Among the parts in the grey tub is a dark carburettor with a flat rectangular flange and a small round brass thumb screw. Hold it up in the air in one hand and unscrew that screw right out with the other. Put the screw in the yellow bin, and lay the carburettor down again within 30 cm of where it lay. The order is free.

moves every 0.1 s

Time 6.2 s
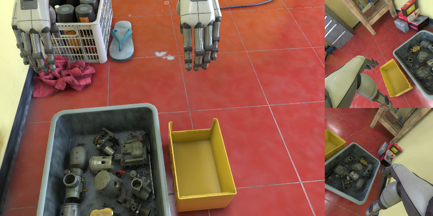C554 R435610373500600501510501401096t515488623i521606624m504606625r487607622l472604602e436545460 L513599364500600500490500600096t515512623i521394624m504394625r487393622l472396602e564571427

hold
hold
Li501500500r500511501l500502501
Li502500500m501500500r500542494l502524507
Li502500500m502500500r502563467l506554496
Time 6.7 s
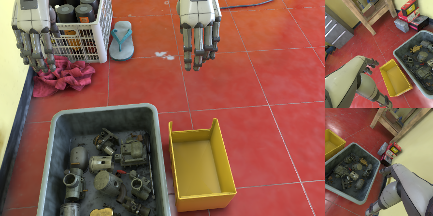C554 R435610373500600501510501401096t515488623i521606624m504606625r487607622l472604602e436545460 L513599364500600500490500600096t515512623i523395624m505394625r487425619l473413608e564571427

Lr503549448l507560468
Lr502521458l505536455
Ll501510466
Ll500499485
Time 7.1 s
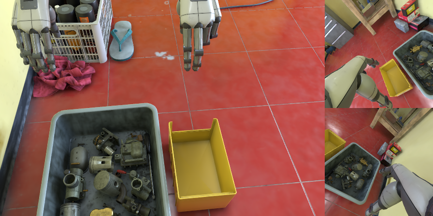C554 R435610373500600501510501401096t515488623i521606624m504606625r487607622l472604602e436545460 L513599364500600500490500600096t515512623i523394624m506394625r490461570l478462564e564571427

Lr500500498
Lr500500498l500499497
Ri501500500r500489501l500498501 Lr500500498
Ri502500500m501500500r500458494l502476507 Lr500500498
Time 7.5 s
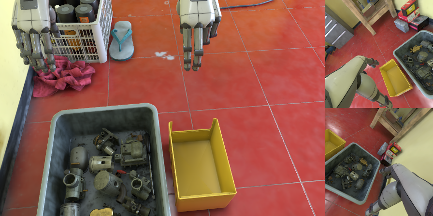C554 R435610373500600501510501401096t515488623i521606624m504606625r487604622l472604603e436545460 L513599364500600500490500600096t515512623i523394624m506394625r490461568l478461560e564571427

Rm502500500r502437467l506446496 Ll501500500
Rm502500500r503451448l507440468
Ri501500500r502479458l505464455 Lr500499499
Rl501490466
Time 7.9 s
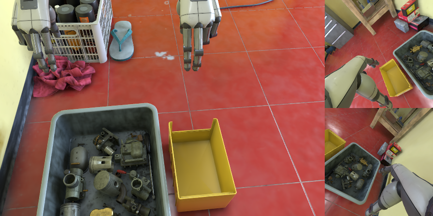C554 R435610373500600501510501401096t515488623i523605624m506606625r490539572l479538569e436545460 L513599364500600500490500600096t515512623i523394624m506394625r490460567l479461560e564571427

Rl500501485
Rr500500498
Rr500500498l500501497e492493499
Rr500500498e481482496
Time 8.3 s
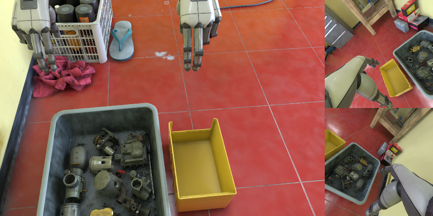C554 R435610373500600501510501400096t515488623i524605624m506606625r490539569l478539560e434544460 L513599364500600500490500600096t515512623i523394624m506394625r490460566l479461560e564571427

R501500500r500500498e474475493
Re474474490
Rr500501499l501500500e477476489
R501500500r500501499e479477487
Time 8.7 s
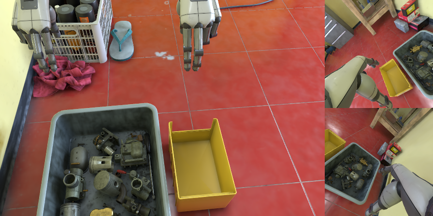C554 R435610373499600501510501400096t515488623i524605624m506606625r490540567l479539560e424534456 L513599364500600500490500600096t515512623i523394624m506394625r490460566l479461560e564571427

R502501500500500499500e481478486
Re484480485
Re486481486
R501501500500501500500t500508501i500489501m500492500e492490489
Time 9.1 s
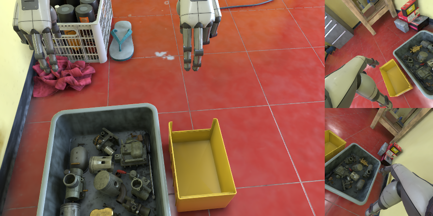C554 R435610373500600501510501400096t515488623i524605625m506606625r490540567l479539560e417525450 L513599364500600500490500600096t515512623i523394624m506394625r490460566l479461560e564571427

R505506497500505500500t500512501i500486501m500488500e504511500
R508510494499511500500t500510501i500494500m500488500e518532510
R511515491498515501500t500505500i500496500m500495500e530546514
R514518489498518501500i500499500m501500500
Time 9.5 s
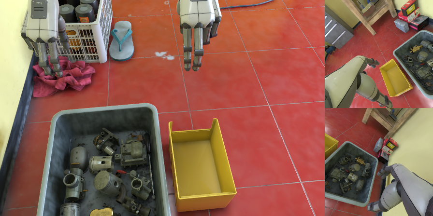C554 R440615369499600499492499400078t515500624i524593625m506594625r490540567l479539560e423536453 L513599364500600500490500600096t515512623i523394624m506394625r490460566l479461560e564571427

R516519488498519501500t500507501i500495500m500498500r500500498l500500499
R516518488497519501500t500502500i500499500m500499500r500500499l500499500
R516519488497519501500t500507500i500497500m500496500r500500499l500500499
R516519489498519501500t500499500i500501500m500499500r500500501l500500501
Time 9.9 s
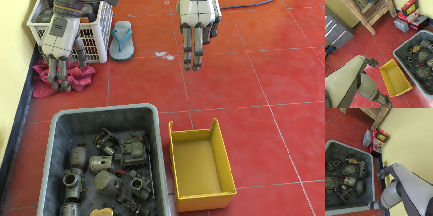C554 R447623364498600496464495407069t515506625i524590625m506591625r490540565l479539559e444556454 L513599364500600500490500600096t515512623i523394624m506394625r490460566l479461560e564571427

R516519489498519501500t500498500e546527489
R515518489498518501500e535519486
R513516490498515501500e525513486
R512513492498512500500e518509487
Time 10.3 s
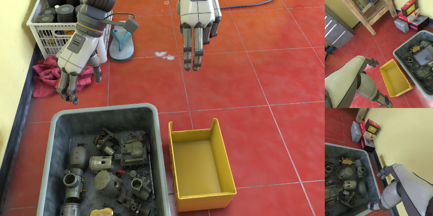C554 R454630359495600494443493418073t515503625i524591625m506591625r490540566l479539560e461565449 L513599364500600500490500600096t515512623i523394624m506394625r490460566l479461560e564571427

R508510494499510500500e512506490
R505507496499507501500e508505492
R503503498
hold
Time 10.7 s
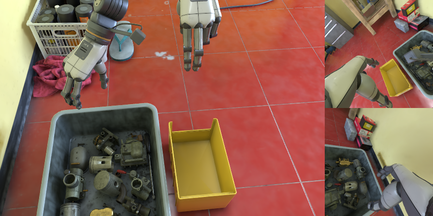C554 R456633358494600493436491424073t515503625i524591625m506591625r490540566l479539560e465568445 L513599364500600500490500600096t515512623i523394624m506394625r490460566l479461560e564571427

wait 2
R500501500 L500501500
R500504500e500503500 L500504500e500503500
R500509500e500509500 L500509500e500509500
R500515500e500516500 L500515500e500516500
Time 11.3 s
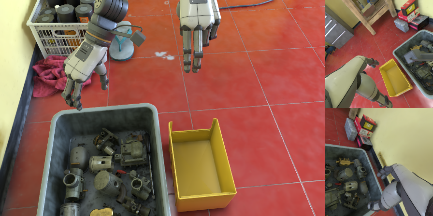C554 R456635358494600493436491423073t515503625i524591625m506591625r490540566l479539560e464569445 L513601364500600500490500600096t515512623i523394624m506394625r490460566l479461560e564573427

R500520500e500520500 L500520500e500520500
R500525500e501522499 L500525500e501521501
R500526500e501521499 L500526500e501521501
R500523500e501521500 L500523500e501521501
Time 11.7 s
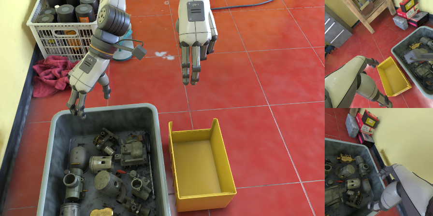C554 R456645358494600493436491423073t515503625i524591625m506591625r490540566l479539560e465578445 L513611364500600500490500600096t515512623i523394624m506394625r490460566l479461560e564582427

R500520500e500521500 L500520500e500521500
R500520500e500521500 L500520500e500521500
R500521500e500521500 L500520500e500521500
R500521500e500521500 L500521500e500521500
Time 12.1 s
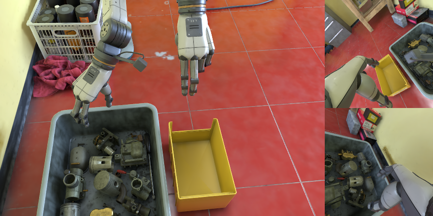C554 R456654358494600493436491423073t515503625i524591625m506591625r490540566l479539560e465587445 L513620364500600500490500600096t515512623i523394624m506394625r490460566l479461560e564591427

R500521500e500521500 L500521500e500521500
R500521500e500521500 L500521500e500521500
R500521500e500521500 L500521500e500521500
R500520500e500521500 L500520500e500521500
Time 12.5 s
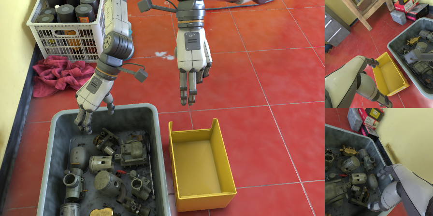C554 R456663358494600493436491423073t515503625i524591625m506591625r490540566l479539560e465597445 L513630364500600500490500600096t515512623i523394624m506394625r490460566l479461560e564600428

R500520500e500521500 L500520500e500521500
R500521500e500521500 L500521500e500521500
R500521500e500521500 L500521500e500521500
R500520500e500521500 L500520500e500521500
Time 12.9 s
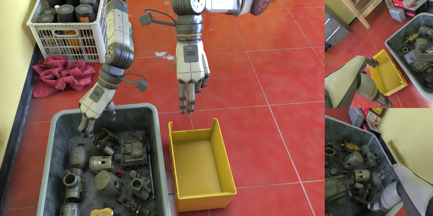C554 R456672358494600493436491423073t515503625i524591625m506591625r490540566l479539560e465606445 L513639364500600500490500600096t515512623i523394624m506394625r490460566l479461560e564609428

R500518500e499521501 L500518500e499521499
R500515500e498520502 L500514500e498521498
R500509500e499514501 L500509500e499514499
L500504500
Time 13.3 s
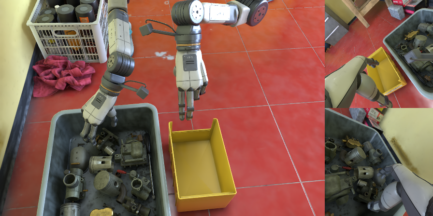C554 R456679358494600493436491423073t515503625i524591625m506591625r490540566l479539560e464614445 L513645364500600500490500600096t515512623i523394624m506394625r490460566l479461560e564617427

hold
hold
R500501500
hold
R500502500
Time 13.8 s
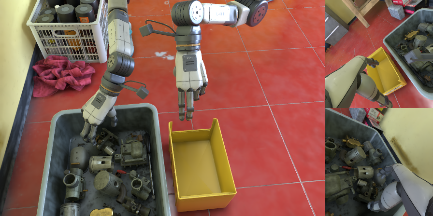C554 R456679358494600493436491423073t515503625i524591625m506591625r490540566l479539560e465614446 L513645364500600500490500600096t515512623i523394624m506394625r490460566l479461560e564617427

R499506498e496501496
R498511496500499499500e492501493
R499517497e490500491
R500520499e490500490
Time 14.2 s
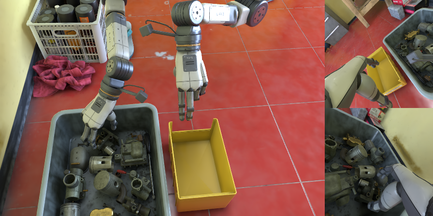C554 R456683357495600493437492423073t515503625i524591625m506591625r490540566l479539560e462614443 L513645364500600500490500600096t515512623i523394624m506394625r490460566l479461560e564617427

R499519500e491500491
R499515500e496501492
R500511500e500502495
R501508500
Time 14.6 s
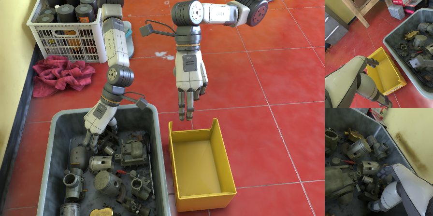C554 R455690357495600493437492423073t515503625i524591625m506591625r490540566l479539560e460614440 L513645364500600500490500600096t515512623i523394624m506394625r490460566l479461560e564617427

R501505500
hold
hold
Rt500504500i500495500m500495500
hold
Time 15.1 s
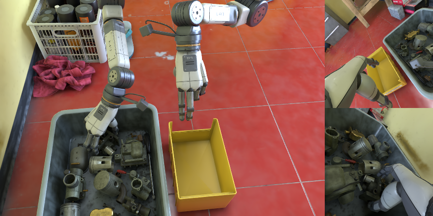C554 R456691357495600493437491423071t515504625i524590625m506590625r490540566l479539560e460615439 L513645364500600500490500600096t515512623i523394624m506394625r490460566l479461560e564618427

Ri500495500m500495500
Rt500499500i500499500m500495500
Rm500495500
Rt500506500i500497500m500498500r500500499l500500499
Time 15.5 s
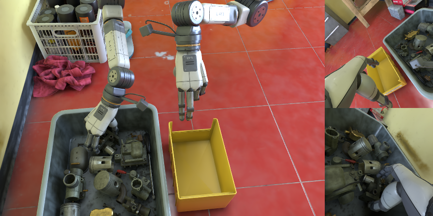C554 R456691357495600493437492423066t515504625i524587625m506585626r490540566l479539560e460615439 L513645364500600500490500600096t515512623i523394624m506394625r490460566l479461560e564618427

Rt501518499i499492500m500495499r500500497l500500497
Rt501527497i499488499m500491498l501500497
Rt502527497i499487499m500490498r500500497
Rt502527496i499481498m500490498r500500497l501501498
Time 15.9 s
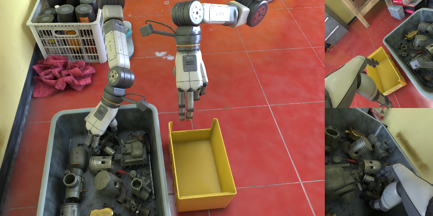C554 R456691357495600493437492423059t514510624i524587625m506580624r490540563l479539557e460615439 L513645364500600500490500600096t515512623i523394624m506394625r490460566l479461560e564618427

R499499500t503527496i498479498r500500497l501501498
Rr500500497l500500498
Rm500492499r500500497l500500498
hold
Ri498480498r500501497l500501498 Lt500499500i500501500m500501500
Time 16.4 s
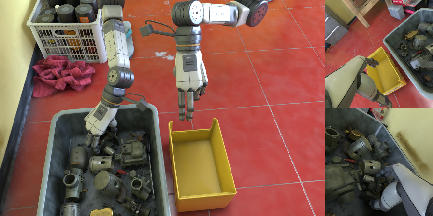C554 R455691357495600493437492423058t515509625i524586625m506579625r490540559l479540554e460615439 L513645364500600500490500600096t515512623i523394624m506394625r490460566l479461560e564618427

R500492500 L505498498499500503500t500488501i500515501m500512500
R501479500 L512494496498500507500
R501465499r500501499l500501499 L521489494497500511500t500488501i501505500m500512500
R501453499 L528485492496500514500t500496500i501502500m500505500e539498506
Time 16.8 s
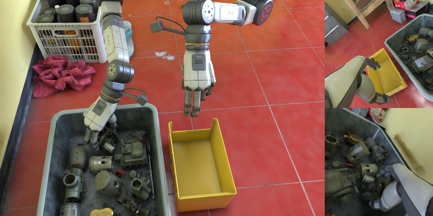C554 R456683357495600493437492423058t515509625i525586625m506579625r490541557l478541552e459613442 L518643363490600498490501600078t515500624i523408625m506406625r490460566l479461560e570618429

R500448499 L531484490496500516500t500499500i500502500m500501500e544495506
R501448499r499501499l500500499 L531483489496500516500t500495500i500506500m500502500r500500499l500500499
R505450499500499499500 L531484490495501516500t500499500i499500500m500501500l500501500
R511450497499497498500e491497498 L531484491495501517500t500494500i500501500m500503500l500500499
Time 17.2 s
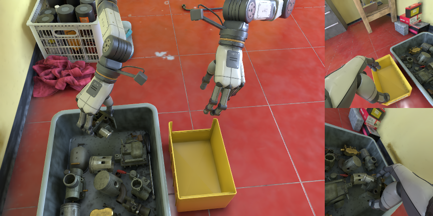C554 R456662357496600493437492423058t515509625i525586625m506579625r490542556l478542551e455611446 L530636358467594492490505599070t515496625i524411625m506409625r490460566l479461559e588615433

R520455495499494496500 L531485490495500517500t500501500i500499500m501500500l500500501
R530464492498491493500 L531485490496500516500
R539474490497489491500 L531485491496500516500i500499500m500499500
R544484489497488490500 L530484491495500517500
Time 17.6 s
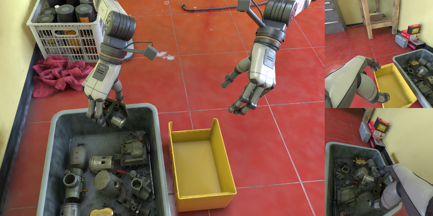C554 R466647354504600491444495417058t515509625i525586625m506579625r490542556l478542551e453612442 L541629354448584487489509599071t515496625i524410625m507410625r490460566l479461560e605607439

R545490489497487489500t504528496i497480498r500501500 L530485490495500517500
R546492489497487488500 L530485490495501517500
R546492488497487488500e505504485 L525488489496501516500
R547492488497487489500e505504483 L519492488496500516500
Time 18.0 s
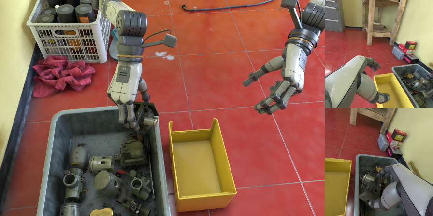C554 R489642349524596489463499407058t515509625i524586625m506579625r490543556l478542551e457614437 L554622349427566482487513598072t515496625i524410625m506409625r490460566l479461560e619593441

R546492488497487489500e506505483 L506500487497499513500
R546493488497487488500 L489511489
R546492488496487488500 L479515493499500502500
R546492488496487488500 L482513496
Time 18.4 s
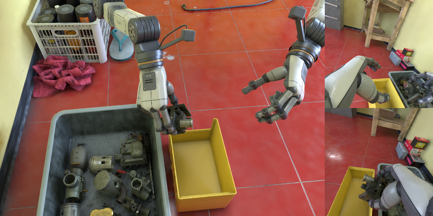C554 R510639344542590491482499402058t515509625i524586625m506579625r490543556l478542551e460616429 L552625345420556479485514598072t515496625i524410625m506409625r490460566l479461560e618595438

R542493489497488489500 L489507498
R536494490498490491500 L495503499
R528495492498492493500
R520496494498494495500e500499487
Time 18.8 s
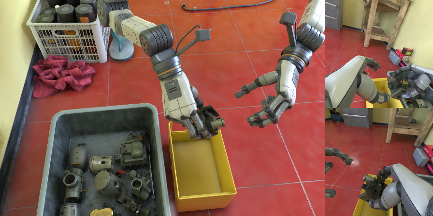C554 R526637340553584496496497400058t515509625i524586625m506579625r490543556l478542551e464617421 L549627344420556479485515598072t515496625i524410625m506409625r490460566l479461560e615598437

R512497497499496496500e495499490
Re496499495
hold
hold
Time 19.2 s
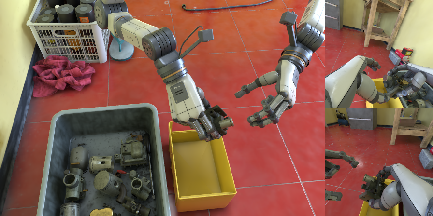C554 R530636339557582497501496400058t515509625i524586625m506579625r490543556l478542551e463616418 L549626344420556479485515598072t515496625i524410625m506409625r490460566l479461560e615598437

L499501500
L495504500500499500500
L489508500
Rt502528496m501494499 L484511498499499499500
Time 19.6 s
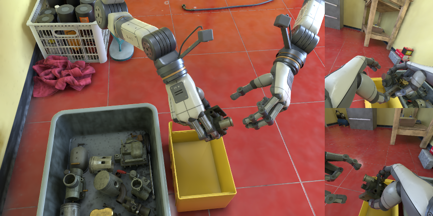C554 R530636339557582497501496400058t515509625i524586625m506579625r490543556l478542551e463616419 L546629344420556478484515598072t515496625i524410625m506409625r490460566l479461560e612601438

L481513496499499499500
L482512496
L485510496
L489508497
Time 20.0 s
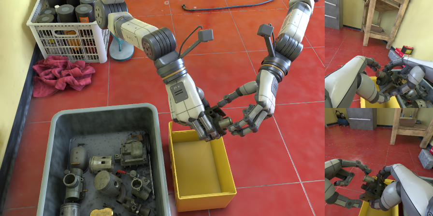C554 R530636339557582497501496400058t514509625i524586625m506579625r490543556l478542551e463616419 L539633342421556477483515597072t515496625i524410625m506409625r490460566l479461560e604607437

L492506498
L496503499
hold
hold
Lt500496500i500505500m500505500
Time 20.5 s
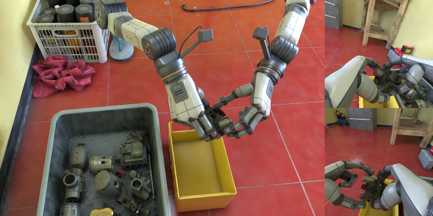C554 R530636339557582497501496400058t514509625i524586625m506579625r490543556l478542551e463616419 L537635342421557477483516597072t515496625i524410625m506409625r490460566l479461560e602609436

hold
Lt500496500i500505500m500505500
Rt505528496 Lt500496500i500505500m500505500
Lt500496500i500505500m500505500
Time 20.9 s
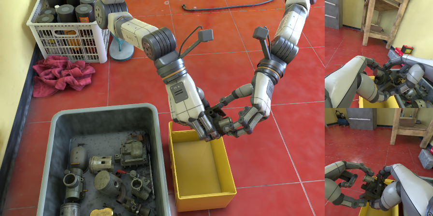C554 R530636339557582497501496400058t514509625i524586625m506579625r490543556l478542551e463616419 L537635342421557477483516597062t515492625i524415625m506415625r490460566l479461560e602609436

Lt500496500i500505500m500505500
Lt500496500i500505500m500505500
Lt500501500i500499500m500505500
Lt500499500i500501500m500501500
L500500500t500487499i499506500m500505499r500500499l500500498
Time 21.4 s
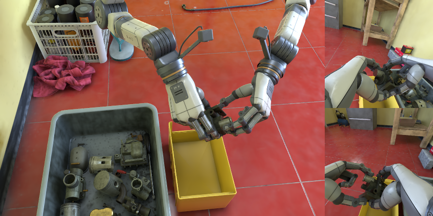C554 R530636339557582497501496400058t515509625i524586625m506579625r490543556l478542551e463616419 L537635342421557477483516597055t515490625i524419626m506421626r490460566l479461560e602609436

Lt501474496i499513499m500511497r500500497l501500497
Lt502466492i499517497m500516495
Lr500500497l501499497
Lt502466491i498519496m500517495r500500497
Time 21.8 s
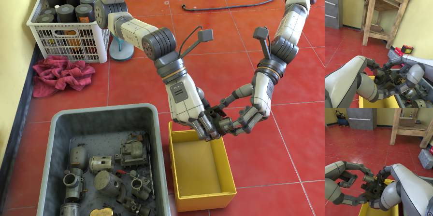C554 R530636339557582497501496400058t515509625i524586625m506579625r490543556l478542551e463616419 L537635342421557477483515597050t515486624i524420626m506422625r490460563l479461557e602609436

Lt502466492l500500498
Lr500500497l500500498
hold
R501500500500500500500t502521497i498485499m500495499 Lr500499497l500499498
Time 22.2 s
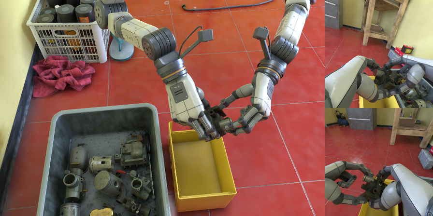C554 R530636339557582497501496400058t516509625i524586625m506579625r490543556l478542551e463616419 L537635342421557477483515597049t515487625i524420625m506424624r490460559l479460554e602609436

R501500500t500507500i499495500m500498500
Rt500499500i500501500m500501500 Lm500515497l500499498
Rt500497500i500503500m500504500
Rt500496500i500505500m501506500 Lr500499499
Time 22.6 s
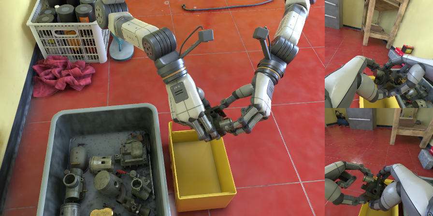C554 R530636339557582497501496400062t515506625i523588625m505580625r490543556l478542551e463616419 L537635342421557477483515597049t514487624i524420625m506424624r490459557l478459552e601609436

Rt500494500i500508500m501514500r500500503l501499504
Rt500496500i500503500m501515500r500499504l500499503
Rt500499500i500499500m502512500r500498507l501498506 Lt505466491r499499499l500499499
R499500500m501502500l500500503
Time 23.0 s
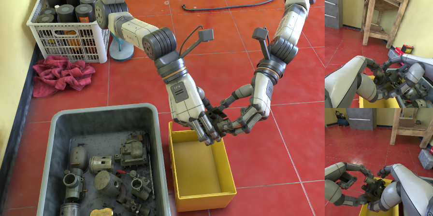C554 R530636339557582497501496400077t515501625i523593625m506594625r490542559l478540554e463616419 L537635342421557478483515597048t512486624i524422625m506424625r490458556l478459551e601609436

R496495500m500497500r500501503l500500503
R492489500m499496500r500500502l500500502
R488483501r500500502
R486481501
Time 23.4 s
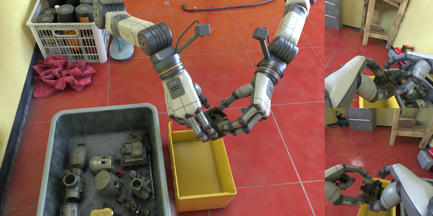C554 R527632339557582497501496400075t515502625i523592625m506592625r490541565l478540558e461616418 L537635342421557478483515597048t514486624i525422625m506423625r490458556l478458551e601609436

R489484501r500499501l501500501 Lt506466492r500499500
R494490500r500499501
R497495500
Rl500499501
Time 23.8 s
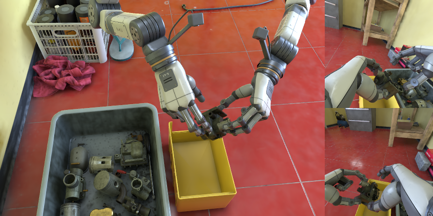C554 R524627339557582497501496400075t515502625i523592625m506592625r490540566l479540559e459615417 L537635342421557477483516597048t515486624i525422625m506424625r490457556l478458551e601609436

R500500500
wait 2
Rt500499500i499502500m500494499
Rt500494500i497507500m499475491
Rt500489499i494510499m499460474
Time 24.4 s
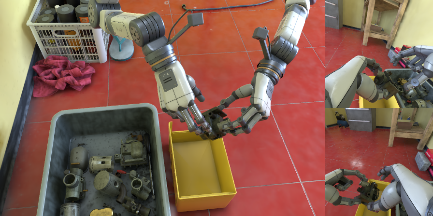C554 R524627339557582497501496400073t515500625i522595625m506581622r490540566l478539560e459615417 L537635342421557477483516597048t515486624i525422625m506424625r490457556l478458551e601609436

Rt500488499i493509499m500462461
Ri495507499m501479462
Rm501493477
Rt500499500m501499491 Lt506466491
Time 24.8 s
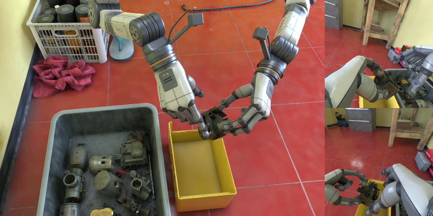C554 R524627339557582497501496400071t515488623i515605624m506544580r490540566l478539560e459615417 L537635342421557477483516597048t515486624i525422625m506424625r490457556l478458551e601609436

Rm500500497
hold
R500500500498498500500t500509501i500491501
R500500499495493500500t500514501i500488501
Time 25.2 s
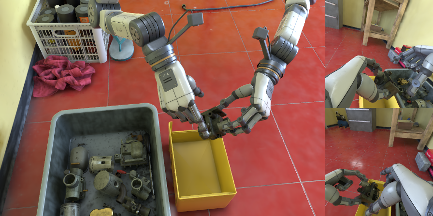C554 R524627339557582497502495400068t515489623i515602625m506544574r490540566l478539560e458615417 L537635342421557477483516597048t516486625i525421625m506424625r490457556l478458551e601609436

R500501498493489500500t500514501i500487500
R500501498492487499500i500489500
R500500498491487499500i500487500
R499500498491487500500t500503498i500487500
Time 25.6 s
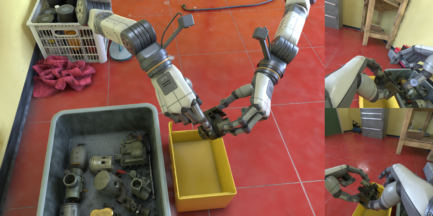C554 R524627338558581498520483404045t515504625i515584625m506544574r490540566l478539560e451612415 L537635342421557477483516597048t516486625i525421625m506424625r490457556l478458551e601609436

R500500498491487500500t500509500i500488500
R500501498491487499500t500512500i500488500
R500501498492487499500t500511500i500489500
R499500498492487499500t500510500i500495500
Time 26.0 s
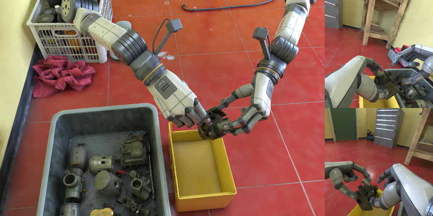C554 R524627338559581499536472411028t515514625i515570626m506544574r490540566l478539560e443608411 L537635342421557477483516597048t516486625i525421625m506424625r490457556l478458551e601609436

R499500498491488499500t500510500i500496500
R500501498491488500500t500510500 Lt503466492i497518497
R500501497492487500500t500503499i500494499l501500499
R499501497492487500500t500502500i500499500l501500500
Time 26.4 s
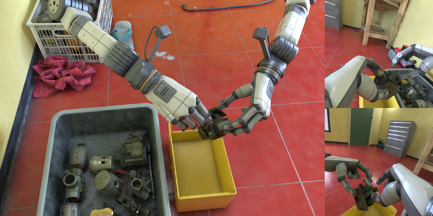C554 R524628337560580500554460426013t515526624i515564625m506544574r490540566l479539560e438603405 L537635342421557477483516597048t516486625i525421625m506424625r490457556l478458551e601609436

R499500498491487499500t500505499i500496499
R500500498491487499500t501513497i501489497m500500497r500500497l500501498
R501500498491487500500t500501500i499500500m500499500r500501500l500501500
R501500498491487500500t500498501i499506501m500500501r500500501
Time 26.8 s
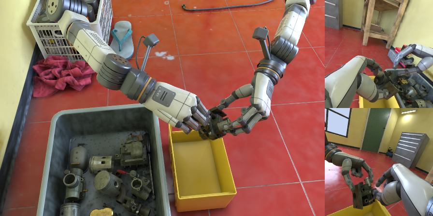C554 R524628336560580501566451443001t516534623i516557624m506544573r490540565l479539558e439602402 L537635342421557477483516597048t515486625i525422626m506424625r490457556l478458551e601609436

R500501498491487499500l500500501
R500501498491487499500
R500500498491487500500
R500500498491487500500
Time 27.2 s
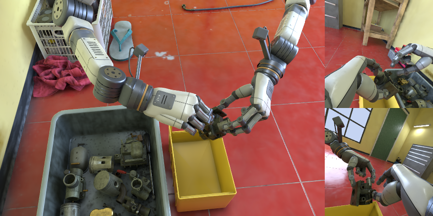C554 R524628335561579503575444464009t515529624i515564625m506544575r490540566l479539559e443603398 L537635342421557477483516597048t515486625i525422626m506424625r490457556l478458551e601609436

R500501498491487500500
R500501498492487500500
R500500498492487500500
R501500498491487500500
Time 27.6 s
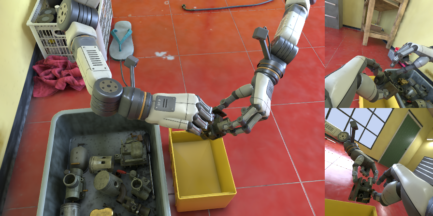C554 R524628334561579505579440487010t515529624i515564625m506544575r490540566l478539559e448602392 L537635342421557477483516597048t515486625i525422626m506424625r490457556l478458551e601609436

R500501498491487500500
R500501498492488499500
R500500498493490499500
R500500499496494500500
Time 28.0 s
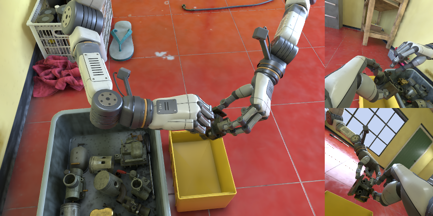C554 R524629334561579506579439507010t515529624i515564625m506544575r490540566l478539559e452601386 L537635342421557477483516597048t515486625i525422626m506424625r490457556l478458551e601609436

hold
hold
R501503500502501499500
R501506500503501497500
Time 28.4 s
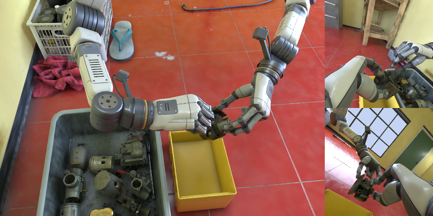C554 R524629334561579506578439510010t515529624i515564625m506544575r490540566l478539559e453600386 L537635342421557477483516597048t515486625i525422626m506424625r490457556l478458551e601609436

R501508501505501496500
R501509501505502495500
R502508500504502497500
R503506500 Lt504466491i496519496m501514496
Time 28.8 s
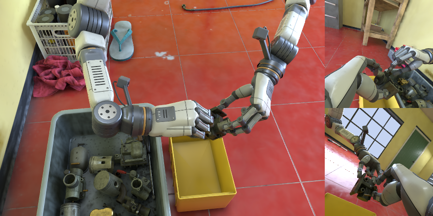C554 R525633334566575510575434504010t515529624i515564625m506544575r490540566l478539559e455602386 L537635342421557477483516597048t515486625i525422626m506424625r490457556l478458551e601609436

R503504500
R502503500
hold
hold
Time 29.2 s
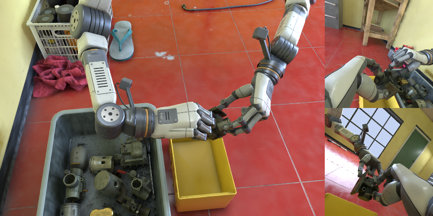C554 R526634334566575511575434504010t515529624i515564625m506544575r490540566l478539559e456602386 L537635342421557477483516597048t515486625i524421625m506424625r490457556l478458551e601609436

R500500500
R500500500500500499500
hold
hold
Rt500505500i501496500
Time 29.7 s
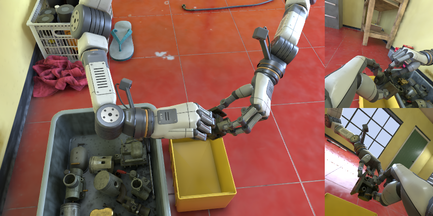C554 R526634334566574511574433504010t515529624i515564625m506544575r490540566l478539559e457602386 L537635342421557477483516597048t515486625i524421625m505424625r490457556l478458551e601609436

hold
Rt500505500i500496500
Rt500504500i500496500
Rt500504500i500501500
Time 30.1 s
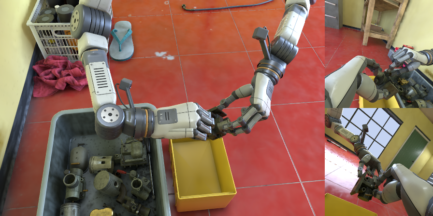C554 R526634334566574511574433504002t515535624i516560626m506544574r490540566l478539559e457602386 L537635342421557478483515597048t515486625i524421625m505424625r490457556l478458551e601609436

Rt500504500
Rt500501499i500497499
Rt500506498i501491498m500500498r500500498l500500499
Rm500500497r500500497l501500497
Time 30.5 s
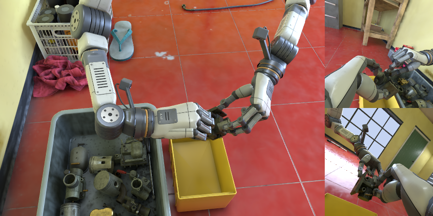C554 R526634334566574511574433504000t515537624i516560625m506544574r490540566l478539559e457602386 L537635342421557477483515597048t515486625i524421625m505424625r490457556l478458551e601609436

Rm500500497r500500497
Rt501506498m500500497r500500497l501500497
Rt501507498m500500497r500500497
Ri501493498m500500497r500500497l500500498
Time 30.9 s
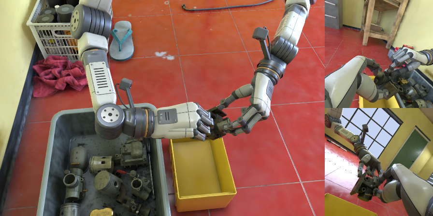C554 R526634334566574511574433504000t515537624i516559625m506544570r490540562l479540556e457602386 L537635342421557478483515597048t515486625i524421625m505424625r490457556l478458551e601609436

Ri501492498m500500497r500500497l500500498
Rm500500497l500501498
Rt501508497i501492497m500500497r500501497l500501498
Rm500500497l500501498
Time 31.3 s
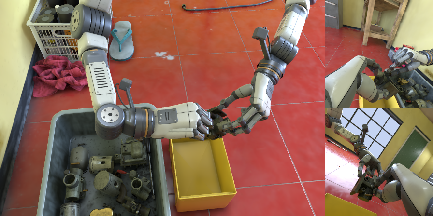C554 R526634334566574511574433504000t515537624i516559626m506544566r490540559l479540553e457602386 L537635342421557478484515597048t515486625i524421625m505424625r490457556l478458551e601609436

Ri502491497m500500497
Rr500501499l500501499
Rt501508497m500501498l500501499
Ri501490497r499501499
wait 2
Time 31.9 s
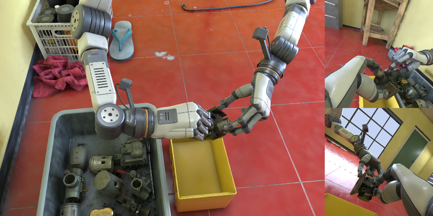C554 R526634334566574511574433504000t515537623i516559625m507545562r490542556l478542551e457602386 L537635342421557478484516597048t515486625i524421625m505424625r490457556l478458551e602609436

Ri502492497m500500501r500500501l500500501
Rt500496500i501504500m500500502r501499502l500499502
Rt500495500i500505500m500499503r501499503
Rt501496500i499504500m500499503l501499502
Rt502498500r500500502 Lt503466491
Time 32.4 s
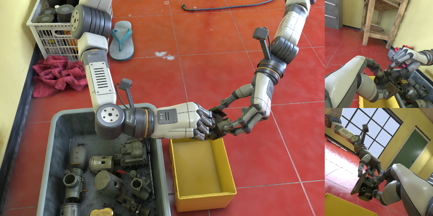C554 R526634334566574511574433504006t516533623i516564625m507544566r491541559l478541553e457602386 L537635342421557477483516597048t515486625i524421625m505424625r490457556l478458551e602609436

Rm500500502r500500502
Rt501501500i499499500l500500501
Rt501507499i501493499l500500501
Rt500515496i502484496m500500501r500500501l500500501
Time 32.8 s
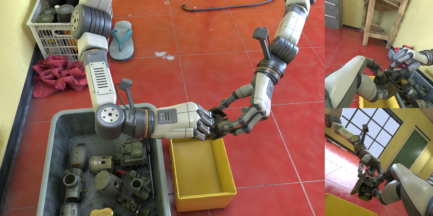C554 R526634334566574511574433504001t517537623i516561625m507544567r491541561l478541555e457602386 L537635342421557477483516597048t514486624i524422625m505424625r490457556l478458551e602609436

Rt500519495i503480495
Rt496516495i503482494m500500501l500500501
Rr500500501
Rt497517494i503482493
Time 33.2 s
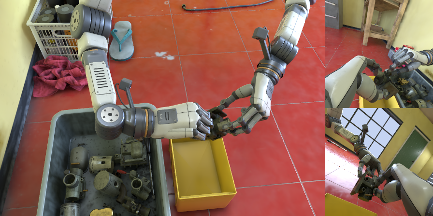C554 R526634334566574511574433504000t515538624i516559626m507544568r491541562l478541556e457602386 L537635342421557477483516597048t514486624i524422625m505424625r490457556l478458551e601609436

Rt499518493i503482493m500500501
Rt501518493
Rt502519494
Ri503482493
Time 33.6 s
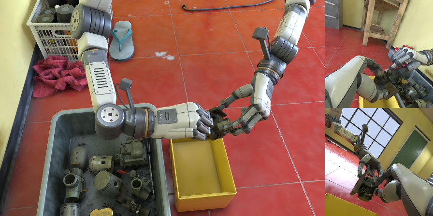C554 R526634334566574511574433504000t512539623i518559626m507544569r491541562l478541556e457602386 L537635342421557477483515597048t514486624i524422625m505424625r490457556l478458551e601609436

Ri503482494
Rt504518494
Rt497500500i502498499
Rt496496501i503502500
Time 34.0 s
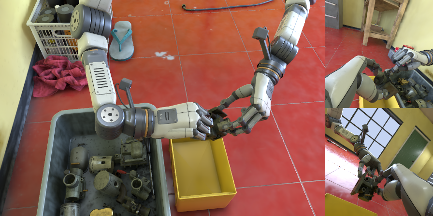C554 R526634334566574511574433504000t506543623i524555626m507544569r491541562l478541556e457602386 L537635342421557477483516597048t514486624i524422625m505424625r490457556l478458551e601609436

Rt497495501i503503500
Rt501494501i500504500
Rt506493500i494506500
Rt511494500i490505500
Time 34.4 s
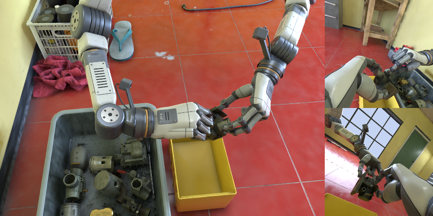C554 R526634334566574511574433504002t508535624i523562626m507544569r491541562l478541556e457602386 L537635342421557477483516597048t514486624i524422625m505424625r490457556l478458551e601609436

Rt511496500i491503500 Lt506466491
Rt507503499i495497499
Rt503512497i500488497
Rt501518495i502482495
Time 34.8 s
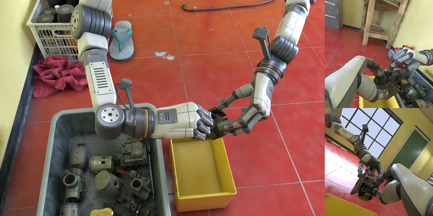C554 R526634334566574511574433504000t517537623i516560625m507544569r491541562l478541556e457602386 L537635342421557477483516597048t516486624i524421625m505424625r490457556l478458551e601609436

Rt497516495i503482495
Rt497516495i503482494
Rt498516494
Rt500517494i503482493
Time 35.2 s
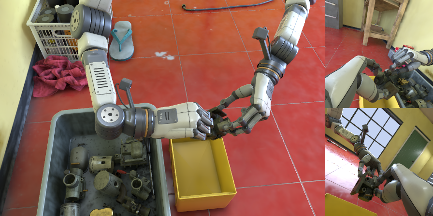C554 R526634334566574511574433504000t513538624i516559626m507544569r491541562l478541556e457602386 L537635342421557477483516597048t516486624i524421625m505424625r490457556l478458551e601609436

Rt501518493
Rt502519494 Lt503466491m502514497
Rt503519494i501481493
Ri501482493
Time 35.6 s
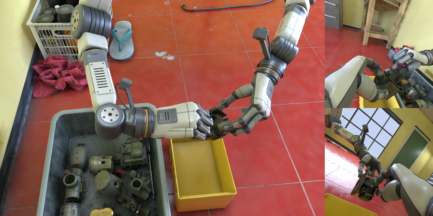C554 R526634334566574511574433504000t509540623i520557626m507544569r491541562l478541556e457602386 L537635341421557477483516597048t516486624i524421626m506424625r490457556l478458551e601609436

hold
Rt498501500i503498500
Rt497498501i503501500
Rt496497501i504502500
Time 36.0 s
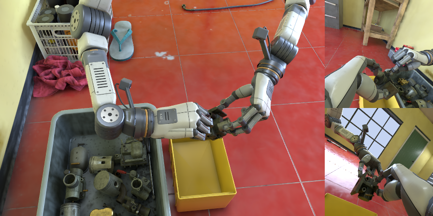C554 R526634334566574511574433504000t506540624i525556626m507544569r491541562l478541556e456602386 L537635342421557477483515597048t516486624i524421626m506424625r490457556l478458551e601609436

Rt498497500i502503500
Rt504495500i497505500
Rt509494500i491506500
Rt512495500i489505500
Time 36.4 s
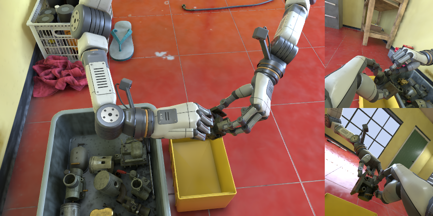C554 R526634334566574511574433504004t511535624i520563626m507544569r491541562l478541556e457602386 L537635342421557477483516597048t515486624i524421626m506424625r490457556l478458551e601609436

Rt509500499i493500499
Rt504508498i498492498
Rt501516496i502483496
Rt500518495i503481495
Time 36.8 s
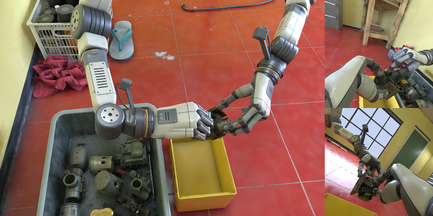C554 R526634334566574511574433504000t517538623i516559625m507544569r491541562l478541556e457602386 L537635342421557477483516597048t515486624i524421626m506424625r490457556l478458551e601609436

Rt497516495i503482494
Rt497516494
Rt499517493i503482493
Rt501518493
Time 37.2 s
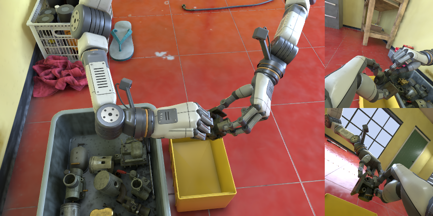C554 R526634334566574511574433504000t512539623i518559626m507544569r491541562l478541556e457602386 L537635341421557477483516597048t515486624i524421626m506424625r490457556l478458551e601609436

R500500500
Rt503519494i502482493
hold
Rt505519495i500482493
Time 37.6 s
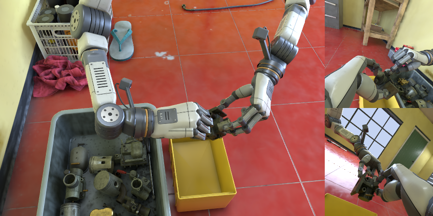C554 R526634334566574511574433504000t508542623i522557626m507544569r491541562l478541556e456602386 L537635342421557477483516597048t515486624i524421626m506424625r490457556l478458551e601609436

Ri498482493
Rt499499501i503500500 Lt502466491i496520496
Rt497497500i505502500
Rt498496500i504503500
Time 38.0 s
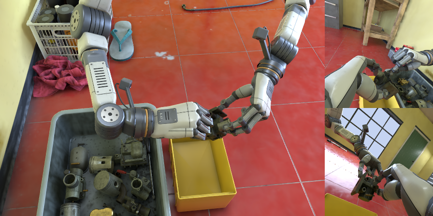C554 R526634334566574511574433504000t504541623i526557625m507544569r491541562l478541556e456602386 L537635342421557477483515597048t514486624i524421626m506424625r490457556l478458551e601609436

Rt501494500i499505500
Rt507493500i493506500
Rt512494500i490505500
Rt511498500i492502500
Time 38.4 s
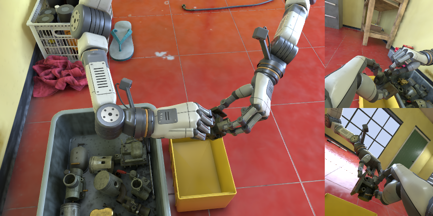C554 R526634334566574511574433504005t514534623i518563625m507544569r491541562l478541556e456602386 L537635342421557477483516597048t514486624i524421626m506423626r490457556l478458551e601609436

Rt506504499i496495499 Lt505466491
Rt502513497i501487497
Rt501518495i503481495
Rt497516495i503482494
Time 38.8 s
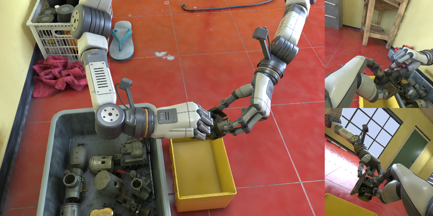C554 R526634334566574511574433504000t517538623i517559625m507544569r491541562l478541556e457602386 L537635342421557478483515597049t514486624i524421626m506424626r490457556l478458551e602609436

hold
Rt498516494
Rt500517494
Ri502482493
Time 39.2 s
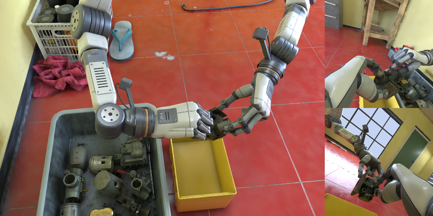C554 R526634334566574511574433504000t511538623i517558626m507544569r491541562l478541556e456602386 L537635341421557477483516597049t515486624i524421626m506424626r490457556l478458551e601609436

Rt503518494i503482493
hold
hold
Rt504518494
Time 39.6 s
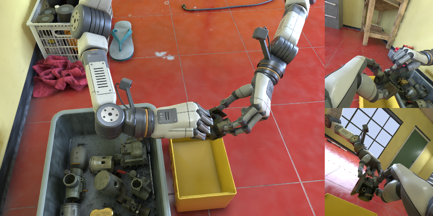C554 R526634334566574511574433504000t510540623i521558626m507544569r491541562l478541556e456602386 L537635342421557477483515597049t515486624i524421626m506424626r490457556l478458551e601609436

Rt500499500i501500499
Rt499496500i502503499
Rt498495500i502504500
Rt500496500i500503500
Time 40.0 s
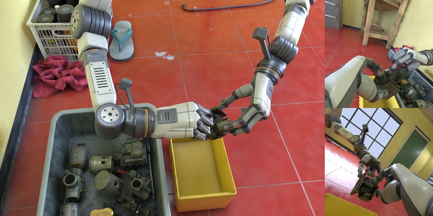C554 R526634334566574511574433504002t508536623i523561625m507544569r491541562l478541556e456602386 L537635342421557477483515597049t515486624i524421626m506424626r490457556l478458551e601609436

Rt504496500i497503500
Rt507497500i493502500
Rt508499500
Rt505503500i496498500
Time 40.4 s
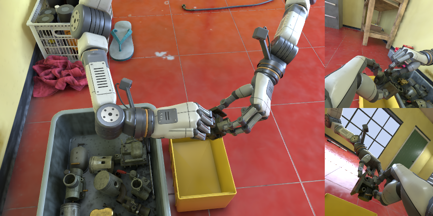C554 R526634334566574511574433504006t515533623i517564625m507544569r491541562l478541556e456602386 L537635342421557477483516597049t515486624i524421626m506424626r490457556l478458551e601609436

Rt502510498i500490498
Rt501517495i502482495
Rt500518494i503481494
Rt497516495
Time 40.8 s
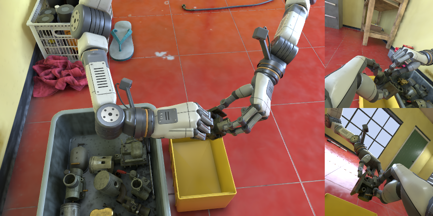C554 R526634334566574511574433504000t516538623i516559625m507544569r491541562l478541556e457602386 L537635342421557477483516597049t515486624i524421626m506424626r490457556l478458551e601609436

hold
hold
hold
hold
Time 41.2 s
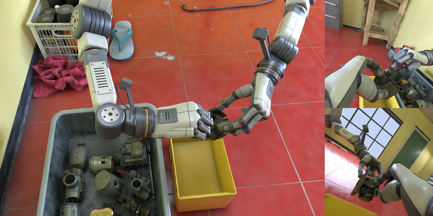C554 R526634334566574511574433504000t512538624i516558625m507544569r491541562l478541556e456602386 L537635341421557477483516597049t515486624i524421626m506424626r490457556l478458551e601609436

hold
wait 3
Rt505511496i502489496
Rt505501499i500500499
Rt504495500i499506500
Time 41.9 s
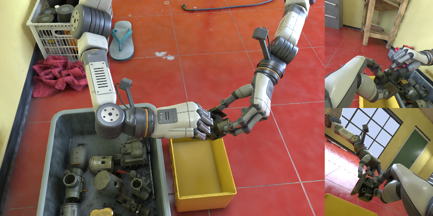C554 R526634334566574511574433504000t514537624i516559625m507544569r491541562l478541556e456602386 L537635342421557477483515597049t515486624i524421626m506424626r490457556l478458551e601609436

hold
Ri500503500
Rt500499500
Rt499499500i501500500
Rt500499500i499500500
Rt499499500i499499500m500500502r500500502l500500501
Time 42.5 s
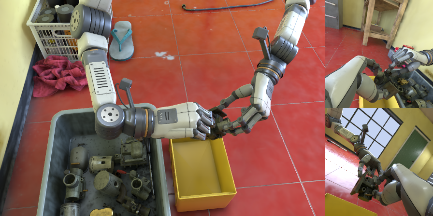C554 R526634334566574511574433504006t516533623i515564625m507544569r491541562l478541556e456602386 L537635342421557477483516597049t515486624i524421626m506424626r490457556l478458551e601609436

Rt499498501r499500502l500500502
Rt499499501m500500502r499500502
Rt500503500i501496500m499499504r500500502l501499503
Rt500505500
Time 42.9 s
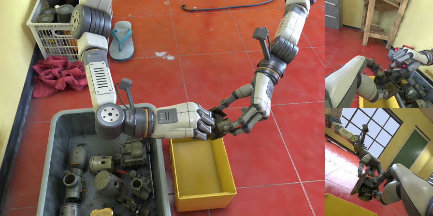C554 R526634334566574511574433504004t515533624i516561625m506543573r490540565l479540559e456602386 L537635342421557477483516597049t515486624i524421626m506424626r490457556l478458551e601609436

Ri500496500
Rt500503500i499500500
Rt500504500
Rt500501499i500497499
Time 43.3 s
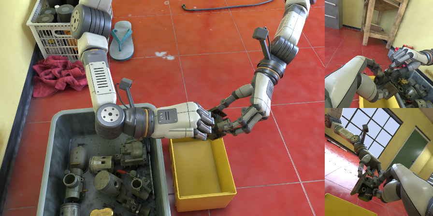C554 R526634334566574511574433504001t515536624i515561626m506543575r490540566l479539560e457602386 L537635342421557477483516597049t515486624i524421626m506424626r490457556l478458551e601609436

Rt500503499i501494499m500500497r500500498l500500498
Rt500502499r500500497
Rt500503499m500500497l500500497
Rm500500497r500500497
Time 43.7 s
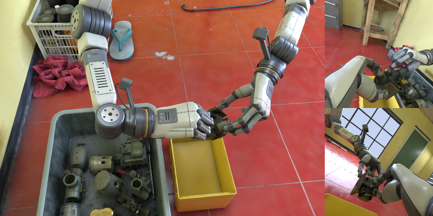C554 R526634334566574511574433504000t515536624i516559626m506543572r490540563l479540557e457602386 L537635342421557478483515597049t515486624i524421626m506424626r490457556l478458551e601609436

Rl500500498
Rm500500498r499501498
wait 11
Rt500501499i500499499m500500501r500500501l500500501
Rt500496500i500504500m500500503r500500502l500500502
Rt500495500i500505500m500500503r500500503l500500503
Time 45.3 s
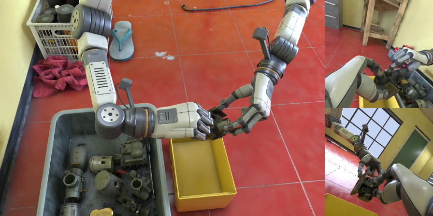C554 R526634334566574511574433504002t515535624i516560625m506544570r490541562l478540556e457602386 L537635342421557478483516597049t515486624i524421626m506424626r490457556l478458551e601609436

Rm500500503r500500503
Rt501498500i499502500l501500502
Rm500500502r500500502
Rt501501500i499499500
Rt500504500i500496500m500501502l500500501
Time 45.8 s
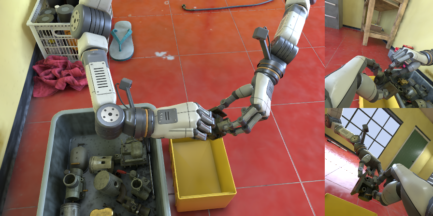C554 R526634334566574511574433504007t516532624i515563626m506544574r490541566l479540559e456602386 L537635342421557477483516597049t515486624i524421626m506424626r490457556l478458551e601609436

Rt500507499i501493499r500500501
Rt500509499i501491499l500500501
Rt499506499r500500501
Ri501494499 Lt505466492m502514496
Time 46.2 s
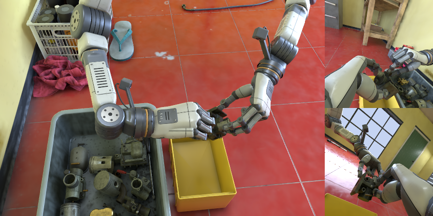C554 R526634334566574511574433504000t516536624i516559626m506545575r490541566l478539560e456602386 L537635342421557478483515597049t515486624i524421626m506424626r490457556l478458551e601609436

Rt498505499i502494498m500500501
Rt497506499i503494498l500500501
Rt497506499i504493498r500500501
Rt497507498i504493498
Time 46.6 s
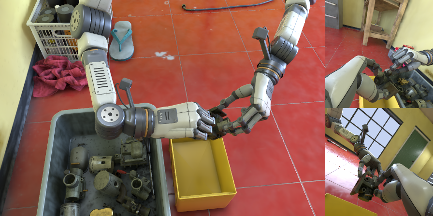C554 R526634334566574511574433504000t511537624i519558626m506545576r490541567l478539561e456602386 L537635342421557477483515597049t516486625i524421626m506424625r490457556l478458551e601609436

Rt497508498i503492498
Rt498508499i502492498
hold
Rt498500500i502499500
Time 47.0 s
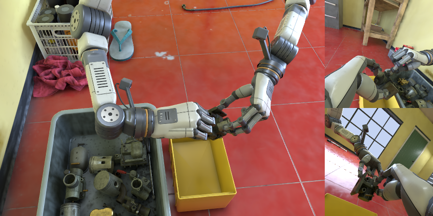C554 R526634334566574511574433504000t506541624i523556626m506545576r490541568l478539561e456602386 L537635342421557477483516597049t516486625i524421626m506424625r490457556l478458551e601609436

Rt496498500i504501500
Rt496497500i504502500
Rt500495500i501504500
Rt506494500i495506500
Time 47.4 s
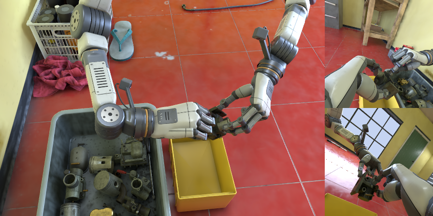C554 R526634334566574511574433504000t504537624i526559626m506545576r490541568l478539561e456602386 L537635342421557477483516597049t516486625i524421626m506424625r490457556l478458551e601609436

Rt511494500i490506500
Rt511496500i490504500
Rt507500500i494499500
Rt503505499i498494499
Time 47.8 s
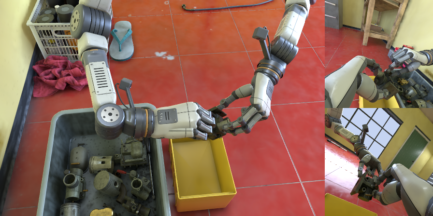C554 R526634334566574511574433504005t516533624i516562626m506545576r490541568l478539561e456602386 L537635342421557477483516597049t516486625i524421626m506424625r490457556l478458551e601609436

Rt500508499i500491499
Rt499507499i501492499 Lt503466491
Rt498505499
Rt498505499i502494498
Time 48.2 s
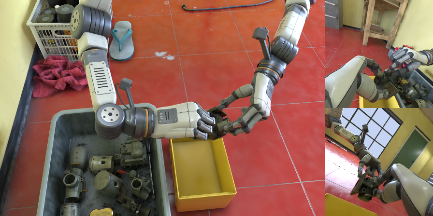C554 R526634334566574511574433504001t515536624i516559626m506545576r490541568l478539561e457602386 L537635342421557477483516597049t516486625i524421626m506424625r490457556l478458551e601609436

Rt498506499i503494498
Rt497506499i503494498
Rt497507498i503493498
Rt497507498i503493498
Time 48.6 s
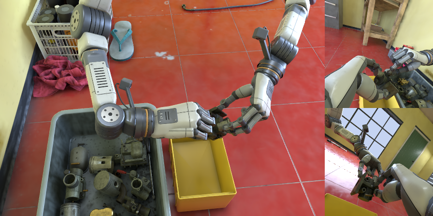C554 R526634334566574511574433504000t511537624i520558626m506545576r490541568l478539561e456602386 L537635342421557477483516597049t515486625i524421626m506424625r490457556l478458551e601609436

Rt498508499i503492498
hold
Rt497502500i502498500
Rt496499500i503500500
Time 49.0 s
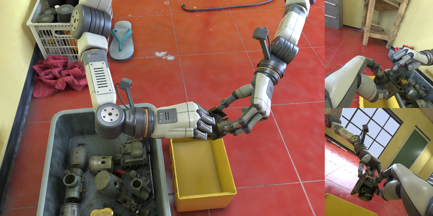C554 R526634334566574511574433504000t506540624i524556626m506545576r490541568l478539561e456602386 L537635342421557477483516597049t515486625i524421626m506424625r490457556l478458551e601609436

Rt495498500i504502500
Rt498496500i502503500
Rt503494500i497505500
Rt509494500i491506500
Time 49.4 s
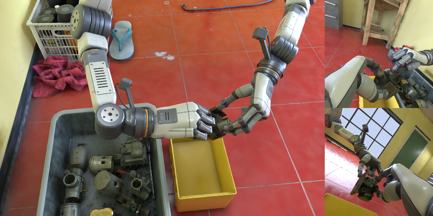C554 R526634334566574511574433504002t506535624i525560626m506545576r490541568l478539561e456602386 L537635342421557477483515597049t515486625i524421626m506424625r490457556l478458551e601609436

Rt511495500i489504500
Rt509499500i493501500
Rt505503499i497496499
Rt502507499i500493499
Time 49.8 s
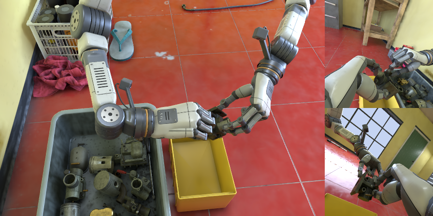C554 R526634334566574511574433504003t516534624i516561626m506545576r490541568l478539561e456602386 L537635342421557477483516597049t515486625i524421626m506424625r490457556l478458551e601609436

Rt501508499i501492499
Rt499506499i501493499
Rt498505499
Rt497505498i502494498
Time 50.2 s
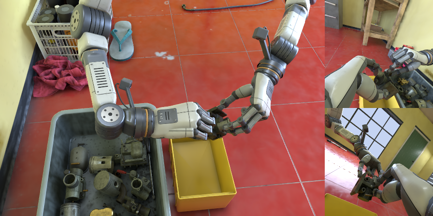C554 R526634334566574511574433504001t515536624i516559626m506545576r490541568l478539561e457602386 L537635342421557478483515597049t515486625i524421626m506424625r490457556l478458551e601609436

Rt497506498i503494498
Rt497507498i504493498
Rt497507499i504493498
Rt498508499i503492498
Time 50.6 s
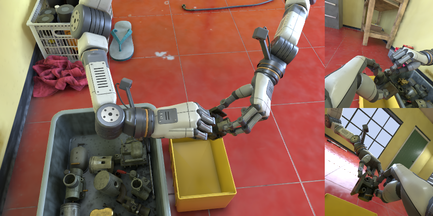C554 R526634334566574511574433504000t510538624i521557626m506545576r490541568l478539561e456602386 L537635342421557477483516597049t515486625i524421626m506424625r490457556l478458551e601609436

Rt499508499i502492498
Rt500507499
Rt497500500i502499500
Rt495498500i504501500
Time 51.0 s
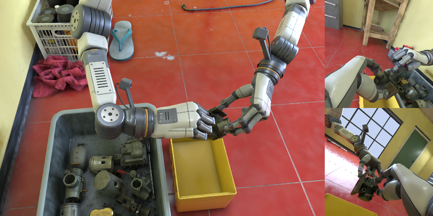C554 R526634334566574511574433504000t506540624i525556626m506545576r490541568l478539561e456602386 L537635342421557477483516597049t515486625i524421626m506424625r490457556l478458551e601609436

Rt496497500i503502500
Rt500495500i499504500
Rt507493500i494506500
Rt511494500i490506500
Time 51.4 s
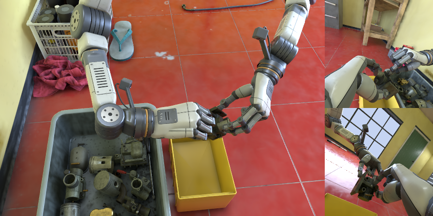C554 R526634334566574511574433504004t508534624i522561626m506545576r490541568l478539561e456602386 L537635342421557477483515597049t515486625i524421626m506424625r490457556l478458551e601609436

Rt510497500i491503500
Rt506501499i495498499
Rt503506499i499494499
Rt501508499i501492499
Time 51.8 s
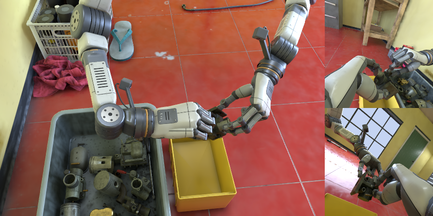C554 R526634334566574511574433504001t516535623i516560625m506545576r490541568l478539561e456602386 L537635342421557477483516597049t515486625i524421626m506424625r490457556l478458551e601609436

Rt499507499i501493499
hold
Rt498505499i502494499
Rt498506499
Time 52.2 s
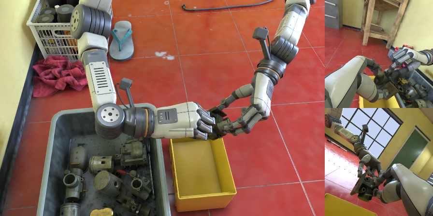C554 R526634334566574511574433504000t514536624i517559626m506545576r490541568l478539561e456602386 L537635342421557477483515597049t515486625i524421626m506424625r490457556l478458551e601609436

Rt497506499i504493498
Rt497507499
Rt497508499i503492498
Ri502493498
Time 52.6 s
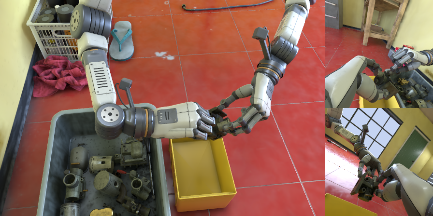C554 R526634334566574511574433504000t509539624i522557626m506545576r490541568l478539561e456602386 L537635342421557477483516597049t515486625i524421626m506424625r490457556l478458551e601609436

Rt500507498i502492498
Rt497501500i502498500
Rt496499500i504500500
Rt496498500i504502500
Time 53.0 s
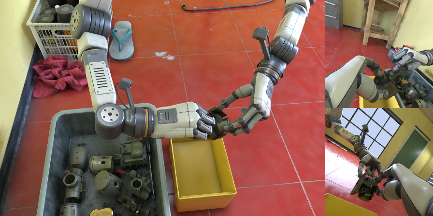C554 R526634334566574511574433504000t505539624i526556626m506545576r490541568l478539561e456602386 L537635342421557477483515597049t515486625i524421626m506424625r490457556l478458551e601609436

Rt499496500i501504500
Rt504494500i495506500
Rt509494500i490506500
Rt511495500i490504500
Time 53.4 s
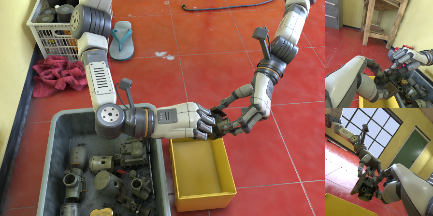C554 R526634334566574511574433504005t510533624i520563626m506545576r490541568l478539561e456602386 L537635342421557477483516597049t515486625i524421626m506424625r490457556l478458551e601609436

Rt508499499i494500499
Rt504504499i498495499
Rt501508499i500492499
Rt500508499i500492499
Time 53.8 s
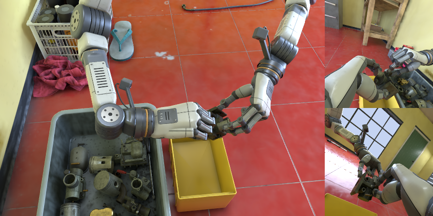C554 R526634334566574511574433504001t516536624i516559626m506545576r490541568l478539561e457602386 L537635342421557477483516597049t515486625i524421626m506424625r490457556l478458551e601609436

Rt499505499i501494499
Rt498505499
Rt497505499i502494499
Rt497506498i503494498
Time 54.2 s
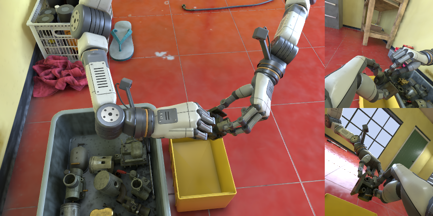C554 R526634334566574511574433504000t514536624i517559626m506545576r490541568l478539561e456602386 L537635342421557477483516597049t515486625i524421626m506424625r490457556l478458551e601609436

Rt497507499i504493498
Rt497507499i504493498
Rt497508499i503492498
Ri502492498
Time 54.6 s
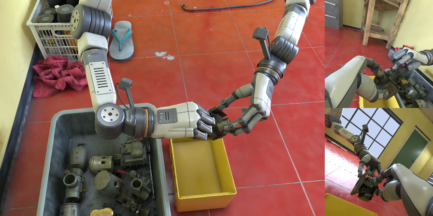C554 R526634334566574511574433504000t508539624i523556626m506545576r490541568l478539561e456602386 L537635342421557477483516597049t515486625i524421626m506424625r490457556l478458551e601609436

Rt500507499
Rt497500500i503500500
Rt495497500i504502500
Rt497496500i503503500
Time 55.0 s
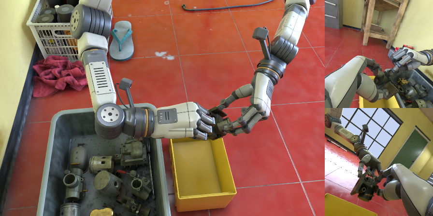C554 R526634334566574511574433504000t503539624i527556626m506545576r490541568l478539561e456602386 L537635342421557477483515597049t515486625i524421626m506424625r490457556l478458551e601609436

Rt502494500i498505500
Rt508493500i492506500
Rt511494500i489505500
Rt509498500i492502500
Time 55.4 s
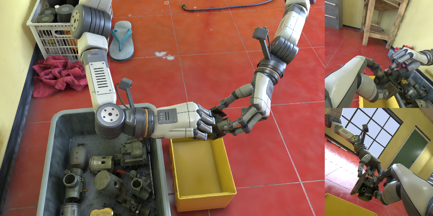C554 R526634334566574511574433504007t513532624i518563626m506545576r490541568l478539561e456602386 L537635342421557477483516597049t515486625i524421626m506424625r490457556l478458551e601609436

Rt505502499i496497499
Rt502507499i499493499
Rt501509499i501492499
Rt499506499i501493499
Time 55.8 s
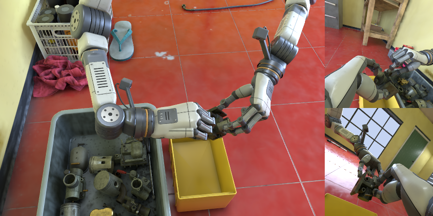C554 R526634334566574511574433504001t516536624i516559626m506545576r490541568l478539561e457602386 L537635342421557477483516597049t515486625i524421626m506424625r490457556l478458551e601609436

hold
Rt498505499i502494499
Rt497506499i503494499
Rt497507499i504493498
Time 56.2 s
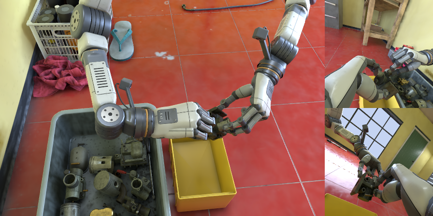C554 R526634334566574511574433504000t513537624i518558626m506545576r490541568l478539561e456602386 L537635342421557477483515597049t515486625i524421626m506424625r490457556l478458551e601609436

Rt497507499i504493498
Rt498508499i503493498
Rt499508498i502492498
hold
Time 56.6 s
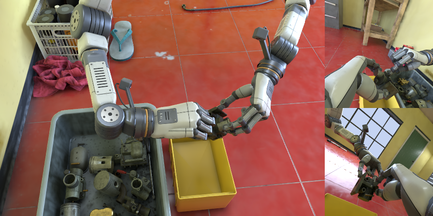C554 R526634334566574511574433504000t507540624i523556626m506545576r490541568l478539561e456602386 L537635342421557477483515597049t515486625i524421626m506424625r490457556l478458551e601609436

Rt498501500i502499500
Rt496498500i504501500
Rt496497500i504502500
Rt499495500i500504500
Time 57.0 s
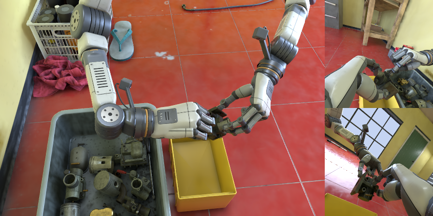C554 R526634334566574511574433504000t503538624i527557626m506545576r490541568l478539561e456602386 L537635342421557477483515597049t515486625i524421626m506424625r490457556l478458551e601609436

Rt505494500i494506500
Rt510494500i490506500
Rt511496500i490504500
Rt507500499i494499499
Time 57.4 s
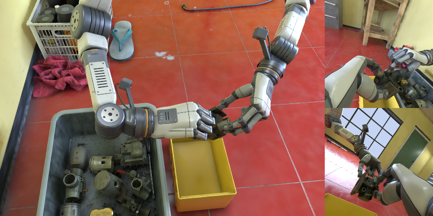C554 R526634334566574511574433504007t514532624i516563626m506545576r490541568l478539561e456602386 L537635342421557477483516597049t515486625i524421626m506424625r490457556l478458551e601609436

Rt503505499i498495499
Rt501508499i501492499
Rt499507499i501492499
hold
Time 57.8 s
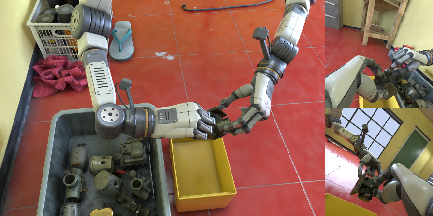C554 R526634334566574511574433504001t516536624i516559626m506545576r490541568l478539561e457602386 L537635342421557477483516597049t515486625i524421626m506424625r490457556l478458551e601609436

Rt498505499i501494498
Rt498506499i503494498
Rt497506499i504494498
Rt497507499i504493499
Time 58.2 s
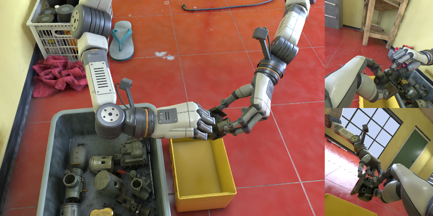C554 R526634334566574511574433504000t512537624i519558626m506545576r490541568l478539561e456602386 L537635342421557477483516597049t515486625i524421626m506424625r490457556l478458551e601609436

Rt497507499i503493499
Rt498508499i502492498
Ri501492498
Rt498502500i502498500
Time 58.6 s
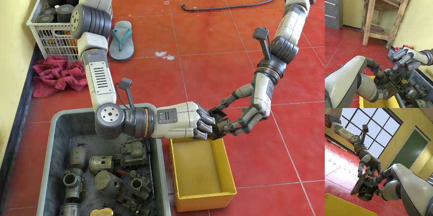C554 R526634334566574511574433504000t507540624i523556626m506545576r490541568l478539561e456602386 L537635342421557477483515597049t515486625i524421626m506424625r490457556l478458551e601609436

Rt496499500i503500500
Rt495497500i504502500
Rt498496499i502503499
Rt503494500i497505500
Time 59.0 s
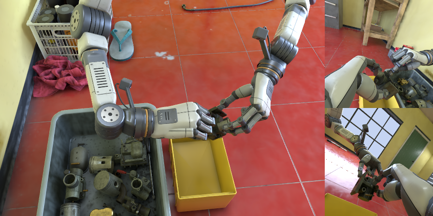C554 R526634334566574511574433504000t503537624i526558626m506545576r490541568l478539561e456602386 L537635342421557477483515597049t515486625i524421626m506424625r490457556l478458551e601609436

Rt509494500i492506500
Rt512495500i490505500
Rt509499499i493501499
Rt504503499i497496499
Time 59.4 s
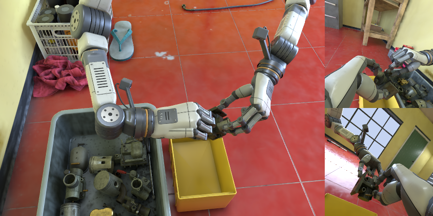C554 R526634334566574511574433504006t516533624i516563625m506545576r490541568l478539561e456602386 L537635342421557477483516597049t515486625i524421626m506424625r490457556l478458551e601609436

Rt501507499i500492499
Rt501508499i501492499
Rt499506499
Rt498505499i501494499
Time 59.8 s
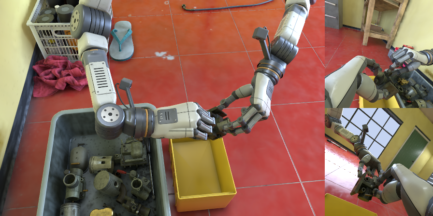C554 R526634334566574511574433504000t516536624i516559626m506545576r490541568l478539561e457602386 L537635342421557477483515597049t515486625i524421626m506424625r490457556l478458551e601609436

Rt497505499i502494499
Rt497506499i503494498
Rt497507499i504493498
Rt497507499
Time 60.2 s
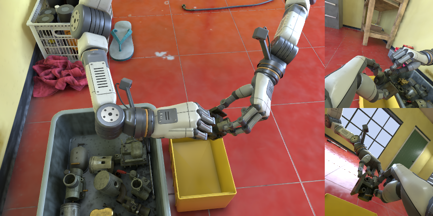C554 R526634334566574511574433504000t511537624i520558626m506545576r490541568l478539561e456602386 L537635342421557477483515597049t515486625i524421626m506424625r490457556l478458551e601609436

Rt498508499i503492499 Lt503466491m502513497
Ri502492498
Rt500507499
Rt497500500i502499500
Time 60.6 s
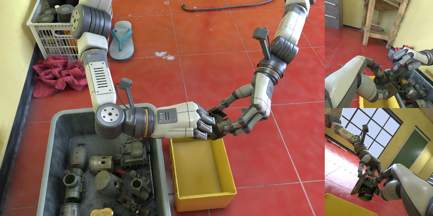C554 R526634334566574511574433504000t507540624i524555626m506545576r490541568l478539561e456602386 L537635342421557477483515597049t515486624i524421626m506424625r490457556l478458551e601609436

Rt495498500i504502500
Rt496497500i503503500
Rt501495500i499505500
Rt507493500i494506500
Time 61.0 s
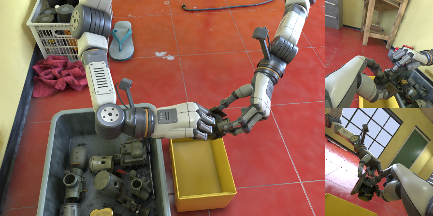C554 R526634334566574511574433504001t505536624i526559626m506545576r490541568l478539561e456602386 L537635342421557477483515597049t514486624i524421626m506424625r490457556l478458551e601609436

Rt511494500i490505500
Rt510497500i491502500
Rt506501499i495498499
Rt503506499i499494499
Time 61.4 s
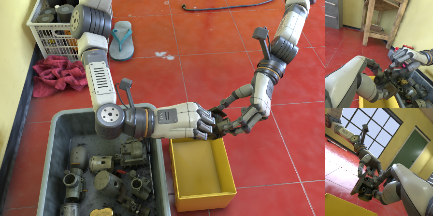C554 R526634334566574511574433504004t516533624i516561626m506545576r490541568l478539561e456602386 L537635342421557477483516597049t514486624i524421626m506424625r490457556l478458551e601609436

Rt501508499i501492499
Rt499507499i501493499
Rt498505499
Ri502494498 Lt505466491i496520495
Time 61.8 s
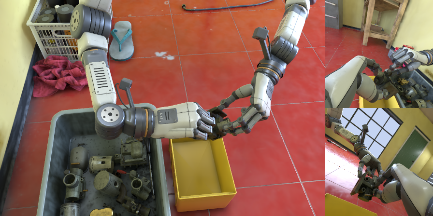C554 R526634334566574511574433504000t515536624i516559626m506545576r490541568l478539561e456602386 L537635342421557477483516597049t514486624i524421626m506424625r490457556l478458551e601609436

Rt497506498
Ri503494498
Rt497507499i503493499
Rt497507499i503492498
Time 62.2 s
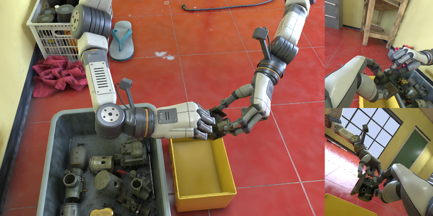C554 R526634334566574511574433504000t511537624i519558626m506545576r490541568l478539561e456602386 L537635342421557477483515597049t515486624i523421625m506424625r490457556l478458551e601609436

Rt498508499i503492498
Ri502492498
Rt497502500i502498500
Rt496498500i503501500
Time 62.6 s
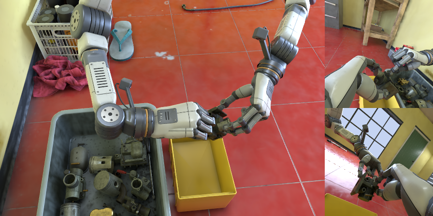C554 R526634334566574511574433504000t506540624i524556626m506545576r490541568l478539561e456602386 L537635342421557477483515597049t515486624i523421625m506424625r490457556l478458551e601609436

Rt496497500i504502500
Rt499496500i501503500
Rt504494500i496505500
Rt510494500i491506500
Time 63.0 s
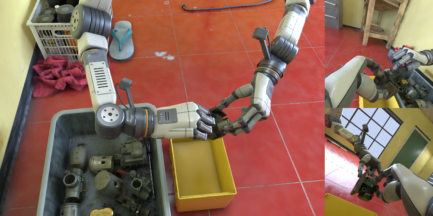C554 R526634334566574511574433504002t506535624i524560626m506545576r490541568l478539561e456602386 L537635342421557477483516597049t515486624i523421625m506424625r490457556l478458551e601609436

Rt511495500i490504500
Rt508499500i493500500
Rt504504499i498496499
Rt501508499i500492499
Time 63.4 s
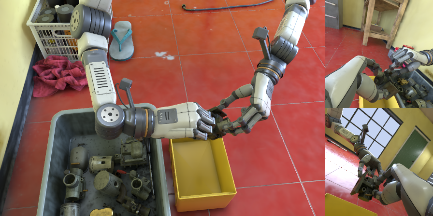C554 R526634334566574511574433504003t516534624i516561626m506545576r490541568l478539561e456602386 L537635342421557477483516597049t515486624i523421625m506424625r490457556l478458551e601609436

Rt500508499i501492499
Rt499505499
Rt498505499i502494498
Rt497505499
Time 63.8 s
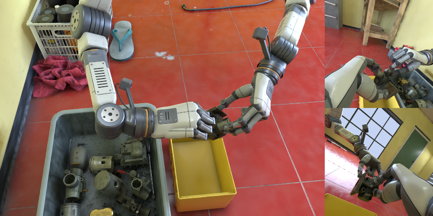C554 R526634334566574511574433504000t515536624i517559626m506545576r490541568l478539561e457602386 L537635342421557478483515597049t515486624i523421625m506424625r490457556l478458551e601609436

Rt497506499i503493498
Rt497507499i504493498
Rt497507498
Rt498507499i503492498
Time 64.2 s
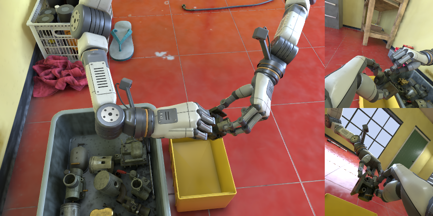C554 R526634334566574511574433504000t509539624i521558626m506545576r490541568l478539561e456602386 L537635342421557477483516597049t515486624i523421625m506424625r490457556l478458551e601609436

Rt499507499
Ri501492498
Rt497500500i503499500
Rt495497500i504502500
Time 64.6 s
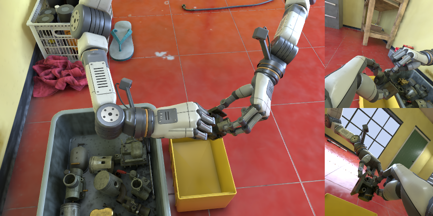C554 R526634334566574511574433504000t506540624i526555626m506545576r490541568l478539561e456602386 L537635342421557477483515597049t515486624i523421625m506424625r490457556l478458551e601609436

Rt497496500i502503500
Rt502494500i498505500
Rt508493500i493506500
Rt511494500i490505500
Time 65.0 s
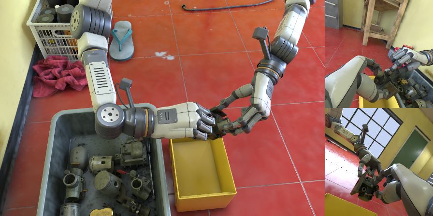C554 R526634334566574511574433504004t509533624i522562626m506545576r490541568l478539561e456602386 L537635342421557477483516597049t515486624i523421625m506424625r490457556l478458551e601609436

Rt509498500i492502500
Rt505502499i496497499
Rt502507499i499493499
Rt501509499i501492499
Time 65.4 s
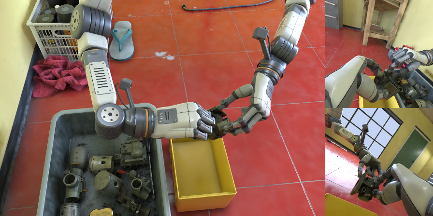C554 R526634334566574511574433504001t516536623i516560626m506545576r490541568l478539561e457602386 L537635342421557478483516597049t515486624i523421625m506424625r490457556l478458551e601609436

Rt499506499i501493499
Rt498505499
Rt498505499i502494498
Rt498506499
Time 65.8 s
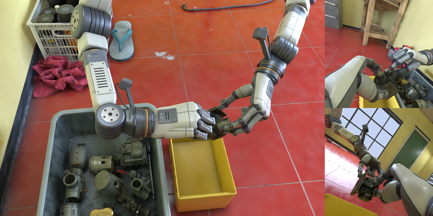C554 R526634334566574511574433504000t514536624i517559626m506545576r490541568l478539561e457602386 L537635342421557477483516597049t515486624i523421625m506424625r490457556l478458551e601609436

Rt497506498i503493498
Rt497507498i503493498
Rt497507499i503492499
Rt499507499i503492498
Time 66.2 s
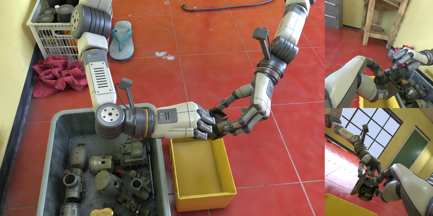C554 R526634334566574511574433504000t509538624i521558626m506545576r490541568l478539561e456602386 L537635342421557477483516597049t515486624i523421625m506424625r490457556l478458551e601609436

Rt500507499i502492498
Rt497501500i502498499
Rt495499500i503501500
Rt496497500i504502500
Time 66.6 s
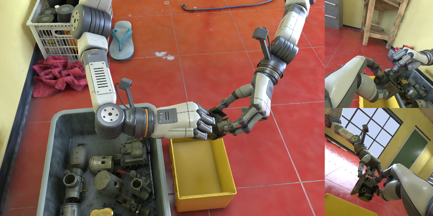C554 R526634334566574511574433504000t505540624i525556626m506545576r490541568l478539561e456602386 L537635342421557477483515597049t515486624i523421625m506424625r490457556l478458551e601609436

Rt499495500i500504500
Rt506494500i495506500
Rt510494500i490506500
Rt511496500i490504500
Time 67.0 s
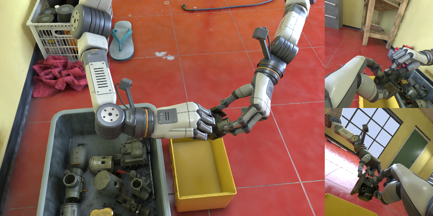C554 R526634334566574511574433504005t509533624i521562626m506545576r490541568l478539561e456602386 L537635342421557477483516597049t515486624i523421625m506424625r490457556l478458551e601609436

Rt507500500i494499500
Rt503505499i498494499
Rt501508499i501491499
Rt499507499i501492499
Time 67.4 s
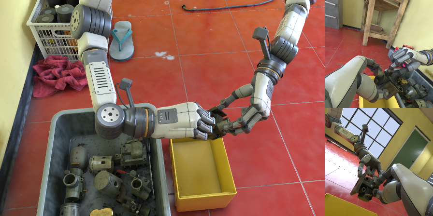C554 R526634334566574511574433504001t516536624i516559626m506545576r490541568l478539561e457602386 L537635342421557478483515597049t515486624i523421625m506424625r490457556l478458551e601609436

hold
Rt498505499i502494498
Rt498506499i503494498
Rt497506499i504493498
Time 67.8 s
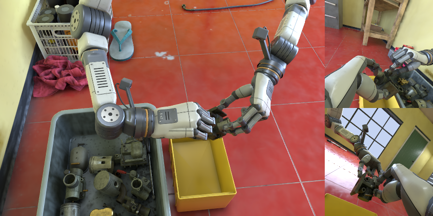C554 R526634334566574511574433504000t513537624i518559626m506545576r490541568l478539561e457602386 L537635342421557478483515597049t515486624i523421625m506424625r490457556l478458551e601609436

Rt497507498
Rt497507498i503492498
Rt498507499i502492498
Rt499507499i502492498
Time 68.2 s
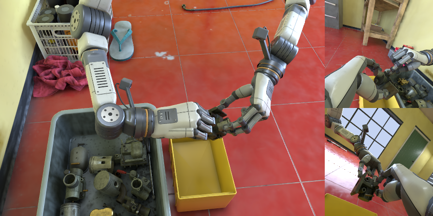C554 R526634334566574511574433504000t508539624i522557626m506545576r490541568l478539561e456602386 L537635342421557477483516597049t515486624i523421625m506424625r490457556l478458551e601609436

Rt501505500i501494499
Rt499503500i501497499
Rt497499500i503501499
Rt496497500i504502500
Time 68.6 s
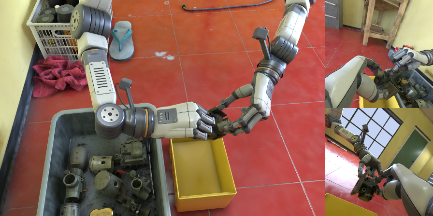C554 R526634334566574511574433504000t505540624i526556626m506545576r490541568l478539561e456602386 L537635342421557477483515597049t515486624i523421625m506424625r490457556l478458551e601609436

Rt498495500i501504500
Rt503494500i496505500
Rt508494500i491506500
Rt510495500i491504500
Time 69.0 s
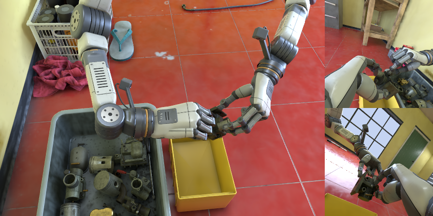C554 R526634334566574511574433504004t508534624i522561626m506545576r490541568l478539561e456602386 L537635342421557477483516597049t515486624i523421625m506424625r490457556l478458551e601609436

Rt499501500i501499500
Rt502499500i498500500m500499499r500500499l500500499
Rt503498500i496500500m500499498r500499499l501500499
Rt505498500r500499499l501500499
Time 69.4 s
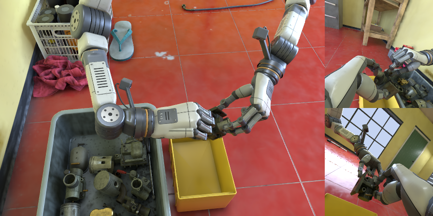C554 R526634334566574511574433504006t513531624i516563626m506544575r490540567l479539561e456602386 L537635342421557477483516597049t515486624i523421625m506424625r490457556l478458551e601609436

Rt503497500i498502500l501500499
R499498500t501498500
R498498500
hold
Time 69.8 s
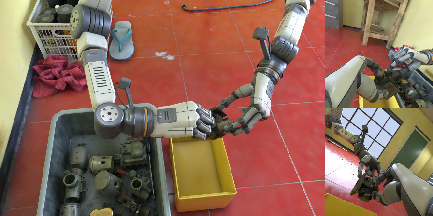C554 R526633334566574511574433504009t515529624i516564626m506544575r490540566l479539560e456602386 L537635342421557477483516597049t515486624i523421625m506424625r490457556l478458551e601609436

hold
Rt500503500i500496500
Rt500506500i500493500
Ri500493500
Rt500505500i500496500
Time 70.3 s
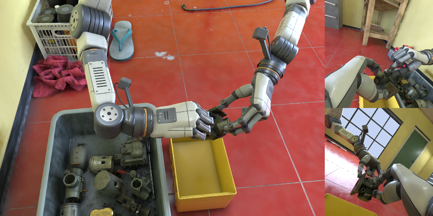C554 R526633334566574511574433504002t515534625i515560626m506544574r490540566l479539560e456602386 L537635342421557478483515597049t515486624i523421625m506424625r490457556l478458551e601609436

Rt500505500i500499499
Rt500501500i501495499
Rt500504498i501491497m500500498r500500498l500500498
Rm500500497r500500497
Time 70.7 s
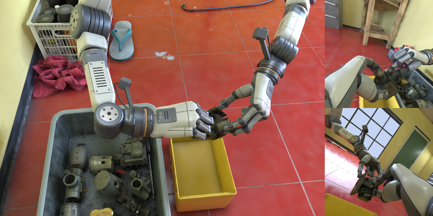C554 R526633334566574511574433504001t515535625i516559626m506544574r490540566l479539559e456602386 L537635342421557478483515597049t515486624i523421625m506424625r490457556l478458551e601609436

Ri501492498m500500497r500500497l500500497
Rm500500497r500500497
Rm500500497r500501498l500500498
Rr500501498l500501498
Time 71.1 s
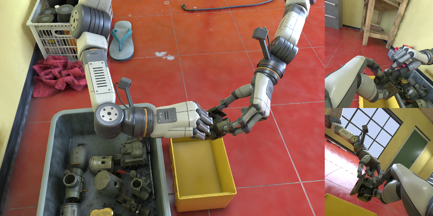C554 R526633334566574511574433504001t515535624i516558626m506544570r490540562l478540556e456602386 L537635342421557478484515597049t515486624i523421625m506424625r490457556l478458551e601609436

hold
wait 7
Rt500503499i500497499m500500501r500500501l500500501
Rt500497500i500503500m500500502r500500502l500500502
Rt500495500i500505500m500500503r500500503
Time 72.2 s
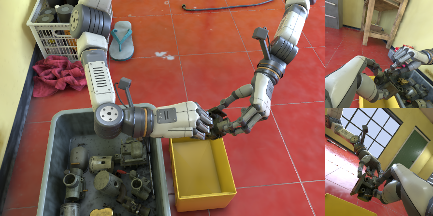C554 R526633334566574511574433504003t515534624i516560626m506544571r490541562l478540556e456602386 L537635342421557478484515597049t515486624i523421625m506424625r490457556l478458551e601609436

Rm500500503r500500503l500500502
Rm500500503 Lt503466491i497519496m501513497
Rt501499500r500500502l501500502
hold
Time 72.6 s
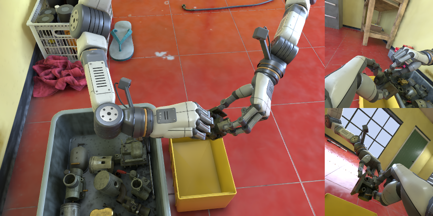C554 R526633334566574511574433504008t515530624i516563626m506544574r490541566l479540559e456602386 L537635342421557477483516597049t514486624i524421625m506424625r490457556l478458551e602609436

Rt501503500i500497500m500501501
Rt500506499i500493499r500500501l500500501
Rt501509499i501491499m500500501
Rt499507499i501492499m500500501r500500501
hold
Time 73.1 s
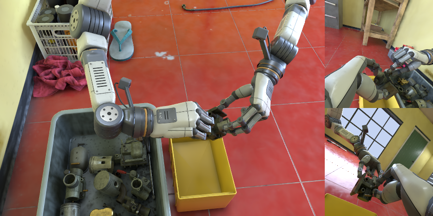C554 R526633334566574511574433504001t516536624i516559627m506544575r490541567l478540560e456602386 L537635342421557478483515597049t514486624i524421625m506424625r490457556l478458551e601609436

Rt498505499i502493498r500500501l500500501
Rt498506499m500500501
Rt497506499i503493498
Rt497507499i504492498
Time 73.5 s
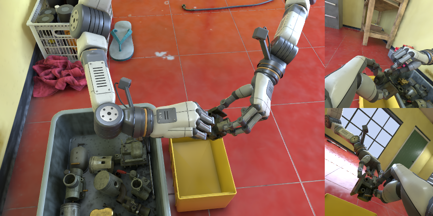C554 R526633334566574511574433504000t513536624i518558627m506544576r490541568l478540561e456602386 L537635342421557477483515597049t514486624i524421625m506424625r490457556l478458551e601609436

Rt497507499
Rt498507499i502491498
Rt499507499i501492498
Rt497501500i502497500
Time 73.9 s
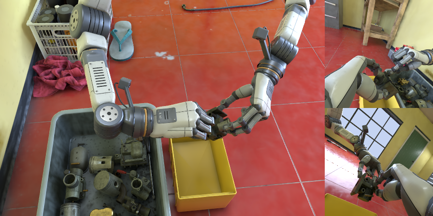C554 R526633334566574511574433504000t507539624i523556627m506544576r490541568l478540561e456602386 L537635342421557477483515597049t514486624i524421625m506424625r490457556l478458551e601609436

Rt496499500i504500500
Rt495498499i504501499
Rt498496499i501502499
Rt504494500i497507500
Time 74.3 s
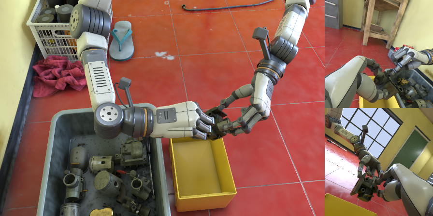C554 R526633334566574511574433504000t503538624i526554627m506544576r490541568l478540561e456602386 L537635342421557477483515597049t514486624i524421625m506424625r490457556l478458551e601609436

Rt509493501i492509500
Rt512495500i491508499
Rt508499500i493502499
Rt504504499i497497499
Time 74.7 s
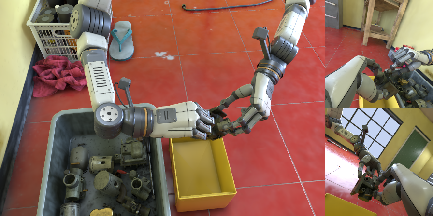C554 R526633334566574511574433504007t515531624i516562626m506544576r490541568l478540561e456602386 L537635342421557477483516597049t514486624i524421625m506424625r490457556l478458551e601609436

Rt501508499i500492499
Rt500508499i501491499 Lt505466491
Rt499505499
Rt498505499i501493498
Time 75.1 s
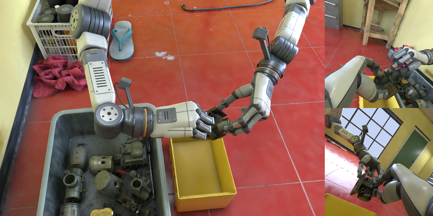C554 R526633334566574511574433504001t515536624i515558627m506544576r490541568l478540561e456602386 L537635342421557478483515597049t515486624i524421625m506424625r490457556l478458551e601609436

Ri503493498
Rt497506499
Rt497507499i504493498
Rt497507499i503492498
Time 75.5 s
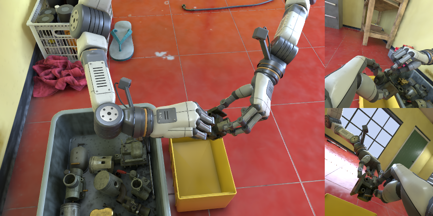C554 R526633334566574511574433504000t511537624i519558627m506544576r490541568l478540561e456602386 L537635342421557478483515597049t515486624i524421625m506424625r490457556l478458551e601609436

Rt498507499i503492498
Rt500507499i502492498
Rt501507499i501492498
Rt497500500i502499500
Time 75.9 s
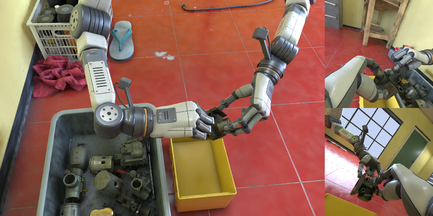C554 R526633334566574511574433504000t507539624i523556627m506544576r490541568l478540561e456602386 L537635342421557477483515597049t515486624i524421625m506424625r490457556l478458551e601609436

Rt495497500i504501500
Ri503502500
Rt501494500i499504500
Rt507494500i493506500
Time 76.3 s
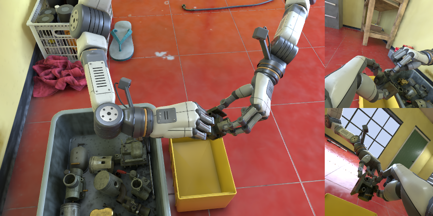C554 R526633334566574511574433504000t503536624i526557627m506544576r490541568l478540561e456602386 L537635342421557477483516597049t515486624i524421625m506424625r490457556l478458551e601609436

Rt511494500i489505500
Rt510497499i492502499
Rt506501499i496498499
Rt502506499i499494499
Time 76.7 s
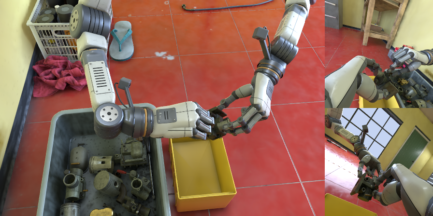C554 R526633334566574511574433504006t515531624i516561626m506544576r490541568l478540561e456602386 L537635342421557477483516597049t515486624i524421625m506424625r490457556l478458551e601609436

Rt501508499i501492499
Rt499507499i501492499
Rt498505499
Ri502493498
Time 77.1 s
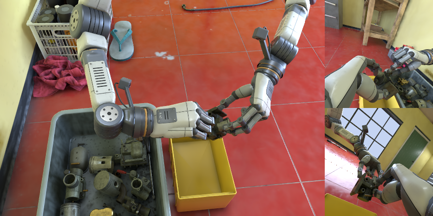C554 R526633334566574511574433504001t515536624i516559627m506544576r490541568l478540561e456602386 L537635342421557478483515597049t515486624i524421625m506424625r490457556l478458551e601609436

Rt498506499i503493498
Rt497506499i504493498
Rt496507499i503492498
Rt497507499i502492498
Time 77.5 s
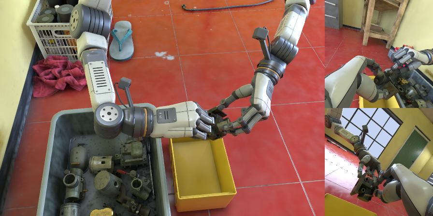C554 R526633334566574511574433504000t511537624i520558627m506544576r490541568l478540561e456602386 L537635342421557477483515597049t515486624i524421625m506424625r490457556l478458551e601609436

Rt499507499i502492498
Rt500507499
Rt497501500i502498500
Rt496499500i504500500
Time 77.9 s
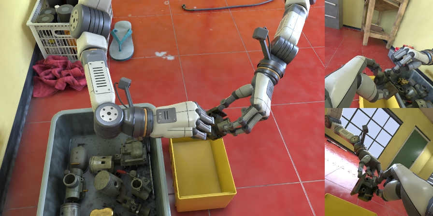C554 R526633334566574511574433504000t507539624i524556627m506544576r490541568l478540561e456602386 L537635342421557477483515597049t515486624i524421625m506424625r490457556l478458551e601609436

Rt496498500i504501500
Rt499496500i501503499
Rt504493500i495506500
Rt510493500i491506500
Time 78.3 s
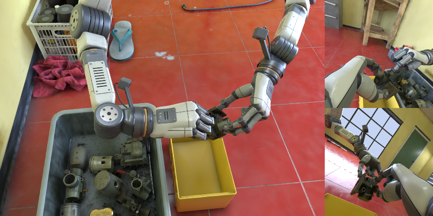C554 R526633334566574511574433504001t505535624i525558626m506544576r490541568l478540561e456602386 L537635342421557477483516597049t515486624i524421625m506424625r490457556l478458551e601609436

Rt511495500i490504500
Rt507500500i494499500
Rt503505499i498495499
Rt501508499i501492499
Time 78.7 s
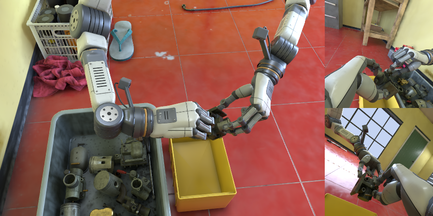C554 R526633334566574511574433504004t515533624i516560627m506544576r490541568l478540561e456602386 L537635342421557477483516597049t515486624i524421625m506424625r490457556l478458551e601609436

Rt499508499i501492499
hold
Rt498505499i501493498
Ri502493498
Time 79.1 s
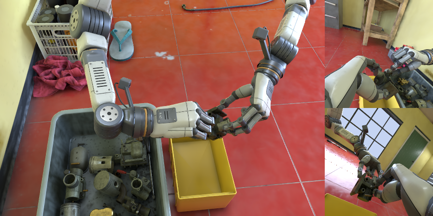C554 R526633334566574511574433504000t515536624i516558627m506544576r490541568l478540561e456602386 L537635342421557478483515597049t515486624i524421625m506424625r490457556l478458551e601609436

Rt497506499i503493498
Ri504492498
Rt497507498i504492498
Rt498508498i503491498
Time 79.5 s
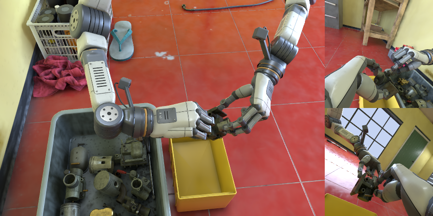C554 R526633334566574511574433504000t510537624i521557627m506544576r490541568l478540561e456602386 L537635342421557477483515597049t515486624i524421625m506424625r490457556l478458551e601609436

hold
Rt497502500i501497499
Rt497499500i503500499
Rt495498500i504501499
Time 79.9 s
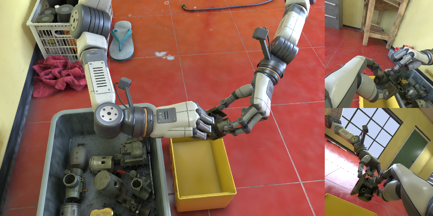C554 R526633334566574511574433504000t506539624i524555627m506544576r490541568l478540561e456602386 L537635342421557477483516597049t515486624i524421625m506424625r490457556l478458551e601609436

Rt498497500i503502500
Rt502494500i497505500
Rt508493500i492506500
Rt511494500i489505500
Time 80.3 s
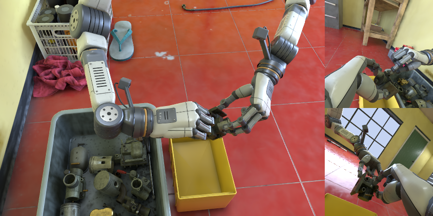C554 R526633334566574511574433504002t505535624i524559626m506544576r490541568l478540561e456602386 L537635342421557477483516597049t515486624i524421625m506424625r490457556l478458551e601609436

Rt509498500i493501500
Rt505503500i497497500
Rt502507499i500493499
Rt501509499i501491499
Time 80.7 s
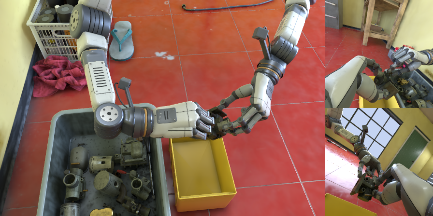C554 R526633334566574511574433504003t516534624i516560626m506544576r490541568l478540561e456602386 L537635342421557477483515597049t515486624i524421625m506424625r490457556l478458551e601609436

Rt499506499
Rt498505499
Rt498505499i502493498
Rt497506499i503493498
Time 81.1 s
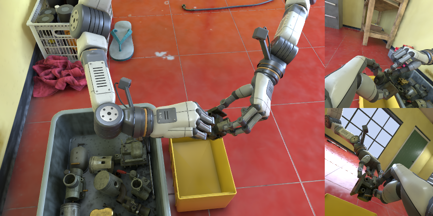C554 R526633334566574511574433504001t514536624i516558627m506544576r490541568l478540561e456602386 L537635342421557478483515597049t515486624i524421625m506424625r490457556l478458551e601609436

Rt497506499i504493498
Rt497507498i503492498
Rt498507499i503492498
Rt499507499i502492498
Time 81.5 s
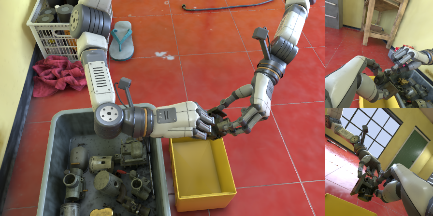C554 R526633334566574511574433504000t509538624i521557627m506544576r490541568l478540561e456602386 L537635342421557477483515597049t515486624i524421625m506424625r490457556l478458551e601609436

Rt500507499i501492498
Rt497501500i502498500
Rt496498500i504501500
Rt496497500i503502500
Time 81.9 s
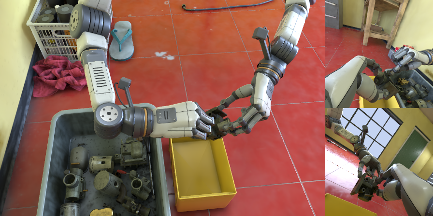C554 R526633334566574511574433504000t505539624i525555627m506544576r490541568l478540561e456602386 L537635342421557477483515597049t515486624i524421625m506424625r490457556l478458551e601609436

Rt500495500i500504500
Rt506494500i494506500
Rt510494500i490506500
Rt510496500i491504500
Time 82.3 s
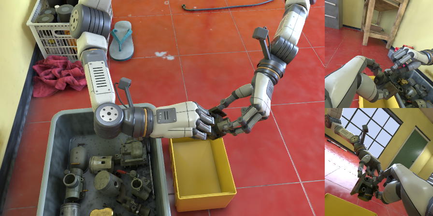C554 R526633334566574511574433504003t508534624i523560627m506544576r490541568l478540561e456602386 L537635342421557477483516597049t515486624i524421625m506424625r490457556l478458551e601609436

Rt506500499i495499499 Lt503466491
Rt503505499i499494499
Rt501508499i500491499
Rt499507499i501492499
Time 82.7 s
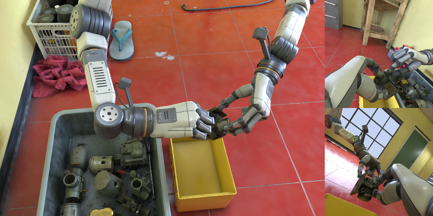C554 R526633334566574511574433504002t516534623i516560626m506544576r490541568l478540561e456602386 L537635342421557477483516597049t514486624i524421625m506424625r490457556l478458551e601609436

hold
Rt498505499i502493498
Rt498506499i503493498
Rt497506499i503493498
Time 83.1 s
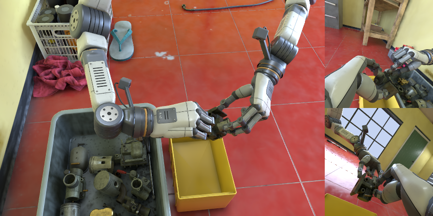C554 R526633334566574511574433504001t514536624i517558627m506544576r490541568l478540561e456602386 L537635342421557478483515597049t514486624i524421625m506424625r490457556l478458551e601609436

Rt497507499i503492498
Rt498507499i503492498
Rt498507499
Rt499507499i501492498
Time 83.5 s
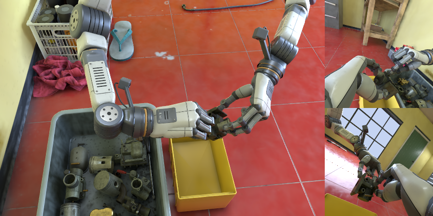C554 R526633334566574511574433504000t508538624i522556627m506544576r490541568l478540561e456602386 L537635342421557477483515597049t514486624i524421625m506424625r490457556l478458551e601609436

Rt498501500i502497500
Rt496499500i504499500
Rt495498500i504501499
Rt498496500i501503499
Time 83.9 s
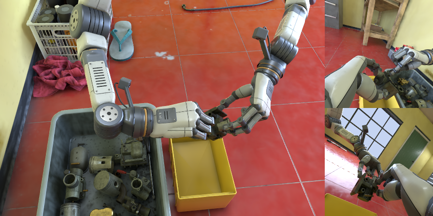C554 R526633334566574511574433504000t504538624i526554627m506544576r490541568l478540561e456602386 L537635342421557477483515597049t514486624i524421625m506424625r490457556l478458551e601609436

Rt504494500i497507500
Rt510494500i492507499
Rt511495500i490505500
Rt508499500i493501500
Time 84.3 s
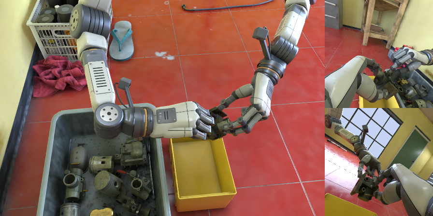C554 R526633334566574511574433504006t512532624i518562626m506544576r490541568l478540561e456602386 L537635342421557477483516597049t514486624i524421625m506424625r490457556l478458551e601609436

Rt504503499i498496499
Rt501507499i500492499
Rt500508499i501491499
Rt499506499
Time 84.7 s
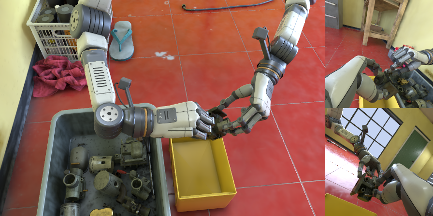C554 R526633334566574511574433504001t516536624i516559627m506544576r490541568l478540561e456602386 L537635342421557478483515597049t514486624i524421625m506424625r490457556l478458551e601609436

Rt498505499
Rt497505499i502493498 Lt505466492i496520496
Rt497506499i503493498
Rt497507499i504493498
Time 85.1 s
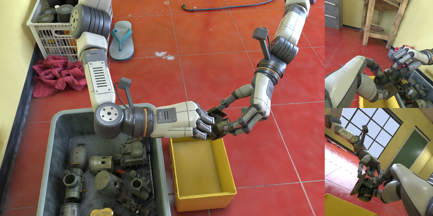C554 R526633334566574511574433504000t513536624i517558627m506544576r490541568l478540561e456602386 L537635342421557478483515597049t515486625i523421625m506424625r490457556l478458551e601609436

Rt498507498i504492498
Rt498508498i503492498
Ri502492498
Rt500507499i501492498
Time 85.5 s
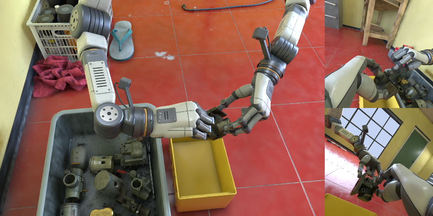C554 R526633334566574511574433504000t508539624i523556627m506544576r490541568l478540561e456602386 L537635342421557477483515597049t515486625i523421625m505424625r490457556l478458551e601609436

Rt497500501i502499500
Rt496497501i504501500
Rt497496500i503503500
Rt501495500i499505500
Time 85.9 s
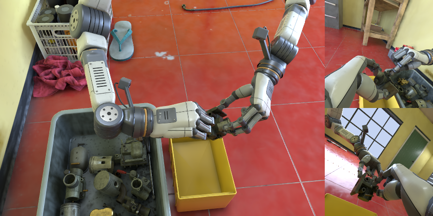C554 R526633334566574511574433504000t504538625i526555627m506544576r490541568l478540561e456602386 L537635342421557477483516597049t515486625i523421625m505424625r490457556l478458551e601609436

Rt507494500i493506500
Rt511494500i490505500
Rt510497499i492502499
Rt506502499i496498499
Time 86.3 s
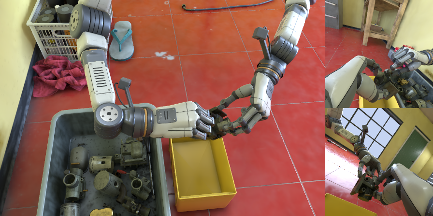C554 R526633334566574511574433504006t514531624i517562626m506544576r490541568l478540561e456602386 L537635342421557477483516597049t515486625i523421625m505424625r490457556l478458551e601609436

Rt502506499i499494499
Rt500508499i500491499
Rt499506499i501492499
Rt498505499
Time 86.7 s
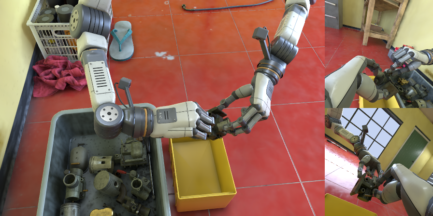C554 R526633334566574511574433504001t516536624i516558627m506544576r490541568l478540561e456602386 L537635342421557478483515597049t515486625i523421625m505424625r490457556l478458551e601609436

Rt498505499
Rt497506499i502493498
Rt497506499i503493498
Rt497507499i504492498
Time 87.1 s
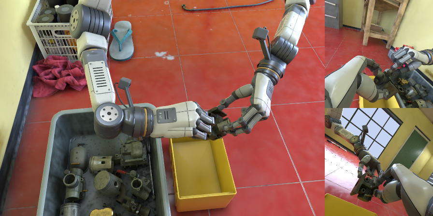C554 R526633334566574511574433504000t512536624i518558627m506544576r490541568l478540561e456602386 L537635342421557477483515597049t515486625i523421625m505424625r490457556l478458551e601609436

Rt498508499i504492499 Lt503466491i497520496
Rt499508499i503492498
Rt499508499i501492498
Rt497501499i502498499
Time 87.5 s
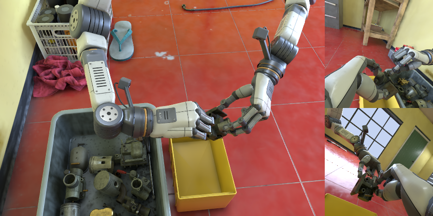C554 R526633334566574511574433504000t507539625i523555627m506544576r490541568l478540561e456602386 L537635342421557477483515597049t515486624i523421626m505424625r490457556l478458551e601609436

Rt496499500i504501500
Rt496497500i504502500
Rt499496500i500504500
Rt505494500i495506500
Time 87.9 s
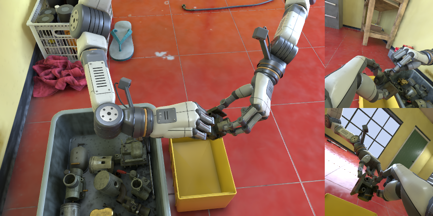C554 R526633334566574511574433504000t503537624i527557627m506544576r490541568l478540561e456602386 L537635342421557477483515597049t515486624i523421625m505424625r490457556l478458551e601609436

Rt510494500i491506500
Rt511495500i491504500
Rt507500499i494499499
Rt503504499i498495499
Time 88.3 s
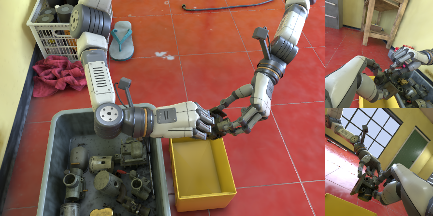C554 R526633334566574511574433504007t514531624i517562627m506544576r490541568l478540561e456602386 L537635342421557477483516597049t515486624i523421625m505424625r490457556l478458551e601609436

Rt501508499i500492499
Rt499507499i501492499
hold
Rt498505499
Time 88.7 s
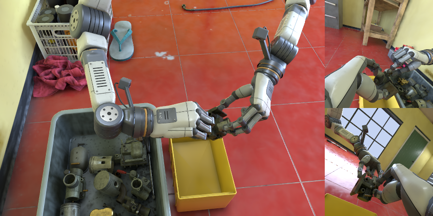C554 R526633334566574511574433504001t515535624i516558627m506544576r490541568l478540561e456602386 L537635342421557478483515597049t515486624i523421625m505424625r490457556l478458551e601609436

Rt498506499i502493498
Rt497506499i503493498
Rt497507499i504492498
Rt498507499i504492499
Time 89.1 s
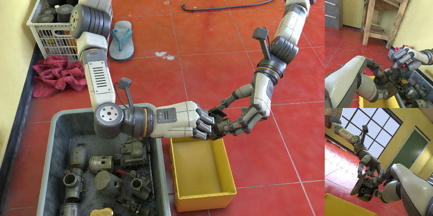C554 R526633334566574511574433504000t512536624i518558627m506544576r490541568l478540561e456602386 L537635342421557477483515597049t515486624i523421626m505424625r490457556l478458551e601609436

Rt498508499
Ri501492498
Rt498502500i502497499
Rt496500499i503499499
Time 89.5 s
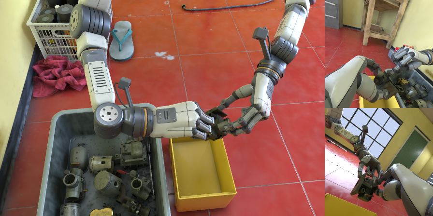C554 R526633334566574511574433504000t507539625i523555627m506544576r490541568l478540561e456602386 L537635342421557477483515597049t515486624i523421626m505424625r490457556l478458551e601609436

Rt495498499i504501499
Rt497497500i502503500
Rt503494500i498505500
Rt509494500i493506500
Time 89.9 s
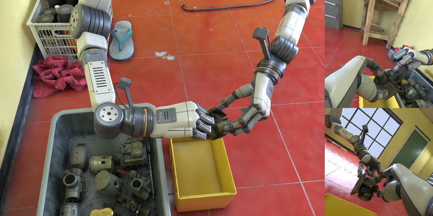C554 R526633334566574511574433504001t504536624i526558626m506544576r490541568l478540561e456602386 L537635342421557477483515597049t515486624i523421625m505424625r490457556l478458551e601609436

Rt512495500i490505500
Rt509498500i492501500
Rt504503500i496497500
Rt502507499i500493499
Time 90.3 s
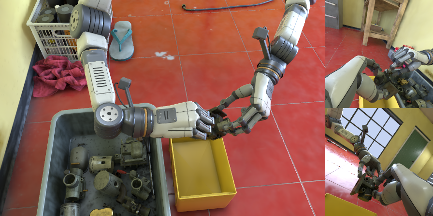C554 R526633334566574511574433504005t516532624i515561626m506544576r490541568l478540561e456602386 L537635342421557477483516597049t515486624i523421625m505424625r490457556l478458551e601609436

Rt500508499i501491499
Rt499506499
Rt498505499
Rt498505499i502493498
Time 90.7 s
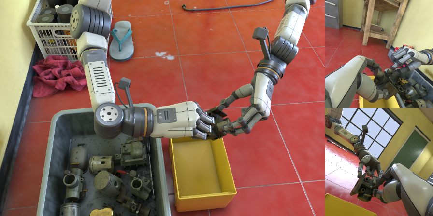C554 R526633334566574511574433504001t515536624i516558627m506544576r490541568l478540561e456602386 L537635342421557478483515597049t515486624i523421626m505424625r490457556l478458551e601609436

Rt497506499i503493498
Rt497507499i504493498
Rt497507498i504493498
Rt497508498i503492498
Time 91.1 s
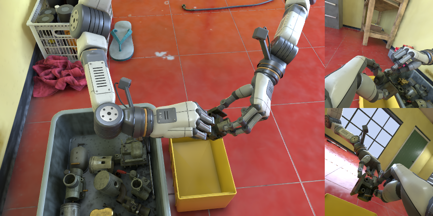C554 R526633334566574511574433504000t511537624i520557627m506544576r490541568l478540561e456602386 L537635342421557477483515597049t515486624i523421626m505424625r490457556l478458551e601609436

Ri502492498
Rt500507499i501492498
Rt498500500i502498499
Rt496498500i504501499
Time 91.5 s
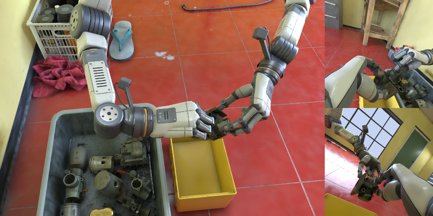C554 R526633334566574511574433504000t506539624i524554627m506544576r490541568l478540561e456602386 L537635342421557477483515597049t515486624i523421626m505424625r490457556l478458551e601609436

Rt496497500i503502500
Rt500495500i500504500
Rt506494500i494506500
Rt510494500i490506500
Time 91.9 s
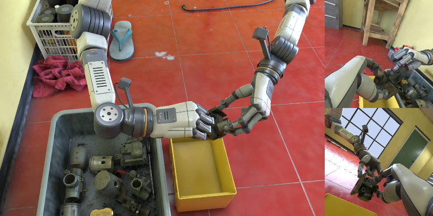C554 R526633334566574511574433504000t504536624i526558626m506544576r490541568l478540561e456602386 L537635342421557477483516597049t515486624i523421625m505424625r490457556l478458551e601609436

Rt510496500i491504500
Rt506500500i495499500
Rt503505499i499494499
Rt501508499i500491499
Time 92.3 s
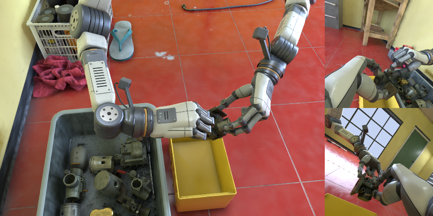C554 R526633334566574511574433504004t515533624i516560626m506544576r490541568l478540561e456602386 L537635342421557477483516597049t515486624i523421626m505424625r490457556l478458551e601609436

Rt499507499i501492499
hold
Rt498505499
Rt498506499i503493498
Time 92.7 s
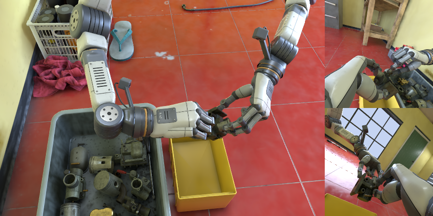C554 R526633334566574511574433504001t514536624i516558627m506544576r490541568l478540561e456602386 L537635342421557477483515597049t515486624i523421626m505424625r490457556l478458551e601609436

Rt497506499
Rt497507499i504493498
Rt498507499i503492498
Rt498508499
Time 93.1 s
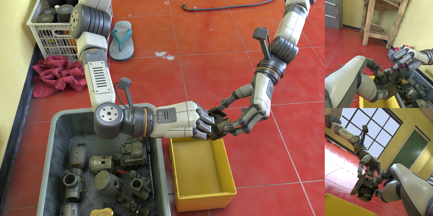C554 R526633334566574511574433504000t510537624i521557627m506544576r490541568l478540561e456602386 L537635342421557477483515597049t515486624i523421626m505424625r490457556l478458551e601609436

Ri501492498
Rt497502500i502497500
Rt497499500i504500500
Rt496497500i504501500
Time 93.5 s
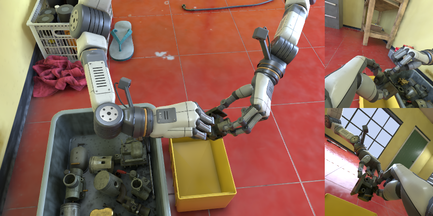C554 R526633334566574511574433504000t505539624i525555627m506544576r490541568l478540561e456602386 L537635342421557477483515597049t515486624i523421626m505424625r490457556l478458551e601609436

Rt498496500i501503499
Rt504494500i497507500
Rt509494500i492508500
Rt511495500i490505500
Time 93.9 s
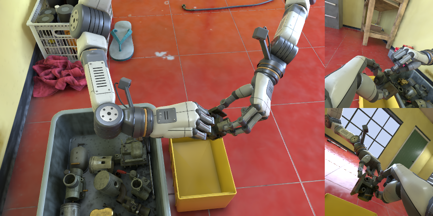C554 R526633334566574511574433504004t508533624i522560627m506544576r490541568l478540561e456602386 L537635342421557477483516597049t515486624i523421626m505424625r490457556l478458551e601609436

Rt508499499i493501499
Rt504504499i497496499
Rt501507499i500493499
Rt500508499i501491499
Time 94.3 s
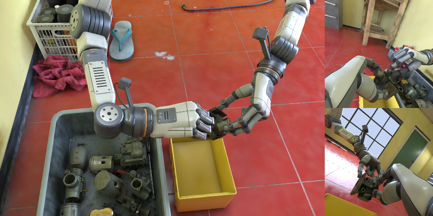C554 R526633334566574511574433504002t516535624i515559626m506544576r490541568l478540561e456602386 L537635342421557477483516597049t515486624i523421626m505424625r490457556l478458551e601609436

Rt499506499
Rt498505499
Ri503493498
Rt497506499
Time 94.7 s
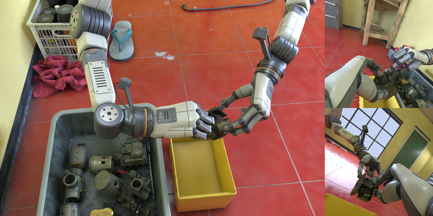C554 R526633334566574511574433504001t514536624i516558627m506544576r490541568l478540561e456602386 L537635342421557477483515597049t515486624i523421626m505424625r490457556l478458551e601609436

Rt497507499i504493498
Rt497507499i503492498
Rt498508499i503492499
Ri502492498
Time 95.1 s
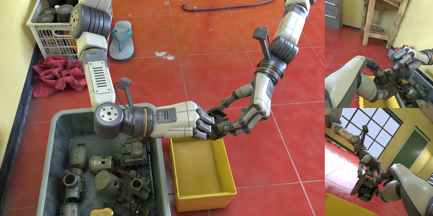C554 R526633334566574511574433504000t509538624i522556627m506544576r490541568l478540561e456602386 L537635342421557477483515597049t515486624i523421626m505424625r490457556l478458551e601609436

Rt500507499
Rt500504499i500496498
Rt498500500i502501500
Rt497498500i504504500
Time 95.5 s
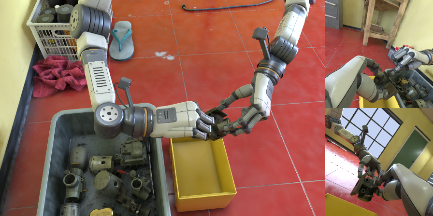C554 R526633334566574511574433504000t505539624i524552626m506544576r490541568l478540561e456602386 L537635341421557477483515597049t515486624i523421626m505424625r490457556l478458551e601609436

Rt498497500i503506500
Rt502495500i499508500
Rt508494500i494508500
Rt510494500i491506500
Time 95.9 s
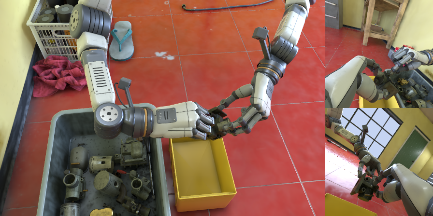C554 R526633334566574511574433504001t505535624i525558626m506544576r490541568l478540561e456602386 L537635342421557477483515597049t515486624i523421626m505424625r490457556l478458551e601609436

Rt499501500i501499500
Rt501500500i499500499m500500499
Rt504499500i496502499m500499498r500500499l501499499
hold
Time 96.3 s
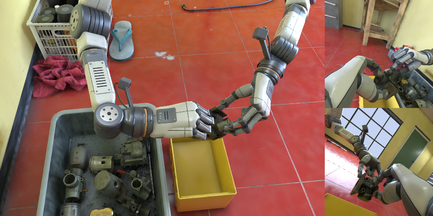C554 R526633334566574511574433504005t511532625i519561626m506544575r490541567l479540560e456602386 L537635342421557477483516597049t515486624i523421626m505424625r490457556l478458551e601609436

Rt503499500i497501500
Rt501498500i498502500
R499499500
hold
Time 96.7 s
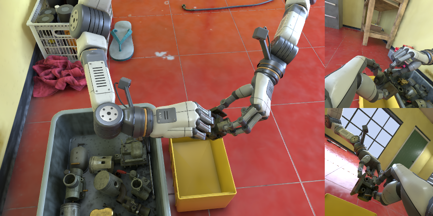C554 R526633334566574511574433504009t514530625i515564626m506543574r490541567l479539560e456602386 L537635342421557477483516597049t515486624i523421626m505424625r490457556l478458551e601609436

hold
Rt500502500i500498500
Rt501506500i501494500
hold
Rt500505500i501494500
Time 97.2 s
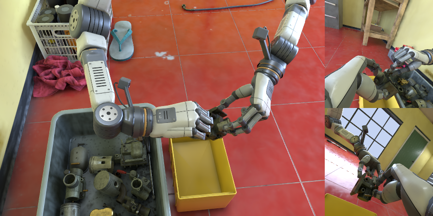C554 R526633334566574511574433504002t515535625i516560626m506543574r490541567l479539560e456602386 L537635342421557478483515597049t515486624i523421626m505424625r490457556l478458551e601609436

Rt500505500i500499500
Rt500501499i500497499
Rt501504498i501494498m500500498r500500498l500500498
Rt500504498m500500497r500500497
Rt500505499i501493498m500500497r500500497l500500497
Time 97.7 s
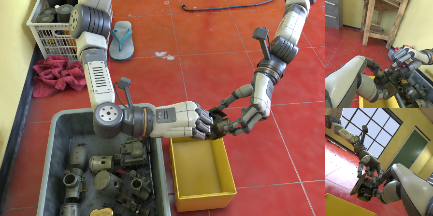C554 R526633334566574511574433504000t515536624i516559626m506544573r490540565l479540558e456602386 L537635342421557478483515597049t514486624i523421626m505424625r490457556l478458551e601609436

Rm500500497r500500497
Rm500500497r500500497l500500498
Ri501495499r500501498
hold
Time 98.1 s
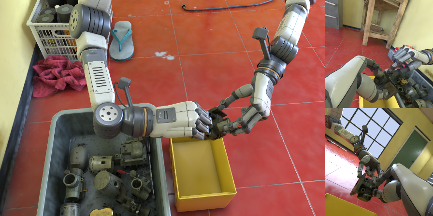C554 R526633334566574511574433504000t515536625i516558626m507544569r490541561l479540556e456602386 L537635342421557478483515597049t514486624i523421626m505424625r490457556l478458551e601609436

hold
hold
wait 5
Rt500504499i500496499m500500501r500500501l500500501
Rt500497500i500503500m500500502r500500502l500500502
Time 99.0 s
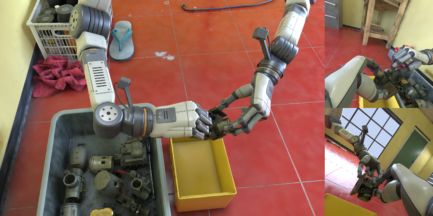C554 R526633334566574511574433504001t515536624i516559626m507544569r490541562l478540556e456602386 L537635342421557478483515597049t514486624i523421626m505424625r490457556l478458551e601609436

Rt500495500i500505500m500500503r500500503
Rm500500503l500500502
Rm500500503r500500502l500500502
Rt501499500i499501500r500500502
Rl501500502
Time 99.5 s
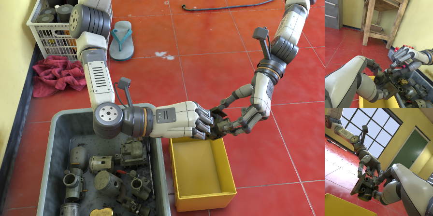C554 R526633334566574511574433504007t515531624i515564626m507544574r490541565l478539559e456602386 L537635342421557477483516597049t514486624i523421626m505424625r490457556l478458551e601609436

Rt501502500i500497500m500501501r500500502
Rt501506499i501494499
Rt501509499i501491499m500501502
Rt499508499i501492499
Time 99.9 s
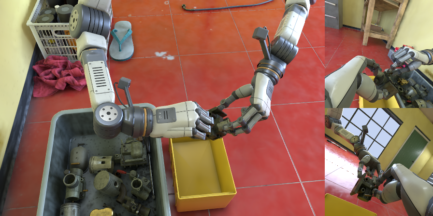C554 R526633334566574511574433504001t516536624i516559626m507545575r490541567l479539560e456602386 L537635342421557478483515597049t514486624i523421626m505424625r490457556l478458551e601609436

Rl500500501
Rt498505499r500500501
Rt498506498i503494498
Rt497506498i504493498
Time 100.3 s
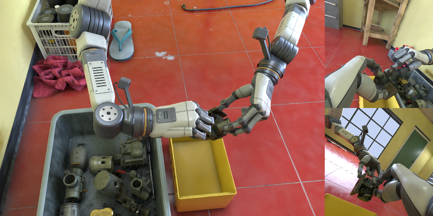C554 R526633334566574511574433504000t514537624i518558626m507545576r490541568l479539561e456602386 L537635342421557477483515597049t514486624i523421626m505424625r490457556l478458551e601609436

Rt497507499i504493498
Rt497507499i503492498
Rt498508499i502492498
Rt499508499
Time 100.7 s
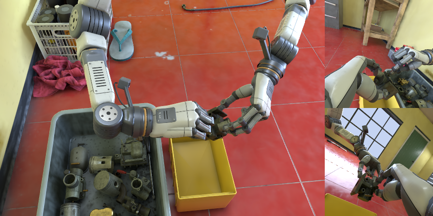C554 R525633334566574511574433504000t508539625i523556626m507545576r490541568l479539561e456602386 L537635342421557477483516597049t514486624i523421626m505423625r490457556l478458551e601609436

Rt498502500i502498500
Rt496499500i503500500
Rt496498500i505502500
Rt498497500i502503500
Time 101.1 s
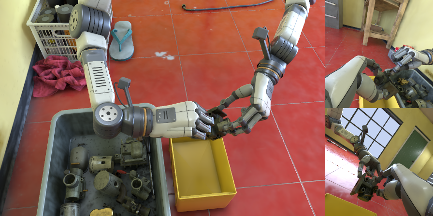C554 R525633334566574511574433504000t504539625i526556626m507545576r490541568l479539561e456602386 L537635342421557477483515597049t514486624i523421626m505424625r490457556l478458551e601609436

Rt503495500i497505500
Rt509494500i492506500
Rt511495500i489505500m500500501
Rt508498500i492501500
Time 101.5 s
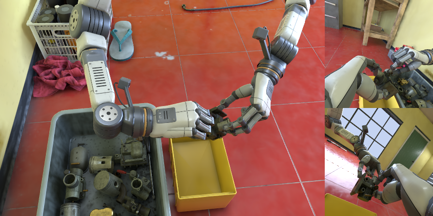C554 R526633334566574511574433504006t513532625i517563626m507545577r490541568l479539561e456602386 L537635342421557477483516597049t514486624i523421626m505424625r490457556l478458551e601609436

Rt504503499i496496499
Rt502507499i500492499
Rt501508499i501492499
Rt499506499
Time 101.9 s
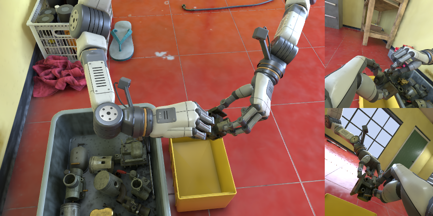C554 R526633334566574511574433504001t516536625i516559626m507545577r490541568l479539561e456602386 L537635342421557478483515597049t514486624i523421626m505424625r490457556l478458551e601609436

hold
Rt498506498i503494498
Rt497506499
Rt497507499i504493498
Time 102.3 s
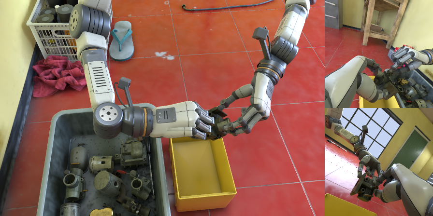C554 R526633334566574511574433504000t512537625i518558626m507545577r490541568l479539561e456602386 L537635342421557477483516597049t514486624i523421626m505424625r490457556l478458551e601609436

Rt497507499i503493498
Rt498508499i503492499
hold
Rt500507499i501492498
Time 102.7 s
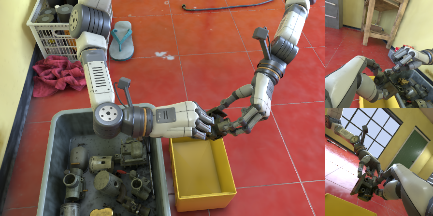C554 R525633334566574511574433504000t508539625i523556627m507545577r490541568l479539561e456602386 L537635342421557477483515597049t514486624i523421626m505423625r490457556l478458551e601609436

Rt497501499i503499499
Rt495499499i504501499
Rt497497500i504503500
Rt501495500i500505500
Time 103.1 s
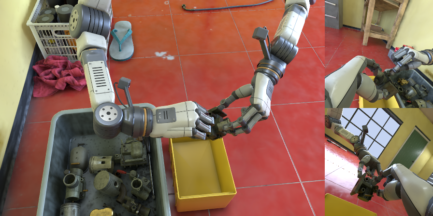C554 R526633334566574511574433504000t503538624i527557626m507545577r490541568l479539561e456602386 L537635342421557477483515597049t514486624i523421626m505424625r490457556l478458551e601609436

Rt507493500i494506500
Rt511494500i490505500
Rt510497500i491502500
Rt506501500i495498500
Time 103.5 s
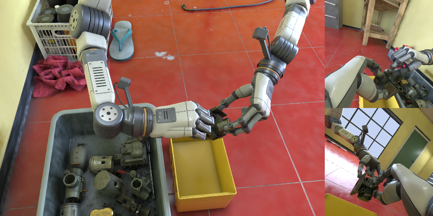C554 R526633334566574511574433504006t515532624i517562626m507545577r490541568l479539561e456602386 L537635342421557477483516597049t514486624i523421626m505424625r490457556l478458551e601609436

Rt502506499i498494499
Rt500508499i500492499
Rt499507499i501493499
hold
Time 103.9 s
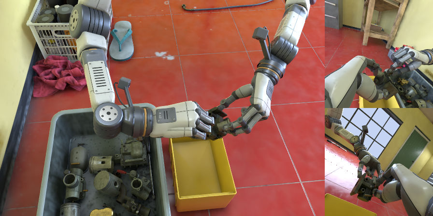C554 R526633334566574511574433504001t515536624i516559626m507545577r490541568l479539561e456602386 L537635342421557477483516597049t514486624i523421626m505424625r490457556l478458551e601609436

Rt498505499i502494498
Rt498506499i503493498
Rt497507498i504493498
Rt497507498
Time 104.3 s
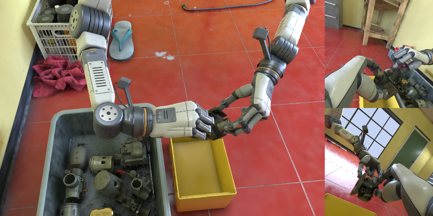C554 R526633334566574511574433504000t512537624i520558626m507545577r490541568l479539561e456602386 L537635342421557477483516597049t514486624i523421626m505424625r490457556l478458551e601609436

Rt498507499i503492498
Rt498508499
Ri501492498
Rt497502500i502498500
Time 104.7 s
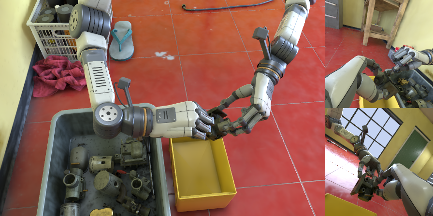C554 R525633334566574511574433504000t506540624i523555626m507545577r490541568l479539561e456602386 L537635342421557477483516597049t514486624i523421626m505423625r490457556l478458551e601609436

Rt497499500i504501500
Rt496497500i504502500
Rt499496500i501504500
Rt504494500i496506500
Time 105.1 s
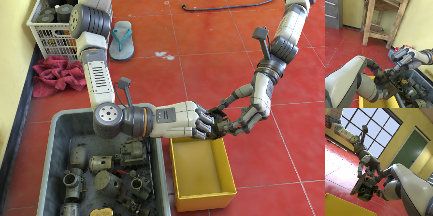C554 R525633334566574511574433504000t504537625i526558626m507545577r490541568l479539561e456602386 L537635342421557477483515597049t514486624i523421626m505424625r490457556l478458551e601609436

Rt510494500i491506500
Rt511495500i490504500
Rt508499500i493500500
Rt504504499i498496499
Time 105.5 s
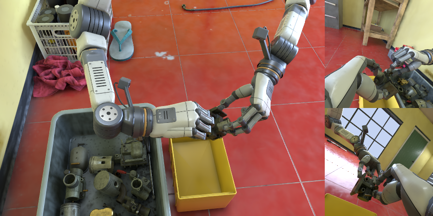C554 R526633334566574511574433504006t516532625i516562626m507545577r490541568l479539561e456602386 L537635342421557477483516597049t514486624i523421626m505424625r490457556l478458551e601609436

Rt501508499i500492499
Rt501508499i501492499
Rt499506499
Rt498505499
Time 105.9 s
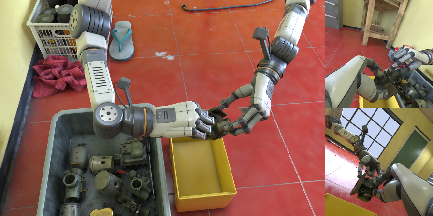C554 R526633334566574511574433504001t516536625i516559626m507545577r490541568l479539561e456602386 L537635342421557477483515597049t514486624i523421626m505424625r490457556l478458551e601609436

Rt497506498i502494498
Rt497506498i504493498
Rt496507499i504493498
Rt497507499i503492498
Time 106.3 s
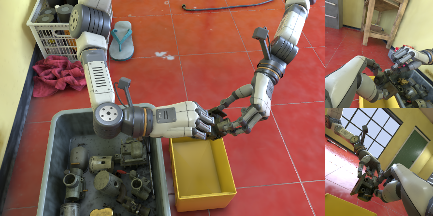C554 R526633334566574511574433504000t510537624i520557626m507545577r490541568l479539561e456602386 L537635342421557477483516597049t514486624i523421626m505423625r490457556l478458551e601609436

Rt499508499i503492498
Rt500508499
hold
Rt497500500i502500500
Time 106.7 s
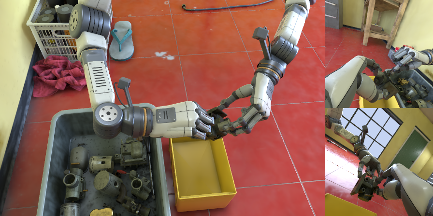C554 R525633334566574511574433504000t506541624i524555626m507545577r490541568l479539561e456602386 L537635342421557477483516597049t514486624i523421626m505423625r490457556l478458551e601609436

Rt496497500i504502500
Rt497496500i503503500
Rt502494500i499505500
Rt508494500i493507500
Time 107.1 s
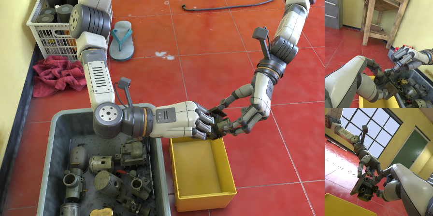C554 R526633334566574511574433504001t505536625i525559626m507545577r490541568l479539561e456602386 L537635342421557477483515597049t514486624i523421626m505424625r490457556l478458551e601609436

Rt511494500i489506500
Rt509498500i491502500
Rt505502500i496497500
Rt502506499i500493499
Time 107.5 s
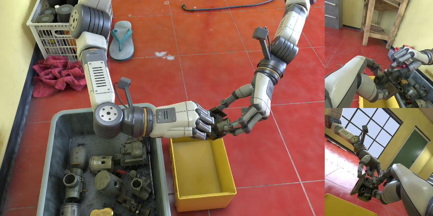C554 R526633334566574511574433504004t516534625i516561626m507545577r490541568l479539561e456602386 L537635342421557477483516597049t514486624i523421626m505424625r490457556l478458551e601609436

Rt501508499i501491499
Rt499506499
Ri501494499
Rt498506498i502494498
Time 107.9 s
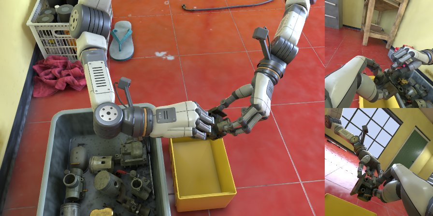C554 R526633334566574511574433504001t515536625i516559626m507545577r490541568l479539561e456602386 L537635342421557478483515597049t514486624i523421626m505424625r490457556l478458551e601609436

Rt497506498i503494498
Rt497507498i504493498
Rt497507499
Rt498508499i503492498
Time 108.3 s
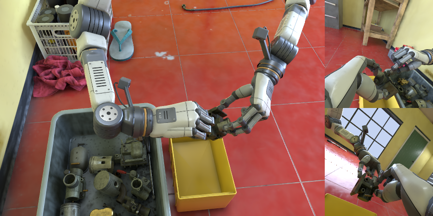C554 R526633334566574511574433504000t509538624i521557626m507545577r490541568l479539561e456602386 L537635342421557477483516597049t514486624i523421626m505423625r490457556l478458551e601609436

hold
Rt500507499
Rt498501500i502499500
Rt496498500i504501500
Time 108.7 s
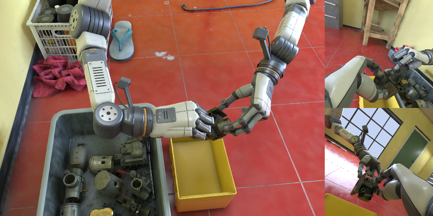C554 R525633334566574511574433504000t506540624i524556626m507545577r490541568l479539561e456602386 L537635342421557477483516597049t514486624i523421626m505423625r490457556l478458551e601609436

Ri504502500
Rt500495500i501504500
Rt505494500i495506500
Rt510494500i490506500
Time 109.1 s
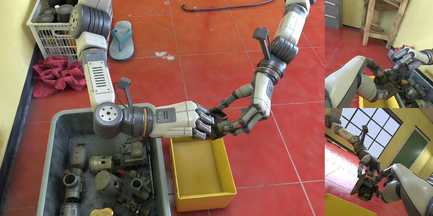C554 R525633334566574511574433504001t506535624i525560626m507545577r490541568l479539561e456602386 L537635342421557477483515597049t514486624i523421626m505424625r490457556l478458551e601609436

Rt510496500i490504500
Rt507500500i494499500
Rt503505499i498494499
Rt501508499i500491499
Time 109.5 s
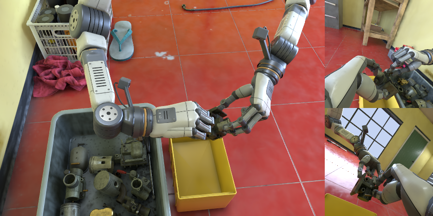C554 R526633334566574511574433504002t516535624i516560626m507545577r490541568l479539561e456602386 L537635342421557477483516597049t514486624i523421626m505424625r490457556l478458551e601609436

Rt499507499i501492499
hold
Rt498505499i502494499
Rt498506499i503494498
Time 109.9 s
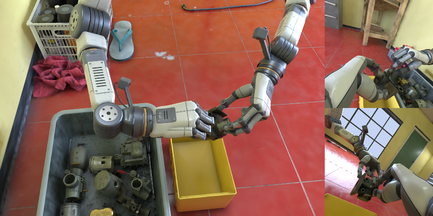C554 R526633334566574511574433504001t514536624i516558627m507545577r490541568l479539561e456602386 L537635342421557477483515597049t514486624i523421626m505424625r490457556l478458551e601609436

Rt498506499i504494498
Rt497507499i503493498
Rt498508499i503493499
Rt498508499i502492499
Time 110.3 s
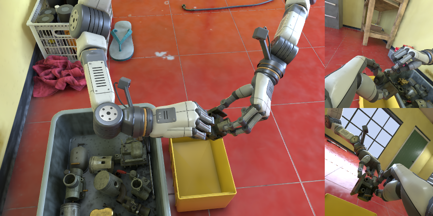C554 R525633334566574511574433504000t508538625i522557627m507545577r490541568l479539561e456602386 L537635342421557477483516597049t514486624i523421626m505424625r490457556l478458551e601609436

Rt500508499i502493498
Rt498502499i502498499
Rt497499500i503501500
Rt496497500i504503500
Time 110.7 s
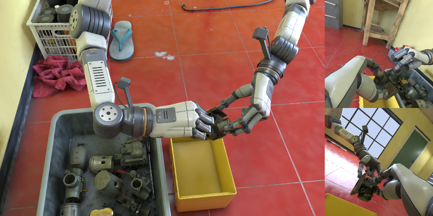C554 R525633334566574511574433504000t505539625i525556626m507545577r490541568l479539561e456602386 L537635342421557477483515597049t514486624i523421626m505424625r490457556l478458551e601609436

Rt498496500i502503500
Rt503494500i497505500
Rt509493500i492506500
Rt512495500i490505500
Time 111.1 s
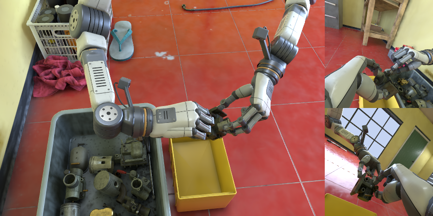C554 R526633334566574511574433504005t510533625i521562626m507545577r490541568l479539561e456602386 L537635342421557477483516597049t514486624i523421626m505424625r490457556l478458551e601609436

Rt509499500i493501500
Rt504503499i496497499
Rt501507499i499493499
Rt501508499i501492499
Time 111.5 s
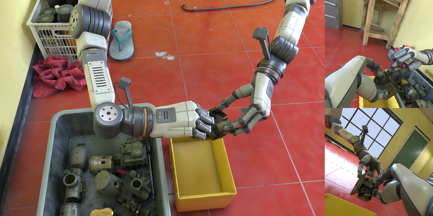C554 R526633334566574511574433504002t516535624i516560626m507545577r490541568l479539561e456602386 L537635342421557477483516597049t514486624i523421626m505424625r490457556l478458551e601609436

Rt499506499i501493499
Rt498505499
Rt497506499i502494499
Rt497506499i503494498
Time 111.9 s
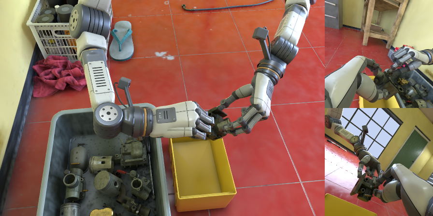C554 R526633334566574511574433504000t513536625i517559627m507545577r490541568l479539561e456602386 L537635342421557477483515597049t514486624i523421626m505424625r490457556l478458551e601609436

Rt497507499i504493498
Ri504493498
Rt498508498i503492498
Rt499508499
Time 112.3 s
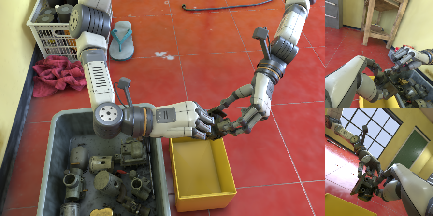C554 R526633334566574511574433504000t508539624i522556626m507545577r490541568l479539561e456602386 L537635342421557477483515597049t514486624i523421626m505423625r490457556l478458551e601609436

Ri501493498
Rt498500500i503500500
Rt496498500i505502500
Rt496496500i503503500
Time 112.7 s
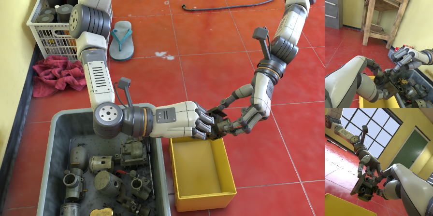C554 R525633334566574511574433504000t504539625i527556626m507545577r490541568l479539561e456602386 L537635342421557477483515597049t514486624i523421626m505424625r490457556l478458551e601609436

Rt500495500i499505500
Rt507494500i494506500
Rt511494500i490506500
Rt510497500i491502500
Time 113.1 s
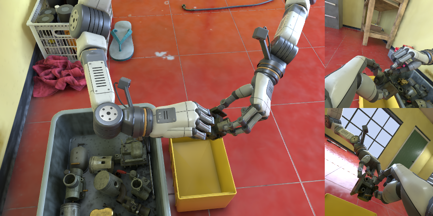C554 R526633334566574511574433504006t512533625i519563626m507545577r490541568l479539561e456602386 L537635342421557477483516597049t514486624i523421626m505424625r490457556l478458551e601609436

Rt506501500i495498500
Rt503505499i499494499
Rt501508499i500492499
Rt499507499i501493499
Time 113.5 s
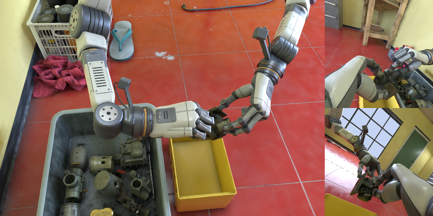C554 R526633334566574511574433504001t516536624i516559626m507545577r490541568l479539561e456602386 L537635342421557477483516597049t514486624i523421626m505424625r490457556l478458551e601609436

hold
Rt498505499i502494499
Rt498506498i503494498
Rt497506498i503493498
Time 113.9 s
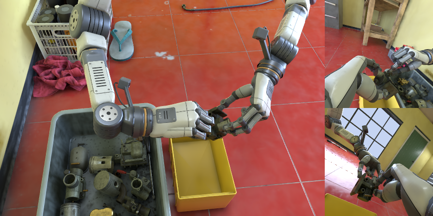C554 R526633334566574511574433504000t513537625i518558626m507545577r490541568l479539561e456602386 L537635342421557477483515597049t514486624i523421626m505424625r490457556l478458551e601609436

Rt497507498i503493498
Rt498508499i503493498
Rt499508499i503492498
hold
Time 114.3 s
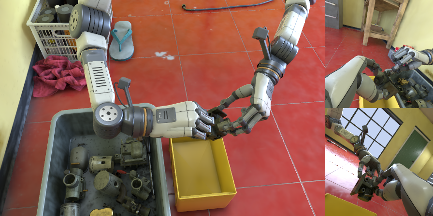C554 R526633334566574511574433504000t507540624i523555626m507545577r490541568l479539561e456602386 L537635342421557477483515597049t514486624i523421626m505423625r490457556l478458551e601609436

Rt498501500i502498500
Rt496498500i503501500
Rt496498500i504502500
Rt499496500i501504500
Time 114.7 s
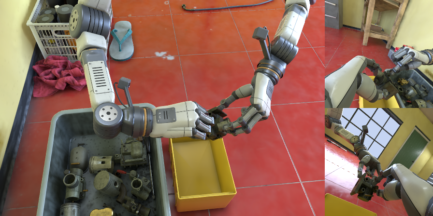C554 R525633334566574511574433504000t504539624i527556626m507545577r490541568l479539561e456602386 L537635342421557477483515597049t514486624i523421626m505424625r490457556l478458551e601609436

Rt504494500i496506500
Rt510493500i491506500
Rt511495500i490504500
Rt508499500i493500500
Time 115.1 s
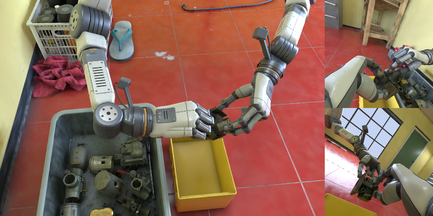C554 R526633334566574511574433504007t514532624i517563626m507545577r490541568l479539561e456602386 L537635342421557477483516597049t514486624i523421626m505424625r490457556l478458551e601609436

Rt503504500i497496500
Rt501508499i500492499
Rt500508499i501492499
Rt499506499
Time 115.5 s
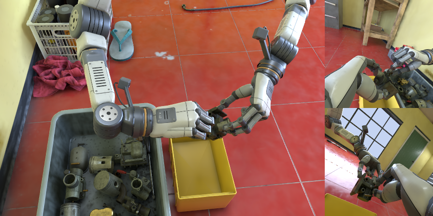C554 R526633334566574511574433504001t516536624i516559626m507545577r490541568l479539561e456602386 L537635342421557477483516597049t514486624i523421626m505424625r490457556l478458551e601609436

Rt498505499i502494499
Rt498506498i503494498
Rt497506499i503493498
Rt497507499i503493498
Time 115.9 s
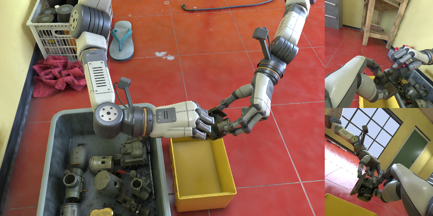C554 R526633334566574511574433504000t512537624i518558626m507545577r490541568l479539561e456602386 L537635342421557477483515597049t514486624i523421626m505424625r490457556l478458551e601609436

Ri503493498
Rt499508498i503492498
Rt500508499
hold
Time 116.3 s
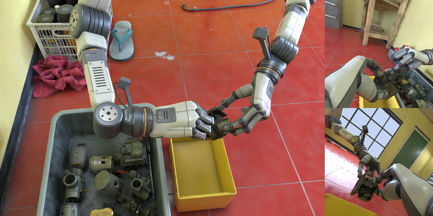C554 R526633334566574511574433504000t507540625i523555626m507545577r490541568l479539561e456602386 L537635342421557477483516597049t514486624i523421626m505423625r490457556l478458551e601609436

Rt497500500i503500500
Rt496498500i505502500
Rt497496500i503503500
Rt502494500i498505500
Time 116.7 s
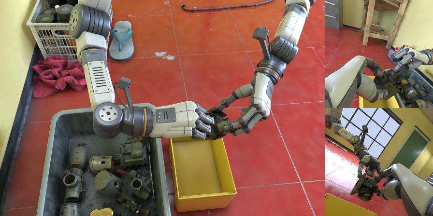C554 R525633334566574511574433504000t503538625i527557626m507545577r490541568l479539561e456602386 L537635342421557477483515597049t514486624i523421626m505424625r490457556l478458551e601609436

Rt508493500i493506500
Rt511494500i490505500
Rt509498500i492502500
Rt505502499i495498499
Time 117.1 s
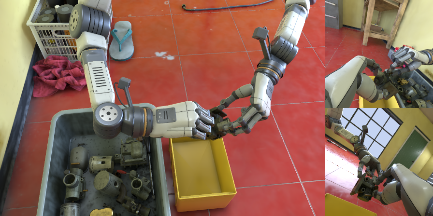C554 R526633334566574511574433504006t515532625i516563626m507545577r490541568l479539561e456602386 L537635342421557477483516597049t514486624i523421626m505424625r490457556l478458551e601609436

Rt502507499i499493499
Rt501508499i501491499
Rt499506499
hold
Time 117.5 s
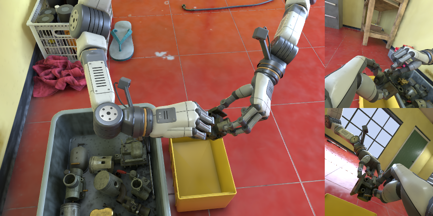C554 R526633334566574511574433504001t515536624i516558626m507545577r490541568l479539561e456602386 L537635342421557478483515597049t514486624i523421626m505424625r490457556l478458551e601609436

Rt498506499
Rt498506499i502494498
Rt498506499i503494498
Rt498507498i504494498
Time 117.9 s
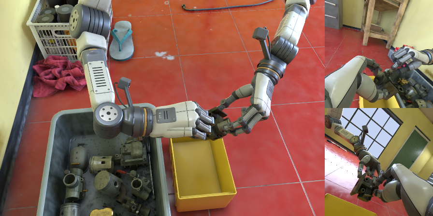C554 R526633334566574511574433504000t512536625i518558626m507545577r490541568l479539561e456602386 L537635342421557477483515597049t514486624i523421626m505424625r490457556l478458551e601609436

Rt498507498i503493498
hold
Rt500507499i501493499
Rt499500500i502500500 Lm502514496
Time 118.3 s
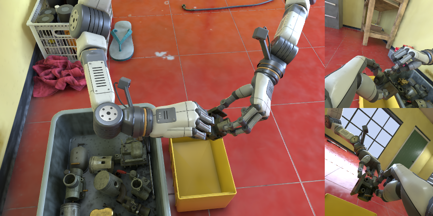C554 R526633334566574511574433504000t508539624i522556626m507545577r490541568l479539561e456602386 L537635342421557477483516597049t514486624i523421626m505423625r490457556l478458551e601609436

Rt497497500i503503500
Rt498496500i503504500
Rt500496500i500504500
Rt505496500i496504500
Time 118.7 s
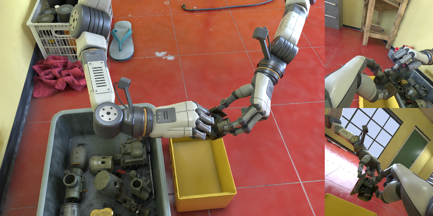C554 R525633334566574511574433504003t507534624i524561626m507545577r490541568l479539561e456602386 L537635342421557477483516597049t514486624i523421626m505424625r490457556l478458551e601609436

Rt508496500i492503500
Rt508497500i492502500
Rt505501500i495498500
Rt502506499i499494499
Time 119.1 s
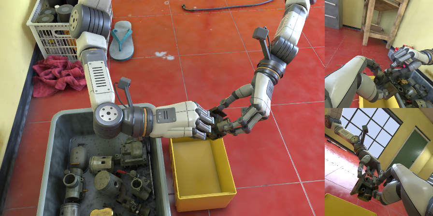C554 R526633334566574511574433504006t516532624i515562626m507545577r490541568l479539561e456602386 L537635342421557477483516597049t514486624i523421626m505424625r490457556l478458551e601609436

Rt501509499i501491499
Rt499507499i501492499
hold
Rt499505499
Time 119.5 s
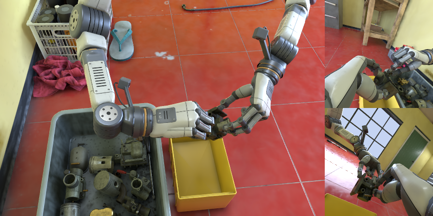C554 R526633334566574511574433504001t515536624i516558627m507545577r490541568l479539561e456602386 L537635342421557477483515597049t514486624i523421626m505424625r490457556l478458551e601609436

hold
hold
Rt499505499
Ri502494498
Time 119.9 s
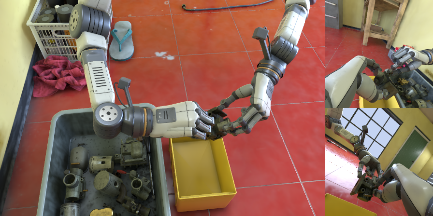C554 R526633334566574511574433504001t515536625i516559627m507545577r490541568l479539561e456602386 L537635342421557477483515597049t514486624i523421626m505424625r490457556l478458551e601609436

hold
hold
Rt501505498i501495498
Rt501502499i501498499
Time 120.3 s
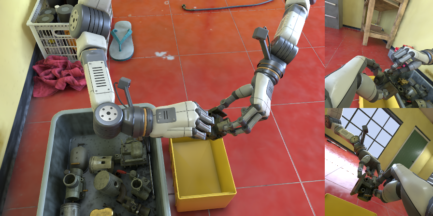C554 R526633334566574511574433504001t514536625i517558626m507545577r490541568l479539561e456602386 L537635342421557477483515597049t514486624i523421626m505424625r490457556l478458551e601609436

Rt500497500i501503500
Rt499495500i500504500
hold
Rt500498500i499502500
Rt501499500
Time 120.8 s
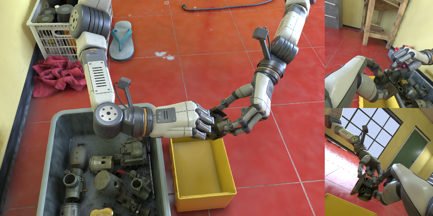C554 R526633334566574511574433504007t514531624i517563626m507545577r490541568l479539561e456602386 L537635342421557477483516597049t514486624i523421626m505424625r490457556l478458551e601609436

hold
Rt499500500
Rt501499500i499500499m500499498r500500499l500500499
Rr500499498
Rt501498500i499501500m500499498l500500499
Ri499502500
Rt500503500i500498500
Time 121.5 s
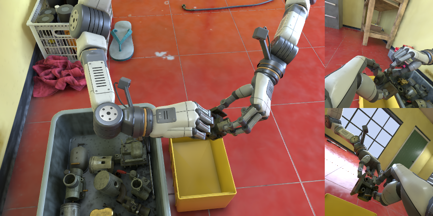C554 R526633334566574511574433504009t515529624i515564625m507544575r490540566l479539560e456602386 L537635342421557477483516597049t514486624i523421626m505424625r490457556l478458551e601609436

Rt500505500i500495500
Rt500505500
Rt500505500i500495500
Rt500505500i500497500
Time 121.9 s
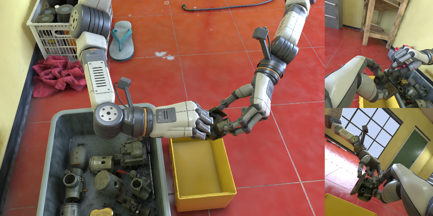C554 R526633334566574511574433504001t515535625i516559626m507544575r490540566l479539560e456602386 L537635342421557478483515597049t514486624i523421626m505424625r490457556l478458551e601609436

Rt500501499
Rt500506498i501492497m500500499r500500499l500500499
Rt501511496i502487495m500500497r500500497l500500497
Rt502514495i503485494l501500497
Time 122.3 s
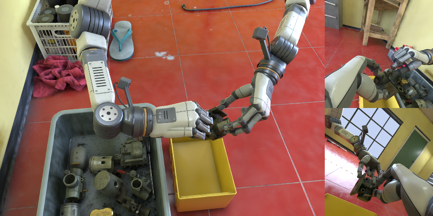C554 R526633334566574511574433504000t515536624i516557625m507544573r490540565l479539559e456602386 L537635342421557478483515597049t514486624i523421626m505424625r490457556l478458551e601609436

Rm500500497r500500497
Rt502514495m500500497r500500497l501501498
Rm500500497l500500498
Rm500500497r500500497l500500498
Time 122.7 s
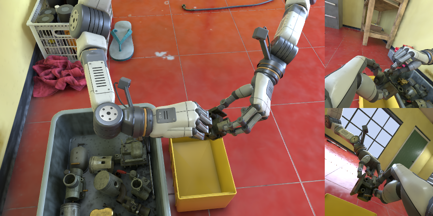C554 R526633334566574511574433504000t514537624i517557625m507544569r491540561l479540555e456602386 L537635342421557478484515597049t514486624i523421626m505424625r490457556l478458551e601609436

Rm500500497l500500498
Rt503513496m500500497r500500497l500501498
hold
R500499500m500500497r499501498l500501498
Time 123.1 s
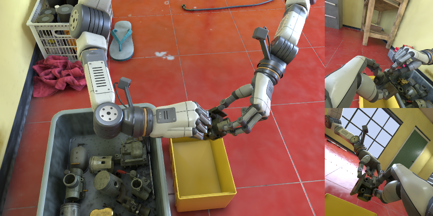C554 R526633334566574511574433504000t515536624i517557625m507544566r491540558l479541553e456602386 L537635342421557478484515597049t514486624i523421626m505424625r490457556l478458551e601609436

R499498499
R498497499
R497497500m500501499r500502499l500501499
R497497500
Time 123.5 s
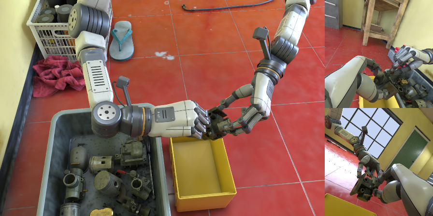C554 R525632334566574510574433504000t515536624i517557625m507544563r490541557l478541552e455602386 L537635342421557477483516597049t514486624i523421626m506424625r490457556l478458551e602609436

R498497500
hold
hold
hold
R491490498
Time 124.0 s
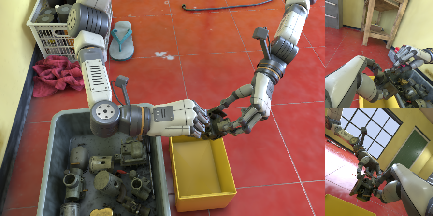C554 R524631334566574511574433504000t515536624i517557625m507545563r490542556l478542551e455602386 L537635342421557477483516597049t514486624i523421626m506424625r490457556l478458551e602609436

R483481497500501501500 L502498500
R483484498501505503500t504514495 L510492503
R490495501503511505500e478499515 L520486506
R498504503505514507500 L531483509500497500500t505466492
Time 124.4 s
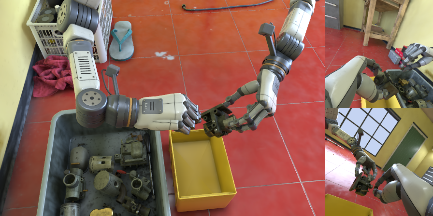C554 R518626333564576508577436499000t516536624i517557625m507545563r490542556l478542551e447600390 L540633342421557477483516597049t514486624i523421626m506424625r490457556l478458551e606606438

R504511504505515508500 L539483511500495501500
R506514504504516508500 L543490513500492501500
R506515504504517507500t501511496i501488496 L546497514500489500500
R506514503504516507500t500507498i500493498 L546500514500487500500
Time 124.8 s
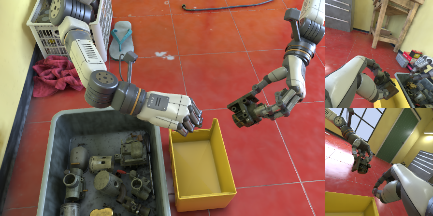C554 R519631334556583499581446476000t517536624i517557625m507545563r490542556l478542551e442602397 L557628347423557470474515595049t515486625i523421626m506424625r490457556l478458551e615597448

R506514503505516508500t500505498i500494498 L546500513499487500500
R506514504505516508500t500505499m500500501r500500501l501499501 L546501513499487500500
R506514504504516507500 L545501513500487501500
R507515504504516507500m500500502r500500501 L541501512500488501500
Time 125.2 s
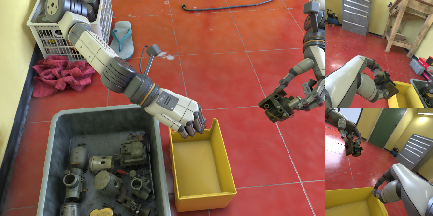C554 R522637335544589493578458453001t517535624i516558625m507545564r490542557l478542552e439602401 L577628353431557455456516588049t515486625i523421626m506424625r490457556l478458551e616590460

R508514503505515507500 L534501510500490500500
R508514503505516507500 L526501508500493500500
R506515502504516508500 L518500505500495500500
R505515502504516508500t499507498 L510500502500497500500
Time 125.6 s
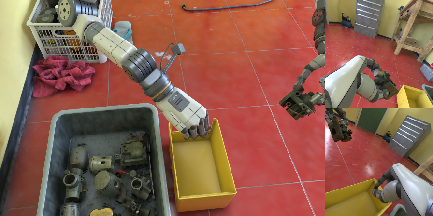C554 R525645337531595490567471431001t517535624i516557625m507545565r490542557l479541552e445607406 L591629356437557446444516582049t515486625i523421626m506424625r490457556l478458551e616586465

R505515502504516508500 L503500501
R506515502505517509500
R506515502505517509500t500508498i501492498
R506515502504516508500t500509497i501491497m500500499
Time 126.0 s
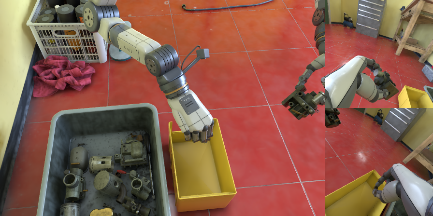C554 R526650338518598490552482417001t516536624i516558625m507545565r490542557l479541552e459614412 L592629357438557446444516581049t515486625i523421626m506424625r490457556l478458551e616586466

R506516502504516508500t500506498i501493498e528507504 Lt503466491m502513497
R506516502504516508500e523503497
R506515501504516508500e521501494
R505513501504514507500m500500501e517500491
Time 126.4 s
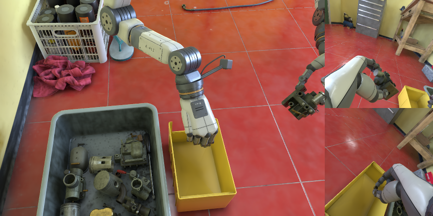C554 R529658339503600495529494405001t516536624i516558626m507545564r490542557l479541552e470616412 L592629357438557446444516581049t515486624i523421626m506424625r490457556l478458551e616586466

R504510501503511506500e513499490
R503508501502508505500e509499491
R503505501502506503500e507498493
R501503500501504502500e504499496
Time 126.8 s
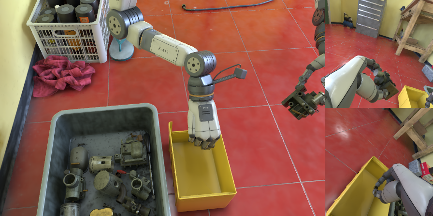C554 R530661339496600499516499401001t516536624i516558626m507545565r490542557l479541552e474616408 L592629357438557446444516581049t515486624i523421626m506424625r490457556l478458551e616586466

hold
hold
hold
R500510500
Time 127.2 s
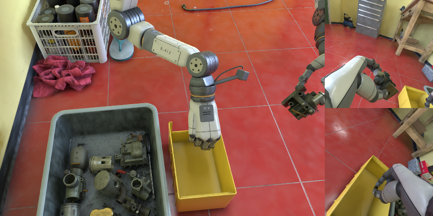C554 R530662339495600499515500401001t516536624i516558626m507545565r490542557l479541552e475616408 L592629357438557446444516581049t515486624i523421626m506424625r490457556l478458551e616586466

R500522500
R501533501500500499500
R501538501
R500541501t500507498
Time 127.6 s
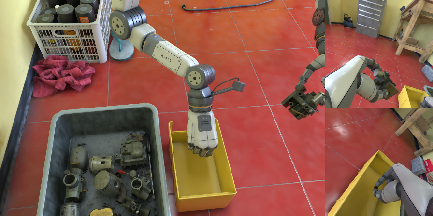C554 R530674339495600499515500401001t516536624i516558626m507545565r490542557l479541552e476616409 L592629357438557446444516581049t515486624i523421626m506424625r490457556l478458551e616586466

R500540500t500508497i502491497m500500499
R500535500t500510497i502490497r500501499l500500499
R500530500t500511497i502488496m500500498
R500522499t501512496i502487495
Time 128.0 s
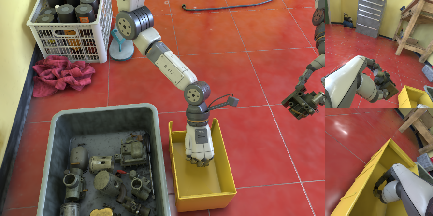C554 R531690340495600499515499401000t515536624i516557626m507545564r490543557l478541552e481615407 L592629357438557446444516581049t515486624i523421626m506424625r490457556l478458551e616586466

R500515500t501514495i502486494l500501499
R499508500t501512496i501488496r499500499
Rt501507498i501493498
Rt501505498i501494498r499500500l500500501
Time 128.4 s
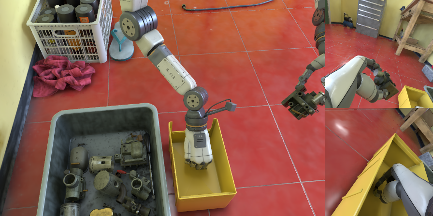C554 R530694339496600499515499401000t515536624i516558626m507545563r490543556l478542551e484615406 L592629357438557446444516581049t515486624i523421626m506424625r490457556l478458551e616586466

Rm499500501r500500501l501499501
hold
R500502500m500500502r500499501l501499501e498499496
R500504500e498498493
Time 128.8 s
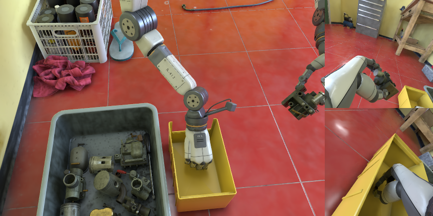C554 R531695339496600498515499401001t515535624i516557625m506545564r490543557l479541552e483615405 L592629357438557446444516581049t515486624i523421626m506424625r490457556l478458551e616586466

R500504500e499498494
R500504500e500498495
R500505500
R500505500
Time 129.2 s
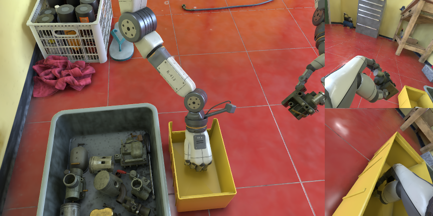C554 R531696339496600498515499401001t515535624i516557625m507545565r490542558l479541552e483614403 L592629357438557446444516581049t515486624i523421626m506424625r490457556l478458551e616586466

R500499500t501507498
R499499501t501509498i501494498m500500499
Rr500501499
Rt501508498i501493498l500501499
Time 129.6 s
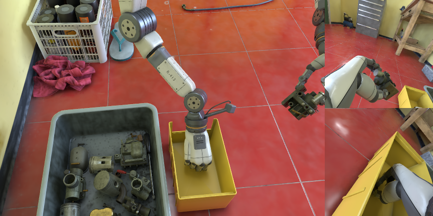C554 R531696339496600498515499401000t515536624i516557625m507545565r490542557l479541552e483614403 L592629357438557446444516581049t515486624i523421626m506424625r490457556l478458551e616586466

Rm500500499
R500500500
Rt500506498i501494498
Rt500502499i500498499
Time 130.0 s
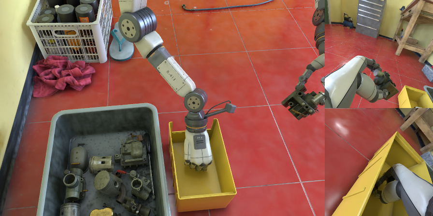C554 R531696339496600498515499401001t515536624i516557625m507545564r490543557l478542551e483614403 L592629357438557446444516581049t515486624i523421626m506424625r490457556l478458551e616586466

Rt500499500i500501500m500500501
Rt500497500i499503500
Rt500495500i499505500
Rt500493500i499507500m500500502r500500502l501498503
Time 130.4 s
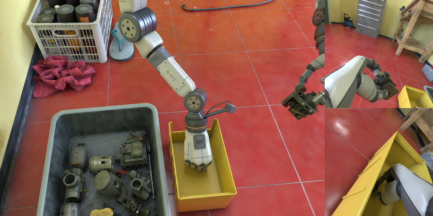C554 R530696339496600498515499401007t515531624i515562625m507545565r490543557l478542551e483614403 L592629357438557446444516581049t515486624i523421626m506424625r490457556l478458551e616586466

Rt500496500i500505500m500499507r500497504l500499502
Rr500498506l500498505
Rm499501504r500500504
Rm499500502r500500504l500500503
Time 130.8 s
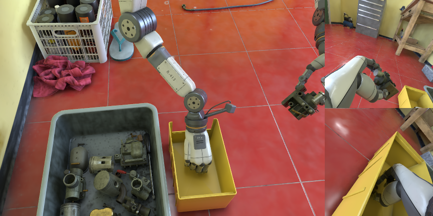C554 R530696339496600498515499401011t515528624i516566625m507544571r490541562l478539556e483614403 L592629357438557446444516581049t515486624i523421626m506424625r490457556l478458551e616586466

Rm500500502r500500502l501500502
Rm500499503r500500502
Rm500500502r500500502l501500502
R500498500m500500501
R500487500l500500501
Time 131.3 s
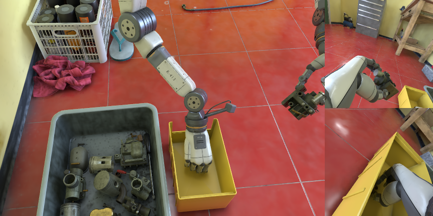C554 R531695339496600498515499401011t515528624i516566625m506544574r490541566l479539559e483614403 L592629357438557446444516581049t515486624i523421626m506424625r490457556l478458551e616586466

R500474500
R501461500
R500452500
R500449500
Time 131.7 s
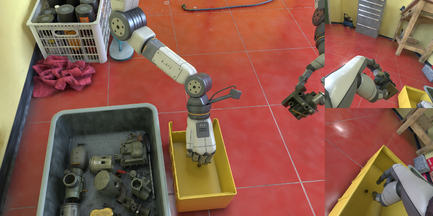C554 R530677339496600498515499401011t515528624i516566625m506544574r490541566l478539559e476615406 L592629357438557446444516581049t515486624i523421626m506424625r490457556l478458551e616586466

R500448499501500499500t500493500i499506500e486499498
R498449499501500496500t500481500i499518500e486498496
R495449499501501494500t500475500i500524500e483497493
R492452500501502490500e479496495
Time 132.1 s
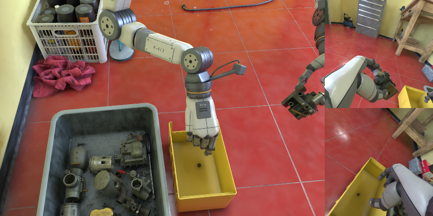C554 R529655339503600499514499401042t515508624i515586626m506544574r490541566l478539559e469615405 L592629357438557446444516581049t515486624i523421626m506424625r490457556l478458551e616586466

R489455499502503486500 L498499500
R487463499502503483500 L489499497500503500500
R486470499502503482500 L477499493500507500500
R486474499502503482500 L465498489500510500500
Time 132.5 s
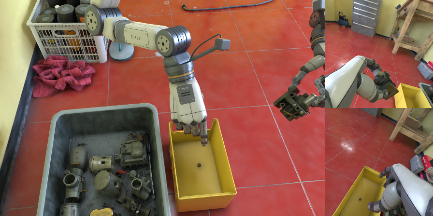C554 R524640339528596502509499400050t515502624i515591625m506544574r490541566l478539559e460613407 L585629355434557450449515585049t515486624i523421626m506424625r490457556l478458551e616588464

R487475499502503482500 L458498488500512500500
R487476499502503482500 L455498487500513500500
R486476500502503483500 L455498486500513500500
R486476500502503483500 L454497486500513500500
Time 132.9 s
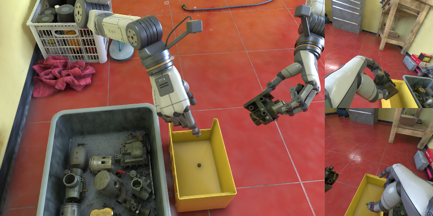C554 R519629339552586503505500400050t515502624i515591625m506544574r490541566l478539559e451612411 L565628349426557464466515593049t515486624i523421626m506424625r490457556l478458551e615594454

R488478500502503483500 L454498487500513500500
R496488500501503486500 L455501487500512501500
R504500500501502490500 L456504487500510501500
R510509500 L462509489499506500500
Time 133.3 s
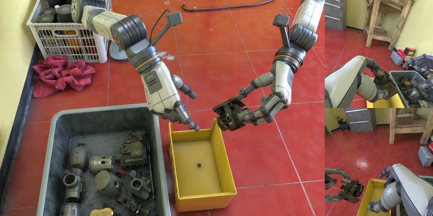C554 R519625339567574502501502400050t515502624i515591625m506544574r490541566l478539559e448611416 L545629344421557477482515597049t515486624i523421626m506424625r490457556l478458551e611602440

R511512500 L471514491
R507508500500500500500 L479514494500501501500
L485510496
R500500500 L493505498
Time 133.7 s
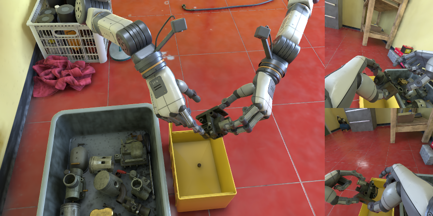C554 R521628339567574503501502400050t515502624i515591625m506544574r490541566l478539559e451612416 L537635342420556478484516597049t515486624i523421626m506423625r490457556l478458551e603608436

L498501499
hold
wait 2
Rt500499500i501503500m500500504
Rt500495500i503508500m499504522
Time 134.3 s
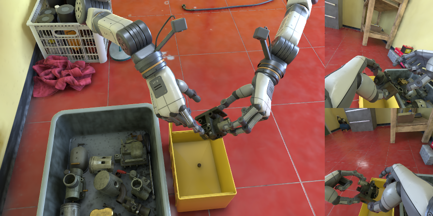C554 R521628339567574503501502400051t515502624i516592625m506544575r490541566l478539559e451612416 L537635342421556478484516597049t515486624i523421626m506423625r490457556l478458551e602608436

Rt500490500i506509500m498526543
Rt500488499i506508499m498551543
Ri505506499m500554525
Ri503505499m502532506
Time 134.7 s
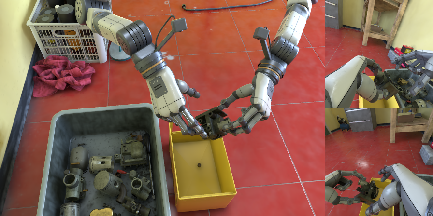C554 R521628339567574503501502400092t515489623i523603625m504590626r490541566l478539559e451612416 L537635342421556478484516597049t515486624i523421626m506423625r490457556l478458551e602608436

Rm502516500
hold
hold
R501501500t500502501i500498501m500499500
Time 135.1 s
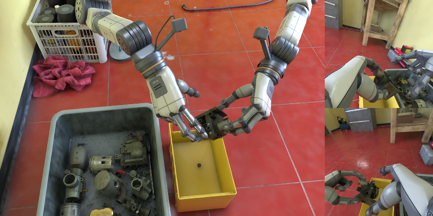C554 R521628339567574502501502400096t515488623i524606624m506606626r490541566l478539559e451612416 L537635342421556478484516597049t515486624i523421626m506423625r490457556l478458551e602608436

R504504499499500500500t500514501i500486501m500489500
R508508497499500501500t500511501m500489500
R511512498499500501500t500511501m500489500
R513515500t500504500i500502500m500499500r500500499
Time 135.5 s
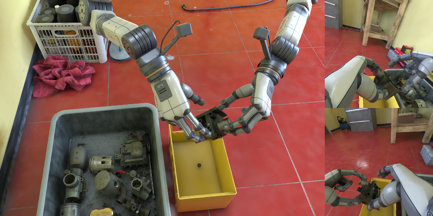C554 R524631338566575502502501400077t515501626i524592625m506594626r490541566l478539559e453613416 L537635342421556478484516597049t515486624i523421626m506423625r490457556l478458551e602608436

R513515501t500496499i500499500m500497500r500499500
R511512501t500500499
R508509501t500501499i500498500
R505507501
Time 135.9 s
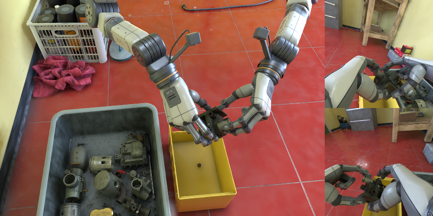C554 R529637339566575502502501400075t515501625i524591625m506592626r490540566l478539559e457615417 L537635342421556478484516597049t515486624i523421626m506423625r490457556l478458551e602608436

R503504501t500505500i500496500m500496499r500500499
Rt500501500i499500500m501500500r500501500
Ri500501500m500501500
Rt500504500i500496500m500495500
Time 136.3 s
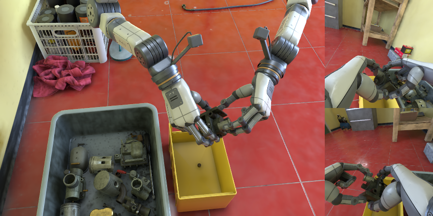C554 R530638339566575501502501400072t515503624i524591626m506591625r490541566l478539560e458615418 L537635342421556478484516597049t515486624i523421626m506423625r490457556l478458551e602608436

Ri500496500m500495500
Rt500505500i500496500m500495500
Rt500501500i500501500m500501500
Rt500509500i500496500m500496499r500500499l500500499
Rt501519499i499490500m500491499r500500497l501500497
Rt502526497i499486500m500486498
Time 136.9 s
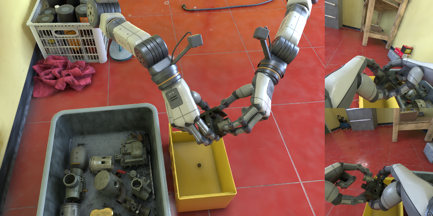C554 R530638339566575502501501400062t515509625i524588625m506585625r490541565l479539558e458615418 L537635342421556478484516597049t515486624i523421626m506423625r490457556l478458551e602608436

Rr500500497l501501497
Rt501527496i498481499r500500497
Ri498481498l500500498
Rr500500497l500500498
Rl500500498 L500500501t503474495i498515497m501511498
Lt501491499i499505499m500504499
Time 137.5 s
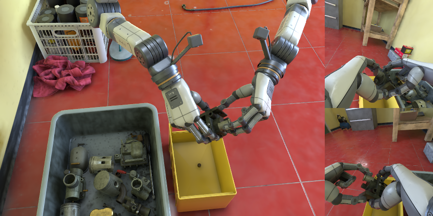C554 R530638339566575502501501400058t515510625i524587625m506579624r490540560l479540554e458615418 L537635342421556477483516597049t514486624i523421626m506423625r490457556l478458551e602608436

Rr500501497l500501498 Lt500501500i500499500m500499500
Lt500503500i499497500m500497500
Lt500505500i499495500m501495500
Rt505527495r500501499l500501499 Lt501513499i500486500m501486500r500502504l501502503
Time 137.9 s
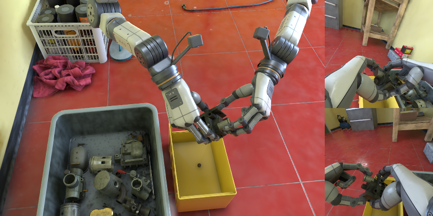C554 R530638339566575501501501400058t512510625i524587625m506580624r490541557l478541552e458615418 L537635342420556477483516597056t514490625i523418625m505420626r490457556l478458551e602608436

L500500500500500499500t501509500i500489500m501485500r500501504l501503505
Lt500504500i501496500m501493500r500502507l500501503
Rr499501499 L501499500t500499500i500502500r500500504l500501505
L507495502m500502500r500499503
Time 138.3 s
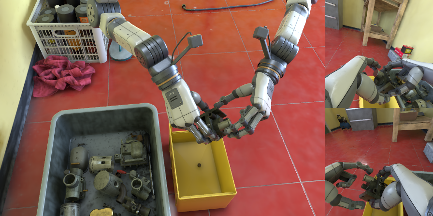C554 R530638339566575502501501400058t514510624i524587625m506580624r490542556l478542551e458615418 L537635342421557477484516597075t515498624i524409626m507408626r490459563l478460556e602608436

L515489505r500500502l501501504
L523484507m500501500r500501503
R498499500 L528480508
R489499503500503503500 L531480508500498500500
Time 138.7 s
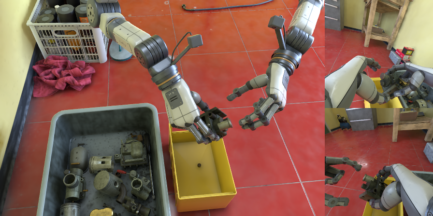C554 R530638339566575502502501400058t514510624i524587625m506580624r490543556l478542551e458615418 L544629344421557477483516597073t515497624i523410626m506409626r490459565l479461559e611602439

R478500506501506507500 L532483509500496500500
R468501510502509509500t505527496 L533487511500493501500
R461502511503511511500 L534491512500491501500
R459503512503512512500 L535495511500488500500
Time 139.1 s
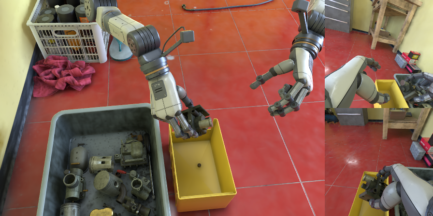C554 R516639342556583496489503401058t515510624i524587625m506579624r490543556l478542551e455614425 L561622349423557470474515595073t515497624i523410626m507409626r490460566l479461560e618593448

R458503512503512513500 L534498511500486500500
R458503512503511513500 L531501511500487500500
R457502511503511513500 L526501509500489500500
R458503511502512512500e489494514 L519501506500491500500
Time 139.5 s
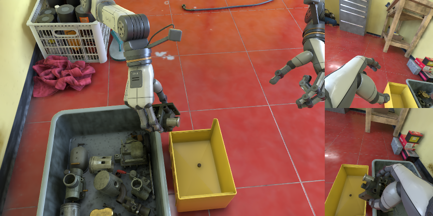C554 R497641347538592491471503404058t515510624i524587625m506579624r490543556l478542551e451613432 L574622353430557456457516589073t515497624i523410626m507409626r490460566l479461560e614592460

R458503511502512512500 L513501504500493500500
R458503511503512513500 L508501502
R458503511503512513500
R458503511503512512500 L500500500
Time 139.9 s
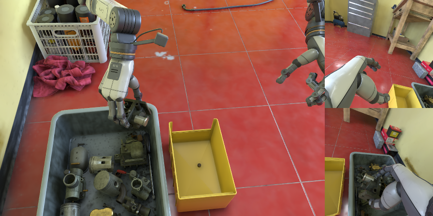C554 R478643352519598489453499412058t515510624i524587625m506579624r490543556l478542551e447610438 L578622353433557452451516586073t515497624i523410626m507409626r490460566l479461560e611593464

R459504511503511512500
R460509510503511512500e493494509
R463517509503510511500e495495508
R473527506502508508500e500498508
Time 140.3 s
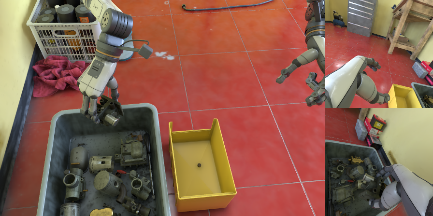C554 R460648356500600492440494420058t516510624i524588625m506579624r490543556l478542551e445608442 L578622353433557452451516586073t515497624i523410626m507409626r490460566l479461560e611593463

R483537504501505505500e505501506
R493543502500502503500e507503503
R498545501
R500545500
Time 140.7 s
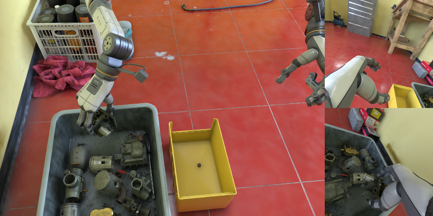C554 R456666358495600493437491423058t516510624i524588625m506579624r490543556l478542551e448609443 L578622353433557452451516586073t515497624i523410626m507409626r490460566l479461560e611593463

R499543500
R500537500
R500529500t502527496i497481499m501495500
R500519500
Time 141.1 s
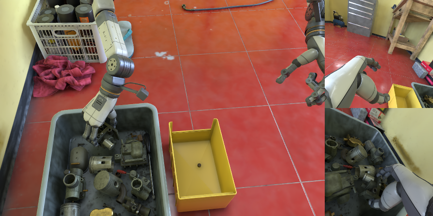C554 R456682358495600493437491423058t516510624i524588625m506579625r490543556l478542551e453612441 L578622353433557452451516586073t515497624i523410626m507409626r490460566l479461560e611593463

R500512500
R499505500
R500501500
R500499500
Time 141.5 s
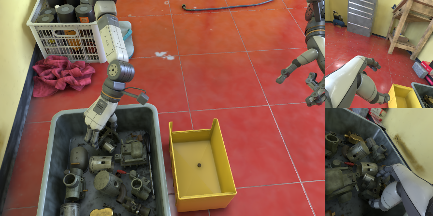C554 R456686358495600493437491423058t516511625i524588625m506580625r490543556l478542551e454612440 L578622353433557452451516586073t515497624i523410626m507409626r490460566l479461560e611593463

hold
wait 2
Rt501526496m501494499
R499498499
hold
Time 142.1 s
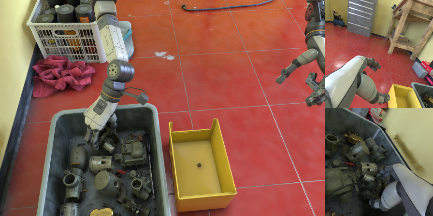C554 R456686357495600493437491423058t515511625i524588625m506579625r490543556l478542551e454612440 L578622353433557452451516586073t515497624i523410626m507409626r490460566l479461560e611593463

R500498500
hold
hold
R500500500
R500502500
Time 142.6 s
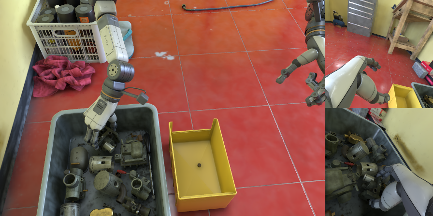C554 R456686358495600493437491423058t515511625i524588626m506579625r490543556l478542551e454612440 L578622353433557452451516586073t515497624i523410626m507409626r490460566l479461560e611593463

R500503500e498500497
R500504500500501499500
R500504500
R500504500
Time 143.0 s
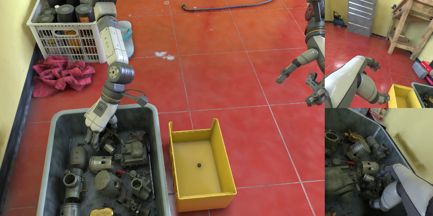C554 R456688358496600493437492423058t515511625i524588626m506579625r490543556l478542551e454612439 L578622353433557452451516586073t515497624i523410626m507409626r490460566l479461560e611593463

R500504500
R500504500
R500504500
R500504500
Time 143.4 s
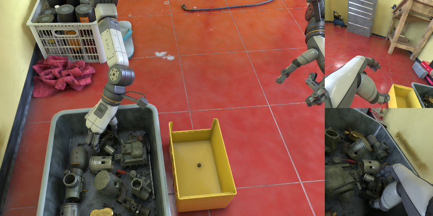C554 R456690358496600493437492423058t515511625i524588626m506579625r490543556l478542551e455613439 L578622353433557452451516586073t515497624i523410626m507409626r490460566l479461560e611593463

R500504500
R500504501
R500504501501500500500
R500500500500500500500
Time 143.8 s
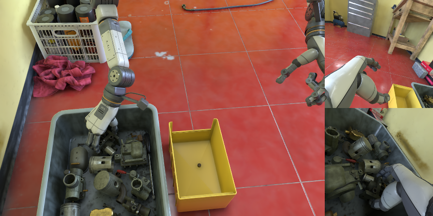C554 R456691357495600493437492423058t515510625i524587626m506579625r490543556l478542551e455613438 L578622353433557452451516586073t515497624i523410626m507409626r490460566l479461560e611593463

R500500501500500500500
hold
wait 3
R499500501t501522497i498485499m500496500
Rt500508500i499494500m500498500
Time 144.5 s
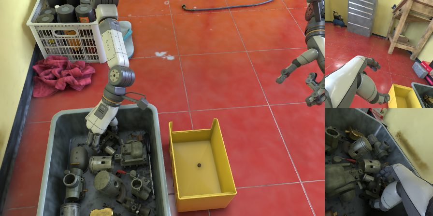C554 R456691358495600493437492423058t515510625i524588626m506579625r490543556l478542551e455613438 L578622353433557452451516586073t515497624i523410626m507409626r490460566l479461560e611593463

Rt500499500i500501500m500501500
Rt500497500i500503500m500503500
Rt500496500i500505500m500505500
Rt500493500i500507500m500511500r500498503l500500502
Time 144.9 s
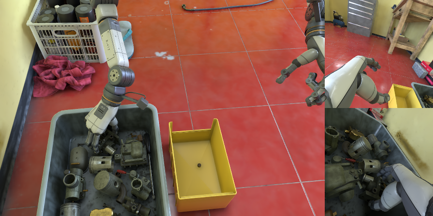C554 R456691358495600493437492423067t515506625i524592626m506583625r490543556l478542551e455613439 L578622353433557452451516586073t515497624i523410626m507409626r490460566l479461560e611593463

Rt500495500i500502500m500509500r500498506l501498505
Rt500498500i500497500m500505501r500498506l500499503
R500499500t500501500r500500502l501498505
R501491500r500500502
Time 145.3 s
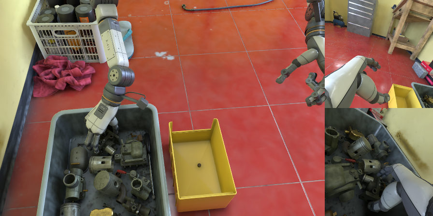C554 R456691358495600493437492423073t515503625i524591626m506591626r490540562l478540557e455613439 L578622353433557452451516586073t515497624i523410626m507409626r490460566l479461560e611593463

R501480500r500500502
R500470500l500500502
R500463500r500500502
R501459499r500500502
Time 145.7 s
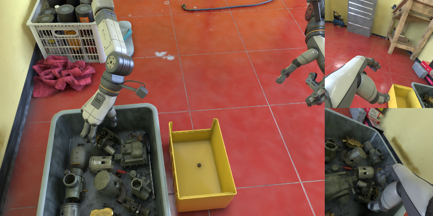C554 R456677358495600493436491423072t515503625i524591626m506591626r490540565l478539559e452611442 L578622353433557452451516586073t515497624i523410626m507409626r490460566l479461560e611593463

R501460500r500500502e488493504
R501459500
R501460500
R500459499
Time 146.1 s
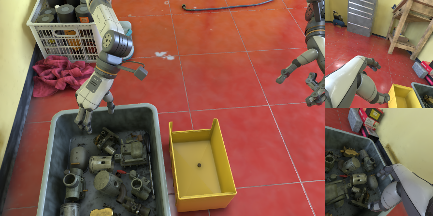C554 R456659358495600493436492423072t515503625i524591626m506591626r490540566l478539559e447608444 L578622353433557452451516586073t515497624i523410626m507409626r490460566l479461560e611593463

R501461500501499500500
R501464500
R500470499
R500478499e495500494
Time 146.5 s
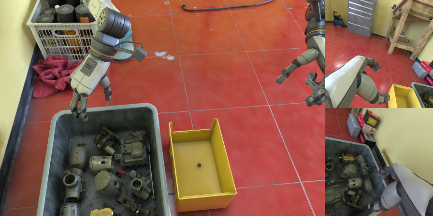C554 R456644358496600493437492423072t515503625i524591626m506591626r490540566l478539559e445608443 L578622353433557452451516586073t515497624i523410626m507409626r490460566l479461560e611593463

R500484500e495499495
R500491500
hold
hold
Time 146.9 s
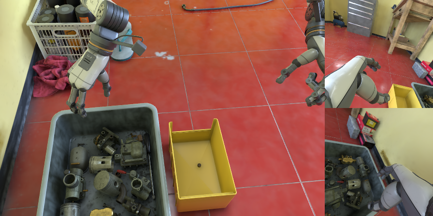C554 R456641358496600494437492423072t515503625i524591626m506591626r490540566l478539559e444608441 L578622353433557452451516586073t515497624i523410626m507409626r490460566l479461560e611593463

R500500500
hold
hold
hold
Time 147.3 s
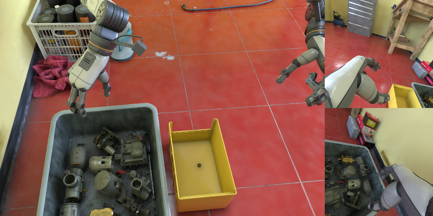C554 R456641358496600494437492423072t515503625i524591626m506591626r490540566l478539559e444608441 L578622353433557452451516586073t515497624i523410626m507409626r490460566l479461560e611593463

hold
hold
hold
hold
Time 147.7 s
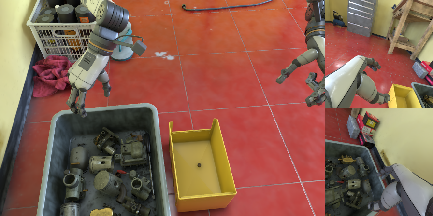C554 R456641358496600494437492423072t515503625i524591626m506591626r490540566l478539559e444608441 L578622353433557452451516586073t515497624i523410626m507409626r490460566l479461560e611593463

done
